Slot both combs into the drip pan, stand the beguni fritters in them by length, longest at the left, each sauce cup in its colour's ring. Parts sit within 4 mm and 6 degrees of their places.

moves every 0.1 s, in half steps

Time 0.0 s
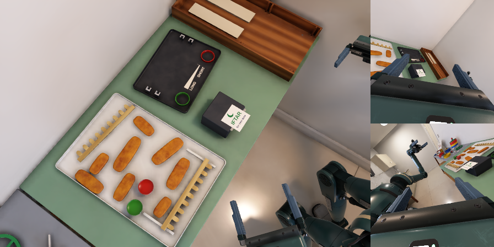C568 R636701375435508425431536563110e717749385 L544668277475507597586456525110e568739220

hold
R500494500 L500494500
R500480500e500482500 L500482500e500482500
R500464500e500464500 L500464500e500464500
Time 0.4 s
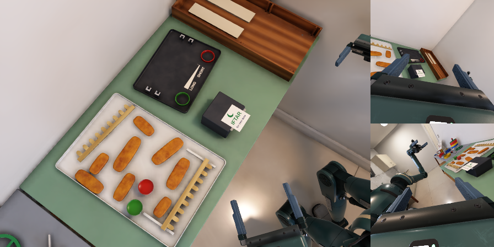C568 R636698375435508425431536563110e716747386 L544665277475507597586456525110e568737220

R500452500e499452502 L500452500e498452499
R500450500e499452504 L500448500e498448495
R500454500e499456502 L500454500e499454497
R500458500e500460500 L500458500e500458500
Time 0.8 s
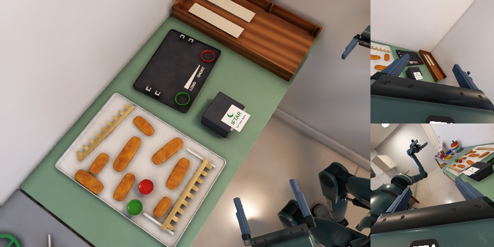C568 R636688375435508425431536563110e716738386 L544655277475507597586456525110e567727219

R500464500e501462498 L500466500e501466503
R500476500e504470495 L500476500e504476506
hold
hold
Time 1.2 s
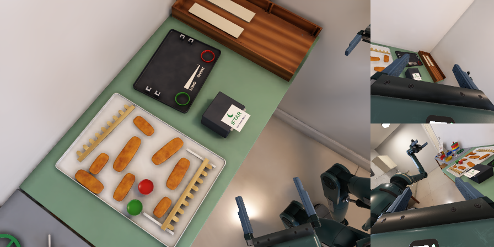C568 R636685375434508425431536563110e717732385 L544651277475507597586456525110e568722220

hold
hold
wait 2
B502503498
B505508496
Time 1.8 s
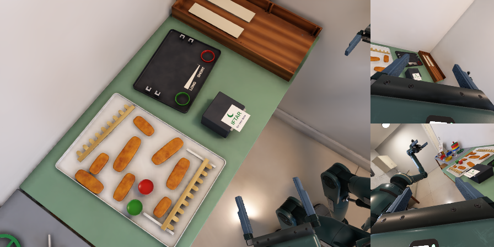C568 R636684375434508425431536563110e717732385 L544650277476507597587456525110e567722220

B509513494
B512516492
B514520490
B516524488
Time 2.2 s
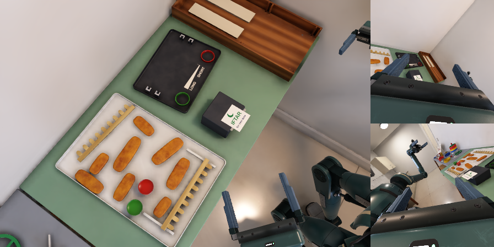C568 R630684376433508426433536565110e711732384 L536650280478507597587457523110e558722223

B518527486
B521530485
B523532483
B524535482
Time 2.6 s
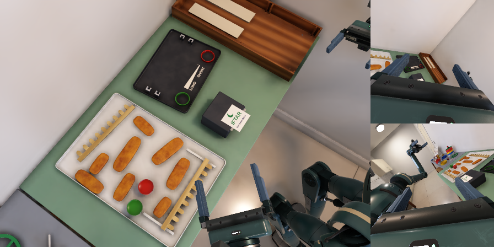C568 R620684377430508429436536568110e701732382 L521651285482507598588456519110e541722227

B525536481
B527538481
B528539481
B528539480
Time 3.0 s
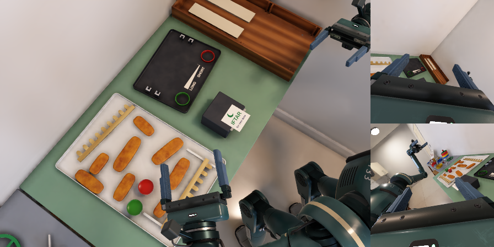C568 R606684379426508433440536571110e688732379 L503651293487507599589456514110e520722234

B527539480
B527538480
B526537481
B525536482
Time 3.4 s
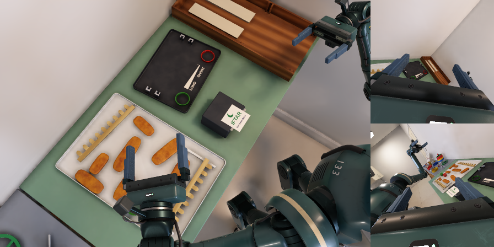C568 R593684382422508438444536575110e674732378 L484651302493507600590456509110e498722242

B524534483
B523532483
B520529485
B518526487
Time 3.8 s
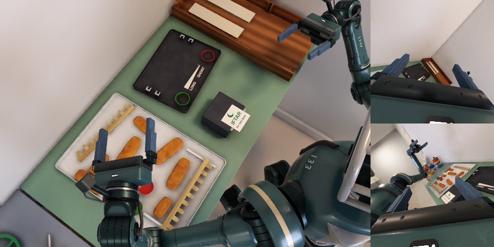C568 R582684385419508442448536577110e663732377 L469651311498507600590456505110e480722250

B515523489
B513519490
B510515492
B507510495
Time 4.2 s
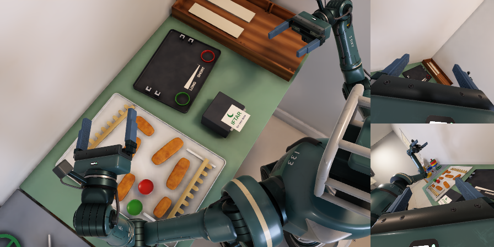C568 R575684387417508444450536579110e655732377 L460651316501507600590456502110e469722255

B504506497
hold
hold
hold
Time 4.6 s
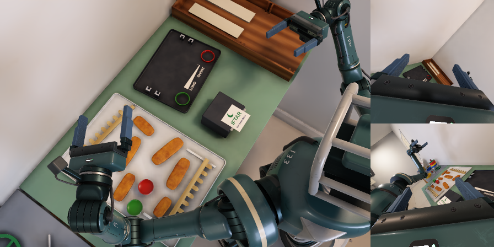C568 R574684388417508445450536579110e654732377 L459651317502507600590456501110e467722256

hold
hold
R499506502501502496500 L495512502497504503460
R501512504503506492500 L490526505494508506460
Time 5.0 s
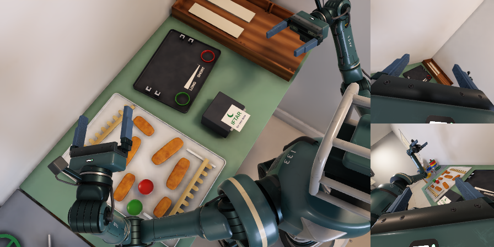C568 R574685388417508445451536579110e654732377 L459651317502507600590457501105e468722256

R501522509506510487500 L482548511488512511460
R502532511510514482500 L476564515484518516460
R504538514512516479500 L471576517481522517460
R504540514510518476500 L469580517479522518468
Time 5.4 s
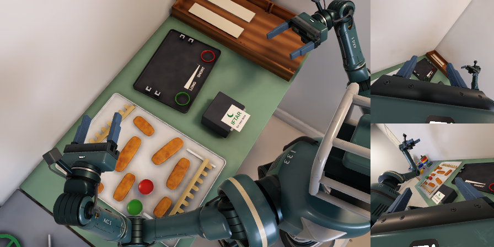C568 R574691390414521454463536586110e660730376 L454664320513518597594466494069e469725257

R506540515510518476500 L468582514478522520500
R506540515510518476500 L468582514478522520500
R505538516512518477500 L467582516479522518500e500490477
R505538516512518477500 L465582515479522518500e497484472
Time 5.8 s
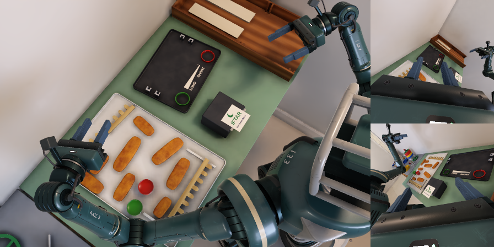C568 R575699393414539467480533592110e666728376 L447681323525535590596477483046e469725254

R506538515512518477500 L466582514480522521500e493476472
R506540515510518476500 L466582514480522521500e491468470
R507538515510518476500 L465582515478522520500e489462477
R507538515512518477500 L465582515478522520500
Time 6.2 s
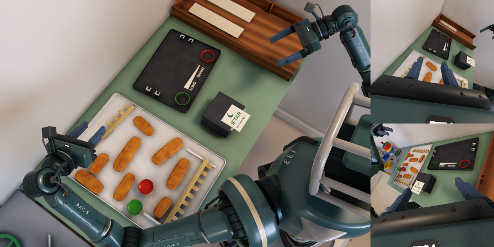C568 R576707396419556482498527596110e670725376 L440698327532552579594487470046e468718248

R507538517512520477500 L466580514480522521500
R507538515510518476500 L464580513481522519500
R509536516510518476500 L464580513481522519500
R509536516510518476500 L464580513478522520500
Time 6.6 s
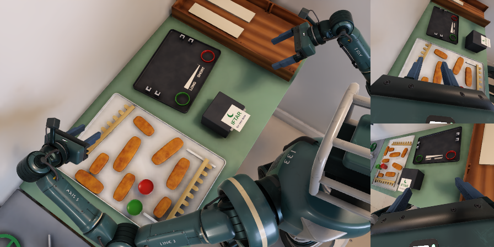C568 R578715399428570498514518597110e672722376 L432715329536567565590494456046e464712251

R509536516512518477500 L462582512478522520500
R510536514512518479500 L461580514480522521500
R508536513510518478500 L466578514481522519500
R508532513509516480500 L468570512481520517500
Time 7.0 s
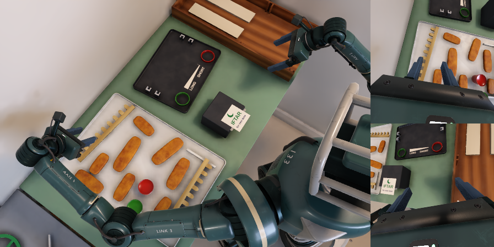C568 R580723402441580512529507595110e672720377 L424732332535581548582499442046e462710262

R505524510508512484500 L473554510485514514500
R504516506506508489500 L483536507490508511500
L491518501496504507500
R502502501
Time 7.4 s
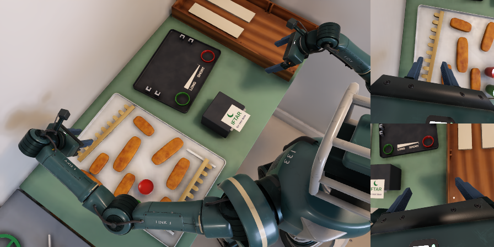C568 R581727404449584519535500594110e671720378 L421740333532587538577500436046e462710269

hold
hold
hold
L502508505
L506518508
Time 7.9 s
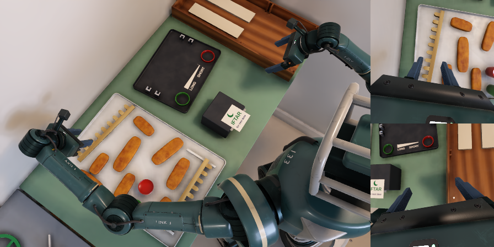C568 R581727404449584519535500594110e671720378 L420741333532587539577500436046e462710269

L512532515
L514542520
L517550523
L517552523501498498500e510530508
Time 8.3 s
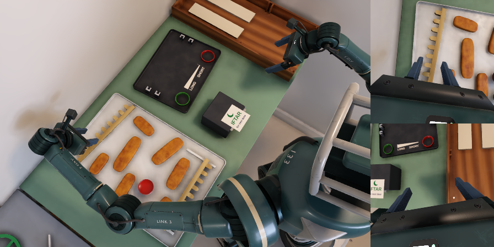C568 R581727404449584519535500594110e671720378 L423749337532587539577500436046e463714269

L516546520e509528510
L513538517
L510530514
L507524511
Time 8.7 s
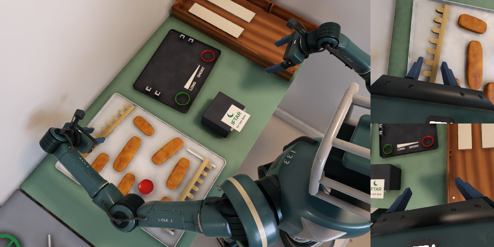C568 R581727404449584519535500594110e671720378 L426757341532586539578500437046e465718271

L506518508
L504512506
hold
hold
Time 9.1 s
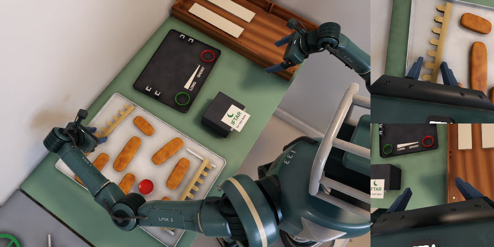C568 R581727404449584519535500594110e671720378 L427760342532586539578500437046e466719271

L500500500500500500460
L500500500500500500460
L500500500500500500460
L500500500500500500462
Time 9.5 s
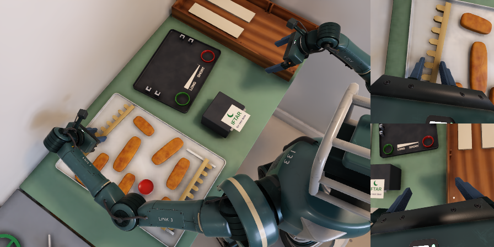C568 R581727404449584519535500594110e671720378 L427760342532586539578500437037e466719271

R500500500500500500460
R496498499498500499460
R492494499496498499460 L500498500
R487488500494496500460 L500492500
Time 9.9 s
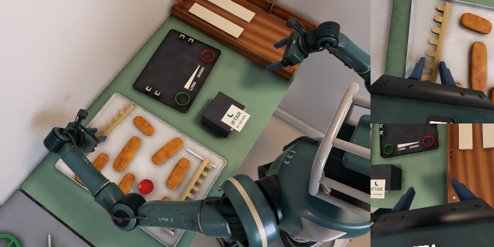C568 R580726404449584518535501594088e670720379 L427760342532586539578500437037e466719271

R481484500491496501460 L500480500
R479482499490496503460 L501464498
R477480499489494502460 L503450497501500503500
R477478499489494502460 L513442492502500505500
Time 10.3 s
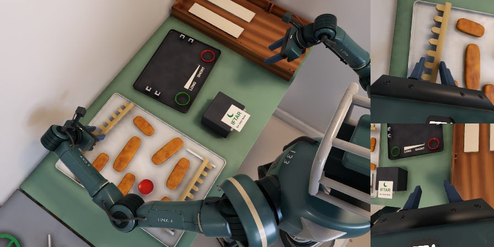C568 R576723404447584510532508594052e664718381 L427753342531586539578501437037e465717270

R477480499489494501465 L526440486505500510500
R477480499489494501500 L545442475509500518500e502492414
R477480499489494501500 L562444468513502524500e509488393
R479480499489494502500 L576444471517504525500e516490398
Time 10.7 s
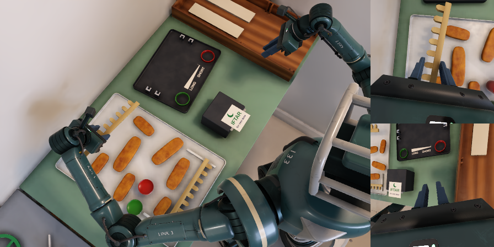C568 R571718404447585501528516595017e658716384 L436741338520587544577514437037e465715253

R478480501489494502500 L581444479517506525500e522502419
R477480500490494503500 L585446487517508523500e525522445
R477480499491494501500 L586448496520510522500e526534467
R477480499489494501500 L587452507522512522500
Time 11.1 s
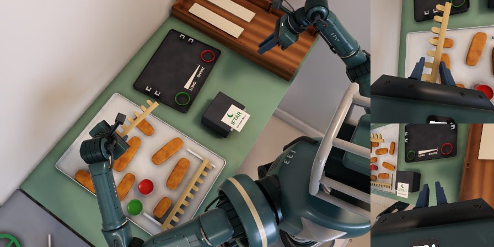C568 R567714404446584493523523594017e652714386 L454730335508583555569535437037e470718241

R478478501489494502500 L590456516521516520500
R478480501489494502500 L592460528521520518500
R477478499489494502500e480474510 L593462538522522516500
R477480499489496501500e482474509 L592466546521524513500
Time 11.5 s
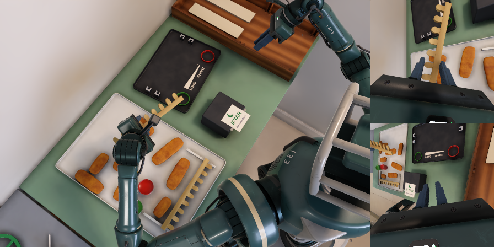C568 R562710404445582483519532593017e646710388 L473721340504575566554554436037e471721241

R478478501491496501500 L591470550521526512500
R477478500489494502500 L590474558522528510500
R477480499489494502500 L588478564521528507500e481490550
R477480499489494502500 L585482567519530507500e485508569
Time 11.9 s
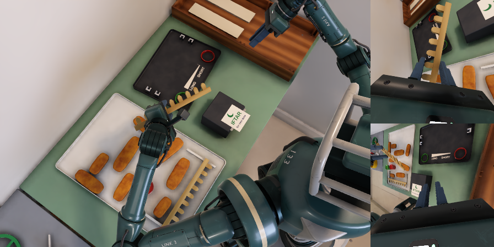C568 R557705404445580475515539591017e640706389 L491716352512565575537567436037e467718248

R479480499491494501500e479474505 L583484571520532505500e496528585
R478478501491494501500e484466505 L580488574518532504500e507540597
R479478499489496502500e482470504 L577490577518532504500
R479484499489496502500 L576492579516532503500
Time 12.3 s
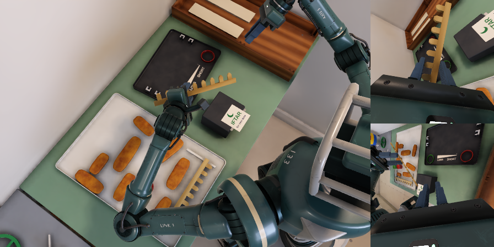C568 R553701404446577467511546588017e636700390 L508713367527556578520576438037e468725267

R480490497491496501500 L576494579516532501500
R481498493496496501500 L576496581516532501500
R484506492497498501500 L571500582515532501500
R486514493 L567500580513532500500
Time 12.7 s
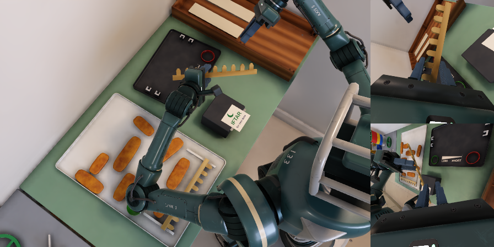C568 R549700403446575462509550586017e632699390 L524712383544548575505583444037e474730286

R487518494 L561500574513530500500
R491514495 L546502556510522501500
R495508496 L529502538506514500500
R497504497 L514500520
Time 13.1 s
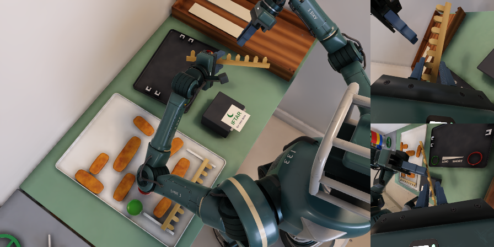C568 R547703402446575462509550586017e631701390 L534712395556543570496586450037e480731299

L504500508502502501500
hold
hold
hold
B500500502
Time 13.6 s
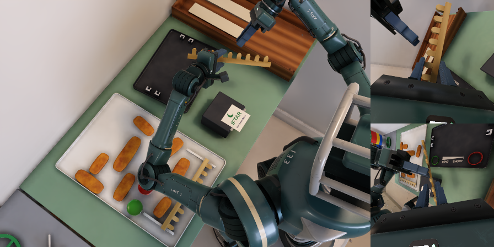C568 R547703402446575462509550586017e631701390 L535712396557543570495587451037e481731300

B500500509
B500500519
B500499530
B500499539
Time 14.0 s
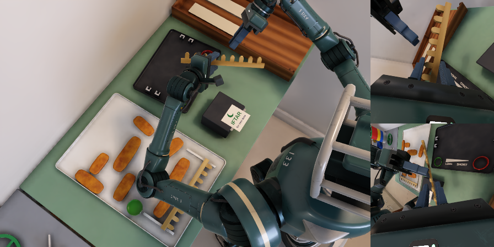C568 R539703398448575458503550586017e626701391 L527712392552543573498587450037e480731294

B500499548
B500500557
B500500565
B500499571
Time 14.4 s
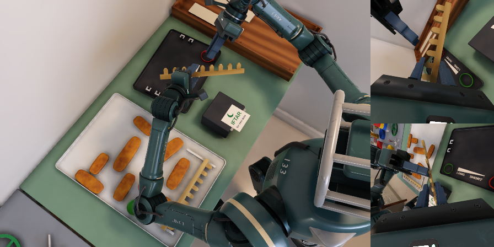C568 R520703387456575450488550586017e608701395 L509712379539543581507587451037e479731276

B500499576
B500499579
B500499581
B500499583
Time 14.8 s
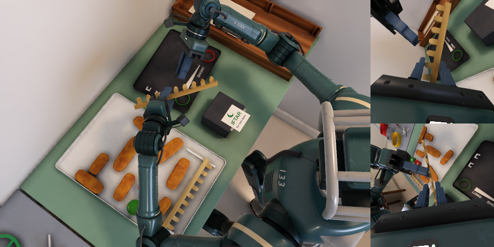C568 R497703368469575441469550581017e581701395 L489712357519543588518587454037e483731250

L502500501 B500499584
B500499583
B500499580
B500499576
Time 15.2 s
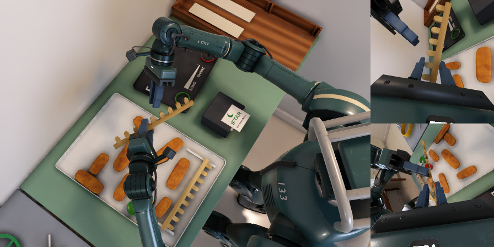C568 R479703342484575436451550571017e554701389 L474712330498543590528587459037e494731225

B500499571
B500499565
B500499558
B500500550
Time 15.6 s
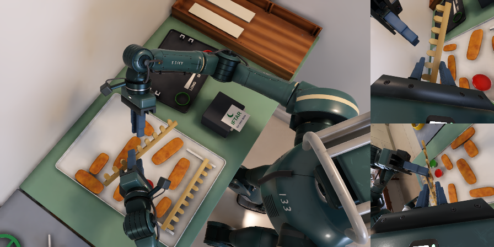C568 R470703320496575434438550561017e534701379 L467712307481543588535587465037e506731207

L500500500 B500500540
B500500530
B500499520
B500500510
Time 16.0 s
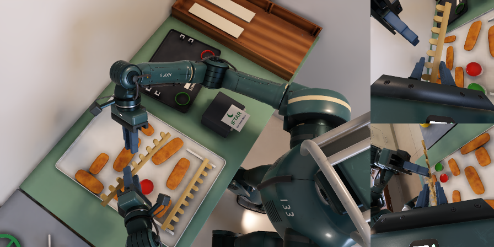C568 R467703310501575434434550556017e525701373 L465712297474543587538587468037e514731198

hold
hold
hold
R501504496
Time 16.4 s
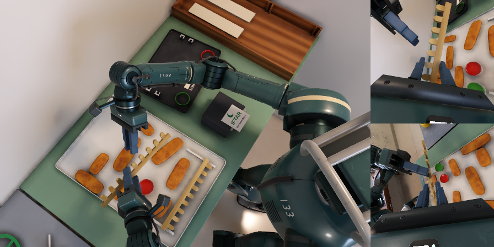C568 R467703310501575434434550556017e524701373 L465712297474543587538587468037e514731198

R503510491
R506518483497500501500
R505522479
R504526476
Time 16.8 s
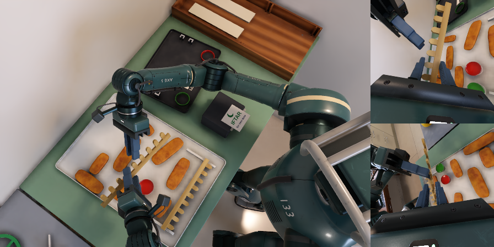C568 R468707306500574433433550555017e525704373 L465712297474543587538587468037e514731198

R501528473
R501528473
R500526477
R500520483
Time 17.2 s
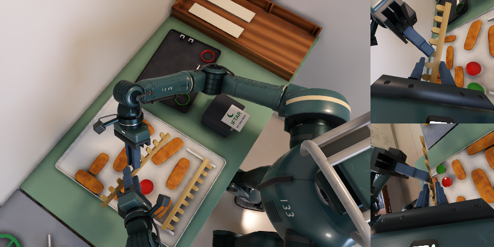C568 R468713301501574433433551555017e525707371 L465712297474543587538587468037e514731198

R499512489
hold
R501502498
R500500500500500500483
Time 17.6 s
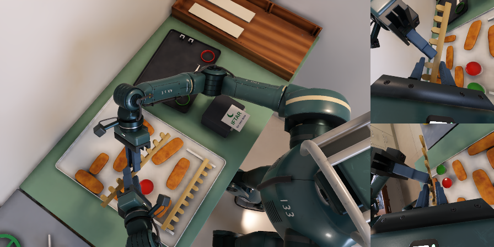C568 R468714300501574433433550555016e525708370 L465712297474543587538587468037e514731198

hold
hold
hold
L500500500500500500510
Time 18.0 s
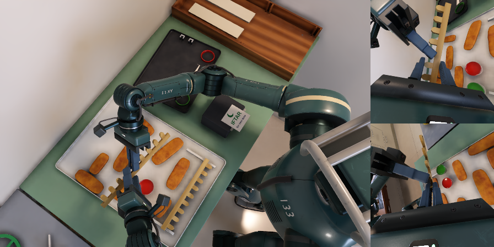C568 R468714300501574433433550555005e525708370 L465712297474543586538587468037e514731198

L500500500500500500509
hold
hold
L501498498
L503496491
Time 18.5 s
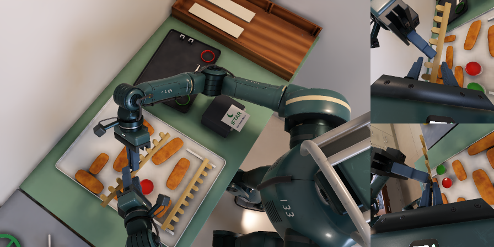C568 R468714300501574433433551555005e525708370 L465712297474543586538587468046e514731198

R501500503 L507492481
R504504514499498502500 L510488470
R505508534501498503500 L516488461497500497500
R508516562504496506500 L522498465493498491500
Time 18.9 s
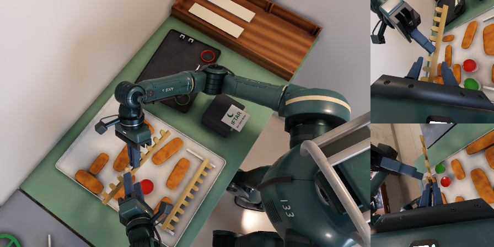C568 R469715303500574433432550554005e526709372 L467710291475544586539586467046e516730193

R513522585507496509500 L528512474486498485500
R516528601507494511500 L531528483482496479500
R516528607507494511500 L534536488481496476500
R515528609509494511500 L533540490479496474500
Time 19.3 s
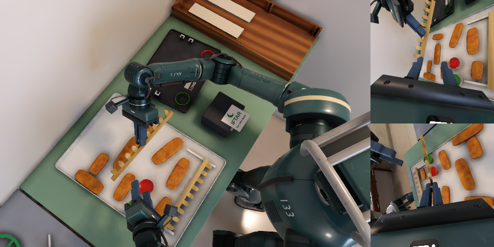C568 R472720323497577437427542554005e534711384 L473715287479557580551576460046e516727190

R517530610509496511500 L535538491479496474500
R517530610509494511500 L537538492479496474500
R517530610509494510500 L537538492479496474500
R516528607509494510500 L535538491479496476500
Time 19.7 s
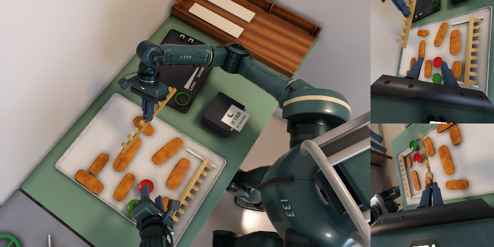C568 R475726346493581441422532553005e545712395 L481723285489571570566558451046e515726190

R516528607507496511500 L537538492479496476500
R517528610507496511500 L537538490479496474500
R518530608509494511500e543502528 L537536490479496474500
R516530607509494511500 L537536490479496474500
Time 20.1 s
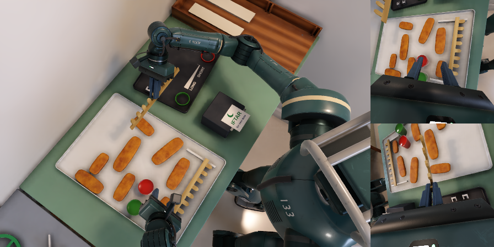C568 R479732369488583446418523552005e555711402 L489731283501581558576537447046e513725192

R516530607509494511500 L535536491479496476500
R517528610509496511500 L537536490479496474500
R516528607509496511500 L537536490481496475500
R517528605509494511500 L536538493483496477500
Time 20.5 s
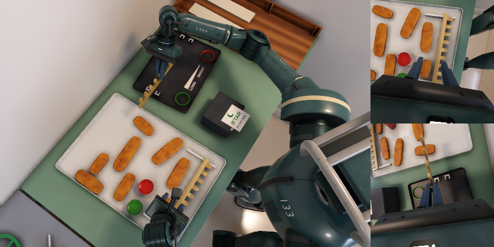C568 R482738391483585450414512550005e562710406 L496738281515587546582515445046e513726194

R517530605507494511500 L532540498484496480500
R515528603507496511500 L528542505488498485500
R514526594507496509500 L521544512493498491500
R512518570508496507500 L515538512
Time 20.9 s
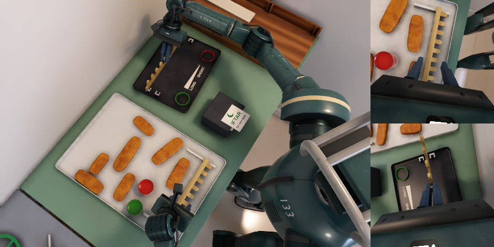C568 R485744413478586454412503547005e564708408 L502747282524589539584500446046e513729196

R507512547504496506500 L507526509
R503506522 L502512505
R500502506 L501504503
R500500500
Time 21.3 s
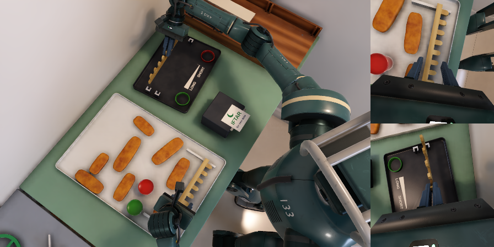C568 R486745419477586455411500546005e563707408 L503751283524589538585500447046e514730197

hold
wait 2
R498504499503500499500 L499502497
R496510499 L499504497
R495516496505500498500 L499506496
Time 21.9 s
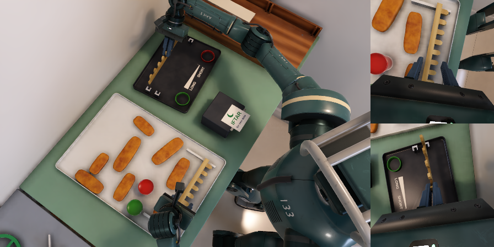C568 R486746419477587456411500546005e563708407 L503751283524589539585500447046e514730196

R497522497507500498500 L499508496e507508498
R497518497507500498500 L499512496
R496514499 L500514500
R498514499 L503516503
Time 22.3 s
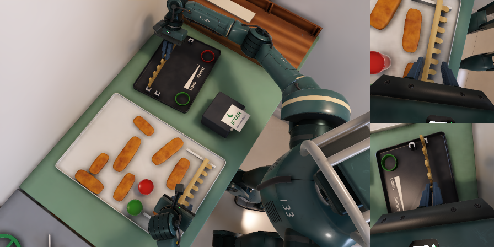C568 R485750419478589460411499546005e563709407 L503753282524589539585500447046e516732196

R500516500 L504516506
R500516500 L506516506
R499514497 L504514508
R499514497 L504514508
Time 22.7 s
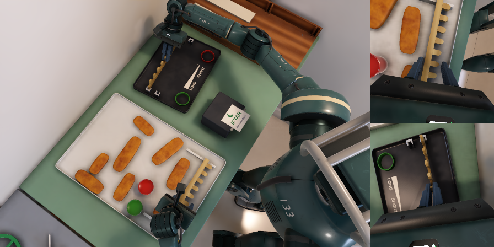C568 R485753418479589460411499546005e563710407 L504757283524589538585500447046e517733196

R499510497 L504514506
R498508495 L503512503
R498506495 L501506503
R499508497497500501500 L501502503
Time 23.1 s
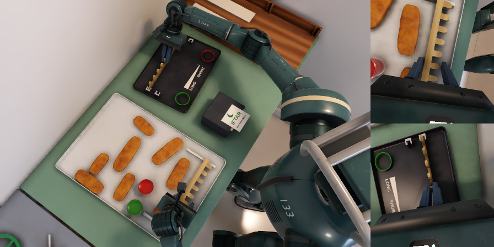C568 R484755418478589460411499546005e563711407 L505759284524589538585500447046e517734197

R499510497495500502500
R500512500495500502500
R500512500495500502500
R500512500
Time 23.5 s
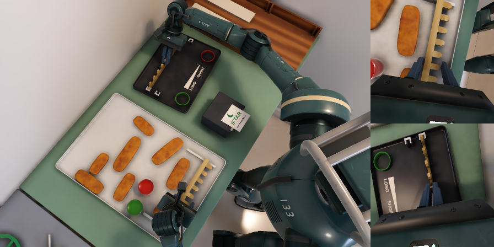C568 R484757418477587456411499546005e563712406 L505759284524589538585500447046e517734197

R500510500497500501500
hold
hold
R500508500498500499511 L497502501500500500460
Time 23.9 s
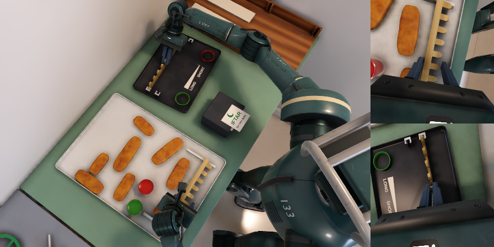C568 R484758418476587456411499546005e563712406 L505759284524589539585500447046e517734197

L497502501500500500460
L500500500498500499460
L500500500497500501490
L500500500499500502490
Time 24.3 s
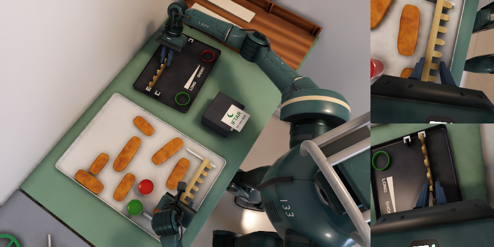C568 R484759418477586455411500546016e562712406 L505759284524589538585500447037e517734197

L500500500500500500490
hold
R501494503 L500492500
R502484505 L500482500
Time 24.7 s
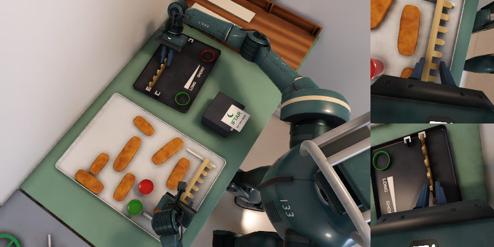C568 R485758418477586455411500546016e563712406 L505758284524589538585500447037e517734197

R505470510 L500466500
R507458511 L500456500
R508444507501498503500 L500448500
R510434497502496505500 L500446500
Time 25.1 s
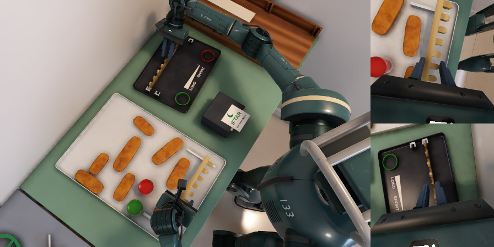C568 R486748420476586456411498545016e564709407 L505749284524589538585500447037e514731198

R513430475507492511500 L498448506501498498500
R516432455509488516500 L497454514500496494500
R518436434512482521500 L493462525500492487500
R521440421513480524500 L488468534502488482500
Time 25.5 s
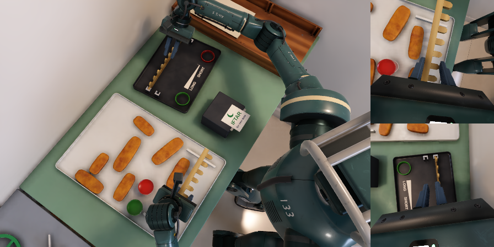C568 R490734409470586459408484535016e574706412 L504740288528588539587495450037e510727203

R524442413513478524500 L488472542503486478500
R524440411513478524500 L486474546502486475500
R522440412514478526500 L485474550501486477500
R522442412514478526500 L486474548501486477500
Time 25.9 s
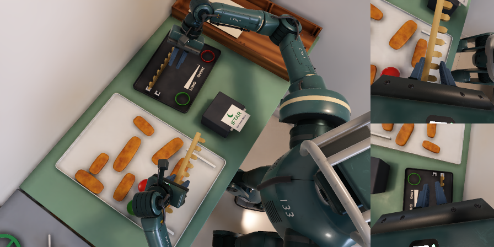C568 R495722390461584463408465518016e586701415 L501734298538581544589480459037e506726212

R522440412512478525500 L486474548502484475500
R522440410512478525500 L484474547502484475500e494498547
R522440412512478525500 L486474548501486477500
R522440412512478525500 L486474548501486477500
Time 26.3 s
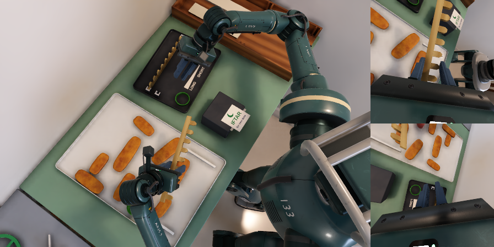C568 R500710371452580464414448499016e590697415 L498729308547573549588465468037e504724222

R522440412513478524500 L484474547501484477500
R522440410513478524500 L484474547502484475500
R519446414513480524500 L483474549504484476500
R513458420510482520500 L483474549503484478500
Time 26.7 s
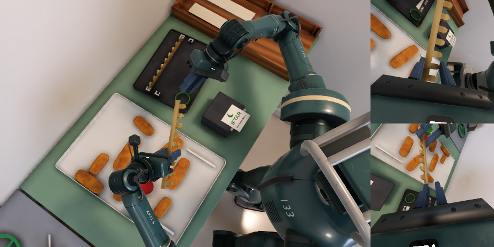C568 R505699353444575464426436482016e584698415 L494723318553563556583450477037e503722230

R496484433507486515500 L484474547501486477500
R480510447505492510500 L484474547502486475500
R467534461502496505500 L484474547501486477500
R462544470 L485476543501486479500
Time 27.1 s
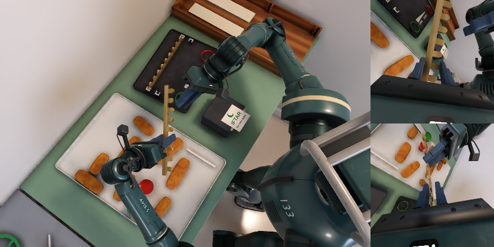C568 R500702342442572463431432475016e573702412 L491718328557554562576437485037e503718239

R469540479 L488480534501488484500
R479526487 L492488523501492490500
R489512494
L499498502
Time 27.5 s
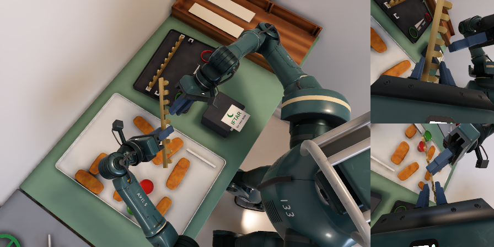C568 R496707340442572462431432475016e569706410 L489715332558549565572432488037e503717243

L500500500
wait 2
R497506497
R494512492
R488520485 L500500500501500498500
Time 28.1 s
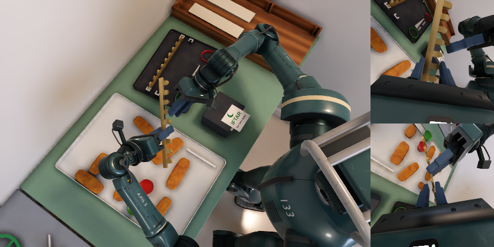C568 R496708339442572462431432475016e568706410 L489716332558549565572432488037e503717243

R481528481503498499500
R477530481
R478528484
R483522488
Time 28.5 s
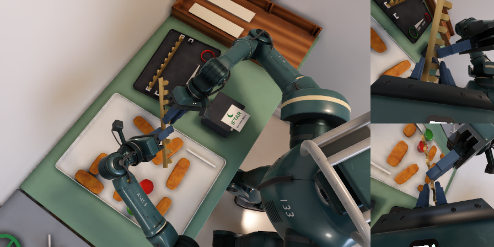C568 R491714335443573463431432474016e564710407 L489716332558549565572431488037e503717243

R487514494
R494508498
hold
hold
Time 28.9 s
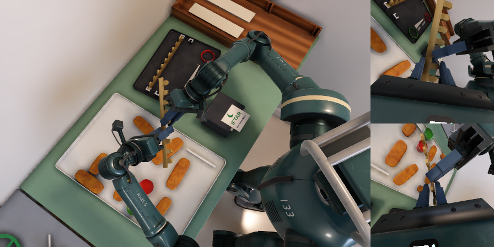C568 R490715335442573463431432474016e563711406 L489715332558549565572431488037e503717243

R500500500500500500484
hold
hold
hold
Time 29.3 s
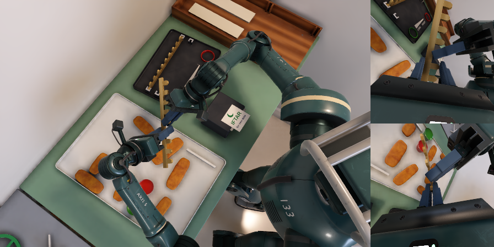C568 R490715335442573463431432474005e563711406 L490716332558549565572431488037e503717243

L498500499500500500510
L498500499500500500509
hold
hold
L500498500
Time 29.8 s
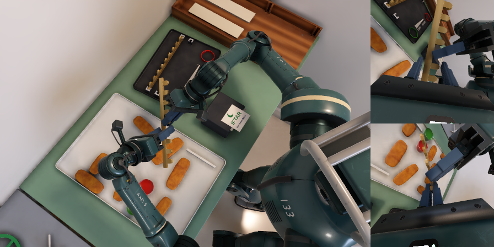C568 R490716335443573463431432474005e563711406 L489716332558549565572431488046e503717243

L494494492
R499500502 L487488483
R500504513497504497500 L478486467501502504500
R501512528494508492500 L473488455499504508500
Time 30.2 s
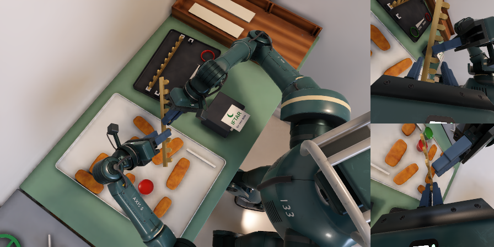C568 R490716336443573463430433476005e564711407 L486713327558550565573433487046e502715241

R503522552492512487500 L478504442499510515500
R505528572491516482500 L485522433499514521500
R505534584488518479500 L491536429499518527500
R504536586486520478500 L493542428498520531500
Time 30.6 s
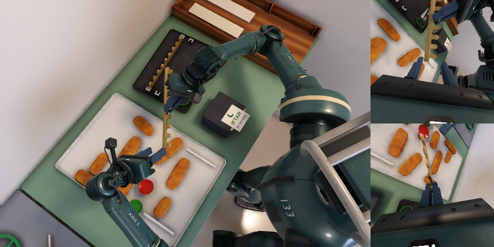C568 R491722351449578463419442490005e574709411 L483718313555560558581446479046e500715233

R505538590487520476500 L496546425498522531500e498504438
R505536590487520476500 L496546425498522531500e501504435
R505536589487520476500 L494546426500522532500e503498429
R505536589487520476500 L494546426500522532500e505496430
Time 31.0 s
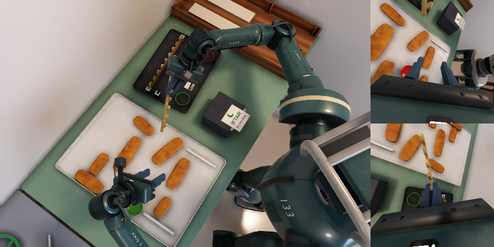C568 R492730370457582462410456508005e583706413 L482728297548572550587465466046e501716219

R505536589487520476500 L494544426498522531500
R506536587487520476500 L494544426498522531500
R506536587488520475500 L496544427498520531500
R506536587488520475500 L494546426498520531500
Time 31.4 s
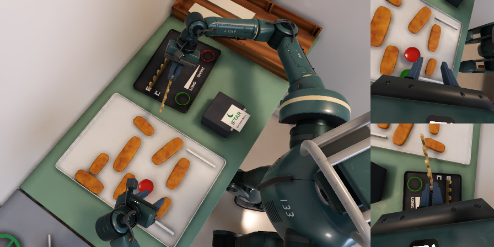C568 R492737389466585460406474524005e585705414 L481737282537583542587485453046e504717205

R505536584489520477500 L496546433498520529500
R505536584489520477500 L496546444500518525500
R505536582489520477500 L502548465500514519500
R504532575488518479500 L505550485498508512500
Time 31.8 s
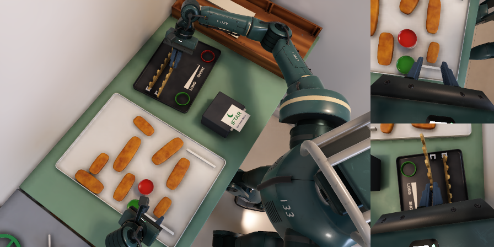C568 R493745407474586457408492539005e580707413 L481747272527588538582499443046e509720194

R503524558491514484500 L508544501498504506500
R504516537495510490500 L508530507
R502508518 L506514506
R500502506501502498500
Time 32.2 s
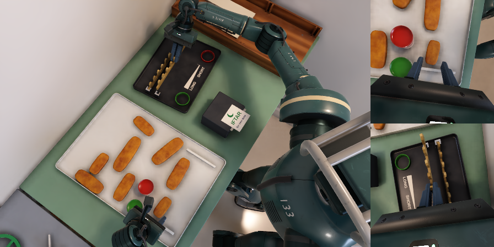C568 R494747414477587455411499545005e576708411 L482752273526589537582500442046e511722194

hold
hold
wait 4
R500502500 L500502500
R500506500503500499500 L499504502
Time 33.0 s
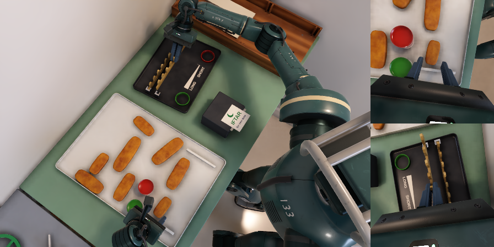C568 R494748414477587456411500545005e575708411 L482753273526589537582500442046e511722194

R502510501505500498500 L501510504
R502512501506500496500 L502512505
R502510501505498498500 L502514505
R501508498504498499500 L504514506
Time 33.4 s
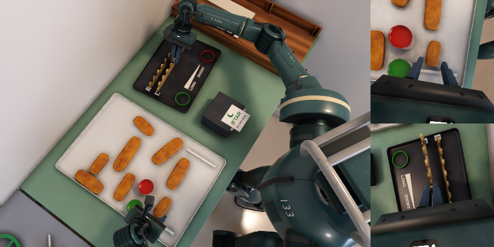C568 R494750414479589459410500544005e575709411 L482755274526589537582500442046e511723194

R500510500 L504516506
R500514500 L504516506
R500516500 L504516506
R500516500 L504514506
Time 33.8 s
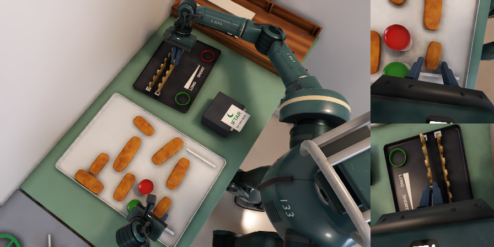C568 R494753414479589460410499544005e576709411 L483759275526589537582500442046e511725195

R499512497 L502510505
R498510495 L501506503
R498508495
R498506495 L502502501
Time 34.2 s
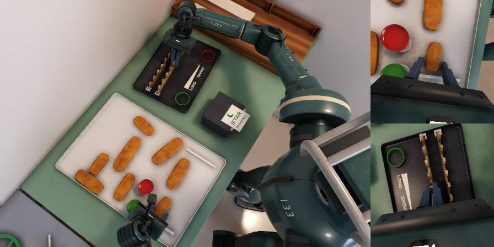C568 R493755413479589460410499544005e575710411 L484760275526589537582500442046e512725195

R499508497497500501500
R500510500495500502500 L500500500
R500514500493500502500
R500512500495500502500
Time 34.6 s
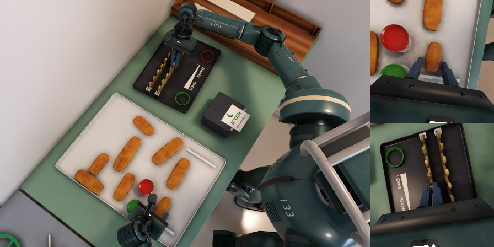C568 R494757413478587456411500545005e576711411 L484760276526589537582500442046e512725195

R500510500
R500508500497500501500
hold
hold
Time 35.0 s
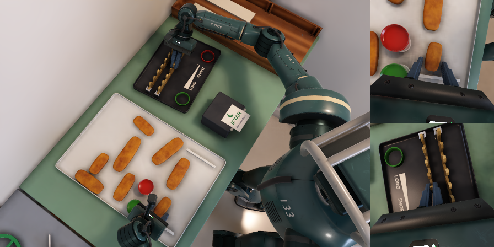C568 R493758413477587455411500545005e576712410 L484760275526589537582500442046e512725195

R502502501500500500511 L500500500500502500497
L500500500500502500496
hold
L500500500500500500497
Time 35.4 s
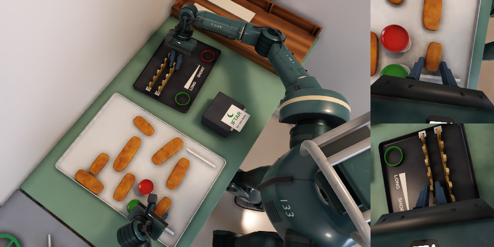C568 R494758413477587455411500545016e576712410 L484760275527589537581500442039e512725195

hold
L500500500500500500497
hold
hold
hold
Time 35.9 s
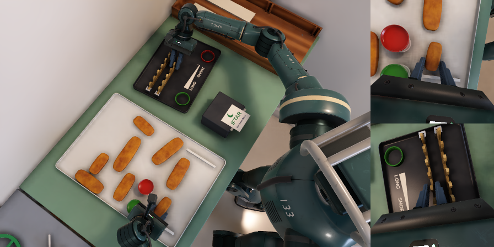C568 R494758413477587455411500545016e576712410 L484760275527589537581500442036e512725195

L500500500500500500497
L500500500500500500496
R499494502
R502484505
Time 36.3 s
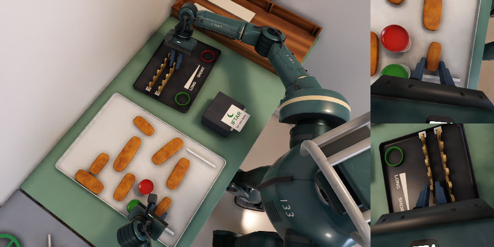C568 R494758413477587455411500545016e576712410 L484760275527589537581500442033e512725195

R505470510
R505458510500500500507 L500498500
R504446506498500499500 L500490500
R501440496497502497500 L500478500
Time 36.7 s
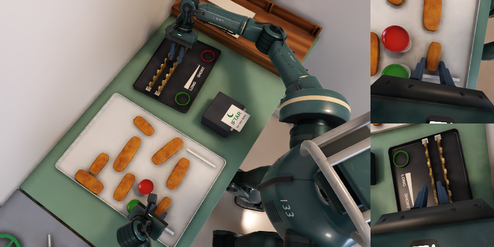C568 R495748415478586455411500545023e576709411 L484758275527589537581500442033e511725195

R493438472493504491500 L500460500
R485442446487504487500 L499446502
R476450422483506481500 L499436504501500503500
R472456410482510479500 L497436509503500503500
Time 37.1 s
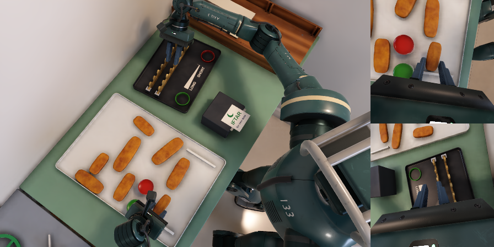C568 R491737403484584448413514548023e571707410 L484747276526589537581501442033e509721196

R471458401481510476500 L491442526507500509500
R471458401481510476500 L486452546514502515500
R471458401481510476500 L482460564517504523500
R470456403480510478500 L480464571521504526500
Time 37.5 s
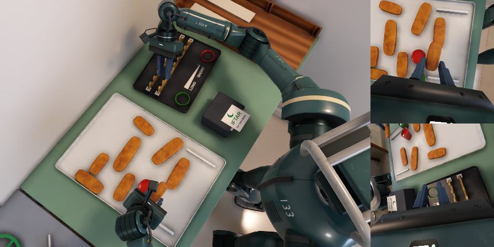C568 R485728382494578437421535551023e560708406 L481737286515588546579517441033e506718200

R470456403480510478500e451492477 L478464577522504529500
R470456403480510478500e452490475 L478466577524502529500
R469456400480510478500 L477464579524502529500
R468458402480510478500 L478464577522504527500
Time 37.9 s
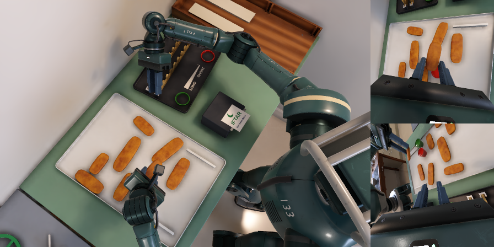C568 R479719361501569427432554550023e550707400 L476730303499581559572542444033e504718207

R470458403481510476500 L478464577522504529500
R471462405482508479500 L480464576522502529500
R477474414485508482500 L481464574522502527500e496510541
R484488425489506488500 L481466567521504524500
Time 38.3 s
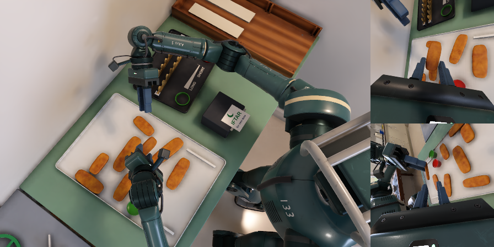C568 R474712343506559420444569547023e540707393 L471722318486569571560563451033e502719215

R492502449494504494500 L484476552515502518500
R497510467 L491482533510502514500
R501508485 L497492516
hold
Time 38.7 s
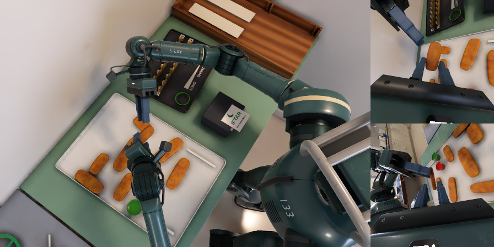C568 R473713336506557418446571546023e539709390 L470719324482563575554571454033e502719220

L500500500
hold
hold
B500501497
B500505487
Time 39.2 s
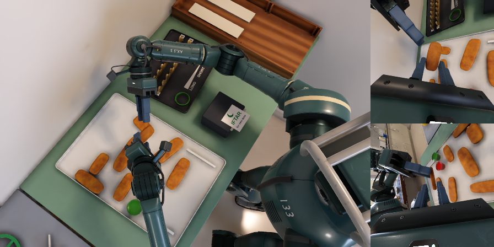C568 R473713337505557418446570546023e539709390 L470719325482563575554570454033e501719220

B501510473
L500500500 B502516458
B503521445
B503524435
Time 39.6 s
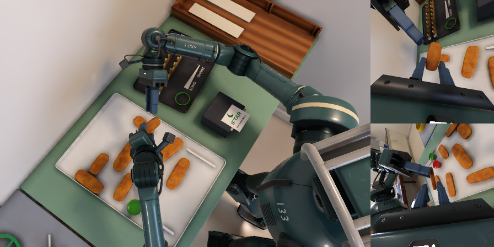C568 R480713346494557418453570553023e550709390 L475719334492563577547570447033e494719225

B503527429
B504528425
R498500499 B504529424
B504528425
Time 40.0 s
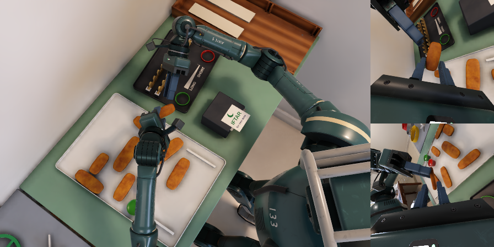C568 R492713358477557421465570562023e570709386 L485719348509563577535570438033e480719237

B504526430
B503522438
B502518450
B502514462
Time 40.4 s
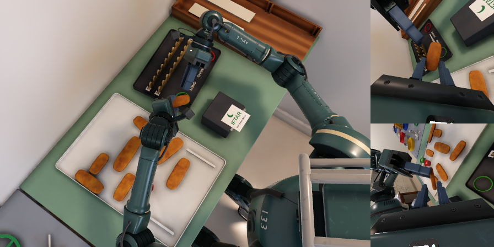C568 R504713366464557427476570567023e587709380 L495719357522563574523570433033e471719250

B501509477
B500504490
hold
hold
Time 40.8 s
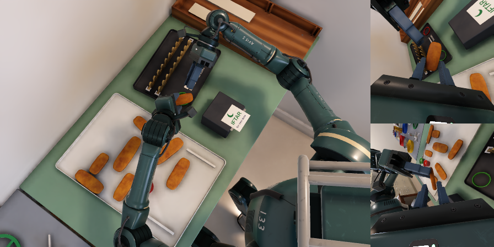C568 R506713367462557428478570567023e591709378 L497719358524563574521570432033e469719253

hold
hold
hold
R499504497497502501500
R496510494
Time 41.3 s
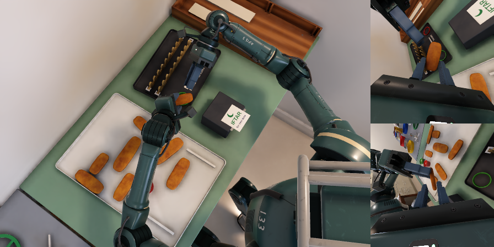C568 R506714366461557427478571567023e591709378 L497719358524563574522570432033e469719253

R492516487495502502500
R488518481495502502500
R485520476
R485518476
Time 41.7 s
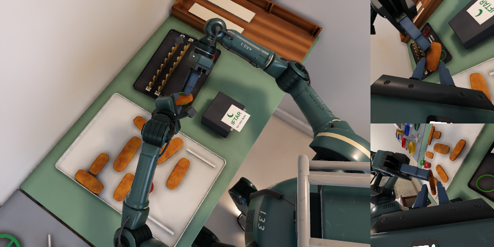C568 R503718362460554426478572565023e591713377 L497719358524563574522570432033e469719253

R489514482
R494510487
hold
hold
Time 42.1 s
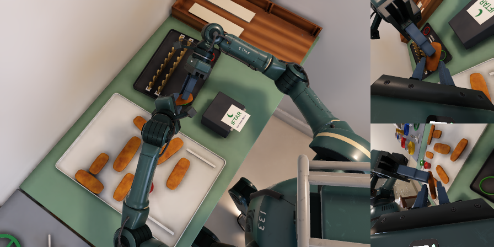C568 R502719360460554426478572565023e591714376 L497719358524563574522570432033e469719253

hold
R500500500500500500488
hold
hold
hold
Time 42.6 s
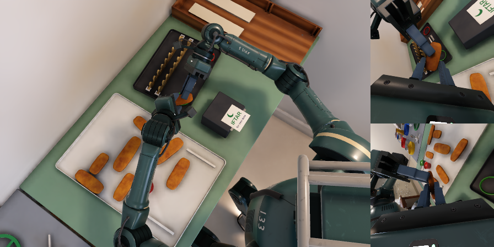C568 R502719360460554426478572565012e591714376 L497719358524563574522570432034e469719253

hold
hold
L500500500500500500513
hold
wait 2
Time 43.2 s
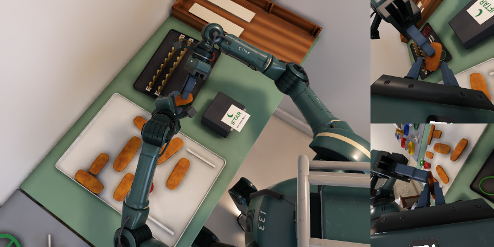C568 R502719360460554426478572565011e591714376 L497719358524563574522570432047e469719253

L499496496
L496490488
R498500506502502501500 L488482475
R499504516506506500500 L478478461497498497500
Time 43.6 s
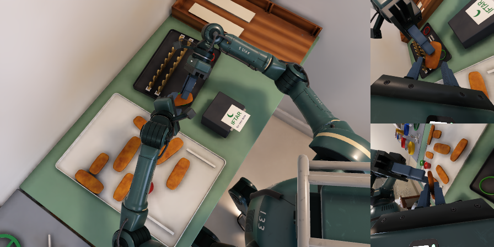C568 R502720360459554427478572566011e591714376 L496717356524563574522570432047e468718251

R498508535511510499500 L462486451494492494500
R499514552516514497500 L442502446489486490500
R498518567520518496500 L428520446484482486500
R497520575522520497500 L420532445481480483500
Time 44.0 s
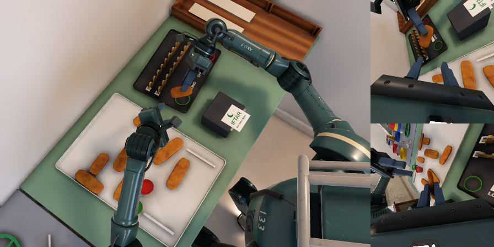C568 R502722370454562437486565575011e592711377 L485717345522567571532564430047e464718241

R498518580524520498500 L415538445479480482500
R498520580524520498500 L413538445481480483500
R498520580524522498500 L413538445481478483500
R499520578524522498500 L415538445479478482500
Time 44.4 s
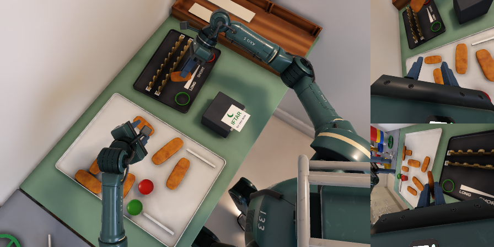C568 R501726387447572456499551586011e594708379 L467725333521574564551548428047e462718231

R498518580525522496500 L415538445479478482500
R498518580525522496500 L415536445481478483500
R498518580524522498500 L414538443481478483500
R500518580524522498500 L414538443479478482500e497494484
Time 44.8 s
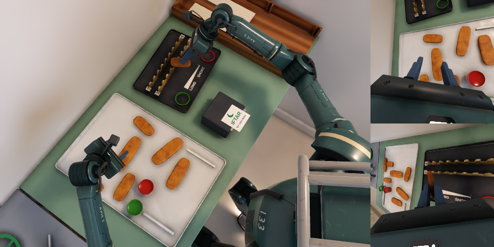C568 R501730404443579478514535593011e594706379 L449733321522580556567530432047e460716224

R500516580524520498500 L415536445479478482500e498494495
R500518580524520498500 L415536445478478484500
R500518578524522498500 L419538447480478485500
R500516578525522496500 L427540454482480485500
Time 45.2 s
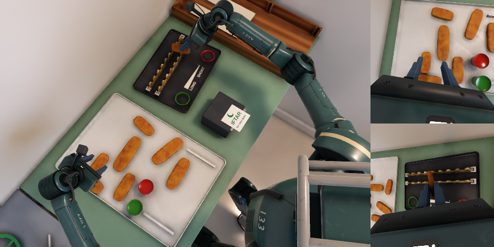C568 R501734421443582501528519594011e593704380 L432740309524585548580511441047e460714224

R501514577525520496500 L443542468485484488500
R500514574522520497500 L467546486490490492500
R503514565518518498500 L487544502493494496500
R501508545513512498500 L501536511
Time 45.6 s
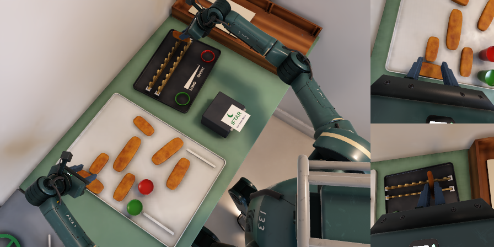C568 R501737436446582521541504591011e589702379 L424749305526586543585500447047e460713227

R502504526509508499500 L505522510
hold
hold
hold
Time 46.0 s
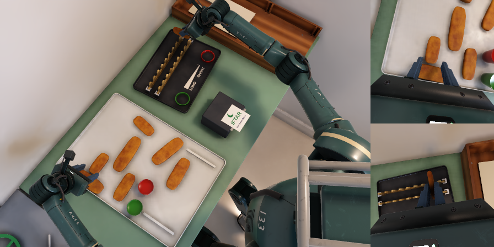C568 R501737439448581526545500590011e588702379 L424752307526587542585500448047e460714228

R500502500
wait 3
R502508501 L499502502
R501518503 L501502504
R504532506502500501500 L503504510
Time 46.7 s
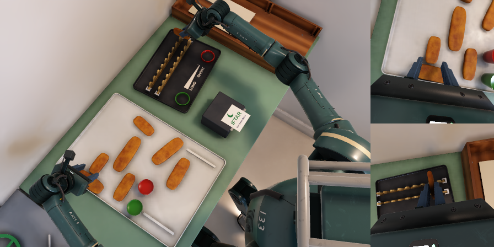C568 R501739440448581526545500590011e588703379 L424753307526587542585500448047e460714229

R505540504503500499500 L502506511
R505542504 L505512510
R501538503 L505514510
R500534500 L505518510
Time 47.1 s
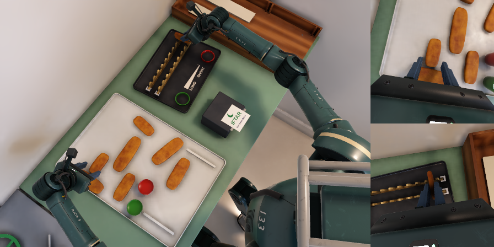C568 R502747440448581527545499590011e588706378 L425755309526587542585500448047e461715230

R500528500 L505518510
R500522500500502500500 L506518508
R500512500 L504516508
R500506500 L504512506
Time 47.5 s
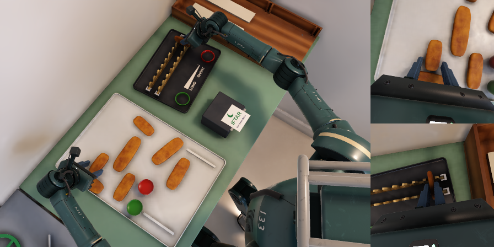C568 R502752440448581527545499589011e588708377 L426758311526587542585500448047e461716232

L503508503
L501504503
hold
hold
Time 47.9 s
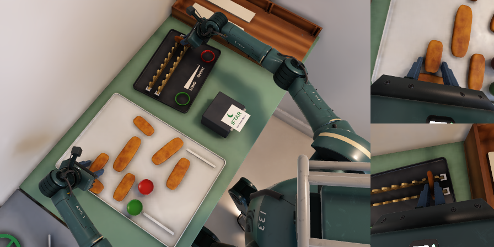C568 R502752440448581527545499589011e588708377 L427759312526587542585500448047e462717232

R500502500500500500507 L500500500500500500497
L500500500500500500496
R500500500
L500500500500500500497
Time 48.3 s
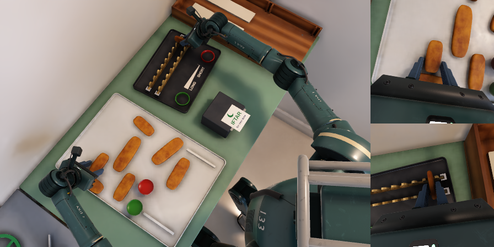C568 R502752440448581527545499589018e588708377 L427759312526587542585500448043e462717232

hold
L500500500500500500497
hold
hold
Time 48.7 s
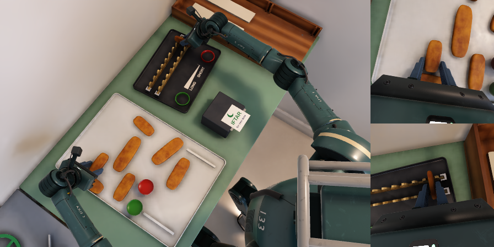C568 R502752440448581527545499589018e588708377 L427759312526587542585500448037e462717232

hold
L500500500500500500497
L500500500500500500496
R503494499
R506484496
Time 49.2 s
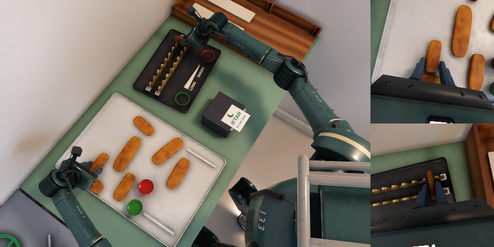C568 R502752440448581527545499589018e588708377 L427759312526587542585500448034e462717232

R510468495
R513456492500498500505 L500498500
R517444489502496501500 L500492500
R516440478504492501500 L500484500
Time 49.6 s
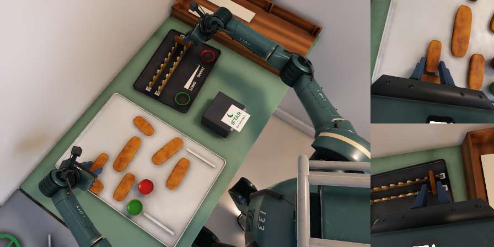C568 R505743438448581527544498590023e594706379 L427759312526587542585500448034e462717232

R514444460506484502500 L500472500
R513454443508476503500 L500462500
R513466431511470504500 L506456500501500498500
R514472422513466505500 L514456503498500495500
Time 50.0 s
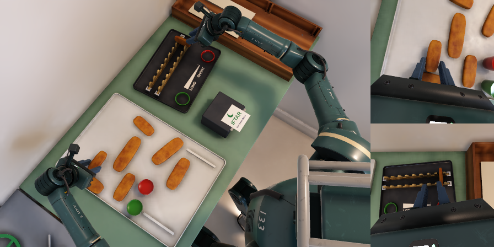C568 R508733427442578523530493595023e605705381 L427752312526587543585500448034e461714232

R513474418513462505500 L530460504495498490500
R513474418511462504500 L550466509491498484500
R514474416511462504500 L566472510488498481500
R514474416511462504500 L578474514487500476500
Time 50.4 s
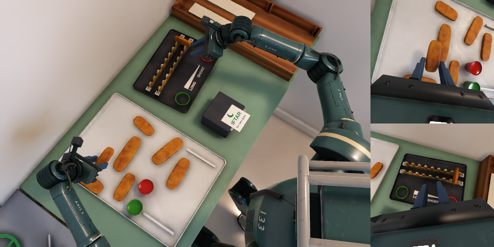C568 R511728409435575514504485599023e616705381 L436744313535586538585488449034e460713233

R514474416513462505500 L582476513488498475500
R514474416513464505500 L582476513486498474500
R515474414511462504500 L580474513485498476500
R516474417511462504500 L580474513485498476500
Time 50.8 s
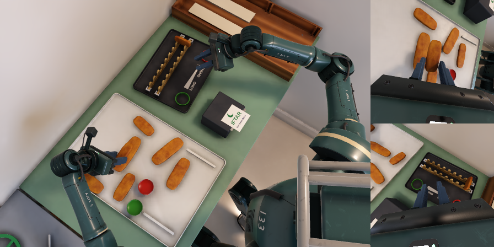C568 R515723391431572503478476595023e624704380 L454739316549582530582468453034e461714236

R516476417511464504500 L580474513488498475500
R516476417513464505500 L580474513488500475500e505502516
R516476417513462505500 L580474515486500474500e506500519
R517474415511462504500 L580472515486498474500
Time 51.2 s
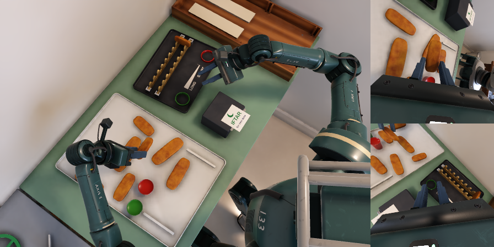C568 R518718374429570491456466583023e628702379 L470734319563574523575449457034e462714240

R517476415511464504500 L580472515485498476500
R517474415513464505500 L578472514487498476500
R516476417513462505500 L580474515488498475500
R517476415512462502500 L580474515486498474500
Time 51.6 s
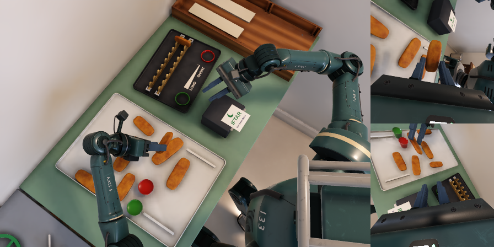C568 R522712356431569479437457565023e629701379 L487728322575564517565433465034e465717244

R517478415512464502500 L578472514486498474500
R515480419511466504500 L578470514487498476500
R505490430509472503500 L574472513487498476500
R496502444506478502500 L569474513489498477500
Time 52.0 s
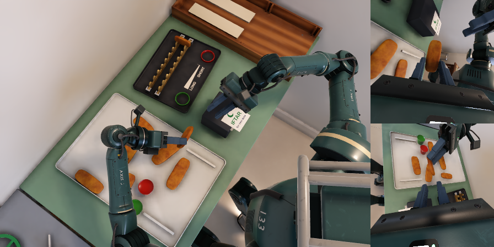C568 R525709339436570468425451544023e624701380 L503722325585551512552419473034e468720249

R488512462504486501500 L553480512491498482500
R486516478 L535486508493500489500
R490510492 L516494503498500495500
hold
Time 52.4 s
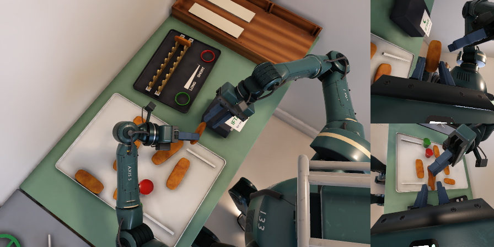C568 R523711334438570466423450539023e619703381 L512719327589544511545414477034e470722252

L501500498
R500500500
hold
hold
R497506497
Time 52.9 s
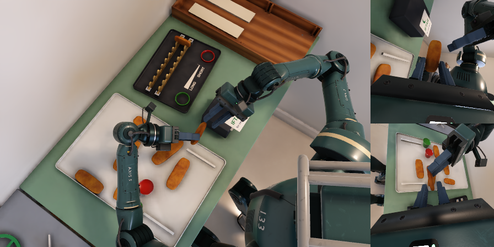C568 R523711334437570466423450539023e619703381 L512719327589544511545414477034e470722251

R493512491
R486520487499502502500
R482526483
R478528484
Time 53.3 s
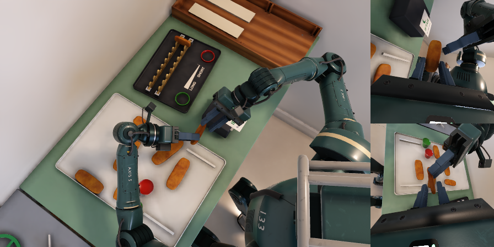C568 R520715331437569466423450540023e617705381 L512719327589544511545414477034e470722251

R475526485
R480520491
R487514494
R495508496
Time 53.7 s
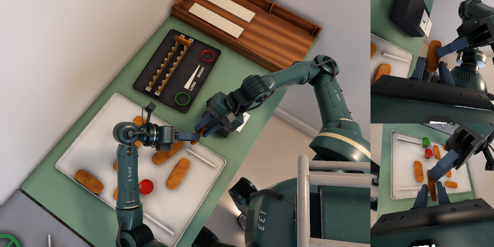C568 R516719329437569466423449540023e613708380 L512719327589544511545414477034e470722251

hold
hold
R500498500502500501487
hold
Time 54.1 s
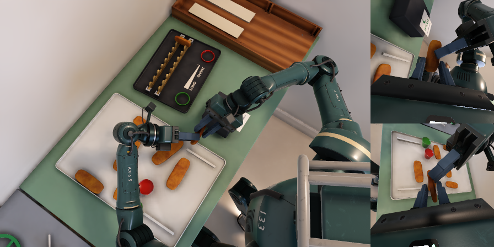C568 R516720329436569466423449540019e613708380 L512719327589544511545414477034e470722251

R500500500500500500500
hold
hold
hold
L500500500500500500513
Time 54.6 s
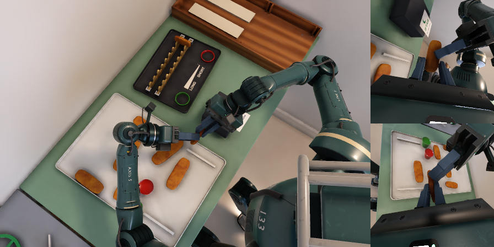C568 R516720329437569466423449539012e613708380 L512719327589544511545414477035e470722251

hold
hold
hold
L494498500
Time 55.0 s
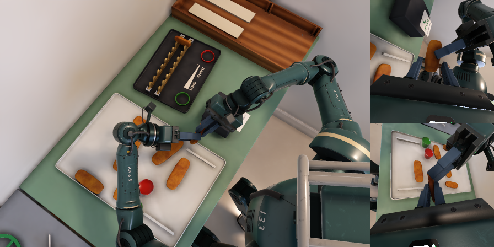C568 R516720329437569466423449540011e613708380 L512719327589544511545414477048e470722251

L485492499
R498500506500502500500 L472488497500498500500
R497502516498508499500 L459486496499496502500
R495504534494514498500 L455490501497492508500
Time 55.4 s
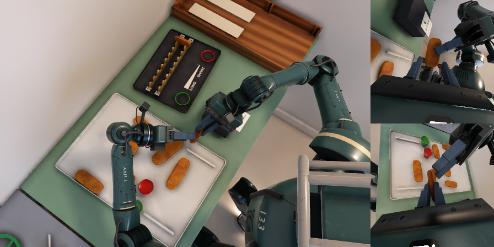C568 R516720330436569467424450541011e613708380 L506717327589544512546414478048e469720251

R491508552491522497500 L463502508497486514500
R488510566491526497500 L472514514495478520500
R488512572491530497500 L476522515496474524500
R487512574489530496500 L478524516495474526500
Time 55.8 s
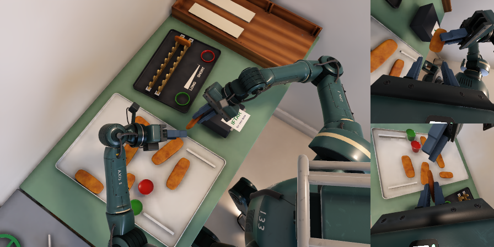C568 R513722343432569474432455557011e617708380 L500719329580555522559420487048e466717248

R487512576489532496500 L481526517495474526500
R487510576489532496500 L481526517496474524500
R487510574488532498500 L480526516496474524500
R487512574488530498500 L478526516496474524500
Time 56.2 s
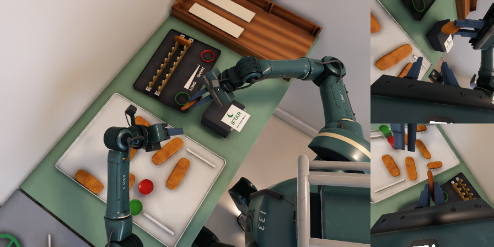C568 R510724358430569484446462575011e619708380 L495724332563569534573432502048e464715244

R489514575489530496500 L478524516495472526500
R489512575489532496500 L478524516495472526500
R488510572491532497500 L478524514496474524500
R487512574491530497500 L478524514496474524500
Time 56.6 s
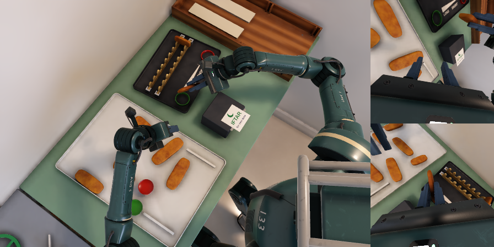C568 R508727374429570494464470588011e618709380 L491729335542580542582446520048e463713243

R487512574489530496500 L476522513495474526500
R489512575489532496500 L476522513495474526500
R490512573489532496500 L478522514495472526500
R490514573489532496500 L476522513496472524500
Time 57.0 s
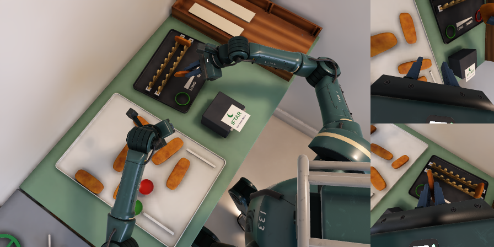C568 R505729390431572504483479596011e614709380 L486734338518587545585463538048e462710244

R489512575489532496500 L476522513496474524500
R490512573489530496500 L477524511493474525500
R490514573489530496500 L477522511493474525500
R490514573491532497500 L477520511495474526500
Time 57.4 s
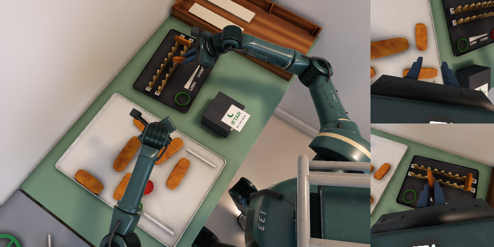C568 R503732405435575513505487599011e608709380 L481739341494590543581480555048e463709248

R490512571491532497500 L476520509496474524500
R490512571489532496500 L478520509496474524500
R490512573489530496500 L477522511497476522500
R490514571489530496500 L478530514497480520500
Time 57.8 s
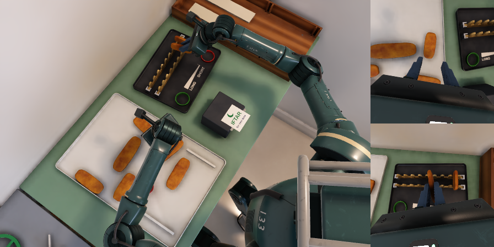C568 R500734421441578521527494596011e599708380 L476743343471588537572495570048e466708254

R492514567491530497500 L476538515497486514500
R492512554492524497500 L480540514
R495508539494518498500 L485532512499498502500
R497502522496510499500 L491520507
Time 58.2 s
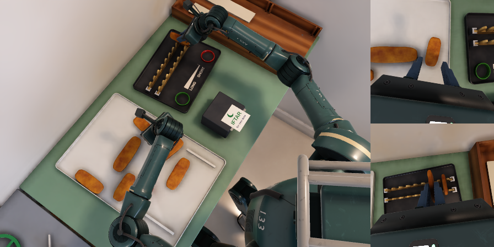C568 R499737433447581526543500590011e590705379 L472751346463587533567500574048e468710257

R499500510 L497510503
hold
hold
hold
hold
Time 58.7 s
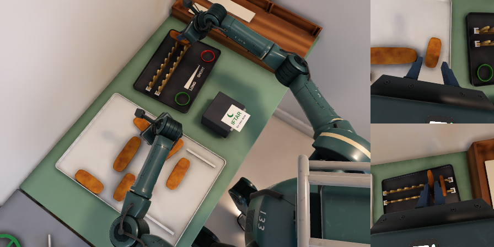C568 R498737434447581526545500589011e588704378 L471752346463587533567500574048e468711257

R501510498 L500502500
R501520498 L497504501
R500532500503500499500 L497508501500502500500
R498540499 L497512501
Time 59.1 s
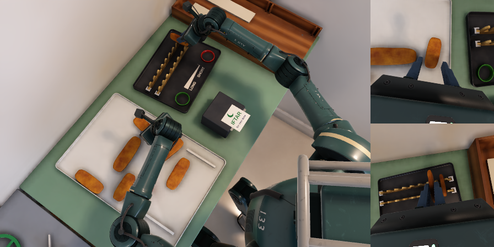C568 R499741434448581527545499589011e589706378 L471753346463587534568500574048e468711257

R499544497 L495516502500502500500
R498538499 L494518504500502500500
R500532500 L494516506
R500528500 L494516506
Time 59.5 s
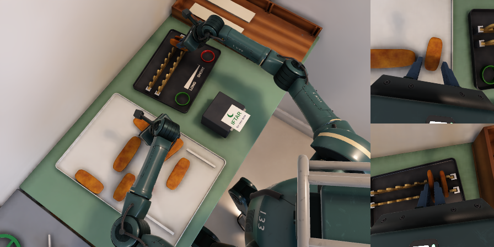C568 R498749434448581527545499590011e589709377 L470757347464587534568500573048e469712257

R500522500 L494516506
R500514500 L494516506
R500506500 L496512505
L497508503
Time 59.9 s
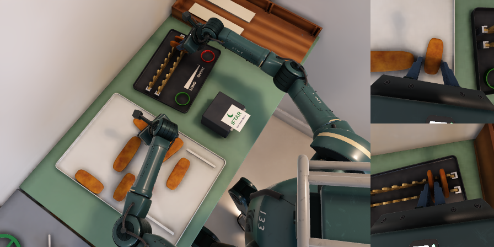C568 R498752434448581527545499589011e589711377 L469760348464587534568500573048e470713257

hold
L500500500
R500500500502500501507 L500498500500500500497
hold
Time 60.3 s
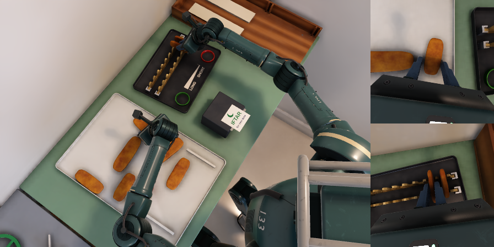C568 R498752434448581527545498590018e589711377 L468760349463587534568500573045e470714257

L500500500
L500500500500500500497
hold
L500500500500500500497
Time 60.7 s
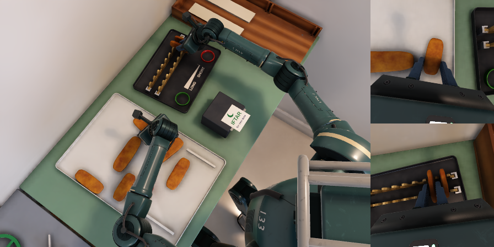C568 R498752434448581528545498589018e589711377 L468760349463587534568500573041e470714257

hold
hold
hold
L500500500500500500497
R500498500 L500500500500500500496
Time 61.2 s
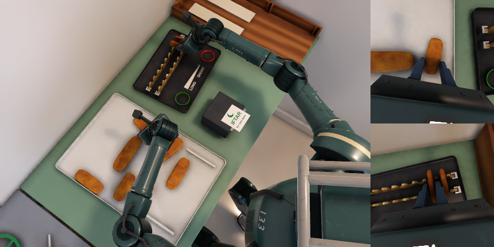C568 R498752434448581528545498589018e589711377 L468760349463587534568500573037e470713257

R503492499
R505484498
R510472495
R513458492500500500505
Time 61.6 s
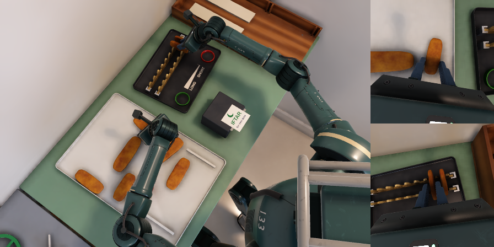C568 R500748433448581528545498589018e591710377 L468760349463587534568500573036e470713257

R517446489500498500500 L500490500
R515442480501494503500 L500480500
R516446465505486504500 L502462501
R517456451506478506500 L503450499501502498500
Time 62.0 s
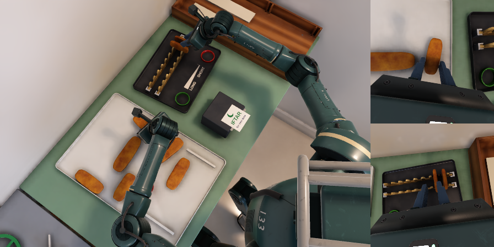C568 R503736427444579526538497592023e598707380 L469754349464587534569500573036e469712258

R518466436509470510500 L508446496500506494500
R517472427509466510500 L517454493498512487500
R518476424511464510500 L527464490498518480500
R518478424511464510500 L532472486498522476500
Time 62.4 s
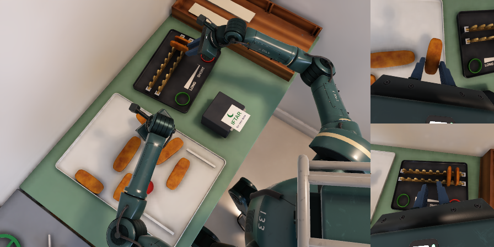C568 R507731412434573517516492598023e611709380 L473745347477590537575493566036e467708256

R518478424511464512500 L537478483499524472500
R518476424509464511500 L539478484500526470500
R520478424509464510500 L539476484499526472500
R520478422511464510500 L539474484499526472500
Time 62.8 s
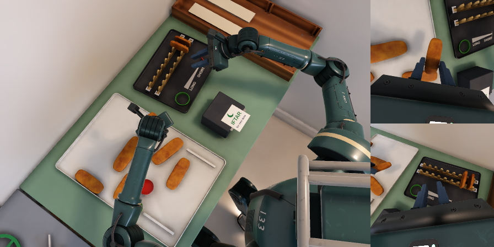C568 R511726395426567504491485598023e622709379 L481740344502593538583477551036e465708252

R520478422511464510500e544488494 L540476482497526472500
R519476422509464510500 L540476482498526470500
R520478422509466510500 L538476481497526472500
R520478422509466510500 L538474481499526472500
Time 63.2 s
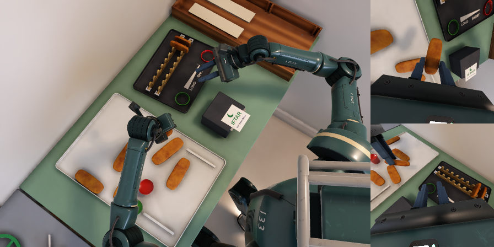C568 R516721379422561490469476592023e630706378 L489735340528590534584460536036e465709251

R523478421511464512500 L540474482499526472500
R521478421511464512500 L539472480498526470500
R523478421509464510500 L539472480498526470500
R523478421509464510500 L539472480499526472500
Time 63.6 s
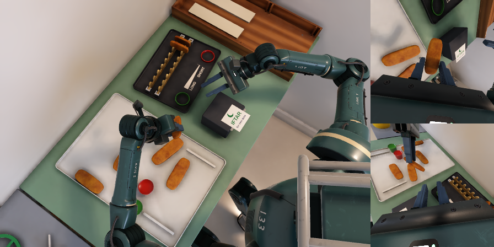C568 R521716362422557474449466579023e635705376 L498729336552581525579443520036e465711251

R523478421509464510500 L537472479499526472500
R523478421511464510500 L537472479497526472500
R523478421511464510500 L536472481497526472500
R520482422509466510500 L537472479499526472500
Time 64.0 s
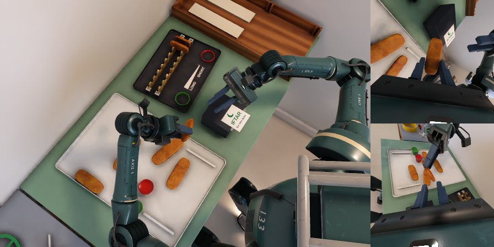C568 R526712346426554459434456561023e637705376 L505723331571569513569428507036e467713254

R508492433508472507500 L532470479499524472500
R496502444504480506500 L530474481498522474500
R488508462503488503500 L522480484498518480500
R484510478 L517486489498512487500
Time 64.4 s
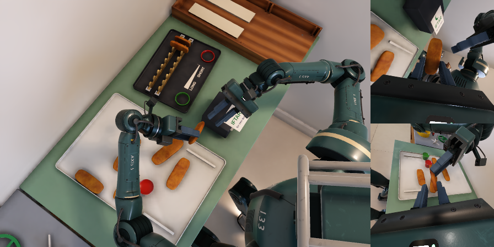C568 R525712335430553451428452550023e633707377 L511718328583556501556417498036e470715257

R489506490 L508492496500506494500
L503498499
hold
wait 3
R495504496
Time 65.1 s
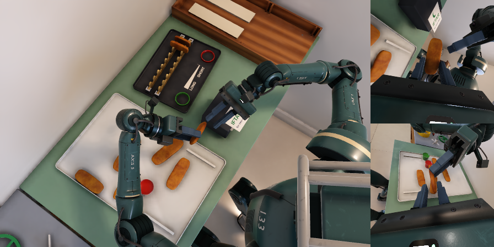C568 R524713334430553451428452550023e631708377 L512718327584555500555416497036e470715258

R488508492
R479512487503500499500
R474516483
R472518482501502498500
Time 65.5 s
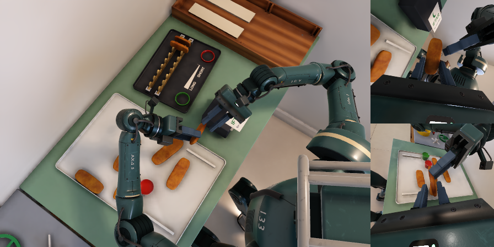C568 R520715332431554452428452550023e626711378 L512718327584555500555416497036e470715258

R474518483
R479516487
R486510491
R495506496
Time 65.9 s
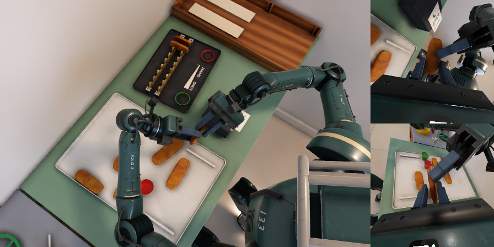C568 R516719329431554452428452550023e621713378 L512718327584555500555416497036e470715258

hold
R500500500
R500498500502500501488
hold
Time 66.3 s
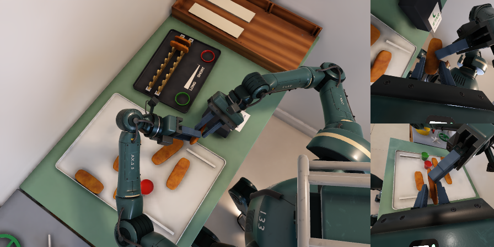C568 R516719329430554453428452550018e621714378 L512718327584555500555416497036e470715258

R500500500
hold
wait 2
L500500500500500500513
hold
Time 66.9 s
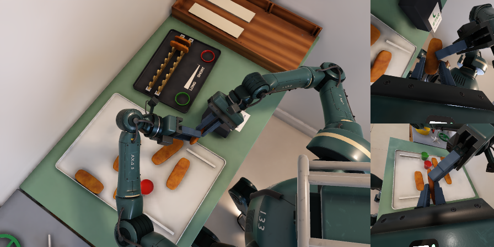C568 R516719329430554453428451550012e621714378 L512718327584555500555416497037e470715258

hold
hold
L496498501
L489494501
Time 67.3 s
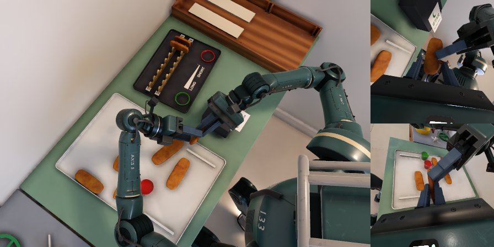C568 R516719329430554453428452550011e621714378 L511718327584555500555416497049e470715258

R498500506498502499500 L477486499e490478499
R496502518497506497500 L463480498e483464494
R491506537495516496500 L452484492504502506500e481464487
R487510557492524493500 L449496482509502511500e478472478
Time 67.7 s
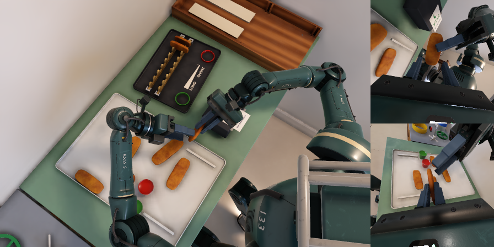C568 R515719333429554455430454555011e622713378 L504715327583556500556417496049e468709256

R484512571491530490500 L448512472511504517500e472472459
R481512580491534490500 L445526464514504520500
R480514582489536490500 L446532460517504523500
R482514583489536490500 L447534458519504524500
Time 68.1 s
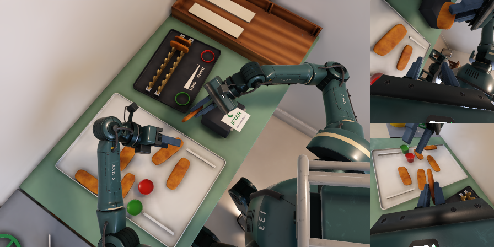C568 R511722348424557468442463573011e623712378 L493719320574567504567427487049e462706247

R482514583489536490500 L445532458519506524500
R482514583491534490500e494492504 L445532458517506523500
R482514583489534490500 L444532460517506525500
R483514581489536490500 L446532460517506523500
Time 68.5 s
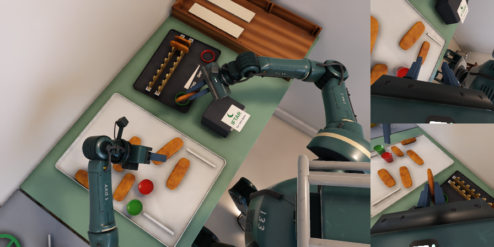C568 R507725366422561483460473588011e622711378 L482726311562578511577442475049e459707234

R483514581489536490500 L446532460519504524500
R483514581491536490500 L446532460519504524500
R485514581491536490500 L445532458517506525500
R485516581489536490500 L444530460517506523500
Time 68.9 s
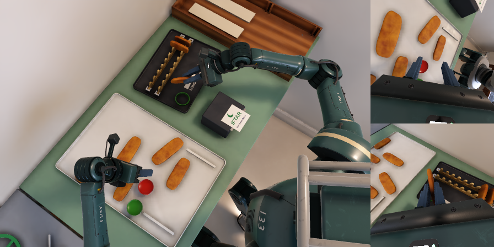C568 R503728383425566498482483597011e617711379 L470732302548585520585460465049e458708221

R485516581489534490500 L446530460517504523500
R485516580489534490500 L446530460519504524500
R485514580491536490500 L444530460519506524500
R486514578491536490500 L444530460517506523500
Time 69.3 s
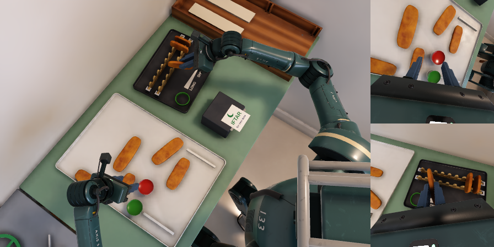C568 R500731400431571511506491599011e609711380 L459738294534589531589480458049e459709207

R485516580491536490500 L448532465516504522500
R487516580489534490500 L457534472514504520500
R487516576489534490500 L472538484512502515500
R488514572491532490500 L488542498507502509500
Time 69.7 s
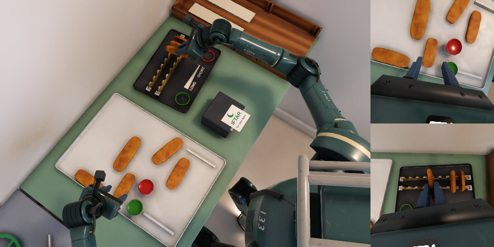C568 R497734417440577521530498595011e598708379 L450746288523589539589497454049e462709197

R488512559492528493500 L497540508
R491510544494520494500 L502530511501500503500
R496506524497512497500 L503518510
R499500510
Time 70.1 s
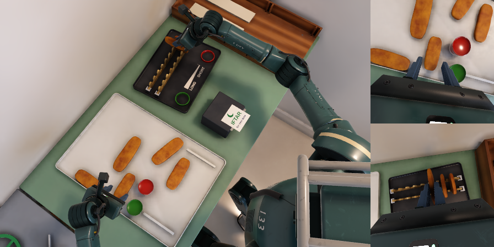C568 R495736427447581526544500590011e589706378 L450752290521589540589501454049e462711197

hold
hold
hold
hold
R500510500 L500502500
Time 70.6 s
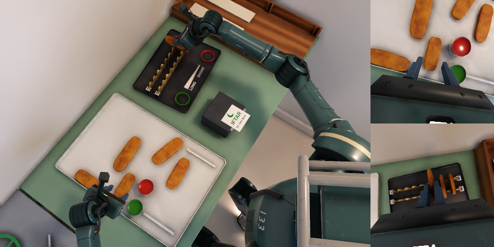C568 R495736427447581526545500589011e589706378 L450752290521589540589500454049e462712197

R500520500 L499504502
R499534497501500498500 L501508503500502500500
R499542497503500499500 L501512504
R499542497 L502516507
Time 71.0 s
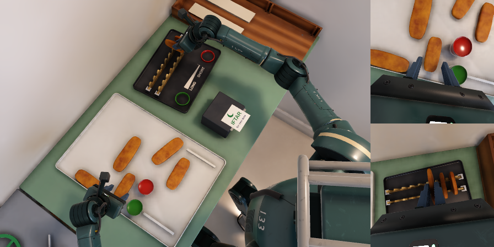C568 R495742427448581527545499589011e589708378 L450754290521589540588500453049e462712197

R501538498 L504516508
R500534500 L504516508
R500530500 L504516508
R500522500 L504516508
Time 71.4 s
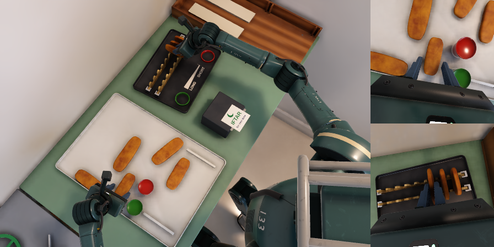C568 R495750427448581527545499589011e589711377 L451757292521589540588500453049e463714199

R500512500 L504514506
R500506500 L502510505
L501508503
L501504503
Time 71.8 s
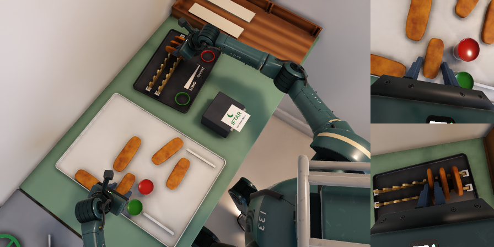C568 R495751427448581527545499589011e589712376 L451760293521589540588500453049e463715200

hold
hold
R500502500500500500507 L500500500500502500497
L500500500501502498496
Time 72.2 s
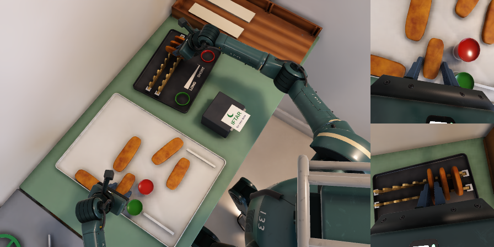C568 R495752427448581527545499589012e589712376 L451760293521589540588501453046e463715200

hold
R500498500 L500500500500500500497
hold
L500500500500500500497
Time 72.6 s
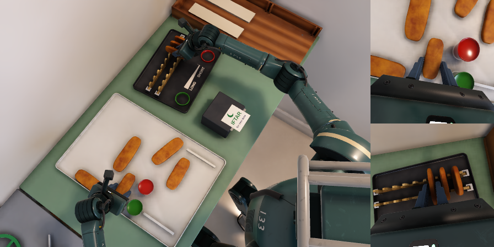C568 R495752427448581527545499589018e589712376 L451760293522589540588500452042e463715200

hold
hold
hold
L500500500500498500497
L500500500500498500496
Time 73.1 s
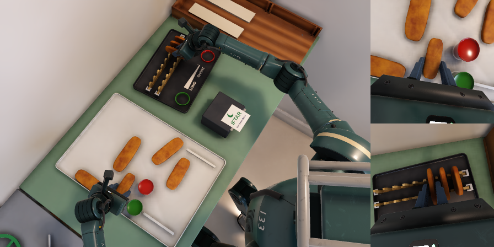C568 R495752427448581527545499589018e589712376 L451760293522589540588500453039e463715200

R503494499
R505486498
R508474494
R511466493500500500504 L500498500
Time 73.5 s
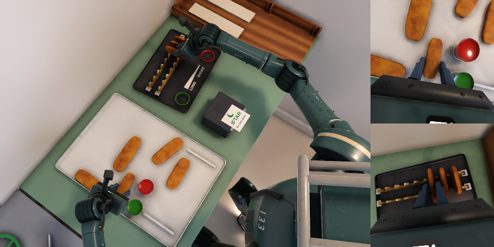C568 R496749426448581527545499589018e591711377 L451760293521589540588500453037e463715200

R513454492 L500490500
R513446487498498499500 L500478500
R510444472492494497500 L498460499
R505450455487490495500 L500446500
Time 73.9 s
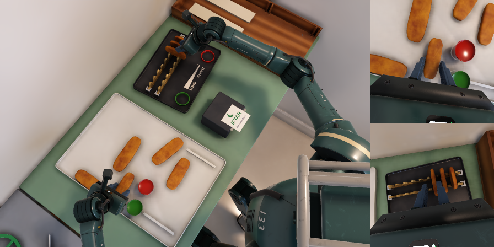C568 R498739423448582525543500590022e594708379 L451755293521589540588500453037e462714200

R501458435481486493500 L501438503500502500500
R500464420477482494500 L507438504502504501500
R498468413475480493500 L516444516509508505500
R499470411475480493500 L527454526514512507500
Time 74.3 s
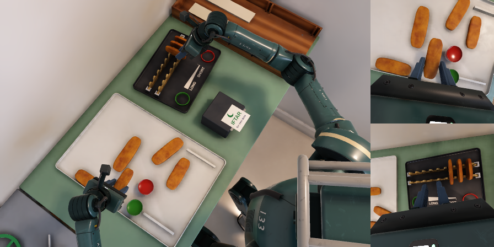C568 R499731407450586506533513594022e593705379 L453743294521588542587503451037e461710201

R497468410473478493500 L536466536521516507500
R498468413473478493500 L543472540525518508500
R499468411475480492500 L548474544526520509500
R501470411475480492500 L550474545528522512500
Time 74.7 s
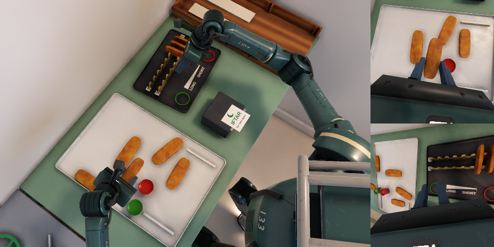C568 R498724389455588483520528594022e590703379 L461736303522582553579517442037e461711202

R501468411473480493500 L548474544528522512500
R501466411473480493500 L548474544528522512500
R501466411475480493500 L548474544526520509500
R500466413475480493500 L548474544526520509500
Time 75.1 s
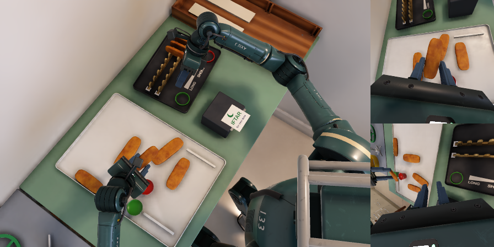C568 R499717370464585461509545589022e585702378 L472731312525572565567535435037e461714205

R502468414473480493500 L549472542526520509500
R502468414473480493500 L549472542526522511500
R502468414475480492500 L551472543528522512500
R501472418477480492500 L551474543528520510500
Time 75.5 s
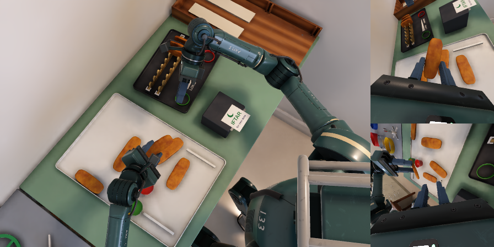C568 R499710352476577442500560580022e578702375 L482725321530561573553553434037e462718211

R498484427480484495500e482496492 L548474540526520509500
R496500439486490497500 L543476536523518508500
R495510458 L534482529516514508500
R496514473498498499500 L523488519511510504500
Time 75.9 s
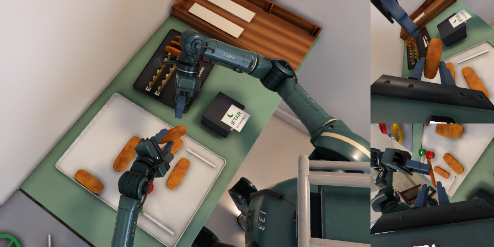C568 R499709339483572432495568573022e575703373 L491720329536551578542566438037e463721217

R498510489 L509494510508504503500
L503498503
L500500500500500500500
hold
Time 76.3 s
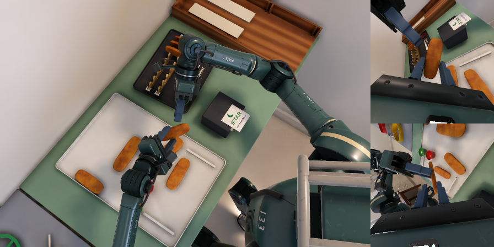C568 R498711337483572432495568573022e575704373 L492720330537549579540568439037e463722218

hold
hold
R499504497500502500500
R498510495
R497518490500502500500
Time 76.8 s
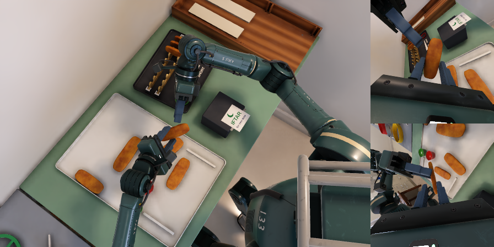C568 R498711337483572432496568573022e575704373 L492720330537549579540568439037e463722218

R496522486500502500500
R496524482
R494522481500502500500
R494516485
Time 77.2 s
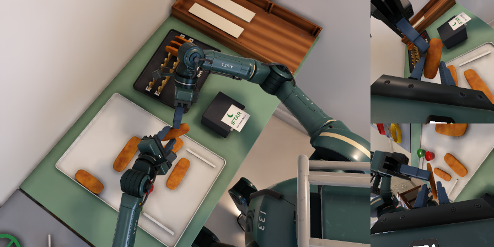C568 R497716333482572433497568573022e575707372 L492720330537549579540568439037e463722218

R497510490
R500506494
hold
hold
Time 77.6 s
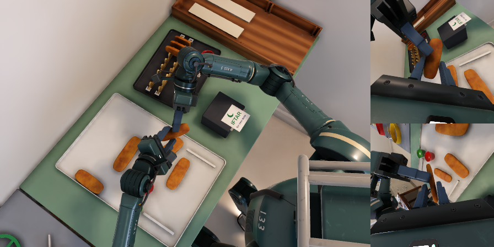C568 R497718332482572433497568573022e575708372 L492720330537549579540568439037e463722218

R499500502500500500488
hold
hold
hold
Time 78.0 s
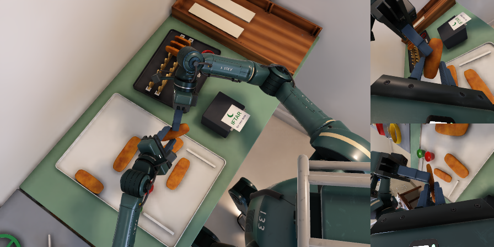C568 R497718332482572433497568573012e575708372 L492720330537549579540568439037e463722218

hold
hold
L500500500500500500513
hold
hold
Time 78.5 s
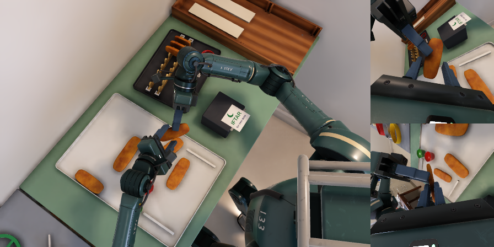C568 R497718332482572433497568573011e575708372 L492720330537549579540568439050e463722218

hold
L498496495
L494492487
R501500504 L488486475500498500500
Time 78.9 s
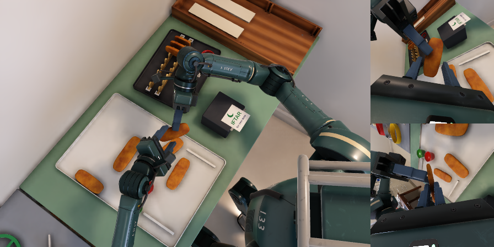C568 R497718332482572433497568573011e575708372 L491719328537549579540568439050e463721217

R499502516504504501500 L481482464499496497500
R496508535509508503500 L475484462498490495497
R496512554516512503500 L473494467497480490500
R497516569518514504500 L473506474496472488497
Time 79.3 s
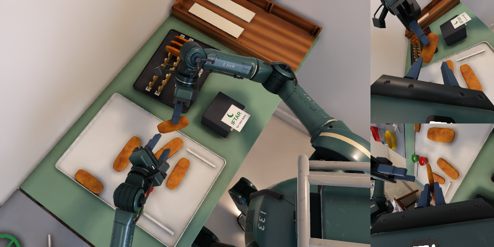C568 R496719341476576440500562578011e577707373 L486716321531549582549565442044e462719208

R495516575520516505500 L473512480494470485500
R496518579521516505500 L472516484494468485497
R496516579522516503500 L472516484494466485500
R496518579522516503500 L474516483493466485497
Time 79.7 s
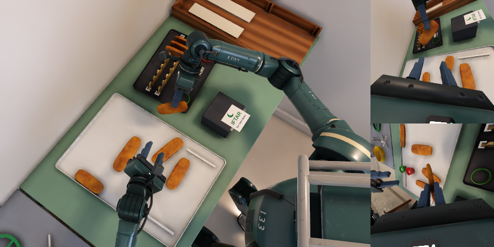C568 R495723357468583455508550586011e582705376 L480719317516550585568557454038e464718201

R496516579521516505500 L472516482493466485500
R496516579521516505500 L472518482494466485500
R496516579521516505500 L472518482494466485500
R496516579521516505500 L472518482493466483500
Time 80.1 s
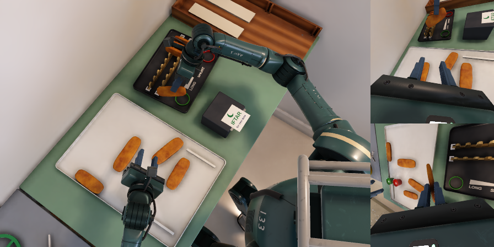C568 R494727373460587472516537592011e585703378 L475723313501552585583547470038e465718196

R498516580521518505500 L472518482493466483500
R498516580522518503500 L473518480494464485500
R498516580522516503500 L473518480494464485500
R496514579521516505500 L473518480493466485500
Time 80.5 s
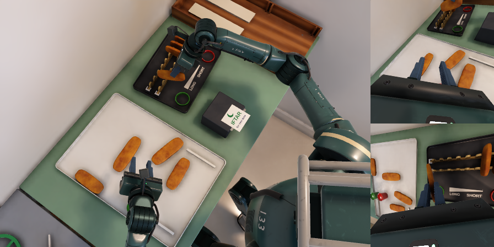C568 R494730390455589491526523594011e588702379 L469727309486557581593536491038e467720194

R498514580521516505500 L473518480493468485500
R498514580521516505500 L475518481494466485500
R499514578521516505500 L475518481494466485500
R499514576521516505500 L474518478494466485500
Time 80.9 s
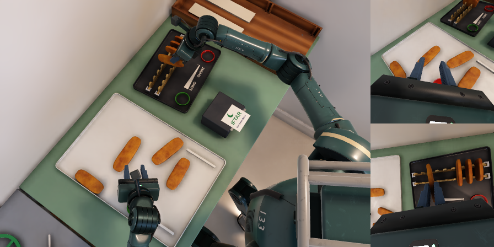C568 R493733407452587510537510593011e589702379 L464731305474562574596525513038e467721194

R500514574520516505500 L474518478493466485500
R499512563516514503500 L476518479493466485500
R500508544512510502500 L476518479494466485500
R500502525508506501500 L474520476494466485500
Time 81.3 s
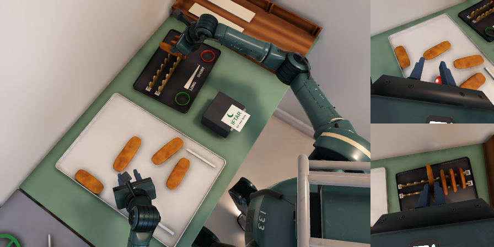C568 R493735419451584523544501590011e588702379 L458734300464568563592516535038e468723196

R499500510 L476520477493466485500
L476518479493466485500
L476518479493466485500
L476518477494466485500
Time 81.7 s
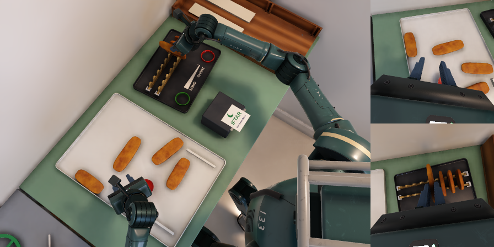C568 R493735419452584524545500589011e588702379 L453738296458576550582508557038e468725199

L478518478494466485500
L477518475494466485500
L478518478493468485500
L478520478493468485500
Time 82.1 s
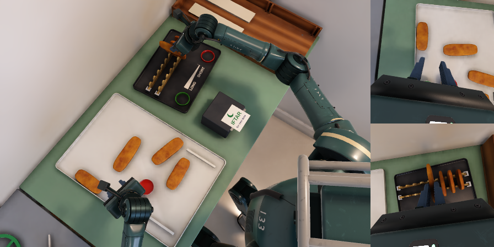C568 R493735419452584524545500589011e588702379 L449742291457582536567502574038e468726201

L477522481494470485500
L475528487496474488500
L475538498496482492500
L480540504497490497500
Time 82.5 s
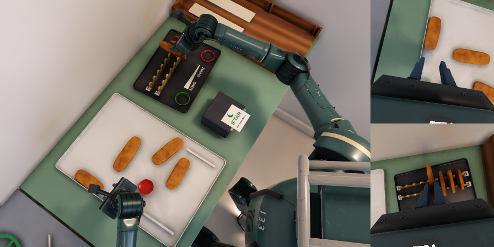C568 R493735419452584524545500589011e588702379 L443749289458587527554500584038e468728204

L484534505
L490522505
hold
L499502502
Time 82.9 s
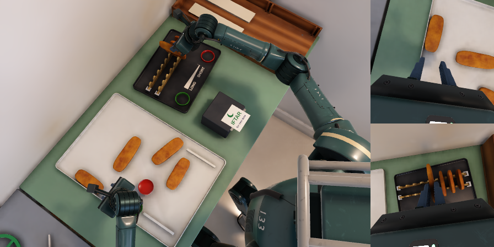C568 R493735419452584524545500589011e588702379 L442753290457587526553501585038e469730204

hold
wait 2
L497506501
L494512504
L489522507
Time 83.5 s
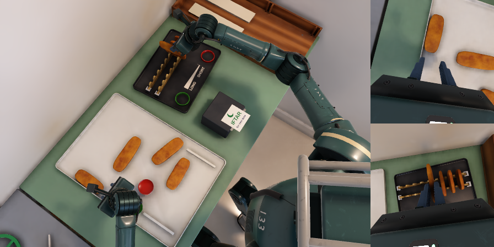C568 R493735419452584524545500589011e588702379 L441754290458587526553501585038e469730204

L486526510
L483526511
L483520511
L485512514502498501500
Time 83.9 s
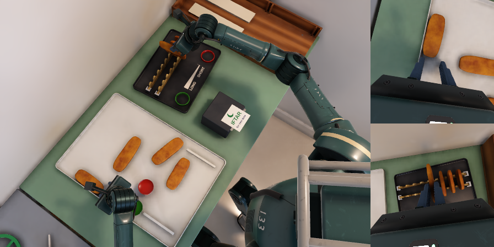C568 R493735419452584524545500589011e588702379 L437759292458587526553501585038e470731206

L486504516502494501500
L489500519500488500500
L491500520500482500500
L493500521500480500500
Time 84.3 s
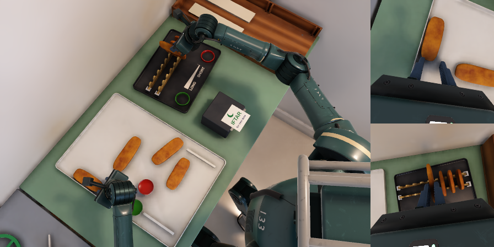C568 R493735419452584524545500589011e588702379 L435760296455586522544500590038e470733212

L495500521500480500500
L495500521500480500500e494494536
L493500521500480500500e486482533
L493500521500480500500e485478531
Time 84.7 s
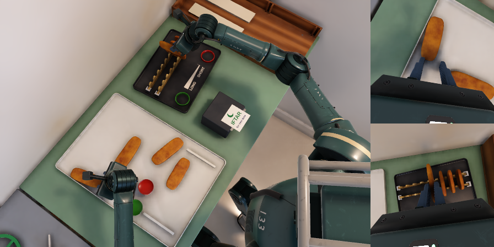C568 R493735419452584524545500589011e588702379 L434759301452587515531500595038e468731219

L493500521500482500500e487478531
L495500521500482500500e488478534
L493500521500482500500e489478532
L494500517500484500500e491482526
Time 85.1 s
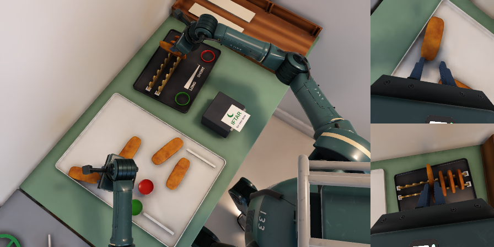C568 R493735419452584524545500589011e588702379 L432759305451586509518500598038e466727226

L496500511500488500500e493484519
L502496505e493486508
L506488502500498500512e491484501
L509478499e489478496
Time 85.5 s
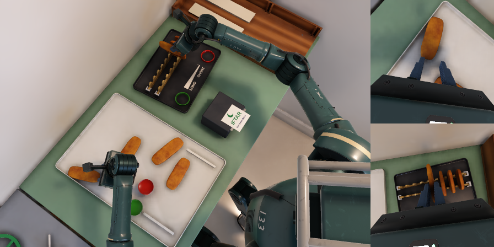C568 R493735419452584524545500589011e588702379 L433758306450586507514500599043e464724229

L508472496e487470495
L495474496500502500500e487474494
L480480497501504498500
L465488496501504498500
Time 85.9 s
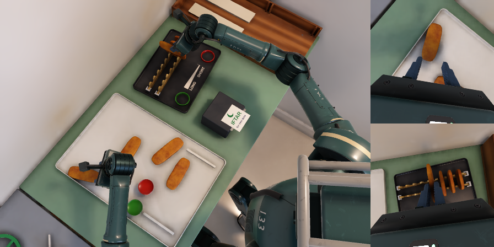C568 R493735419452584524545500589011e588702379 L431753305451587508515500599050e462719228

L459490496500504500500
L467494497
L477496500500502500500
hold
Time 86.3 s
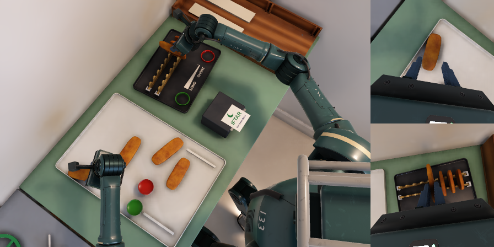C568 R493735419452584524545500589011e588702379 L425752305451587508517500599050e461717227

hold
hold
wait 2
R500508500 L499502497500502500500
R500520500 L497504497
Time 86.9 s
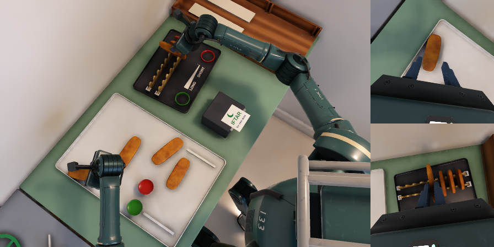C568 R493736419451584524545500589011e588702379 L424752305451587509518500598050e461717227

R501534498502500501500 L495508496500504500500
R500542500503500499500 L494510498500504500500
R500544500 L492514497500504500500
R500540500 L492516499
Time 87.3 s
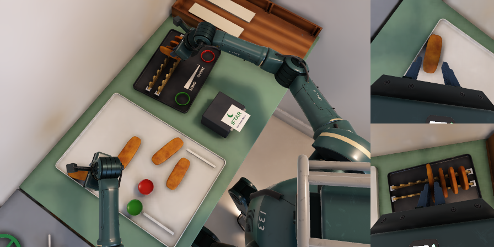C568 R493744419452584525545499589011e588705378 L423754304451587510521500598050e461717226

R501536498 L489518501
R500530500 L491516501
R500522500 L491516501
R500514500 L493514502
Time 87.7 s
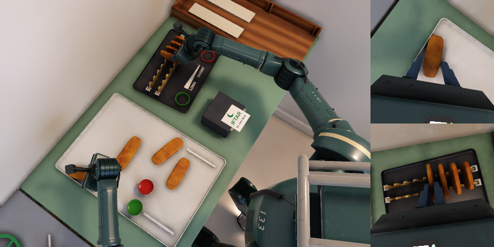C568 R493750419452584525545499589011e589708377 L421758305451587510521500598050e461718226

L495512502
L496508501
hold
hold
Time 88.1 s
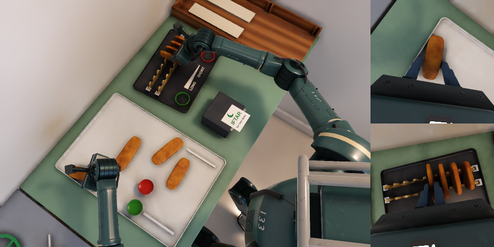C568 R493750419452584525545499589011e589708377 L420759305451587510521500598050e462719226

R500500500500500500507 L500500500500502500497
L500500500500502500496
L500500500500500500500
L500500500500500500497
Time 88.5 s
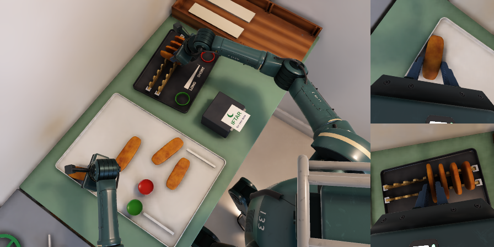C568 R493750419452584525545499589018e589708377 L420759305451587511521500598044e462719226

hold
L500500500500500500497
hold
hold
hold
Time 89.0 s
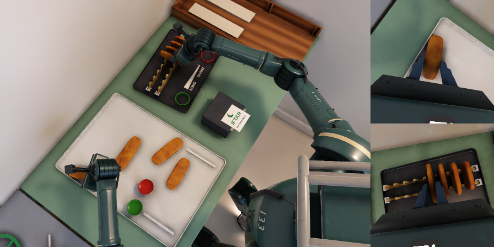C568 R493750419452584525545499589018e589708377 L420759305451587511521500598041e462719226

L500500500500500500497
L500500500500500500496
R503496499
R505488498
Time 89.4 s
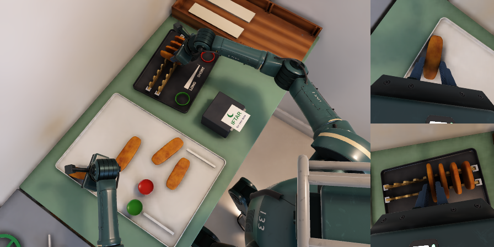C568 R493750419452584525545499589018e589708377 L420759305451587511521500598038e462719226

R508476496
R510466495500500500505
R513456494
R511448491502498501500 L500500500
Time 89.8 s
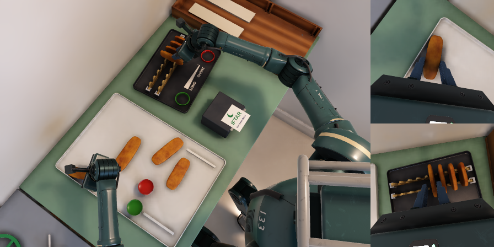C568 R495742417452584525545499589023e591706379 L420759305451587511521500598038e462719226

R511448487504494501500 L500492500
R511454481506490502500 L500480500
R513464469509482503500 L500460500
R514474460513476505500 L503448503500502500500
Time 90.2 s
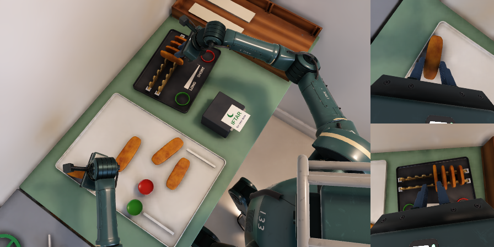C568 R498733412448582525536494593023e596703380 L420754305451587511521500598038e461717226

R512482458513474505500 L512448508501508496500
R511482457515472505500 L525456513504514493500
R511482455515472505500 L537468517506522489500
R512482453515472505500 L547476523507530486500
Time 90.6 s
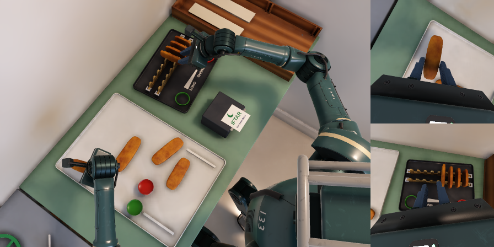C568 R501730403440577523517485597023e605704381 L426745308458589519533496594038e460714225

R512484453513472505500 L554482527508534484500
R511484455515472505500 L556484528508534484500
R511482455515472505500 L556484528508534484500
R514482454516474503500 L554482527508534484500
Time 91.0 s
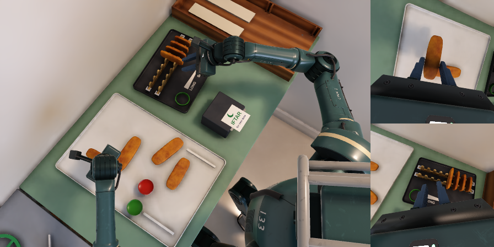C568 R503726393433572518498474597023e612704381 L438742314475591532554485583038e460714225

R514482454516474503500 L557482526508534484500
R512484453513472505500 L557482524508534484500
R512484453513472505500 L557482526508534484500
R512482453515472505500 L555482525508534484500
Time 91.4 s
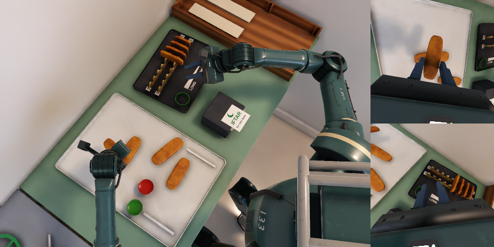C568 R506722383428568512481464591023e617703381 L450738319495591541571474566038e460714226

R513482451515472505500 L555480523508534484500
R514484454515472505500 L556480521508534484500
R514484454516472503500 L557480524508534484500
R514484452514472503500 L557480524508534484500
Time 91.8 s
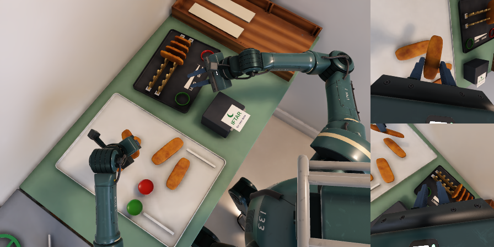C568 R509719373424565504464453581023e622702381 L462734324517588545581462545038e461715230

R513482451513472505500 L556480521508534484500
R514484452515472505500 L557480520508536484500
R514484452515472505500 L556480521508534484500
R514484452515472505500 L556478521508534484500
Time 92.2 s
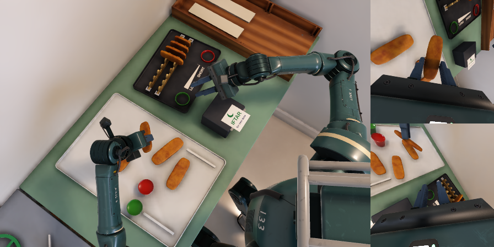C568 R512715363422562495452444567023e625701380 L473730328538582542584450522038e462716236

R514484452515472505500 L557478520508534484500
R515484450515472505500 L557478520508534484500
R515484450513472505500 L555480519508534484500
R514484452514474503500 L555480519508534484500
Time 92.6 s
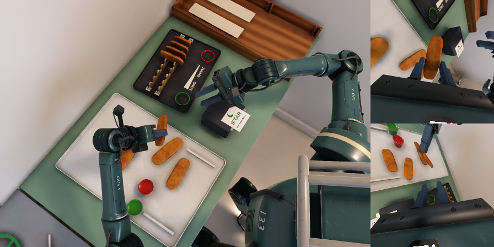C568 R516712352421560486442435550023e628700380 L485725332557574535580440498038e465716245

R512486453516474503500 L555478517508534484500
R507488454513474505500 L554478516508534484500
R498498461509480503500 L552478516508532484500
R487508470508486503500 L547480516507530486500
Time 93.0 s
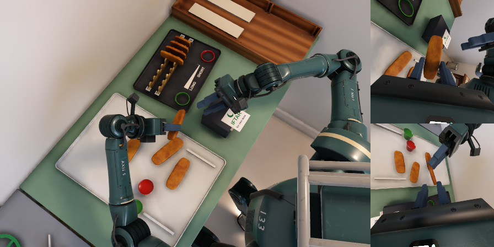C568 R516711344422560479437430534023e627699380 L496721336572565523569432476038e469715254

R481512481 L536486512506522489500
R482512490e484504503 L525492508503516492500
R491508497e491498501 L512496502
L504498501501502498500
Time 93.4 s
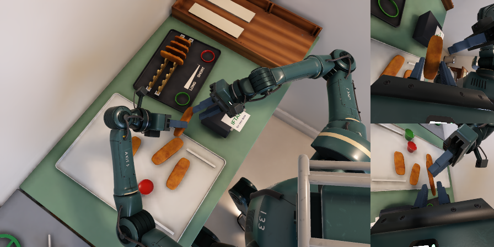C568 R514713342423559478437429532023e623700381 L501719337577561517563429468038e471714260

R499500502500500500500 L500500500
hold
R500500500
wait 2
R497504497498498499500
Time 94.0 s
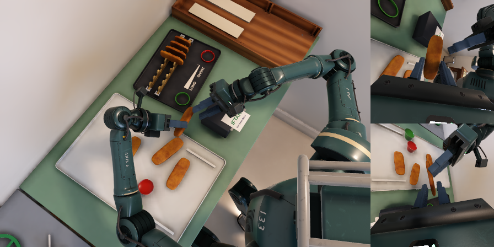C568 R514713342423559478437429532023e623700381 L501719337577561517563429468038e471714260

R491510495498496499500
R482516492498496499500
R476520490497496501500
R474522489
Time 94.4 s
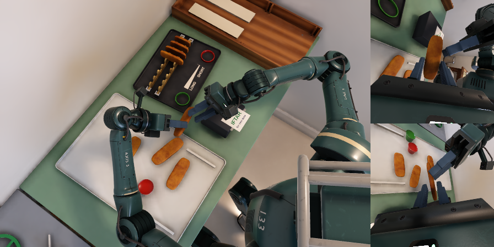C568 R510716340423559475436430531023e619702381 L501719337577561517563429468038e471714260

R476520490498498499500
R481514493
R487510495
R494506498
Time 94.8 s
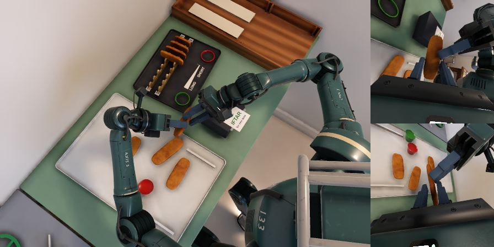C568 R506719338424559474435430531023e615705381 L501719337577561517563429468038e471714260

hold
hold
R500500500500500500488
hold
hold
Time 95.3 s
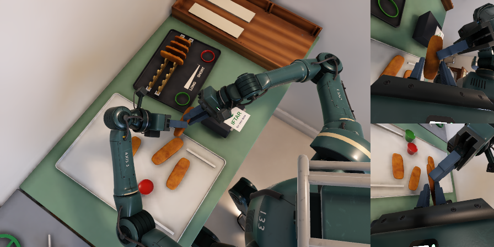C568 R506719339424559474436430531012e615705381 L501719337577561517563429468038e471714260

hold
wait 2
L500500500500500500514
hold
hold
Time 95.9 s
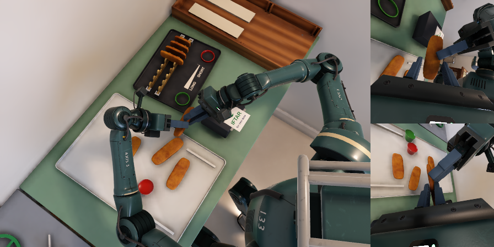C568 R506719339424559474436430531012e615705381 L501719337577561517563429468052e471714260

hold
L496498499
L491492497
R499500504500504500500 L480484495
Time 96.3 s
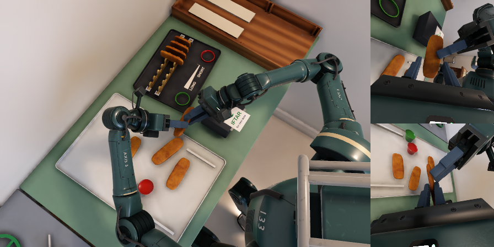C568 R506719339424559474436430532011e615705381 L500718337577561517563429468052e471714260

R496502511496508499500 L472478495
R493504525492514497500 L470482488501500504500e484476490
R490506541489522496500 L473492480503502510500e480480478
R489510551485528495500 L483508471506502515500e479496468
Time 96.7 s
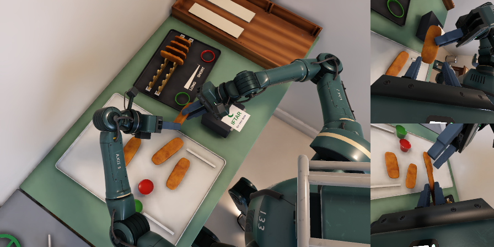C568 R504720345422559480439434543011e615705381 L494715334575564518566433467052e468710258

R487512555483532494500 L493522464508502520500
R484512558481534493500 L499532460509502522500
R485510556481534493500 L501536460509502524500
R486512559483534494500 L502538458509504524500
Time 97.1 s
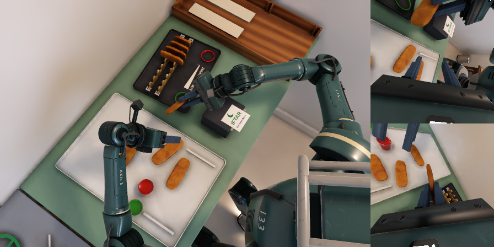C568 R501723357422562491449444565011e614706381 L494722326563574521576447462052e465713248

R489512557483534494500 L502536458509504524500
R486510559483534494500 L500536458509504524500
R487510557483532494500 L499534460511502525500
R487512557483532494500 L499536460509502524500
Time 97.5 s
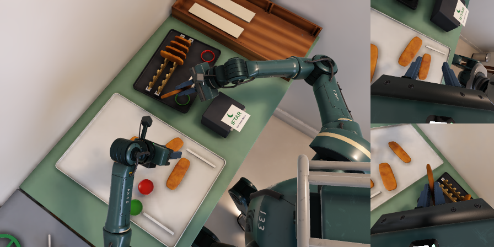C568 R498725369424565501464456582011e612707381 L494729317549583526583464457052e462716237

R489512557483534494500 L501534460509504524500
R489512557483534494500 L502536458509504524500
R487512555483534494500 L500534458509502524500
R489512556483534494500 L499534460509502524500
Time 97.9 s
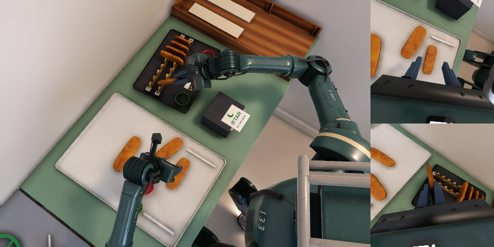C568 R495728381428569511484468593011e608708380 L494737308534589530587482454052e461718226

R489512556481532493500 L501534460509504524500
R489514556481532493500 L502534465509504522500
R488514553483534494500 L503536473507502517500
R487512555483534494500 L505540487504502512500
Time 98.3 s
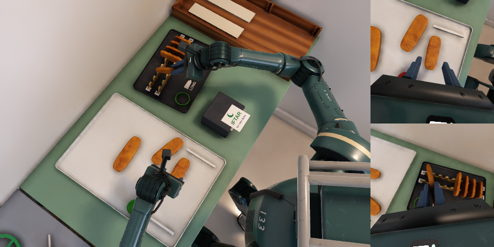C568 R493730392435574518506481598011e602708380 L494744302522591535587498451052e462720216

R489512556483532494500 L508542501502500507500
R489514556483532494500 L507538509501500503500
R490512554483534494500 L505528510
R491512552484534492500 L504518506
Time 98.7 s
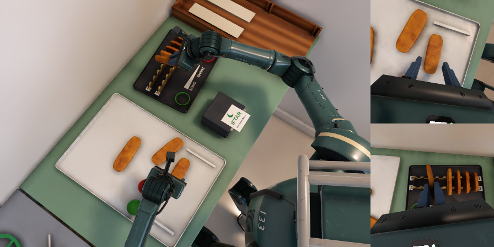C568 R491733405444580523529493596011e594707379 L496751303520591535587500451052e464723215

R490512547484530492500
R493510540487526495500
R495508528491518497500
R497504516494510498500
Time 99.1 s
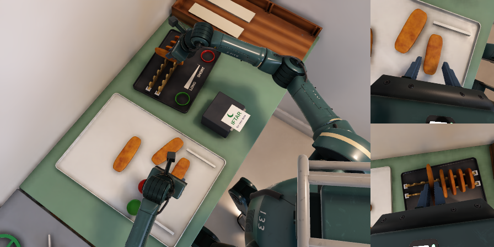C568 R489735412451584524544500590011e586705377 L496752303520591535587500451052e464723215

R497502508498504499500
R499500502
hold
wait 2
R500510500 L499502502
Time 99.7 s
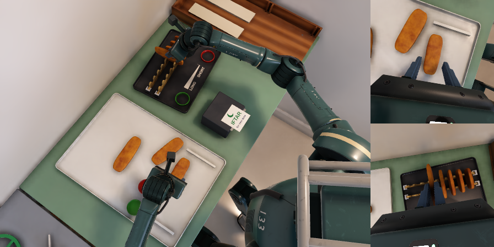C568 R489735413451584524545500589011e585705377 L496752303520591535587500451052e464723215

R500520500 L501506503
R499532502 L503510503
R497540501503500499500 L503512503
R497542501 L505516504
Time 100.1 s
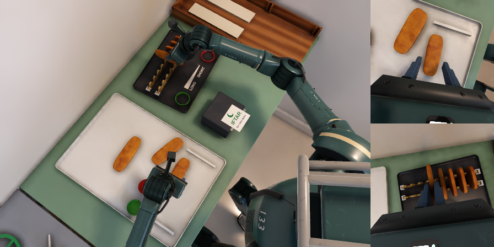C568 R489741413451584525545499589011e585707377 L496753304520591535587500451052e464724215

R498540499 L504518506
R500532500 L504518508
R500528500 L504518508
R500522500 L506518506
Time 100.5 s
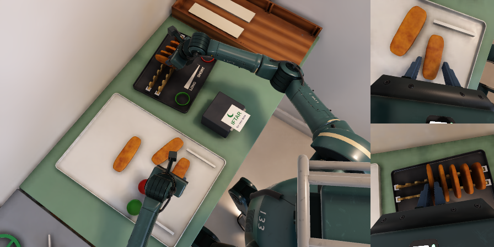C568 R488748413452584525545499590011e586710376 L497757305520591535587500451052e465726216

R500514500 L504516506
R500506500 L502512505
L501508503
L501504503
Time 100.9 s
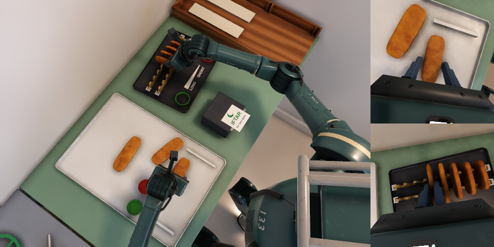C568 R488750413452584525544499590011e586711376 L498760306520591535587500451052e466727217

hold
L500500500
R500500500500500500507 L500500500500498500497
hold
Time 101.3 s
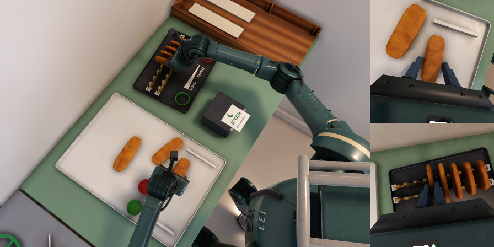C568 R488750413452584525544499590011e586711376 L498760306520591535587500451049e466727217

L500500500500500500497
hold
L500500500500500500497
hold
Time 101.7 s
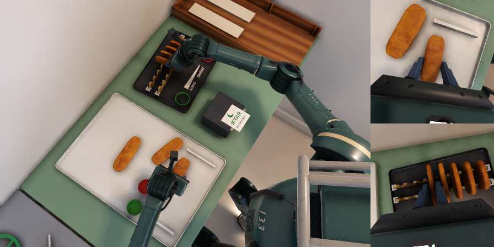C568 R488750413452584525544499590018e585711376 L498760306520591535587500452045e466727217

hold
hold
L500500500500500500497
R502494501 L500500500500500500496
R504486499
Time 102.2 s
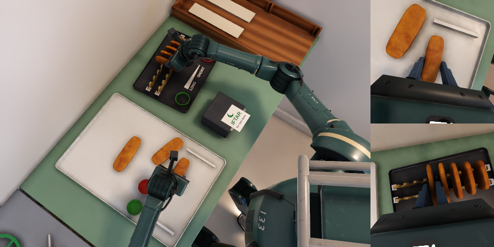C568 R488750413452584525544499590018e586711376 L498760306520591536588500452041e466727217

R510474497
R511466493500500500504
R511454491
R510446489498500499500 L500498500
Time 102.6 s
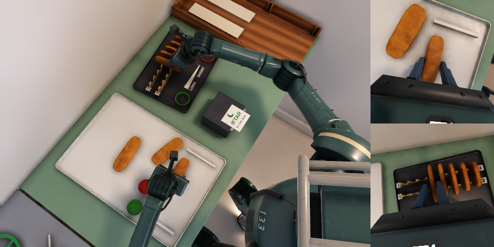C568 R491743412452584525544499590022e588709377 L498760306520591536588500452040e466727217

R508446475492496499500 L500488500
R504450459488490498500 L500476500
R502458439482486496500 L500456500
R500464426479482495500 L500440500
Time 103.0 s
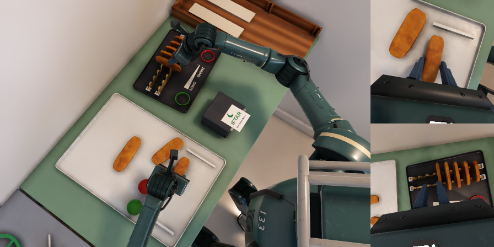C568 R492733404452586516539505592022e588705378 L498755306520591535588500452040e465726218

R499470417475480493500 L497434501504502501500
R498472415475480493500 L497436503506506502500
R498470415474480495500 L491444507513510506500
R499470417474480495500 L488456515518516508500
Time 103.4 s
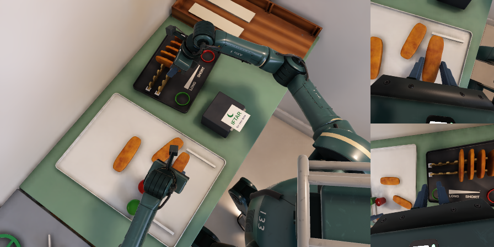C568 R492726386455589494527520594022e586703378 L497742307519590539586504448040e462721220

R500470415473480493500 L483466519525520508500
R498470415473480493500 L483470519528522510500
R499470417475480493500 L481472519530522510500
R501468416474480495500 L483472519530522512500
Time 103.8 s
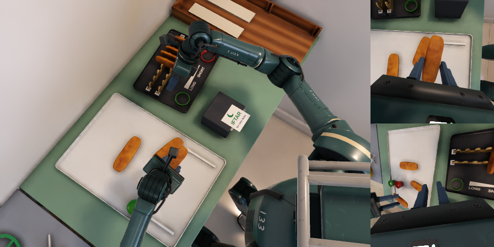C568 R492720369462588471515537592022e580702376 L493735311520583553576521438040e462720216

R501468416474480495500 L483470519530522512500
R501470418475480493500 L485470520530522512500
R501468418475480493500 L483470519530522510500
R501468418475480493500 L483470519530522510500
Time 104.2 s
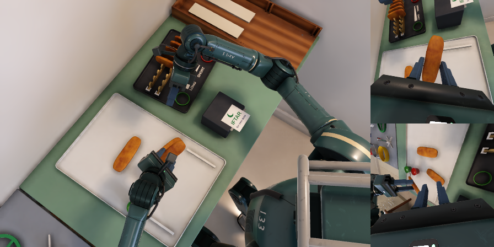C568 R492713351471582450504553585022e574702373 L490729315523572566563541434040e462720212

R501470418474482495500 L483470519530522512500
R501474422477482494500 L485470518530522512500
R499488430482486496500 L486470516528522510500
R497500442486490497500 L487472514526520509500
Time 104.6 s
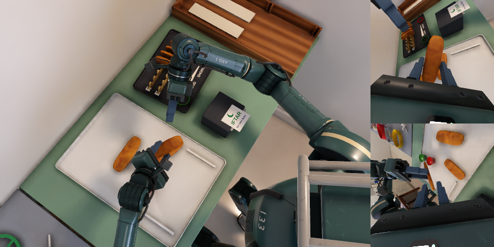C568 R492708335481574435496566575022e568703370 L486723319529559576548560435040e463721209

R495512460 L490480511520516509500
R496514475 L495486509513510506500
R497510490 L498494506506504502500
hold
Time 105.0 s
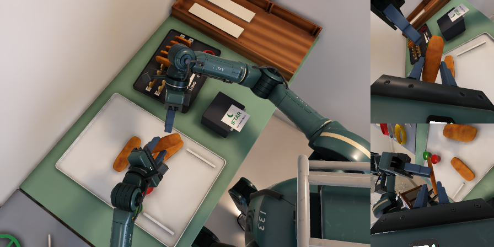C568 R491710329483571432495568573022e567705368 L485719321533552579540568439040e464722209

L500500500
R500500500
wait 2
R499504497498500499500
R496510494
R491516489497500501500
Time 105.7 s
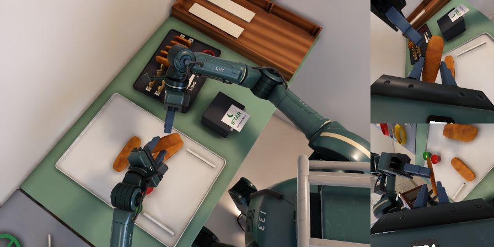C568 R491711328483571432496569572022e567706368 L485719321533552579540568439040e464722209

R491522484497500501500
R492524480
R493522478
R496516482
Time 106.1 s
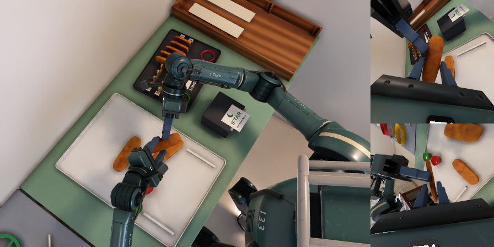C568 R489716325483570431495570572022e566709366 L485719321533552579540568439040e464722209

R498512489
hold
hold
R500500500500502500488
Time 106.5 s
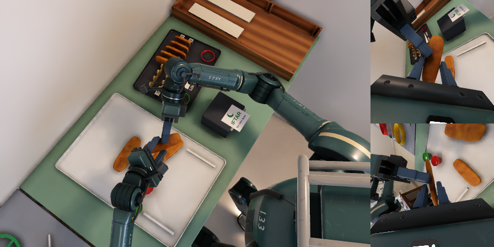C568 R489717323483570431495570572022e566710366 L485719321533552579540568439040e464722209

hold
hold
hold
hold
hold
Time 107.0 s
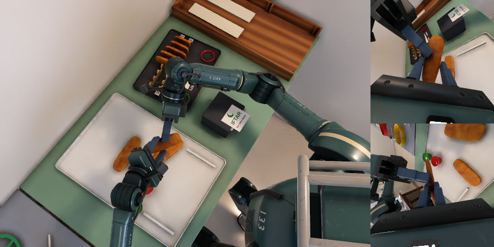C568 R489718323482570431496570572012e566710366 L485719321533552579540568439041e464722209

L500500500502500501512
hold
hold
hold
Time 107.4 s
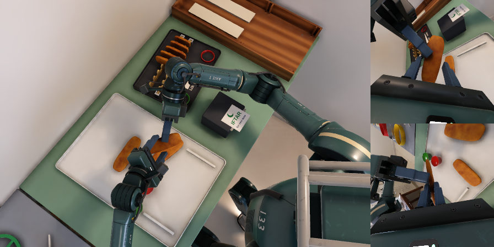C568 R489718323482570431496570572011e566710366 L485719321532552579540569439053e464722209

L498496495
L494492485
R499502508502500501500 L491486476498500499500
R499504521506504502500 L487486470494500498500
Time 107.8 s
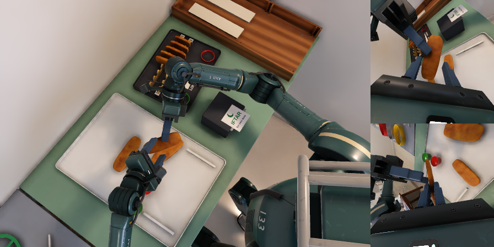C568 R489718324482571432496569572011e566710366 L483717317532552579540568439053e464721207

R497510546512510502500 L486494474489498496500
R497516571520516505500 L488512485479494495500
R497522590528520505500 L492530497473490493500
R497524601530522506500 L497542509469488491500
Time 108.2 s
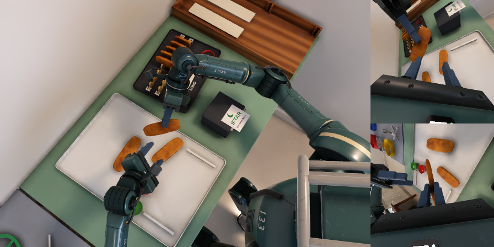C568 R488722339472579446503557582011e571708370 L481721315531562572546556431053e462718207

R496524602530524506500 L500546513465488490500
R498524605530524506500 L500546513465490492500
R498522605532524507500 L500546513465490492500
R497522607532524507500 L500546513465488490500
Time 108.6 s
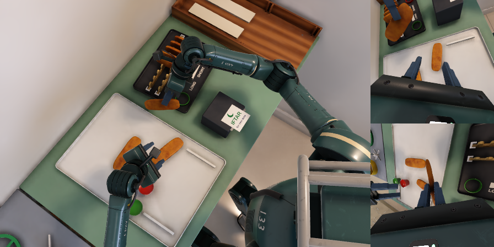C568 R487726361461587470516538591011e578705374 L481731318531577556555534424053e461717216

R500522606532524507500 L500546513465488490500
R500522606532524507500 L500546513465488492500
R500520606532524507500 L500546513467490493500
R500520606530522506500 L502548511469490491500
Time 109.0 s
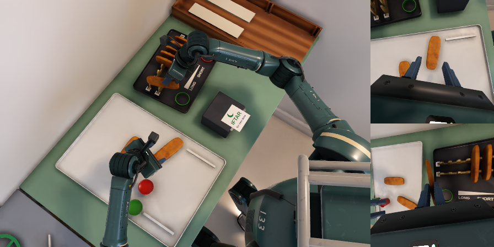C568 R487731384454589497530519594011e583704377 L481740320533586539563511423053e461717227

R500520604530522506500 L506550513475492493500
R500518597530522506500 L512552515482494496500
R501514583526520505500 L514546515491496497500
R501510559518514504500 L513536513
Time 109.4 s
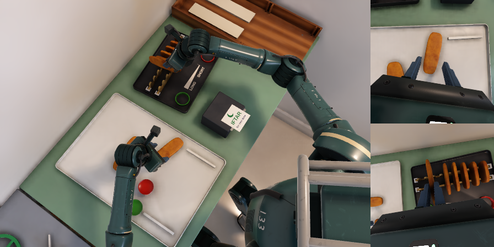C568 R487735403452585521543502590011e585704377 L484750323534589530566500425053e463719234

R501504534509508503500 L508522507
R500502513
R499500502 L502500501
hold
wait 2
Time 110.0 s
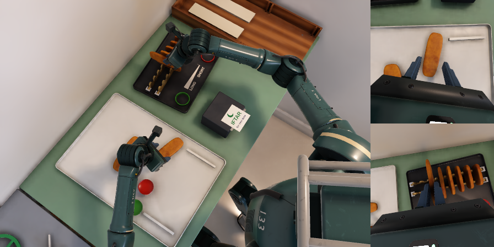C568 R487735405451584524545500589011e585704377 L485752324534589530566500425053e464720234

R498508499 L500502500
R498520499502500501500 L501504503
R498534499 L503508503
R501544498 L504512506
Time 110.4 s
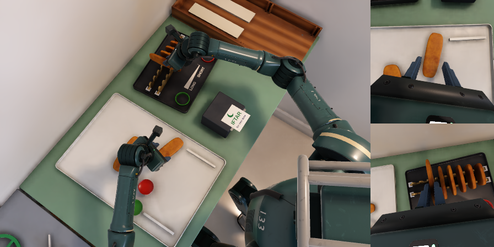C568 R487739405451584525545500589011e586706377 L485753324534589530566500425053e464721235

R499546497 L506514506
R498542499 L506516506
R500534500502500501500 L507516504
R500528500 L507518504
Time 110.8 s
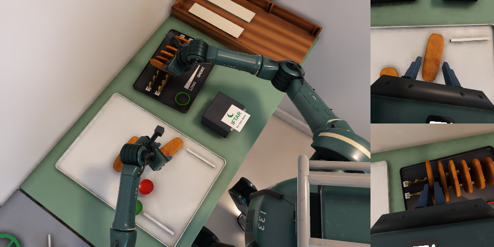C568 R487747405451583525545500589011e586710376 L486756326534589530566500425053e465722236

R500522500 L507516504
R500514500 L506514506
R500506500 L504510506
L503508503
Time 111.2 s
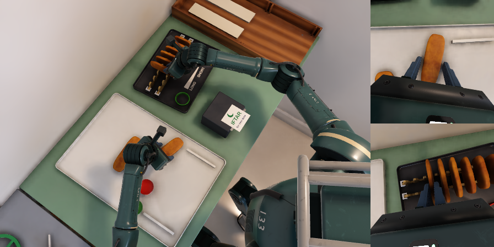C568 R487750405451583525545499589011e587711376 L487759327534589530566500425053e465723236

hold
hold
R500502500500500500507 L500500500500500500497
L500500500500500500496
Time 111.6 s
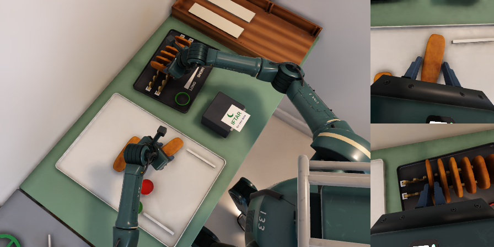C568 R487750405451583525545499589013e587711376 L487760327534589530566500425052e466723236

hold
L500500500500500500497
hold
L500500500500500500497
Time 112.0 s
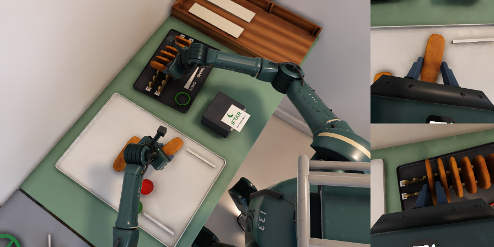C568 R487751405451583525545499589018e587711376 L487760327534589530566500425046e466723236

hold
hold
hold
L500500500500500500497
L500500500500500500496
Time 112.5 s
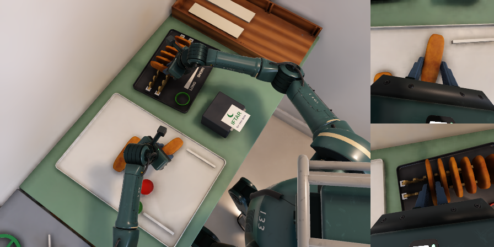C568 R487751405451583525545499589018e587711376 L488760327534589530566500425043e466723236

R503494499
R505486498
R510472497
R513460494500500500505
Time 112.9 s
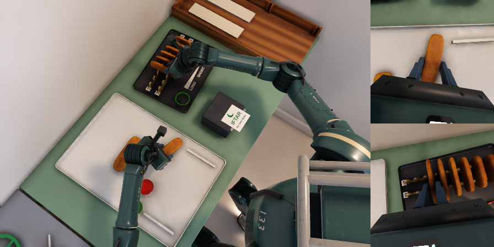C568 R488748404451583525545499589018e588710377 L488760327534589530566500425041e466723236

R514448490498498499500
R512442485496496499500 L500498500
R507440468491492497500 L500490500
R504440453484488497500 L500476500
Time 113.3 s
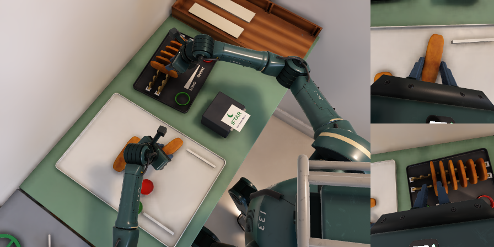C568 R490736401451584521542502591023e589705378 L488759327534589530566500425041e465723237

R501446435479484495500 L500456500
R501452424475480493500 L500440500
R500454420473478493500 L498432499502500501500
R501454418471478492500 L499430497508502503500
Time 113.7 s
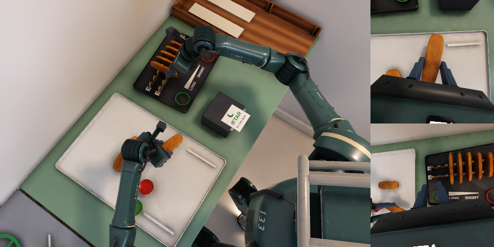C568 R490726386453588500530516594023e586701378 L487748327534589531566500425041e464719238

R500454420471478492500 L497436497516506503500
R501454418472478495500 L498442495523508506500
R501452418472478495500 L496444494530510506500
R503452418473478493500 L494446492533512507500
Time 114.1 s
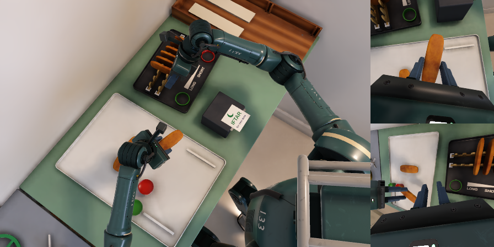C568 R491716369459588476517534593023e581698377 L487735326533585542562515423041e461716233

R502450420471478492500 L494448492536512506500
R502452420471480492500 L495450490536512506500
R502450420473480493500 L497448490535512508500
R502450420473478493500 L497448490535512508500
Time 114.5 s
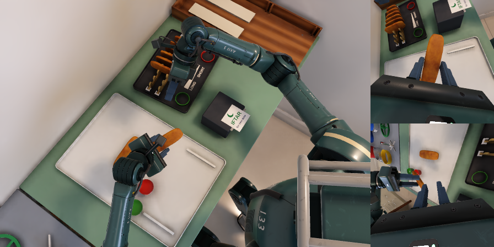C568 R491705352469583453506551586023e573696374 L486724324533573560553538425041e461716224

R503452423472478495500 L496446492535512508500
R503458425474480495500 L494448492534514505500
R501474430480484495500e477488488 L497448490534512505500
R497488440485488495500 L497452490532510507500
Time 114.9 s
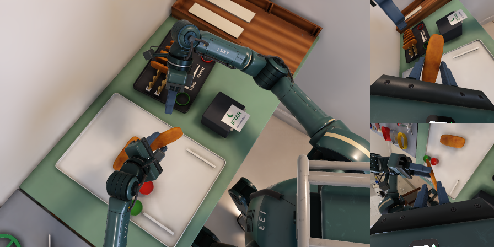C568 R492697337480574436496565576023e567694370 L485713322535558573545559432041e461718216

R495504458491494497500 L498462493523508506500
R496512475 L499476496516506503500
R497510490 L501490498508504501500
hold
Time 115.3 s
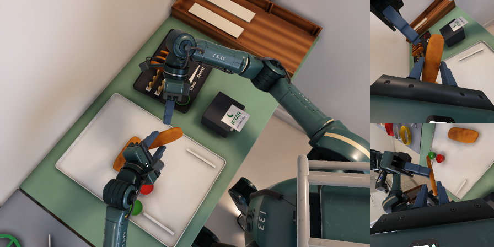C568 R491698330483571432496568573023e565695369 L485707321537549579539568439041e462719213

R500500500
L500500500
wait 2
R499506496499500502500
R497510490499502502500
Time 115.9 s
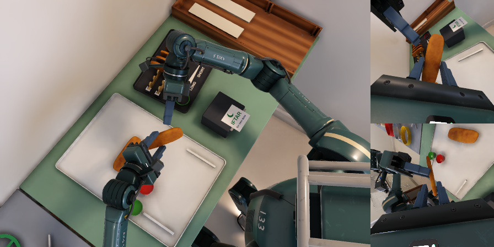C568 R491698330483571432495568573023e566695369 L485707321538549579540568439041e462719213

R495518484497504503500
R495522477
R494526475
R493524477
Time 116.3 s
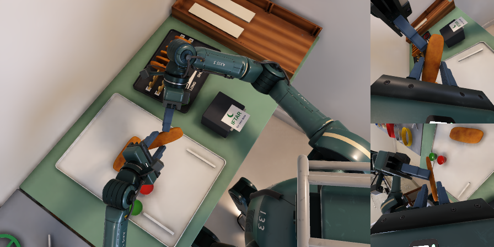C568 R490703326481570431495569572023e566699369 L485707321538549579540568439041e462719213

R494520481
R496512488
R498506493
R499502497
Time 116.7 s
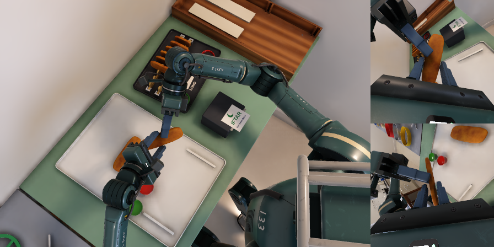C568 R489706323481570431495569572023e566701368 L485707321538549579540568439041e462719213

hold
R500498500500500500488
hold
hold
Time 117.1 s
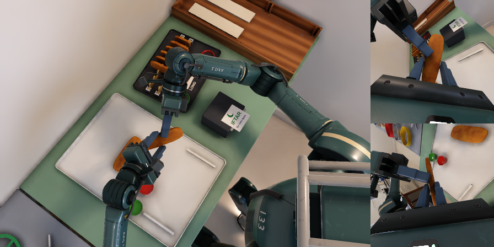C568 R489706323481570431496569572012e566701368 L485707321538549579540568439041e462719213

R500500500
hold
hold
L500500500500500500514
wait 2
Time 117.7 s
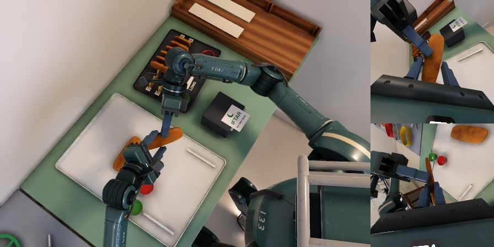C568 R489706323481570431496569572012e566701368 L485707321537549579540568438051e462719213

hold
L498498495
L494492487
R500502506502502501500 L487488476498498499500
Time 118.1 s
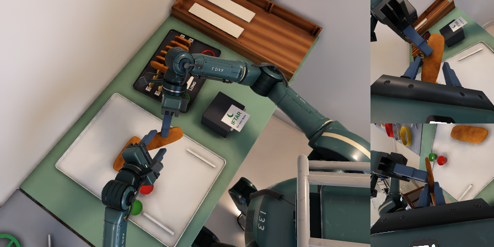C568 R489706323481570431495569572011e566701368 L484707320538549579540568438055e462718212

R498508518506506502500 L478486467496496499500
R498516537512510502500 L469498468491492495500
R495524558518514504500 L462520481484488492500
R494530574521516505500 L458538494478482490500
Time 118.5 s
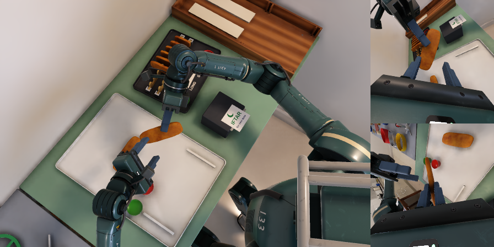C568 R488709330475575438499564577011e569701370 L478707314535553577545563437055e461716207

R493534582526518505500 L456550500474480489500
R492534584528520505500 L454556503471478486500
R492534584528522505500 L456556504471476486500
R494536585526522505500 L456556504472476488500
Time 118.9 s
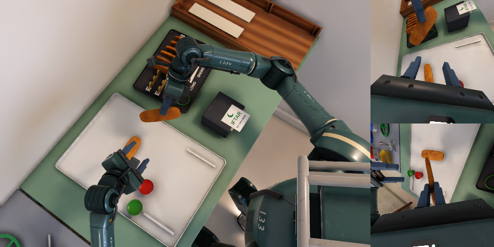C568 R487716347465583457509548587011e575699374 L469718314529565571561545434055e461715208

R494534585526520505500 L456556504472478488500
R494532585528520505500 L456556504473478486500
R493532587528520505500 L456554504473478486500
R494532585528520505500 L457554502470478488500
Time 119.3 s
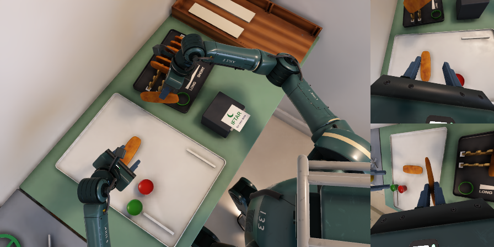C568 R485723365457588480520531593011e579699376 L460729315525575561574525438055e460715213

R496532585526520505500 L459554503470478488500
R496532585526520505500 L461554503472478488500
R496532585528522505500 L463556504474478489500
R495530581528520505500 L473556510480482491500
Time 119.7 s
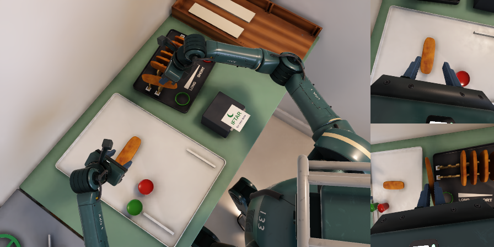C568 R484730383453588503533514593011e583700377 L451741316524584549585506448055e460715220

R496528579525520507500 L485558514486488493500
R497524569521516505500 L496550518492494497500
R500516549516512503500 L505538516
R499508527 L505522510
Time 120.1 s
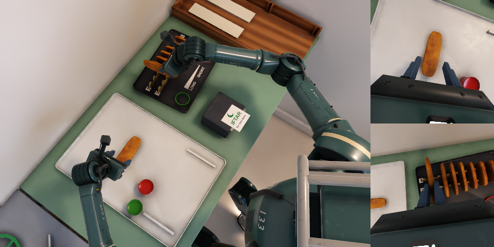C568 R484735397451584522543501590011e584701377 L450751319524587544588500452055e461718225

R501504511504502501500 L502508505500500500500
R499502502
hold
hold
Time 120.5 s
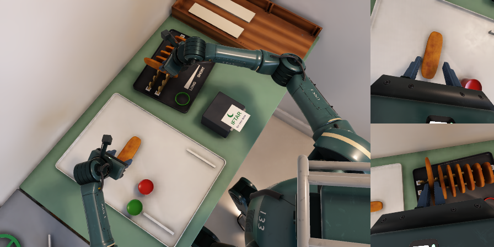C568 R484735398451584524544500590011e584702377 L450752319524587544588500452055e461718225

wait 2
R500508500 L500502500
R500518500 L501504503
R500534500 L501508504500502500500
R500542500502502501500 L502512507500504500500
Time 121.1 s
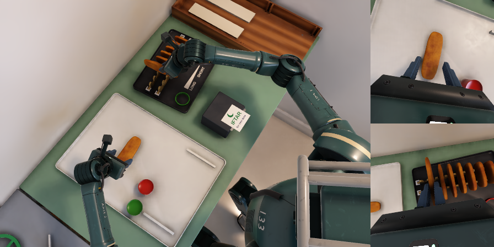C568 R484739398451584524544500590011e584703377 L450753320524587544588500452055e461718226

R498544499 L502514507
R498540499 L504516508
R500534500 L506516508
R502530501 L506516508
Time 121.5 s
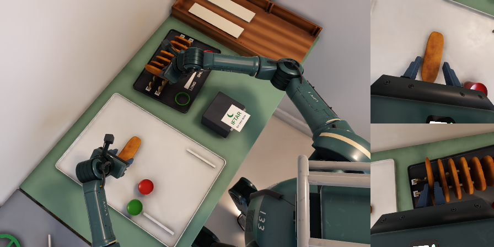C568 R483748398451583525545500589011e584707376 L451756321525587544587500451055e462719227

R500522500 L503514510
R500514500 L504514508
L504510506
L503508503
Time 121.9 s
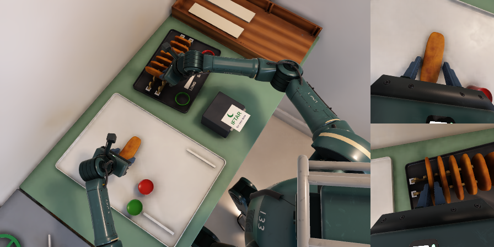C568 R483751398450583525545500590012e585708376 L452759323524587544587500451055e463721229

hold
hold
R500502500500500500507 L500500500500500500497
hold
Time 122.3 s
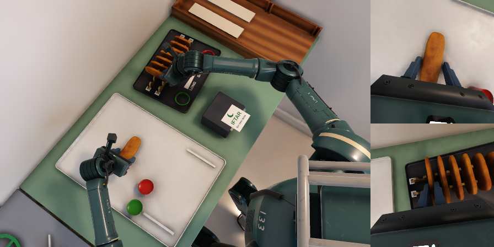C568 R483751398450583525545500589012e585708376 L452760323524587544587500451052e463721229

L500500500500500500497
hold
L500498500500500500497
hold
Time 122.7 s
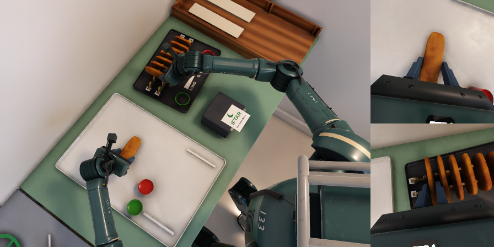C568 R484751398451583525545500589019e585709376 L452760323524587544587500451047e463721229

hold
L500500500
L500500500500500500497
R502496501 L500500500500500500496
R503492499
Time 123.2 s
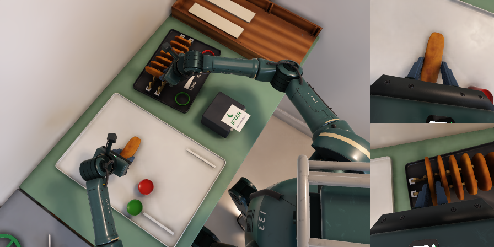C568 R484751398451583525545500590019e585708376 L452760323524587544587500451044e463721229

R505484498
R508478496
R510474497
R510472495
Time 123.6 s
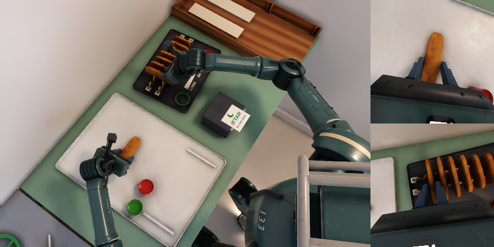C568 R485747397450583525545500590019e586707377 L452759323524587544587500451043e463721229

R508468494 L500490500
R508462496500500500504 L500478500
R511458493498498499500 L500458500
R514454490496496499500 L500444500
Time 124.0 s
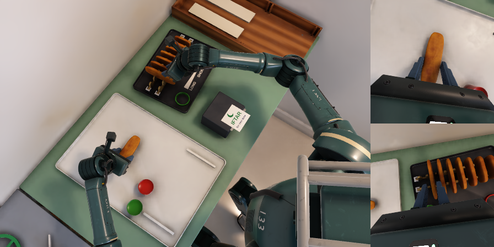C568 R487739396451583524544500590023e588704378 L452755323524587544587500451043e462719229

R522454484492494497500 L503434503502502501500
R531456479489492496500 L506436506504504501500
R534458474486490497500 L521444512509508503500
R537460473484488497500 L537454521517512506500
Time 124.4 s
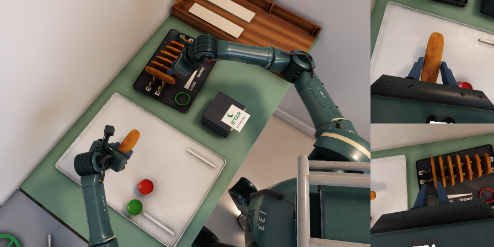C568 R493730392451586516539505592023e592700380 L454742325525585546586503448043e460715230

R539460473482486496500 L550460528523516508500
R539458473483488494500 L557466532526520509500
R537458473485488495500 L562468536529522508500
R538460471484488497500 L562470534529520508500
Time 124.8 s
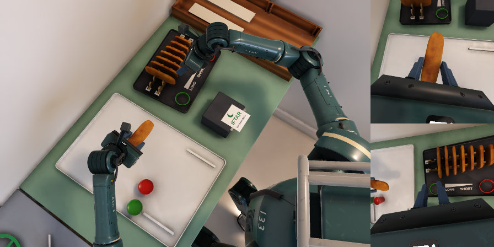C568 R501721386453588502531515594023e597697381 L465735331526578557577518439043e461716229

R540460471482488496500 L562468534529520508500e512524508
R541458474483488494500 L562468534528520510500
R540456471485486495500 L562468534528522510500
R540458471484488497500 L562468534528522510500
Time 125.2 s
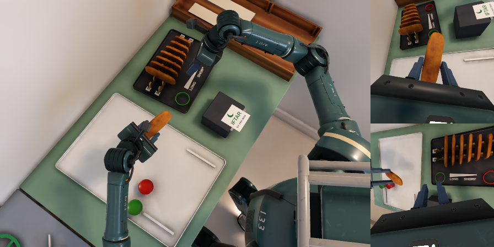C568 R509712381456589487524525594023e601694382 L478728338531567568566536434043e463720232

R540458471484488497500 L562466534529520508500
R539458473485488495500 L563466532529520508500
R539458473483486494500 L563468532528520510500
R540458471482486496500 L563468532528522510500
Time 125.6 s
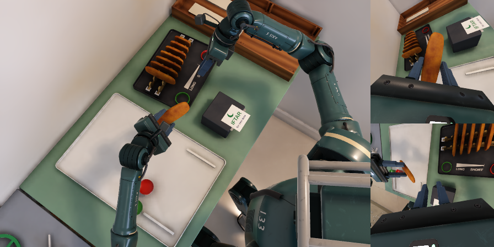C568 R517703375461588473516535592023e603692383 L491721345537554575553554435043e466723236

R539458473484488497500 L563468532528522510500
R540458471485488495500 L564466530529520508500
R534466474485490495500 L564466530529520508500
R527478476487492495500 L562468530528520510500
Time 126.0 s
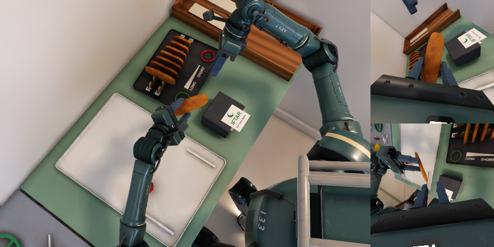C568 R525695369466586461510545589023e605690383 L505714352546541579539570440043e469726243

R514496477492494497500 L560470529526520509500
R503510480496496499500 L557472526525518508500
R496516486498498499500 L543478521520514505500
R494514492 L529484514514510503500
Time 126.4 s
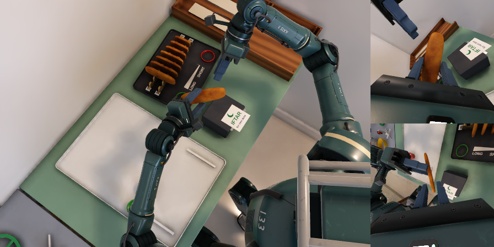C568 R527696365469584456508548587023e606691383 L516709358554531578527582449043e473727250

R495508496 L513492506
L504498501
R500502500
hold
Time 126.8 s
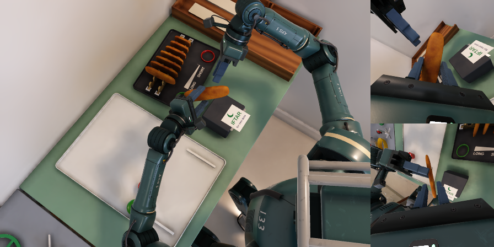C568 R526697364469584456508548587023e606692383 L518708358555529578526583451043e473728251

hold
hold
R498504495
R497512490498500499500
R493522485497498497500
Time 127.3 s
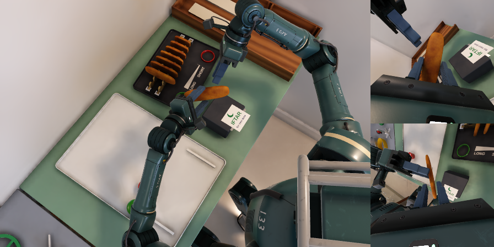C568 R526698364469584456508549587023e606692383 L518708358555529578526583451043e473728251

R491528484
R488530481
R489530483
R492524487
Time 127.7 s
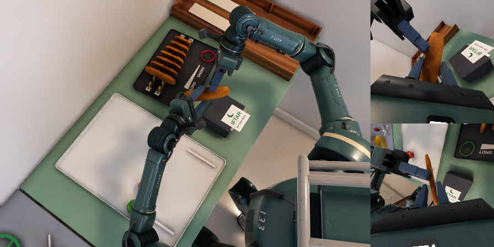C568 R524704360470584455508549587023e605695382 L518708358555529578526583451043e473728251

R494516492
hold
hold
hold
R500500500500500500488
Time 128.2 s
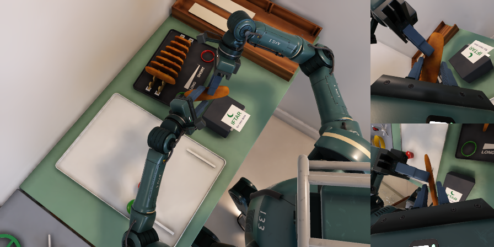C568 R523706359470584455508549587023e605696382 L518708358555529578526583451043e473728251

hold
hold
hold
hold
L500500500502500501500
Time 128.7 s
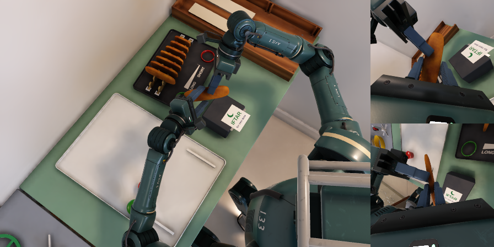C568 R523706359470584455508549587012e605696382 L518708358555529578526583451044e473728251

hold
hold
L500500500500500500513
hold
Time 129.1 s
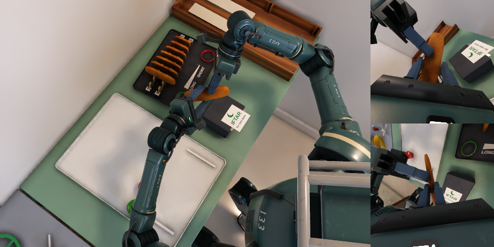C568 R523706359470584455508549587011e605696382 L518708358555528578526584452051e474728251

hold
hold
L499500497
L494496492
R497500501 L486494480
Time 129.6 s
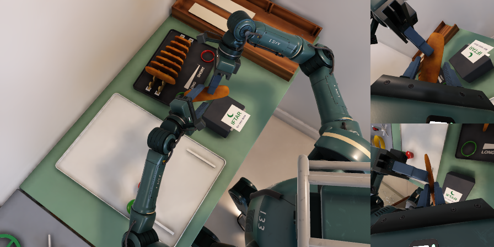C568 R523706359470584455508549587011e605696382 L518708358555528578526584452057e473728250

R489506507504504501500 L471492467
R480514514508506503500 L458494456
R464524526513510505500 L441502450
R449534537520514505500 L428514450
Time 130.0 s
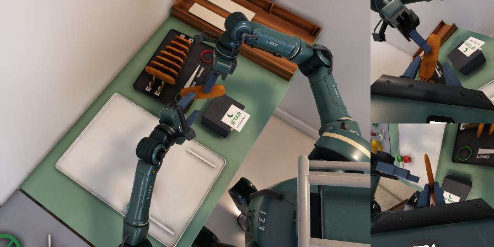C568 R519709362467586460511545589011e603696382 L509707349555528579526584452057e470728241

R440540545523518506500 L420524451
R438544546525520507500 L415528452
R437544548525520507500 L415530452
R437542548525518507500 L413532453
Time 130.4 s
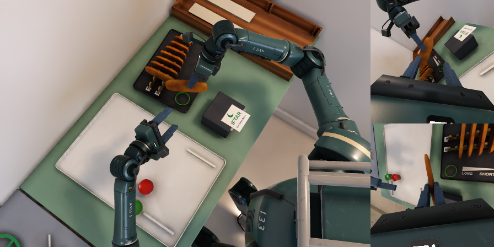C568 R506718371459589480521530593011e597697381 L492712339555528578526584452057e468730229

R437542548525518507500 L413532453
R439542549525520507500 L414530454
R439542549525520508500 L414530454
R439540549525520508500 L413530453
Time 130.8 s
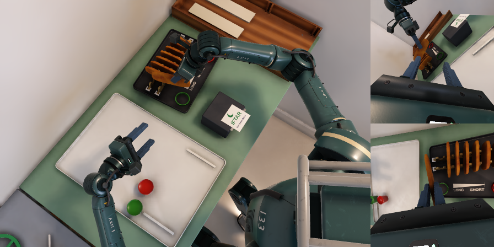C568 R493727381454589502532515593011e590699380 L474718329555528578526584452057e468730220

R439540547525518507500 L416530454
R445536542523516506500 L424528457
R459528532517514506500 L442522467
R473518522511510504500 L461514478
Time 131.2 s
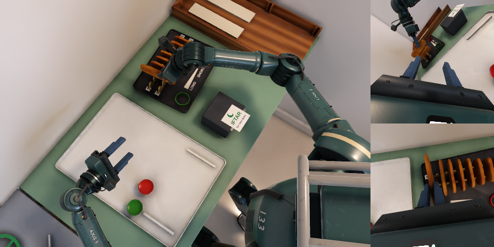C568 R482734390451585521542502591011e582701377 L458724320555528578526584452057e467730216

R486508510 L482506492
R495502502502502501500 L494502498
hold
hold
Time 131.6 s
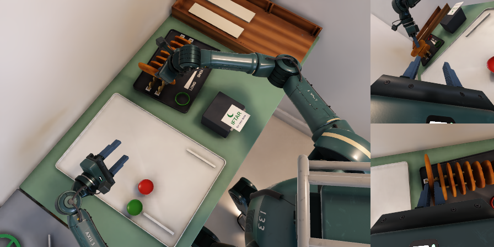C568 R480735391451584524544500590011e581701376 L455725319555528578526584452057e467729216

hold
R501508503
R499520502
R500534500
R500542500
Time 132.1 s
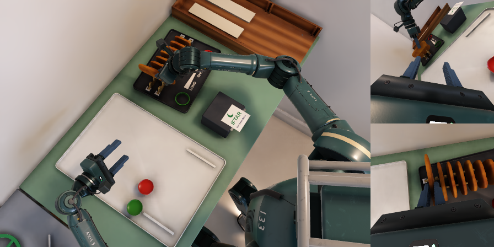C568 R480739391451584524545500590011e581703376 L455725319555528578526584452057e467729216

R500544500502500501500
R500540500
R500534500
R500530500
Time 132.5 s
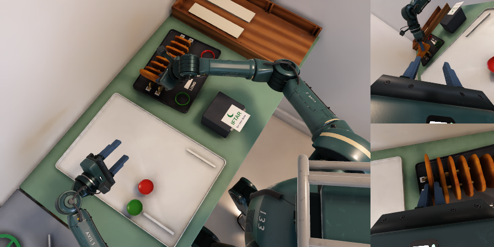C568 R480747391451584525545500590011e581707375 L455725319555528578526584452057e467729216

R500522500
R500512500
R500506500
R500502500500500500507
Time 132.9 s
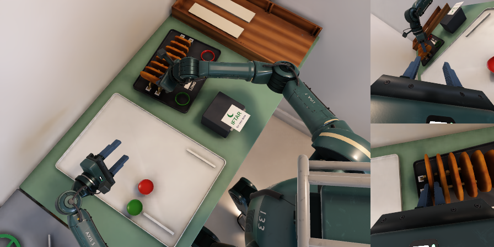C568 R480751391451584525545500590011e582708375 L455725319555528578526584452057e467729216

hold
R500500500
hold
R500500500
R503494499
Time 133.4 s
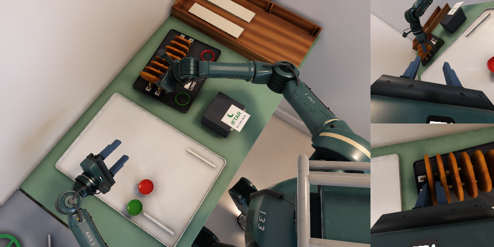C568 R480751391451584525544500590018e582708375 L455725319555528578526584452057e467729216

R505486498
R510472497
R513460494500500500540
R513448487500500500540
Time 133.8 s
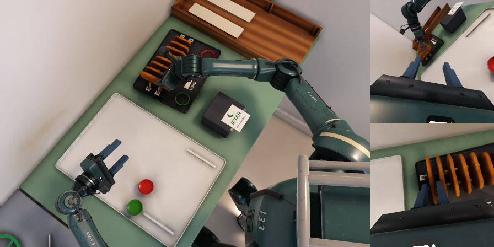C568 R482744390451584525544500590027e583706376 L455725319555528578526584452057e467729216

R510446478500496500539
R504458459500488500500
R500472439500480500500
R495490416501472498500
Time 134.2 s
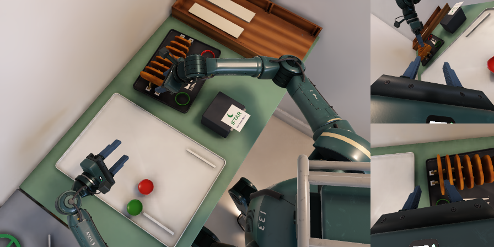C568 R483736380449584520535499594061e584703377 L455725319555528578526584452057e467729216

R492502400500466500500
R491512391498464499500
R490512393498466499500
R491510391500464500500
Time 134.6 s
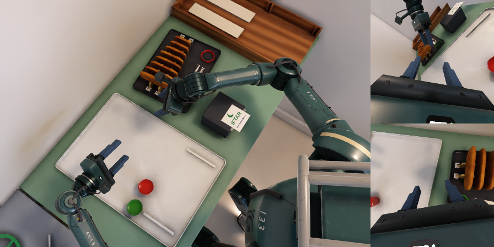C568 R482738358446584506511500599061e582705376 L456725319555528578526584452057e467729216

R491510391500464500500
R493510392500464500500
R493510392500464500500
R493510392500464500500e464504481
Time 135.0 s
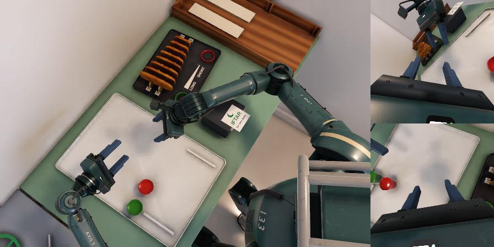C568 R480740335446584492484499599061e576708373 L456725319555528578526584452057e467729216

R492508394498466499500e461504478
R492508394500466500500e460504476
R495510392500464500500
R494512394500464500500
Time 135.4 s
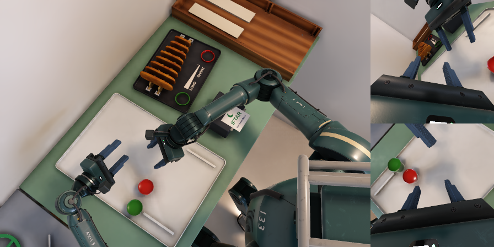C568 R479742313450584479460499592061e568709368 L455725319555528578526584452057e467729216

R494514401498468499500
R489522416498476499500
R485528438500482500500
R485528463
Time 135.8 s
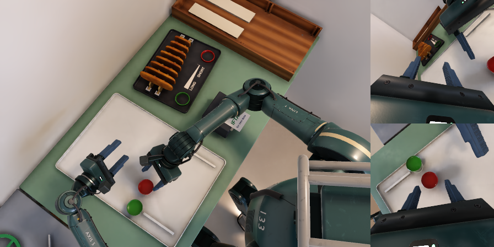C568 R477747297455584470445500584061e560711360 L455725319555528578526584452057e467729216

R489522483500496500500
R493512496
R496506499
hold
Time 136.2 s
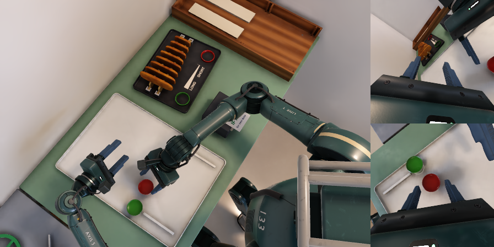C568 R476749296455584470445500583061e558712358 L455725319555528578526584452057e467729216

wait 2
R502502501
R503506499
R499514496
R496520492
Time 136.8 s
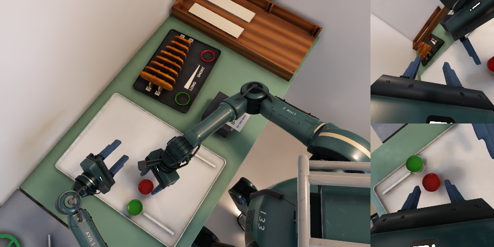C568 R476751295455584470445500583061e558713358 L456725319555528578526584452057e467729216

R493524491
R491524490
R489524490
R488522492
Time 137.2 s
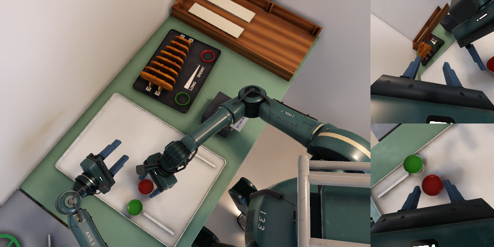C568 R474756293455584470445500583061e557715356 L455725319555528578526584452057e467729216

R489518494
R493512496
hold
hold
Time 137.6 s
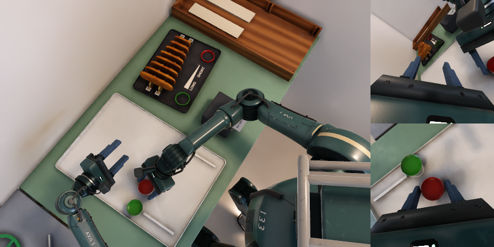C568 R472758292455584470445500583061e556717354 L455725319555528578526584452057e467729216

R499500502500500500497
R499500502500500500496
hold
R500500500500500500497
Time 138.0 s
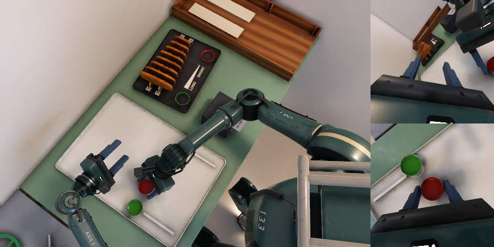C568 R472758292455584470445500583054e556717354 L455725319555528578526584452057e467729216

hold
R500500500500500500497
hold
R500500500500500500497
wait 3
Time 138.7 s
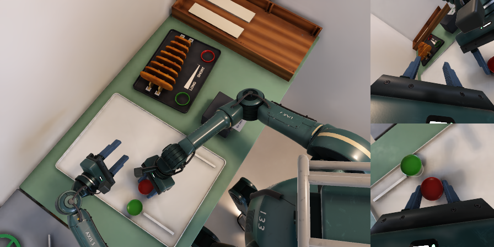C568 R472758292455584470445500583050e556717354 L455725319555528578526584452057e467729216

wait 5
R500498500
R500490500
R501476498
R501456498
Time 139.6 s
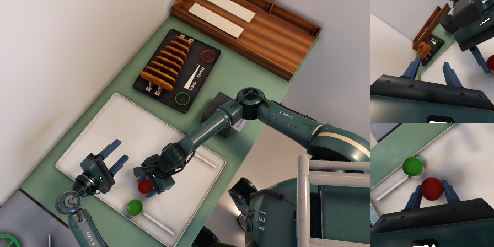C568 R472755292455584470445500583050e556716355 L455725319555528578526584452057e467729216

R500440500
R503434510500504500500
R508440520500508500500
R518458546500516500500
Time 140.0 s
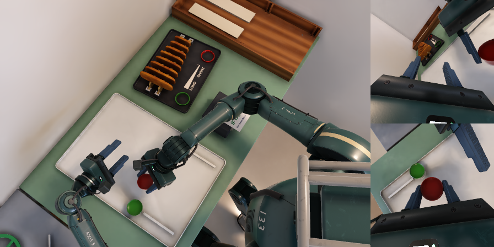C568 R473743295453584472448500585050e555710357 L455725319555528578526584452057e467729216

R524476572500522500500
R533492594500530500500
R538498604500534500500
R541502609500536500500
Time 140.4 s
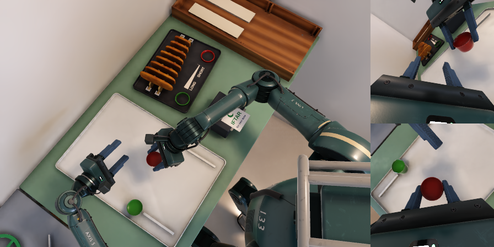C568 R481741315448584483468500595050e566708366 L455725319555528578526584452057e467729216

R539504609500536500500
R539504607500536500500
R541502607500534500500
R541502609500534500500
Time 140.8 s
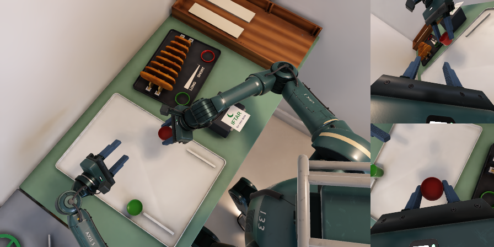C568 R489742337446584496493500600050e581709375 L455725319555528578526584452057e467729216

R541504609500536500500
R541504607500536500500
R543502608500536500500
R543502608500534500500
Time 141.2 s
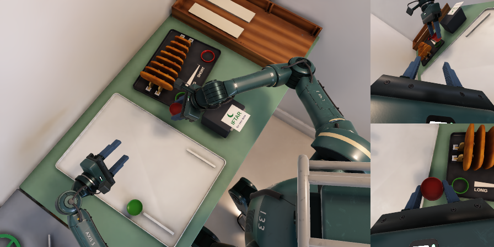C568 R497742360446584510519500598050e595708379 L455725319555528578526584452057e467729216

R543504608500534500500e556490511
R545504609500536500500e550486509
R544500606500536500500
R544502606500536500500
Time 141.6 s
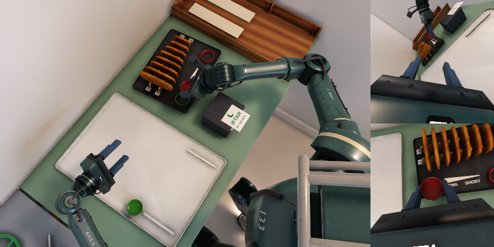C568 R506743382451584523543501590050e606706381 L455725319555528578526584452057e467729216

R544502606500536500500
R544504606503534499500
R546502607503534499500
R546502605500536500500
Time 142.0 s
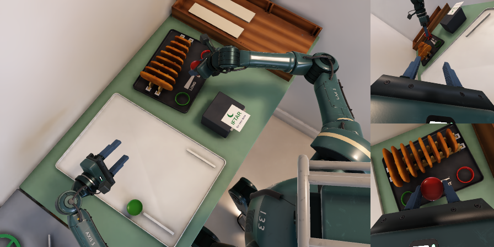C568 R516743405458584535564500577050e612705381 L455725319555528578526584452057e467729216

R547502603500536500500
R544504600500534500500
R540502592500530500500
R531500570500524500500
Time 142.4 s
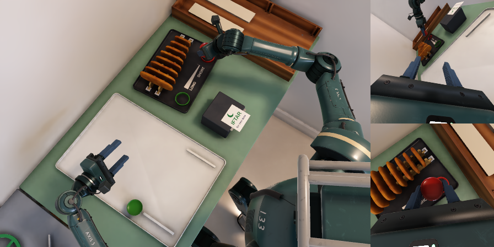C568 R524744425468584543580500560050e614704381 L455725319555528578526584452057e467729216

R520500545500516500500
R509500522502508501500
hold
hold
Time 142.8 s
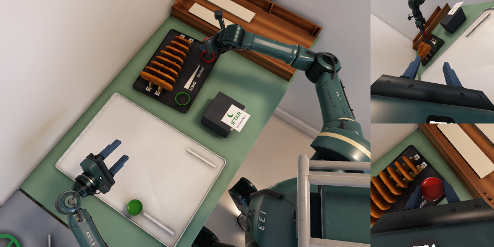C568 R526744430470584546583500555050e613704381 L455725319555528578526584452057e467729216

hold
hold
R502508501
R502516501
R503530499
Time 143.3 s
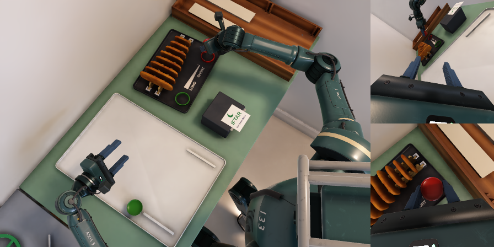C568 R526746430470584546583500555050e613705381 L455725319555528578526584452057e467729216

R501538498e503506499
R501542498500498500500
R502538501
R502534501
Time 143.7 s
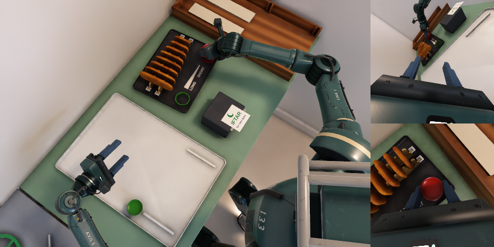C568 R527755429469584545583500556050e614707381 L455725319555528578526584452057e467729216

R500526500
R500518500
R500512500
hold
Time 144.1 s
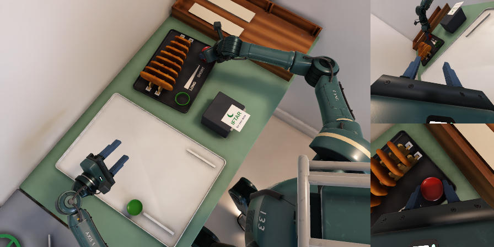C568 R526758429469584545583500556050e614708380 L455725319555528578526584452057e467729216

R500502500500500500512 L500500500
hold
hold
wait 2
R501494498
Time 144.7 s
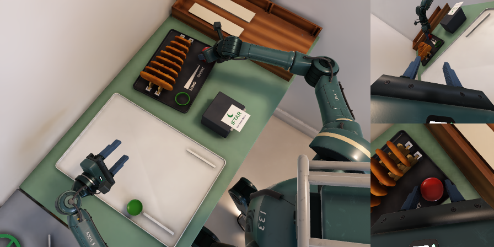C568 R527759429469584545583500556062e614708380 L456725319555528578526584452057e467729216

R504484495
R505470491
R508460488
R504450482502498501500
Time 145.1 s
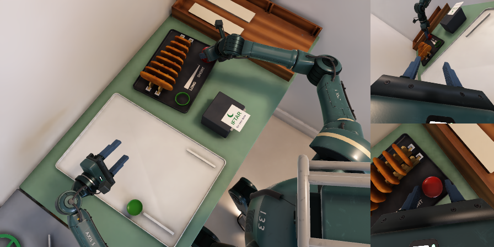C568 R528753428469584545583500556062e616707380 L455725319555528578526584452057e467729216

R498444474501494503500
R488454454499488502500
R477470433500480500500
R465486416500474500500
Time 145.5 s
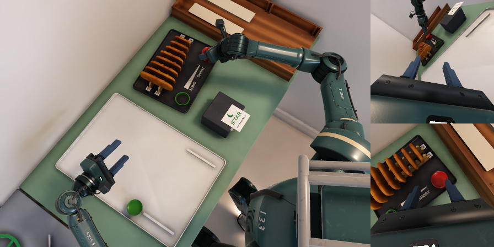C568 R526744418465583543578501563062e618704381 L456725319555528578526584452057e467729216

R459496405501470503500
R457502398501468504500
R457502398501466503500e489504501
R457502396499466502500e480500502
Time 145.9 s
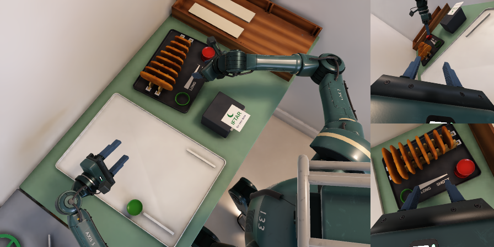C568 R517744398454582534562501579062e617705381 L456725319555528578526584452057e467729216

R456500396499468502500e472504501
R456500396499468502500
R457502398501466503500
R459502399501466503500
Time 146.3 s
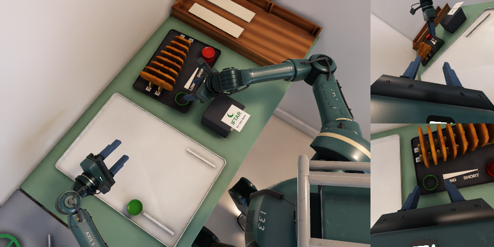C568 R508744376446581523541502591062e610707381 L455725319555528578526584452057e467729216

R457502396499468502500
R457502396499468502500
R460502395499468504500
R460502395501468504500
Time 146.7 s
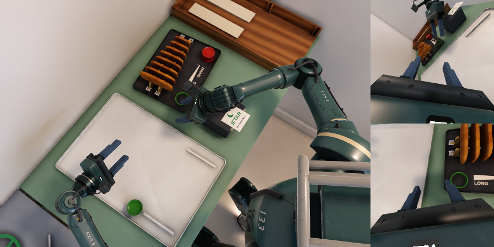C568 R500744354441580509519503598062e600710379 L455725319555528578526584452057e467729216

R460500395501468503500
R458500395501466503500e436506484
R460502395499466502500e436502482
R460502395499468502500
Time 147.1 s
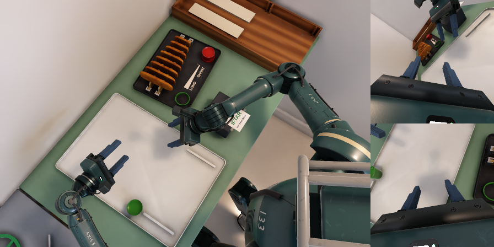C568 R492744332439579495495502600062e587712376 L456725319555528578526584452057e467729216

R462500396499468502500
R462500396501468503500
R462502394501468503500
R462502396501468504500
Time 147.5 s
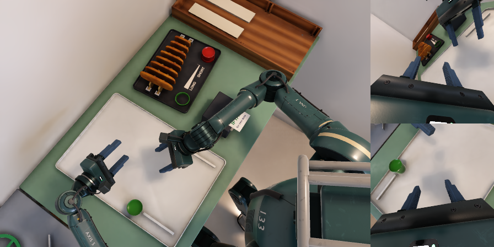C568 R484745310440578482472501596062e572714369 L456725319555528578526584452057e467729216

R462500396499466504500
R464502397499468502500
R464504403499470502500
R465514418501476503500
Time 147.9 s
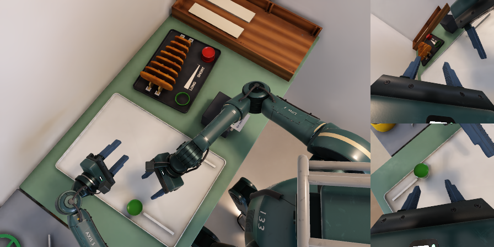C568 R476745289445577468451501587062e559714358 L455725319555528578526584452057e467729216

R467522436499484502500
R476524460500492500500
R483520481
R491512495
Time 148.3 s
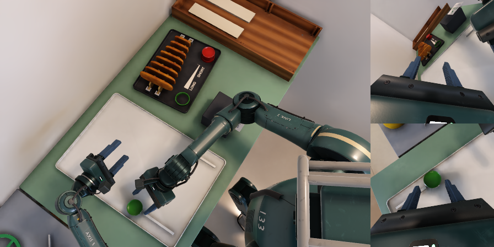C568 R471750279447577464444500583062e553716351 L455725319555528578526584452057e467729216

hold
R500500500
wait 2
R498504499
R494506498
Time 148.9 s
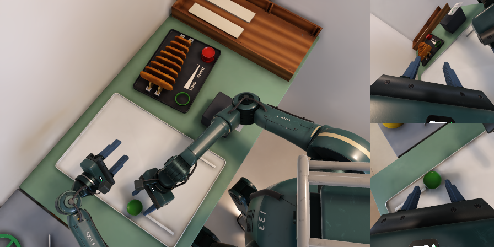C568 R470750279447577464444500583062e552716350 L456725319555528578526584452057e467729216

R491512495
R490516492
R487520489
R485522488
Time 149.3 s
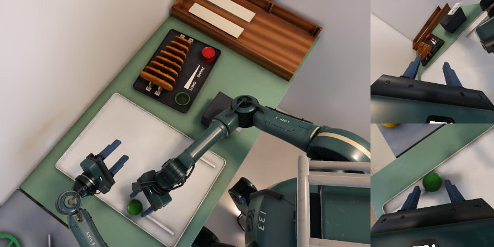C568 R468753278447577464444500583062e551717348 L456725319555528578526584452057e467729216

R484522490
R486520491
R489514494
R493510496
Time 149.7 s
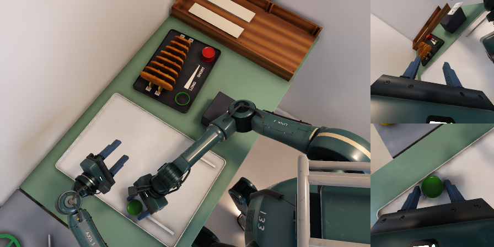C568 R465758276447577464444500583062e550719345 L455725319555528578526584452057e467729216

hold
hold
hold
R500500500500500500497
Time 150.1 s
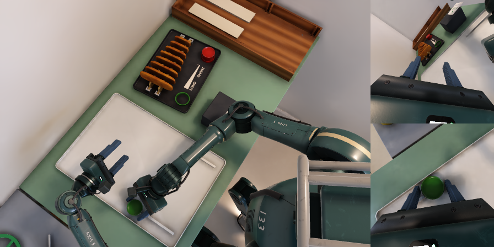C568 R465758276447577464444500583062e550719344 L455725319555528578526584452057e467729216

hold
R500500500500500500497
hold
R500500500500500500497
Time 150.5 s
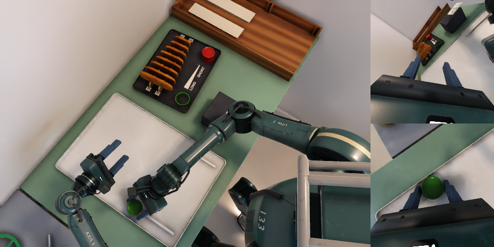C568 R465758276447577464444500583053e550719344 L455725319555528578526584452057e467729216

hold
R500500500500500500497
hold
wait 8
R500494500
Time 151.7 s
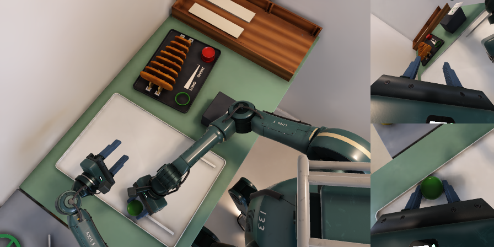C568 R465758275447577464444500583051e550719344 L455725319555528578526584452057e467729216

R500486500
R500470500
R500454500
R502444505
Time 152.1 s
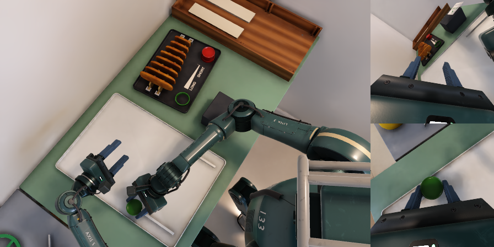C568 R464752276447577464444500583051e549716345 L455725319555528578526584452057e467729216

R506446515500502500500
R514458539500506500500
R523474563500508500500
R529488586500512500500
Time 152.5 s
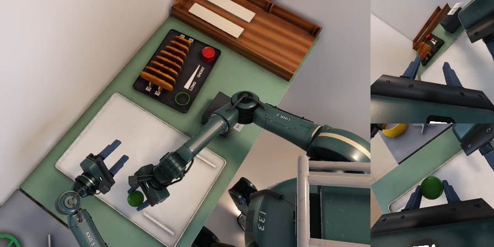C568 R467744283445577466447500585051e552713351 L455725319555528578526584452057e467729216

R534496598500514500500
R538500604500516500500
R539502607500516500500e572496561
R539502607500516500500e575492558
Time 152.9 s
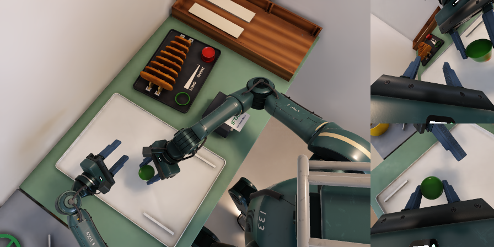C568 R475743304442577472457500590051e565713364 L455725319555528578526584452057e467729216

R538502606500514500500
R538502606500514500500
R538500606500516500500
R539502607500516500500
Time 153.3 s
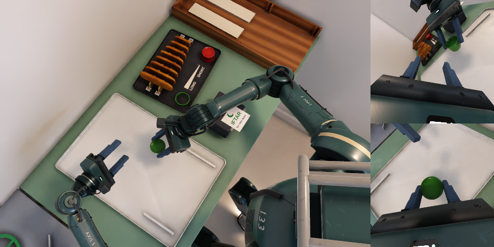C568 R483744326439576479467500594051e581712374 L455725319555528578526584452057e467729216

R539502607500514500500
R539502607500514500500
R540500605500516500500
R540500605501516498500
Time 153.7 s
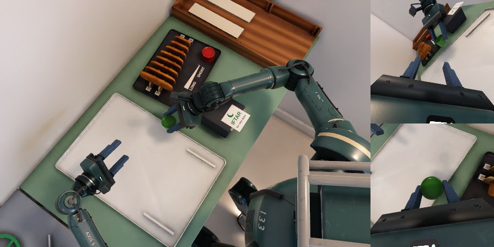C568 R491744348437576485478500597051e596710379 L455725319555528578526584452057e467729216

R540500605501516498500
R538500604500516500500
R538502598500514500500e551484507
R533502583500512500500
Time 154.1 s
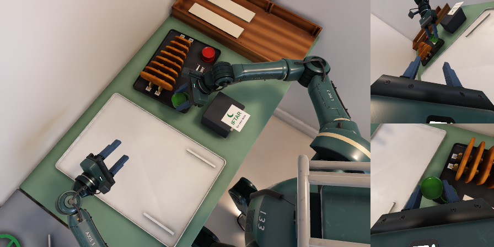C568 R499744370436577493489500599051e608708380 L456725319555528578526584452057e467729216

R522500560500508500500
R512500534500506500500
R506500515
hold
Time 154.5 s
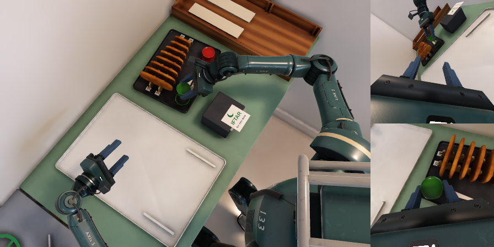C568 R502744378436577495493500600051e612707381 L455725319555528578526584452057e467729216

hold
hold
hold
R500502500500494500500
R498506499500488500500
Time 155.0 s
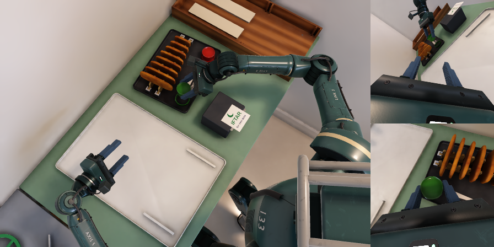C568 R502744379436577494491500600051e612707381 L455725319555528578526584452057e467729216

R499512497500482500500
R499516496500476500500
R499520496497470501500
R499522496497468501500
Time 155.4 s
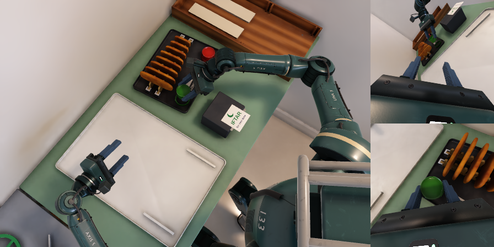C568 R502748378438576482473501596051e610708380 L456725319555528578526584452057e467729216

R498522495500468500500
R498520495500468500500
R499522497500472500500
R501524498500478500500
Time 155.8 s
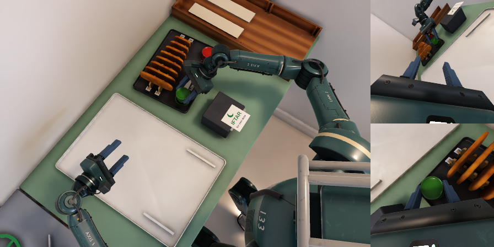C568 R501753377443576469453500588051e606711379 L455725319555528578526584452057e467729216

R501524498500488500500
R500524500500494500500
R500520500
R500514500
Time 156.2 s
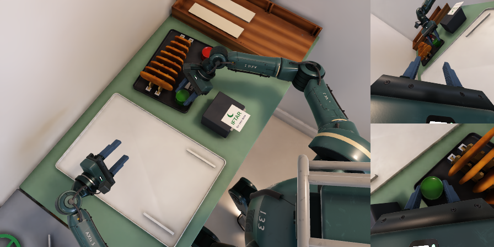C568 R501757378444576467450500586051e605713379 L455725319555528578526584452057e467729216

hold
R501506498499500497511
R501504496
R501502498500500500500
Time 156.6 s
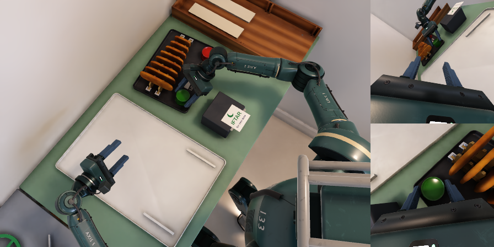C568 R501758377445576467450501586062e604714379 L455725319555528578526584452057e467729216

hold
hold
R502494501
R506486502
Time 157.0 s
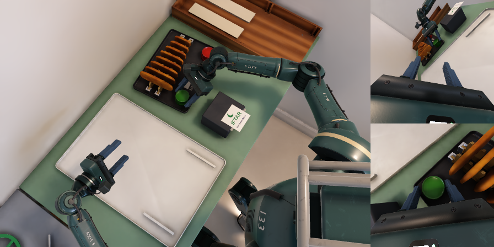C568 R502757377444576467450501586062e605713379 L455725319555528578526584452057e467729216

R509476505
R512468508
R514456509
R516448510
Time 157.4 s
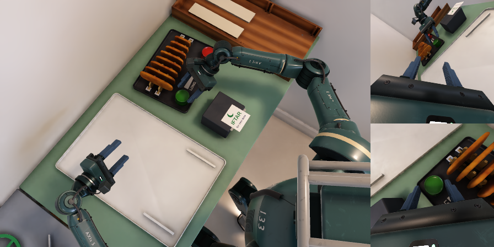C568 R504749379444576467450500586062e607711380 L456725319555528578526584452057e467729216

R518436510
R523428514
R526424515
R528430516
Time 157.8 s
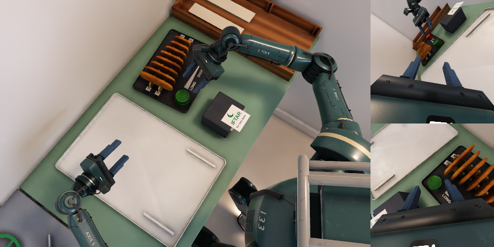C568 R509735382444576467450500586062e611705381 L456725319555528578526584452057e467729216

R521446512
R514464509
R507482504
hold
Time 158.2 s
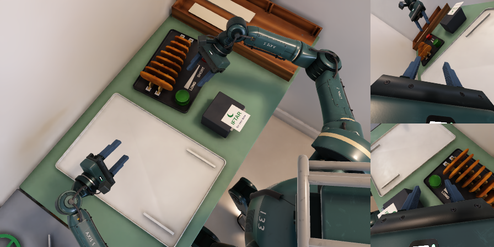C568 R512728384444576467450501586062e613702382 L456725319555528578526584452057e467729216

hold
hold
hold
hold
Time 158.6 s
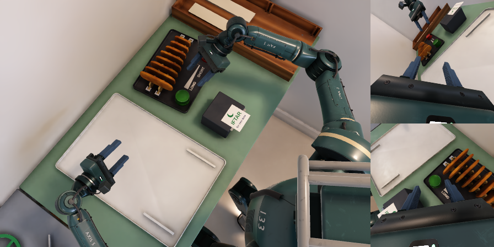C568 R512728384444576467450501586062e613702382 L456725319555528578526584452057e467729216

hold
hold
hold
hold
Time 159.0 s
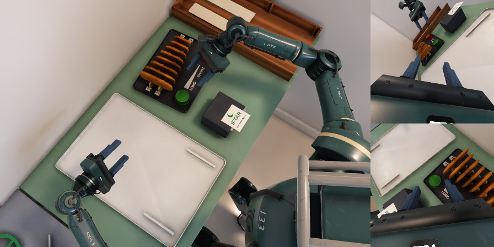C568 R512728384444576467450501586062e613702382 L456725319555528578526584452057e467729216

done
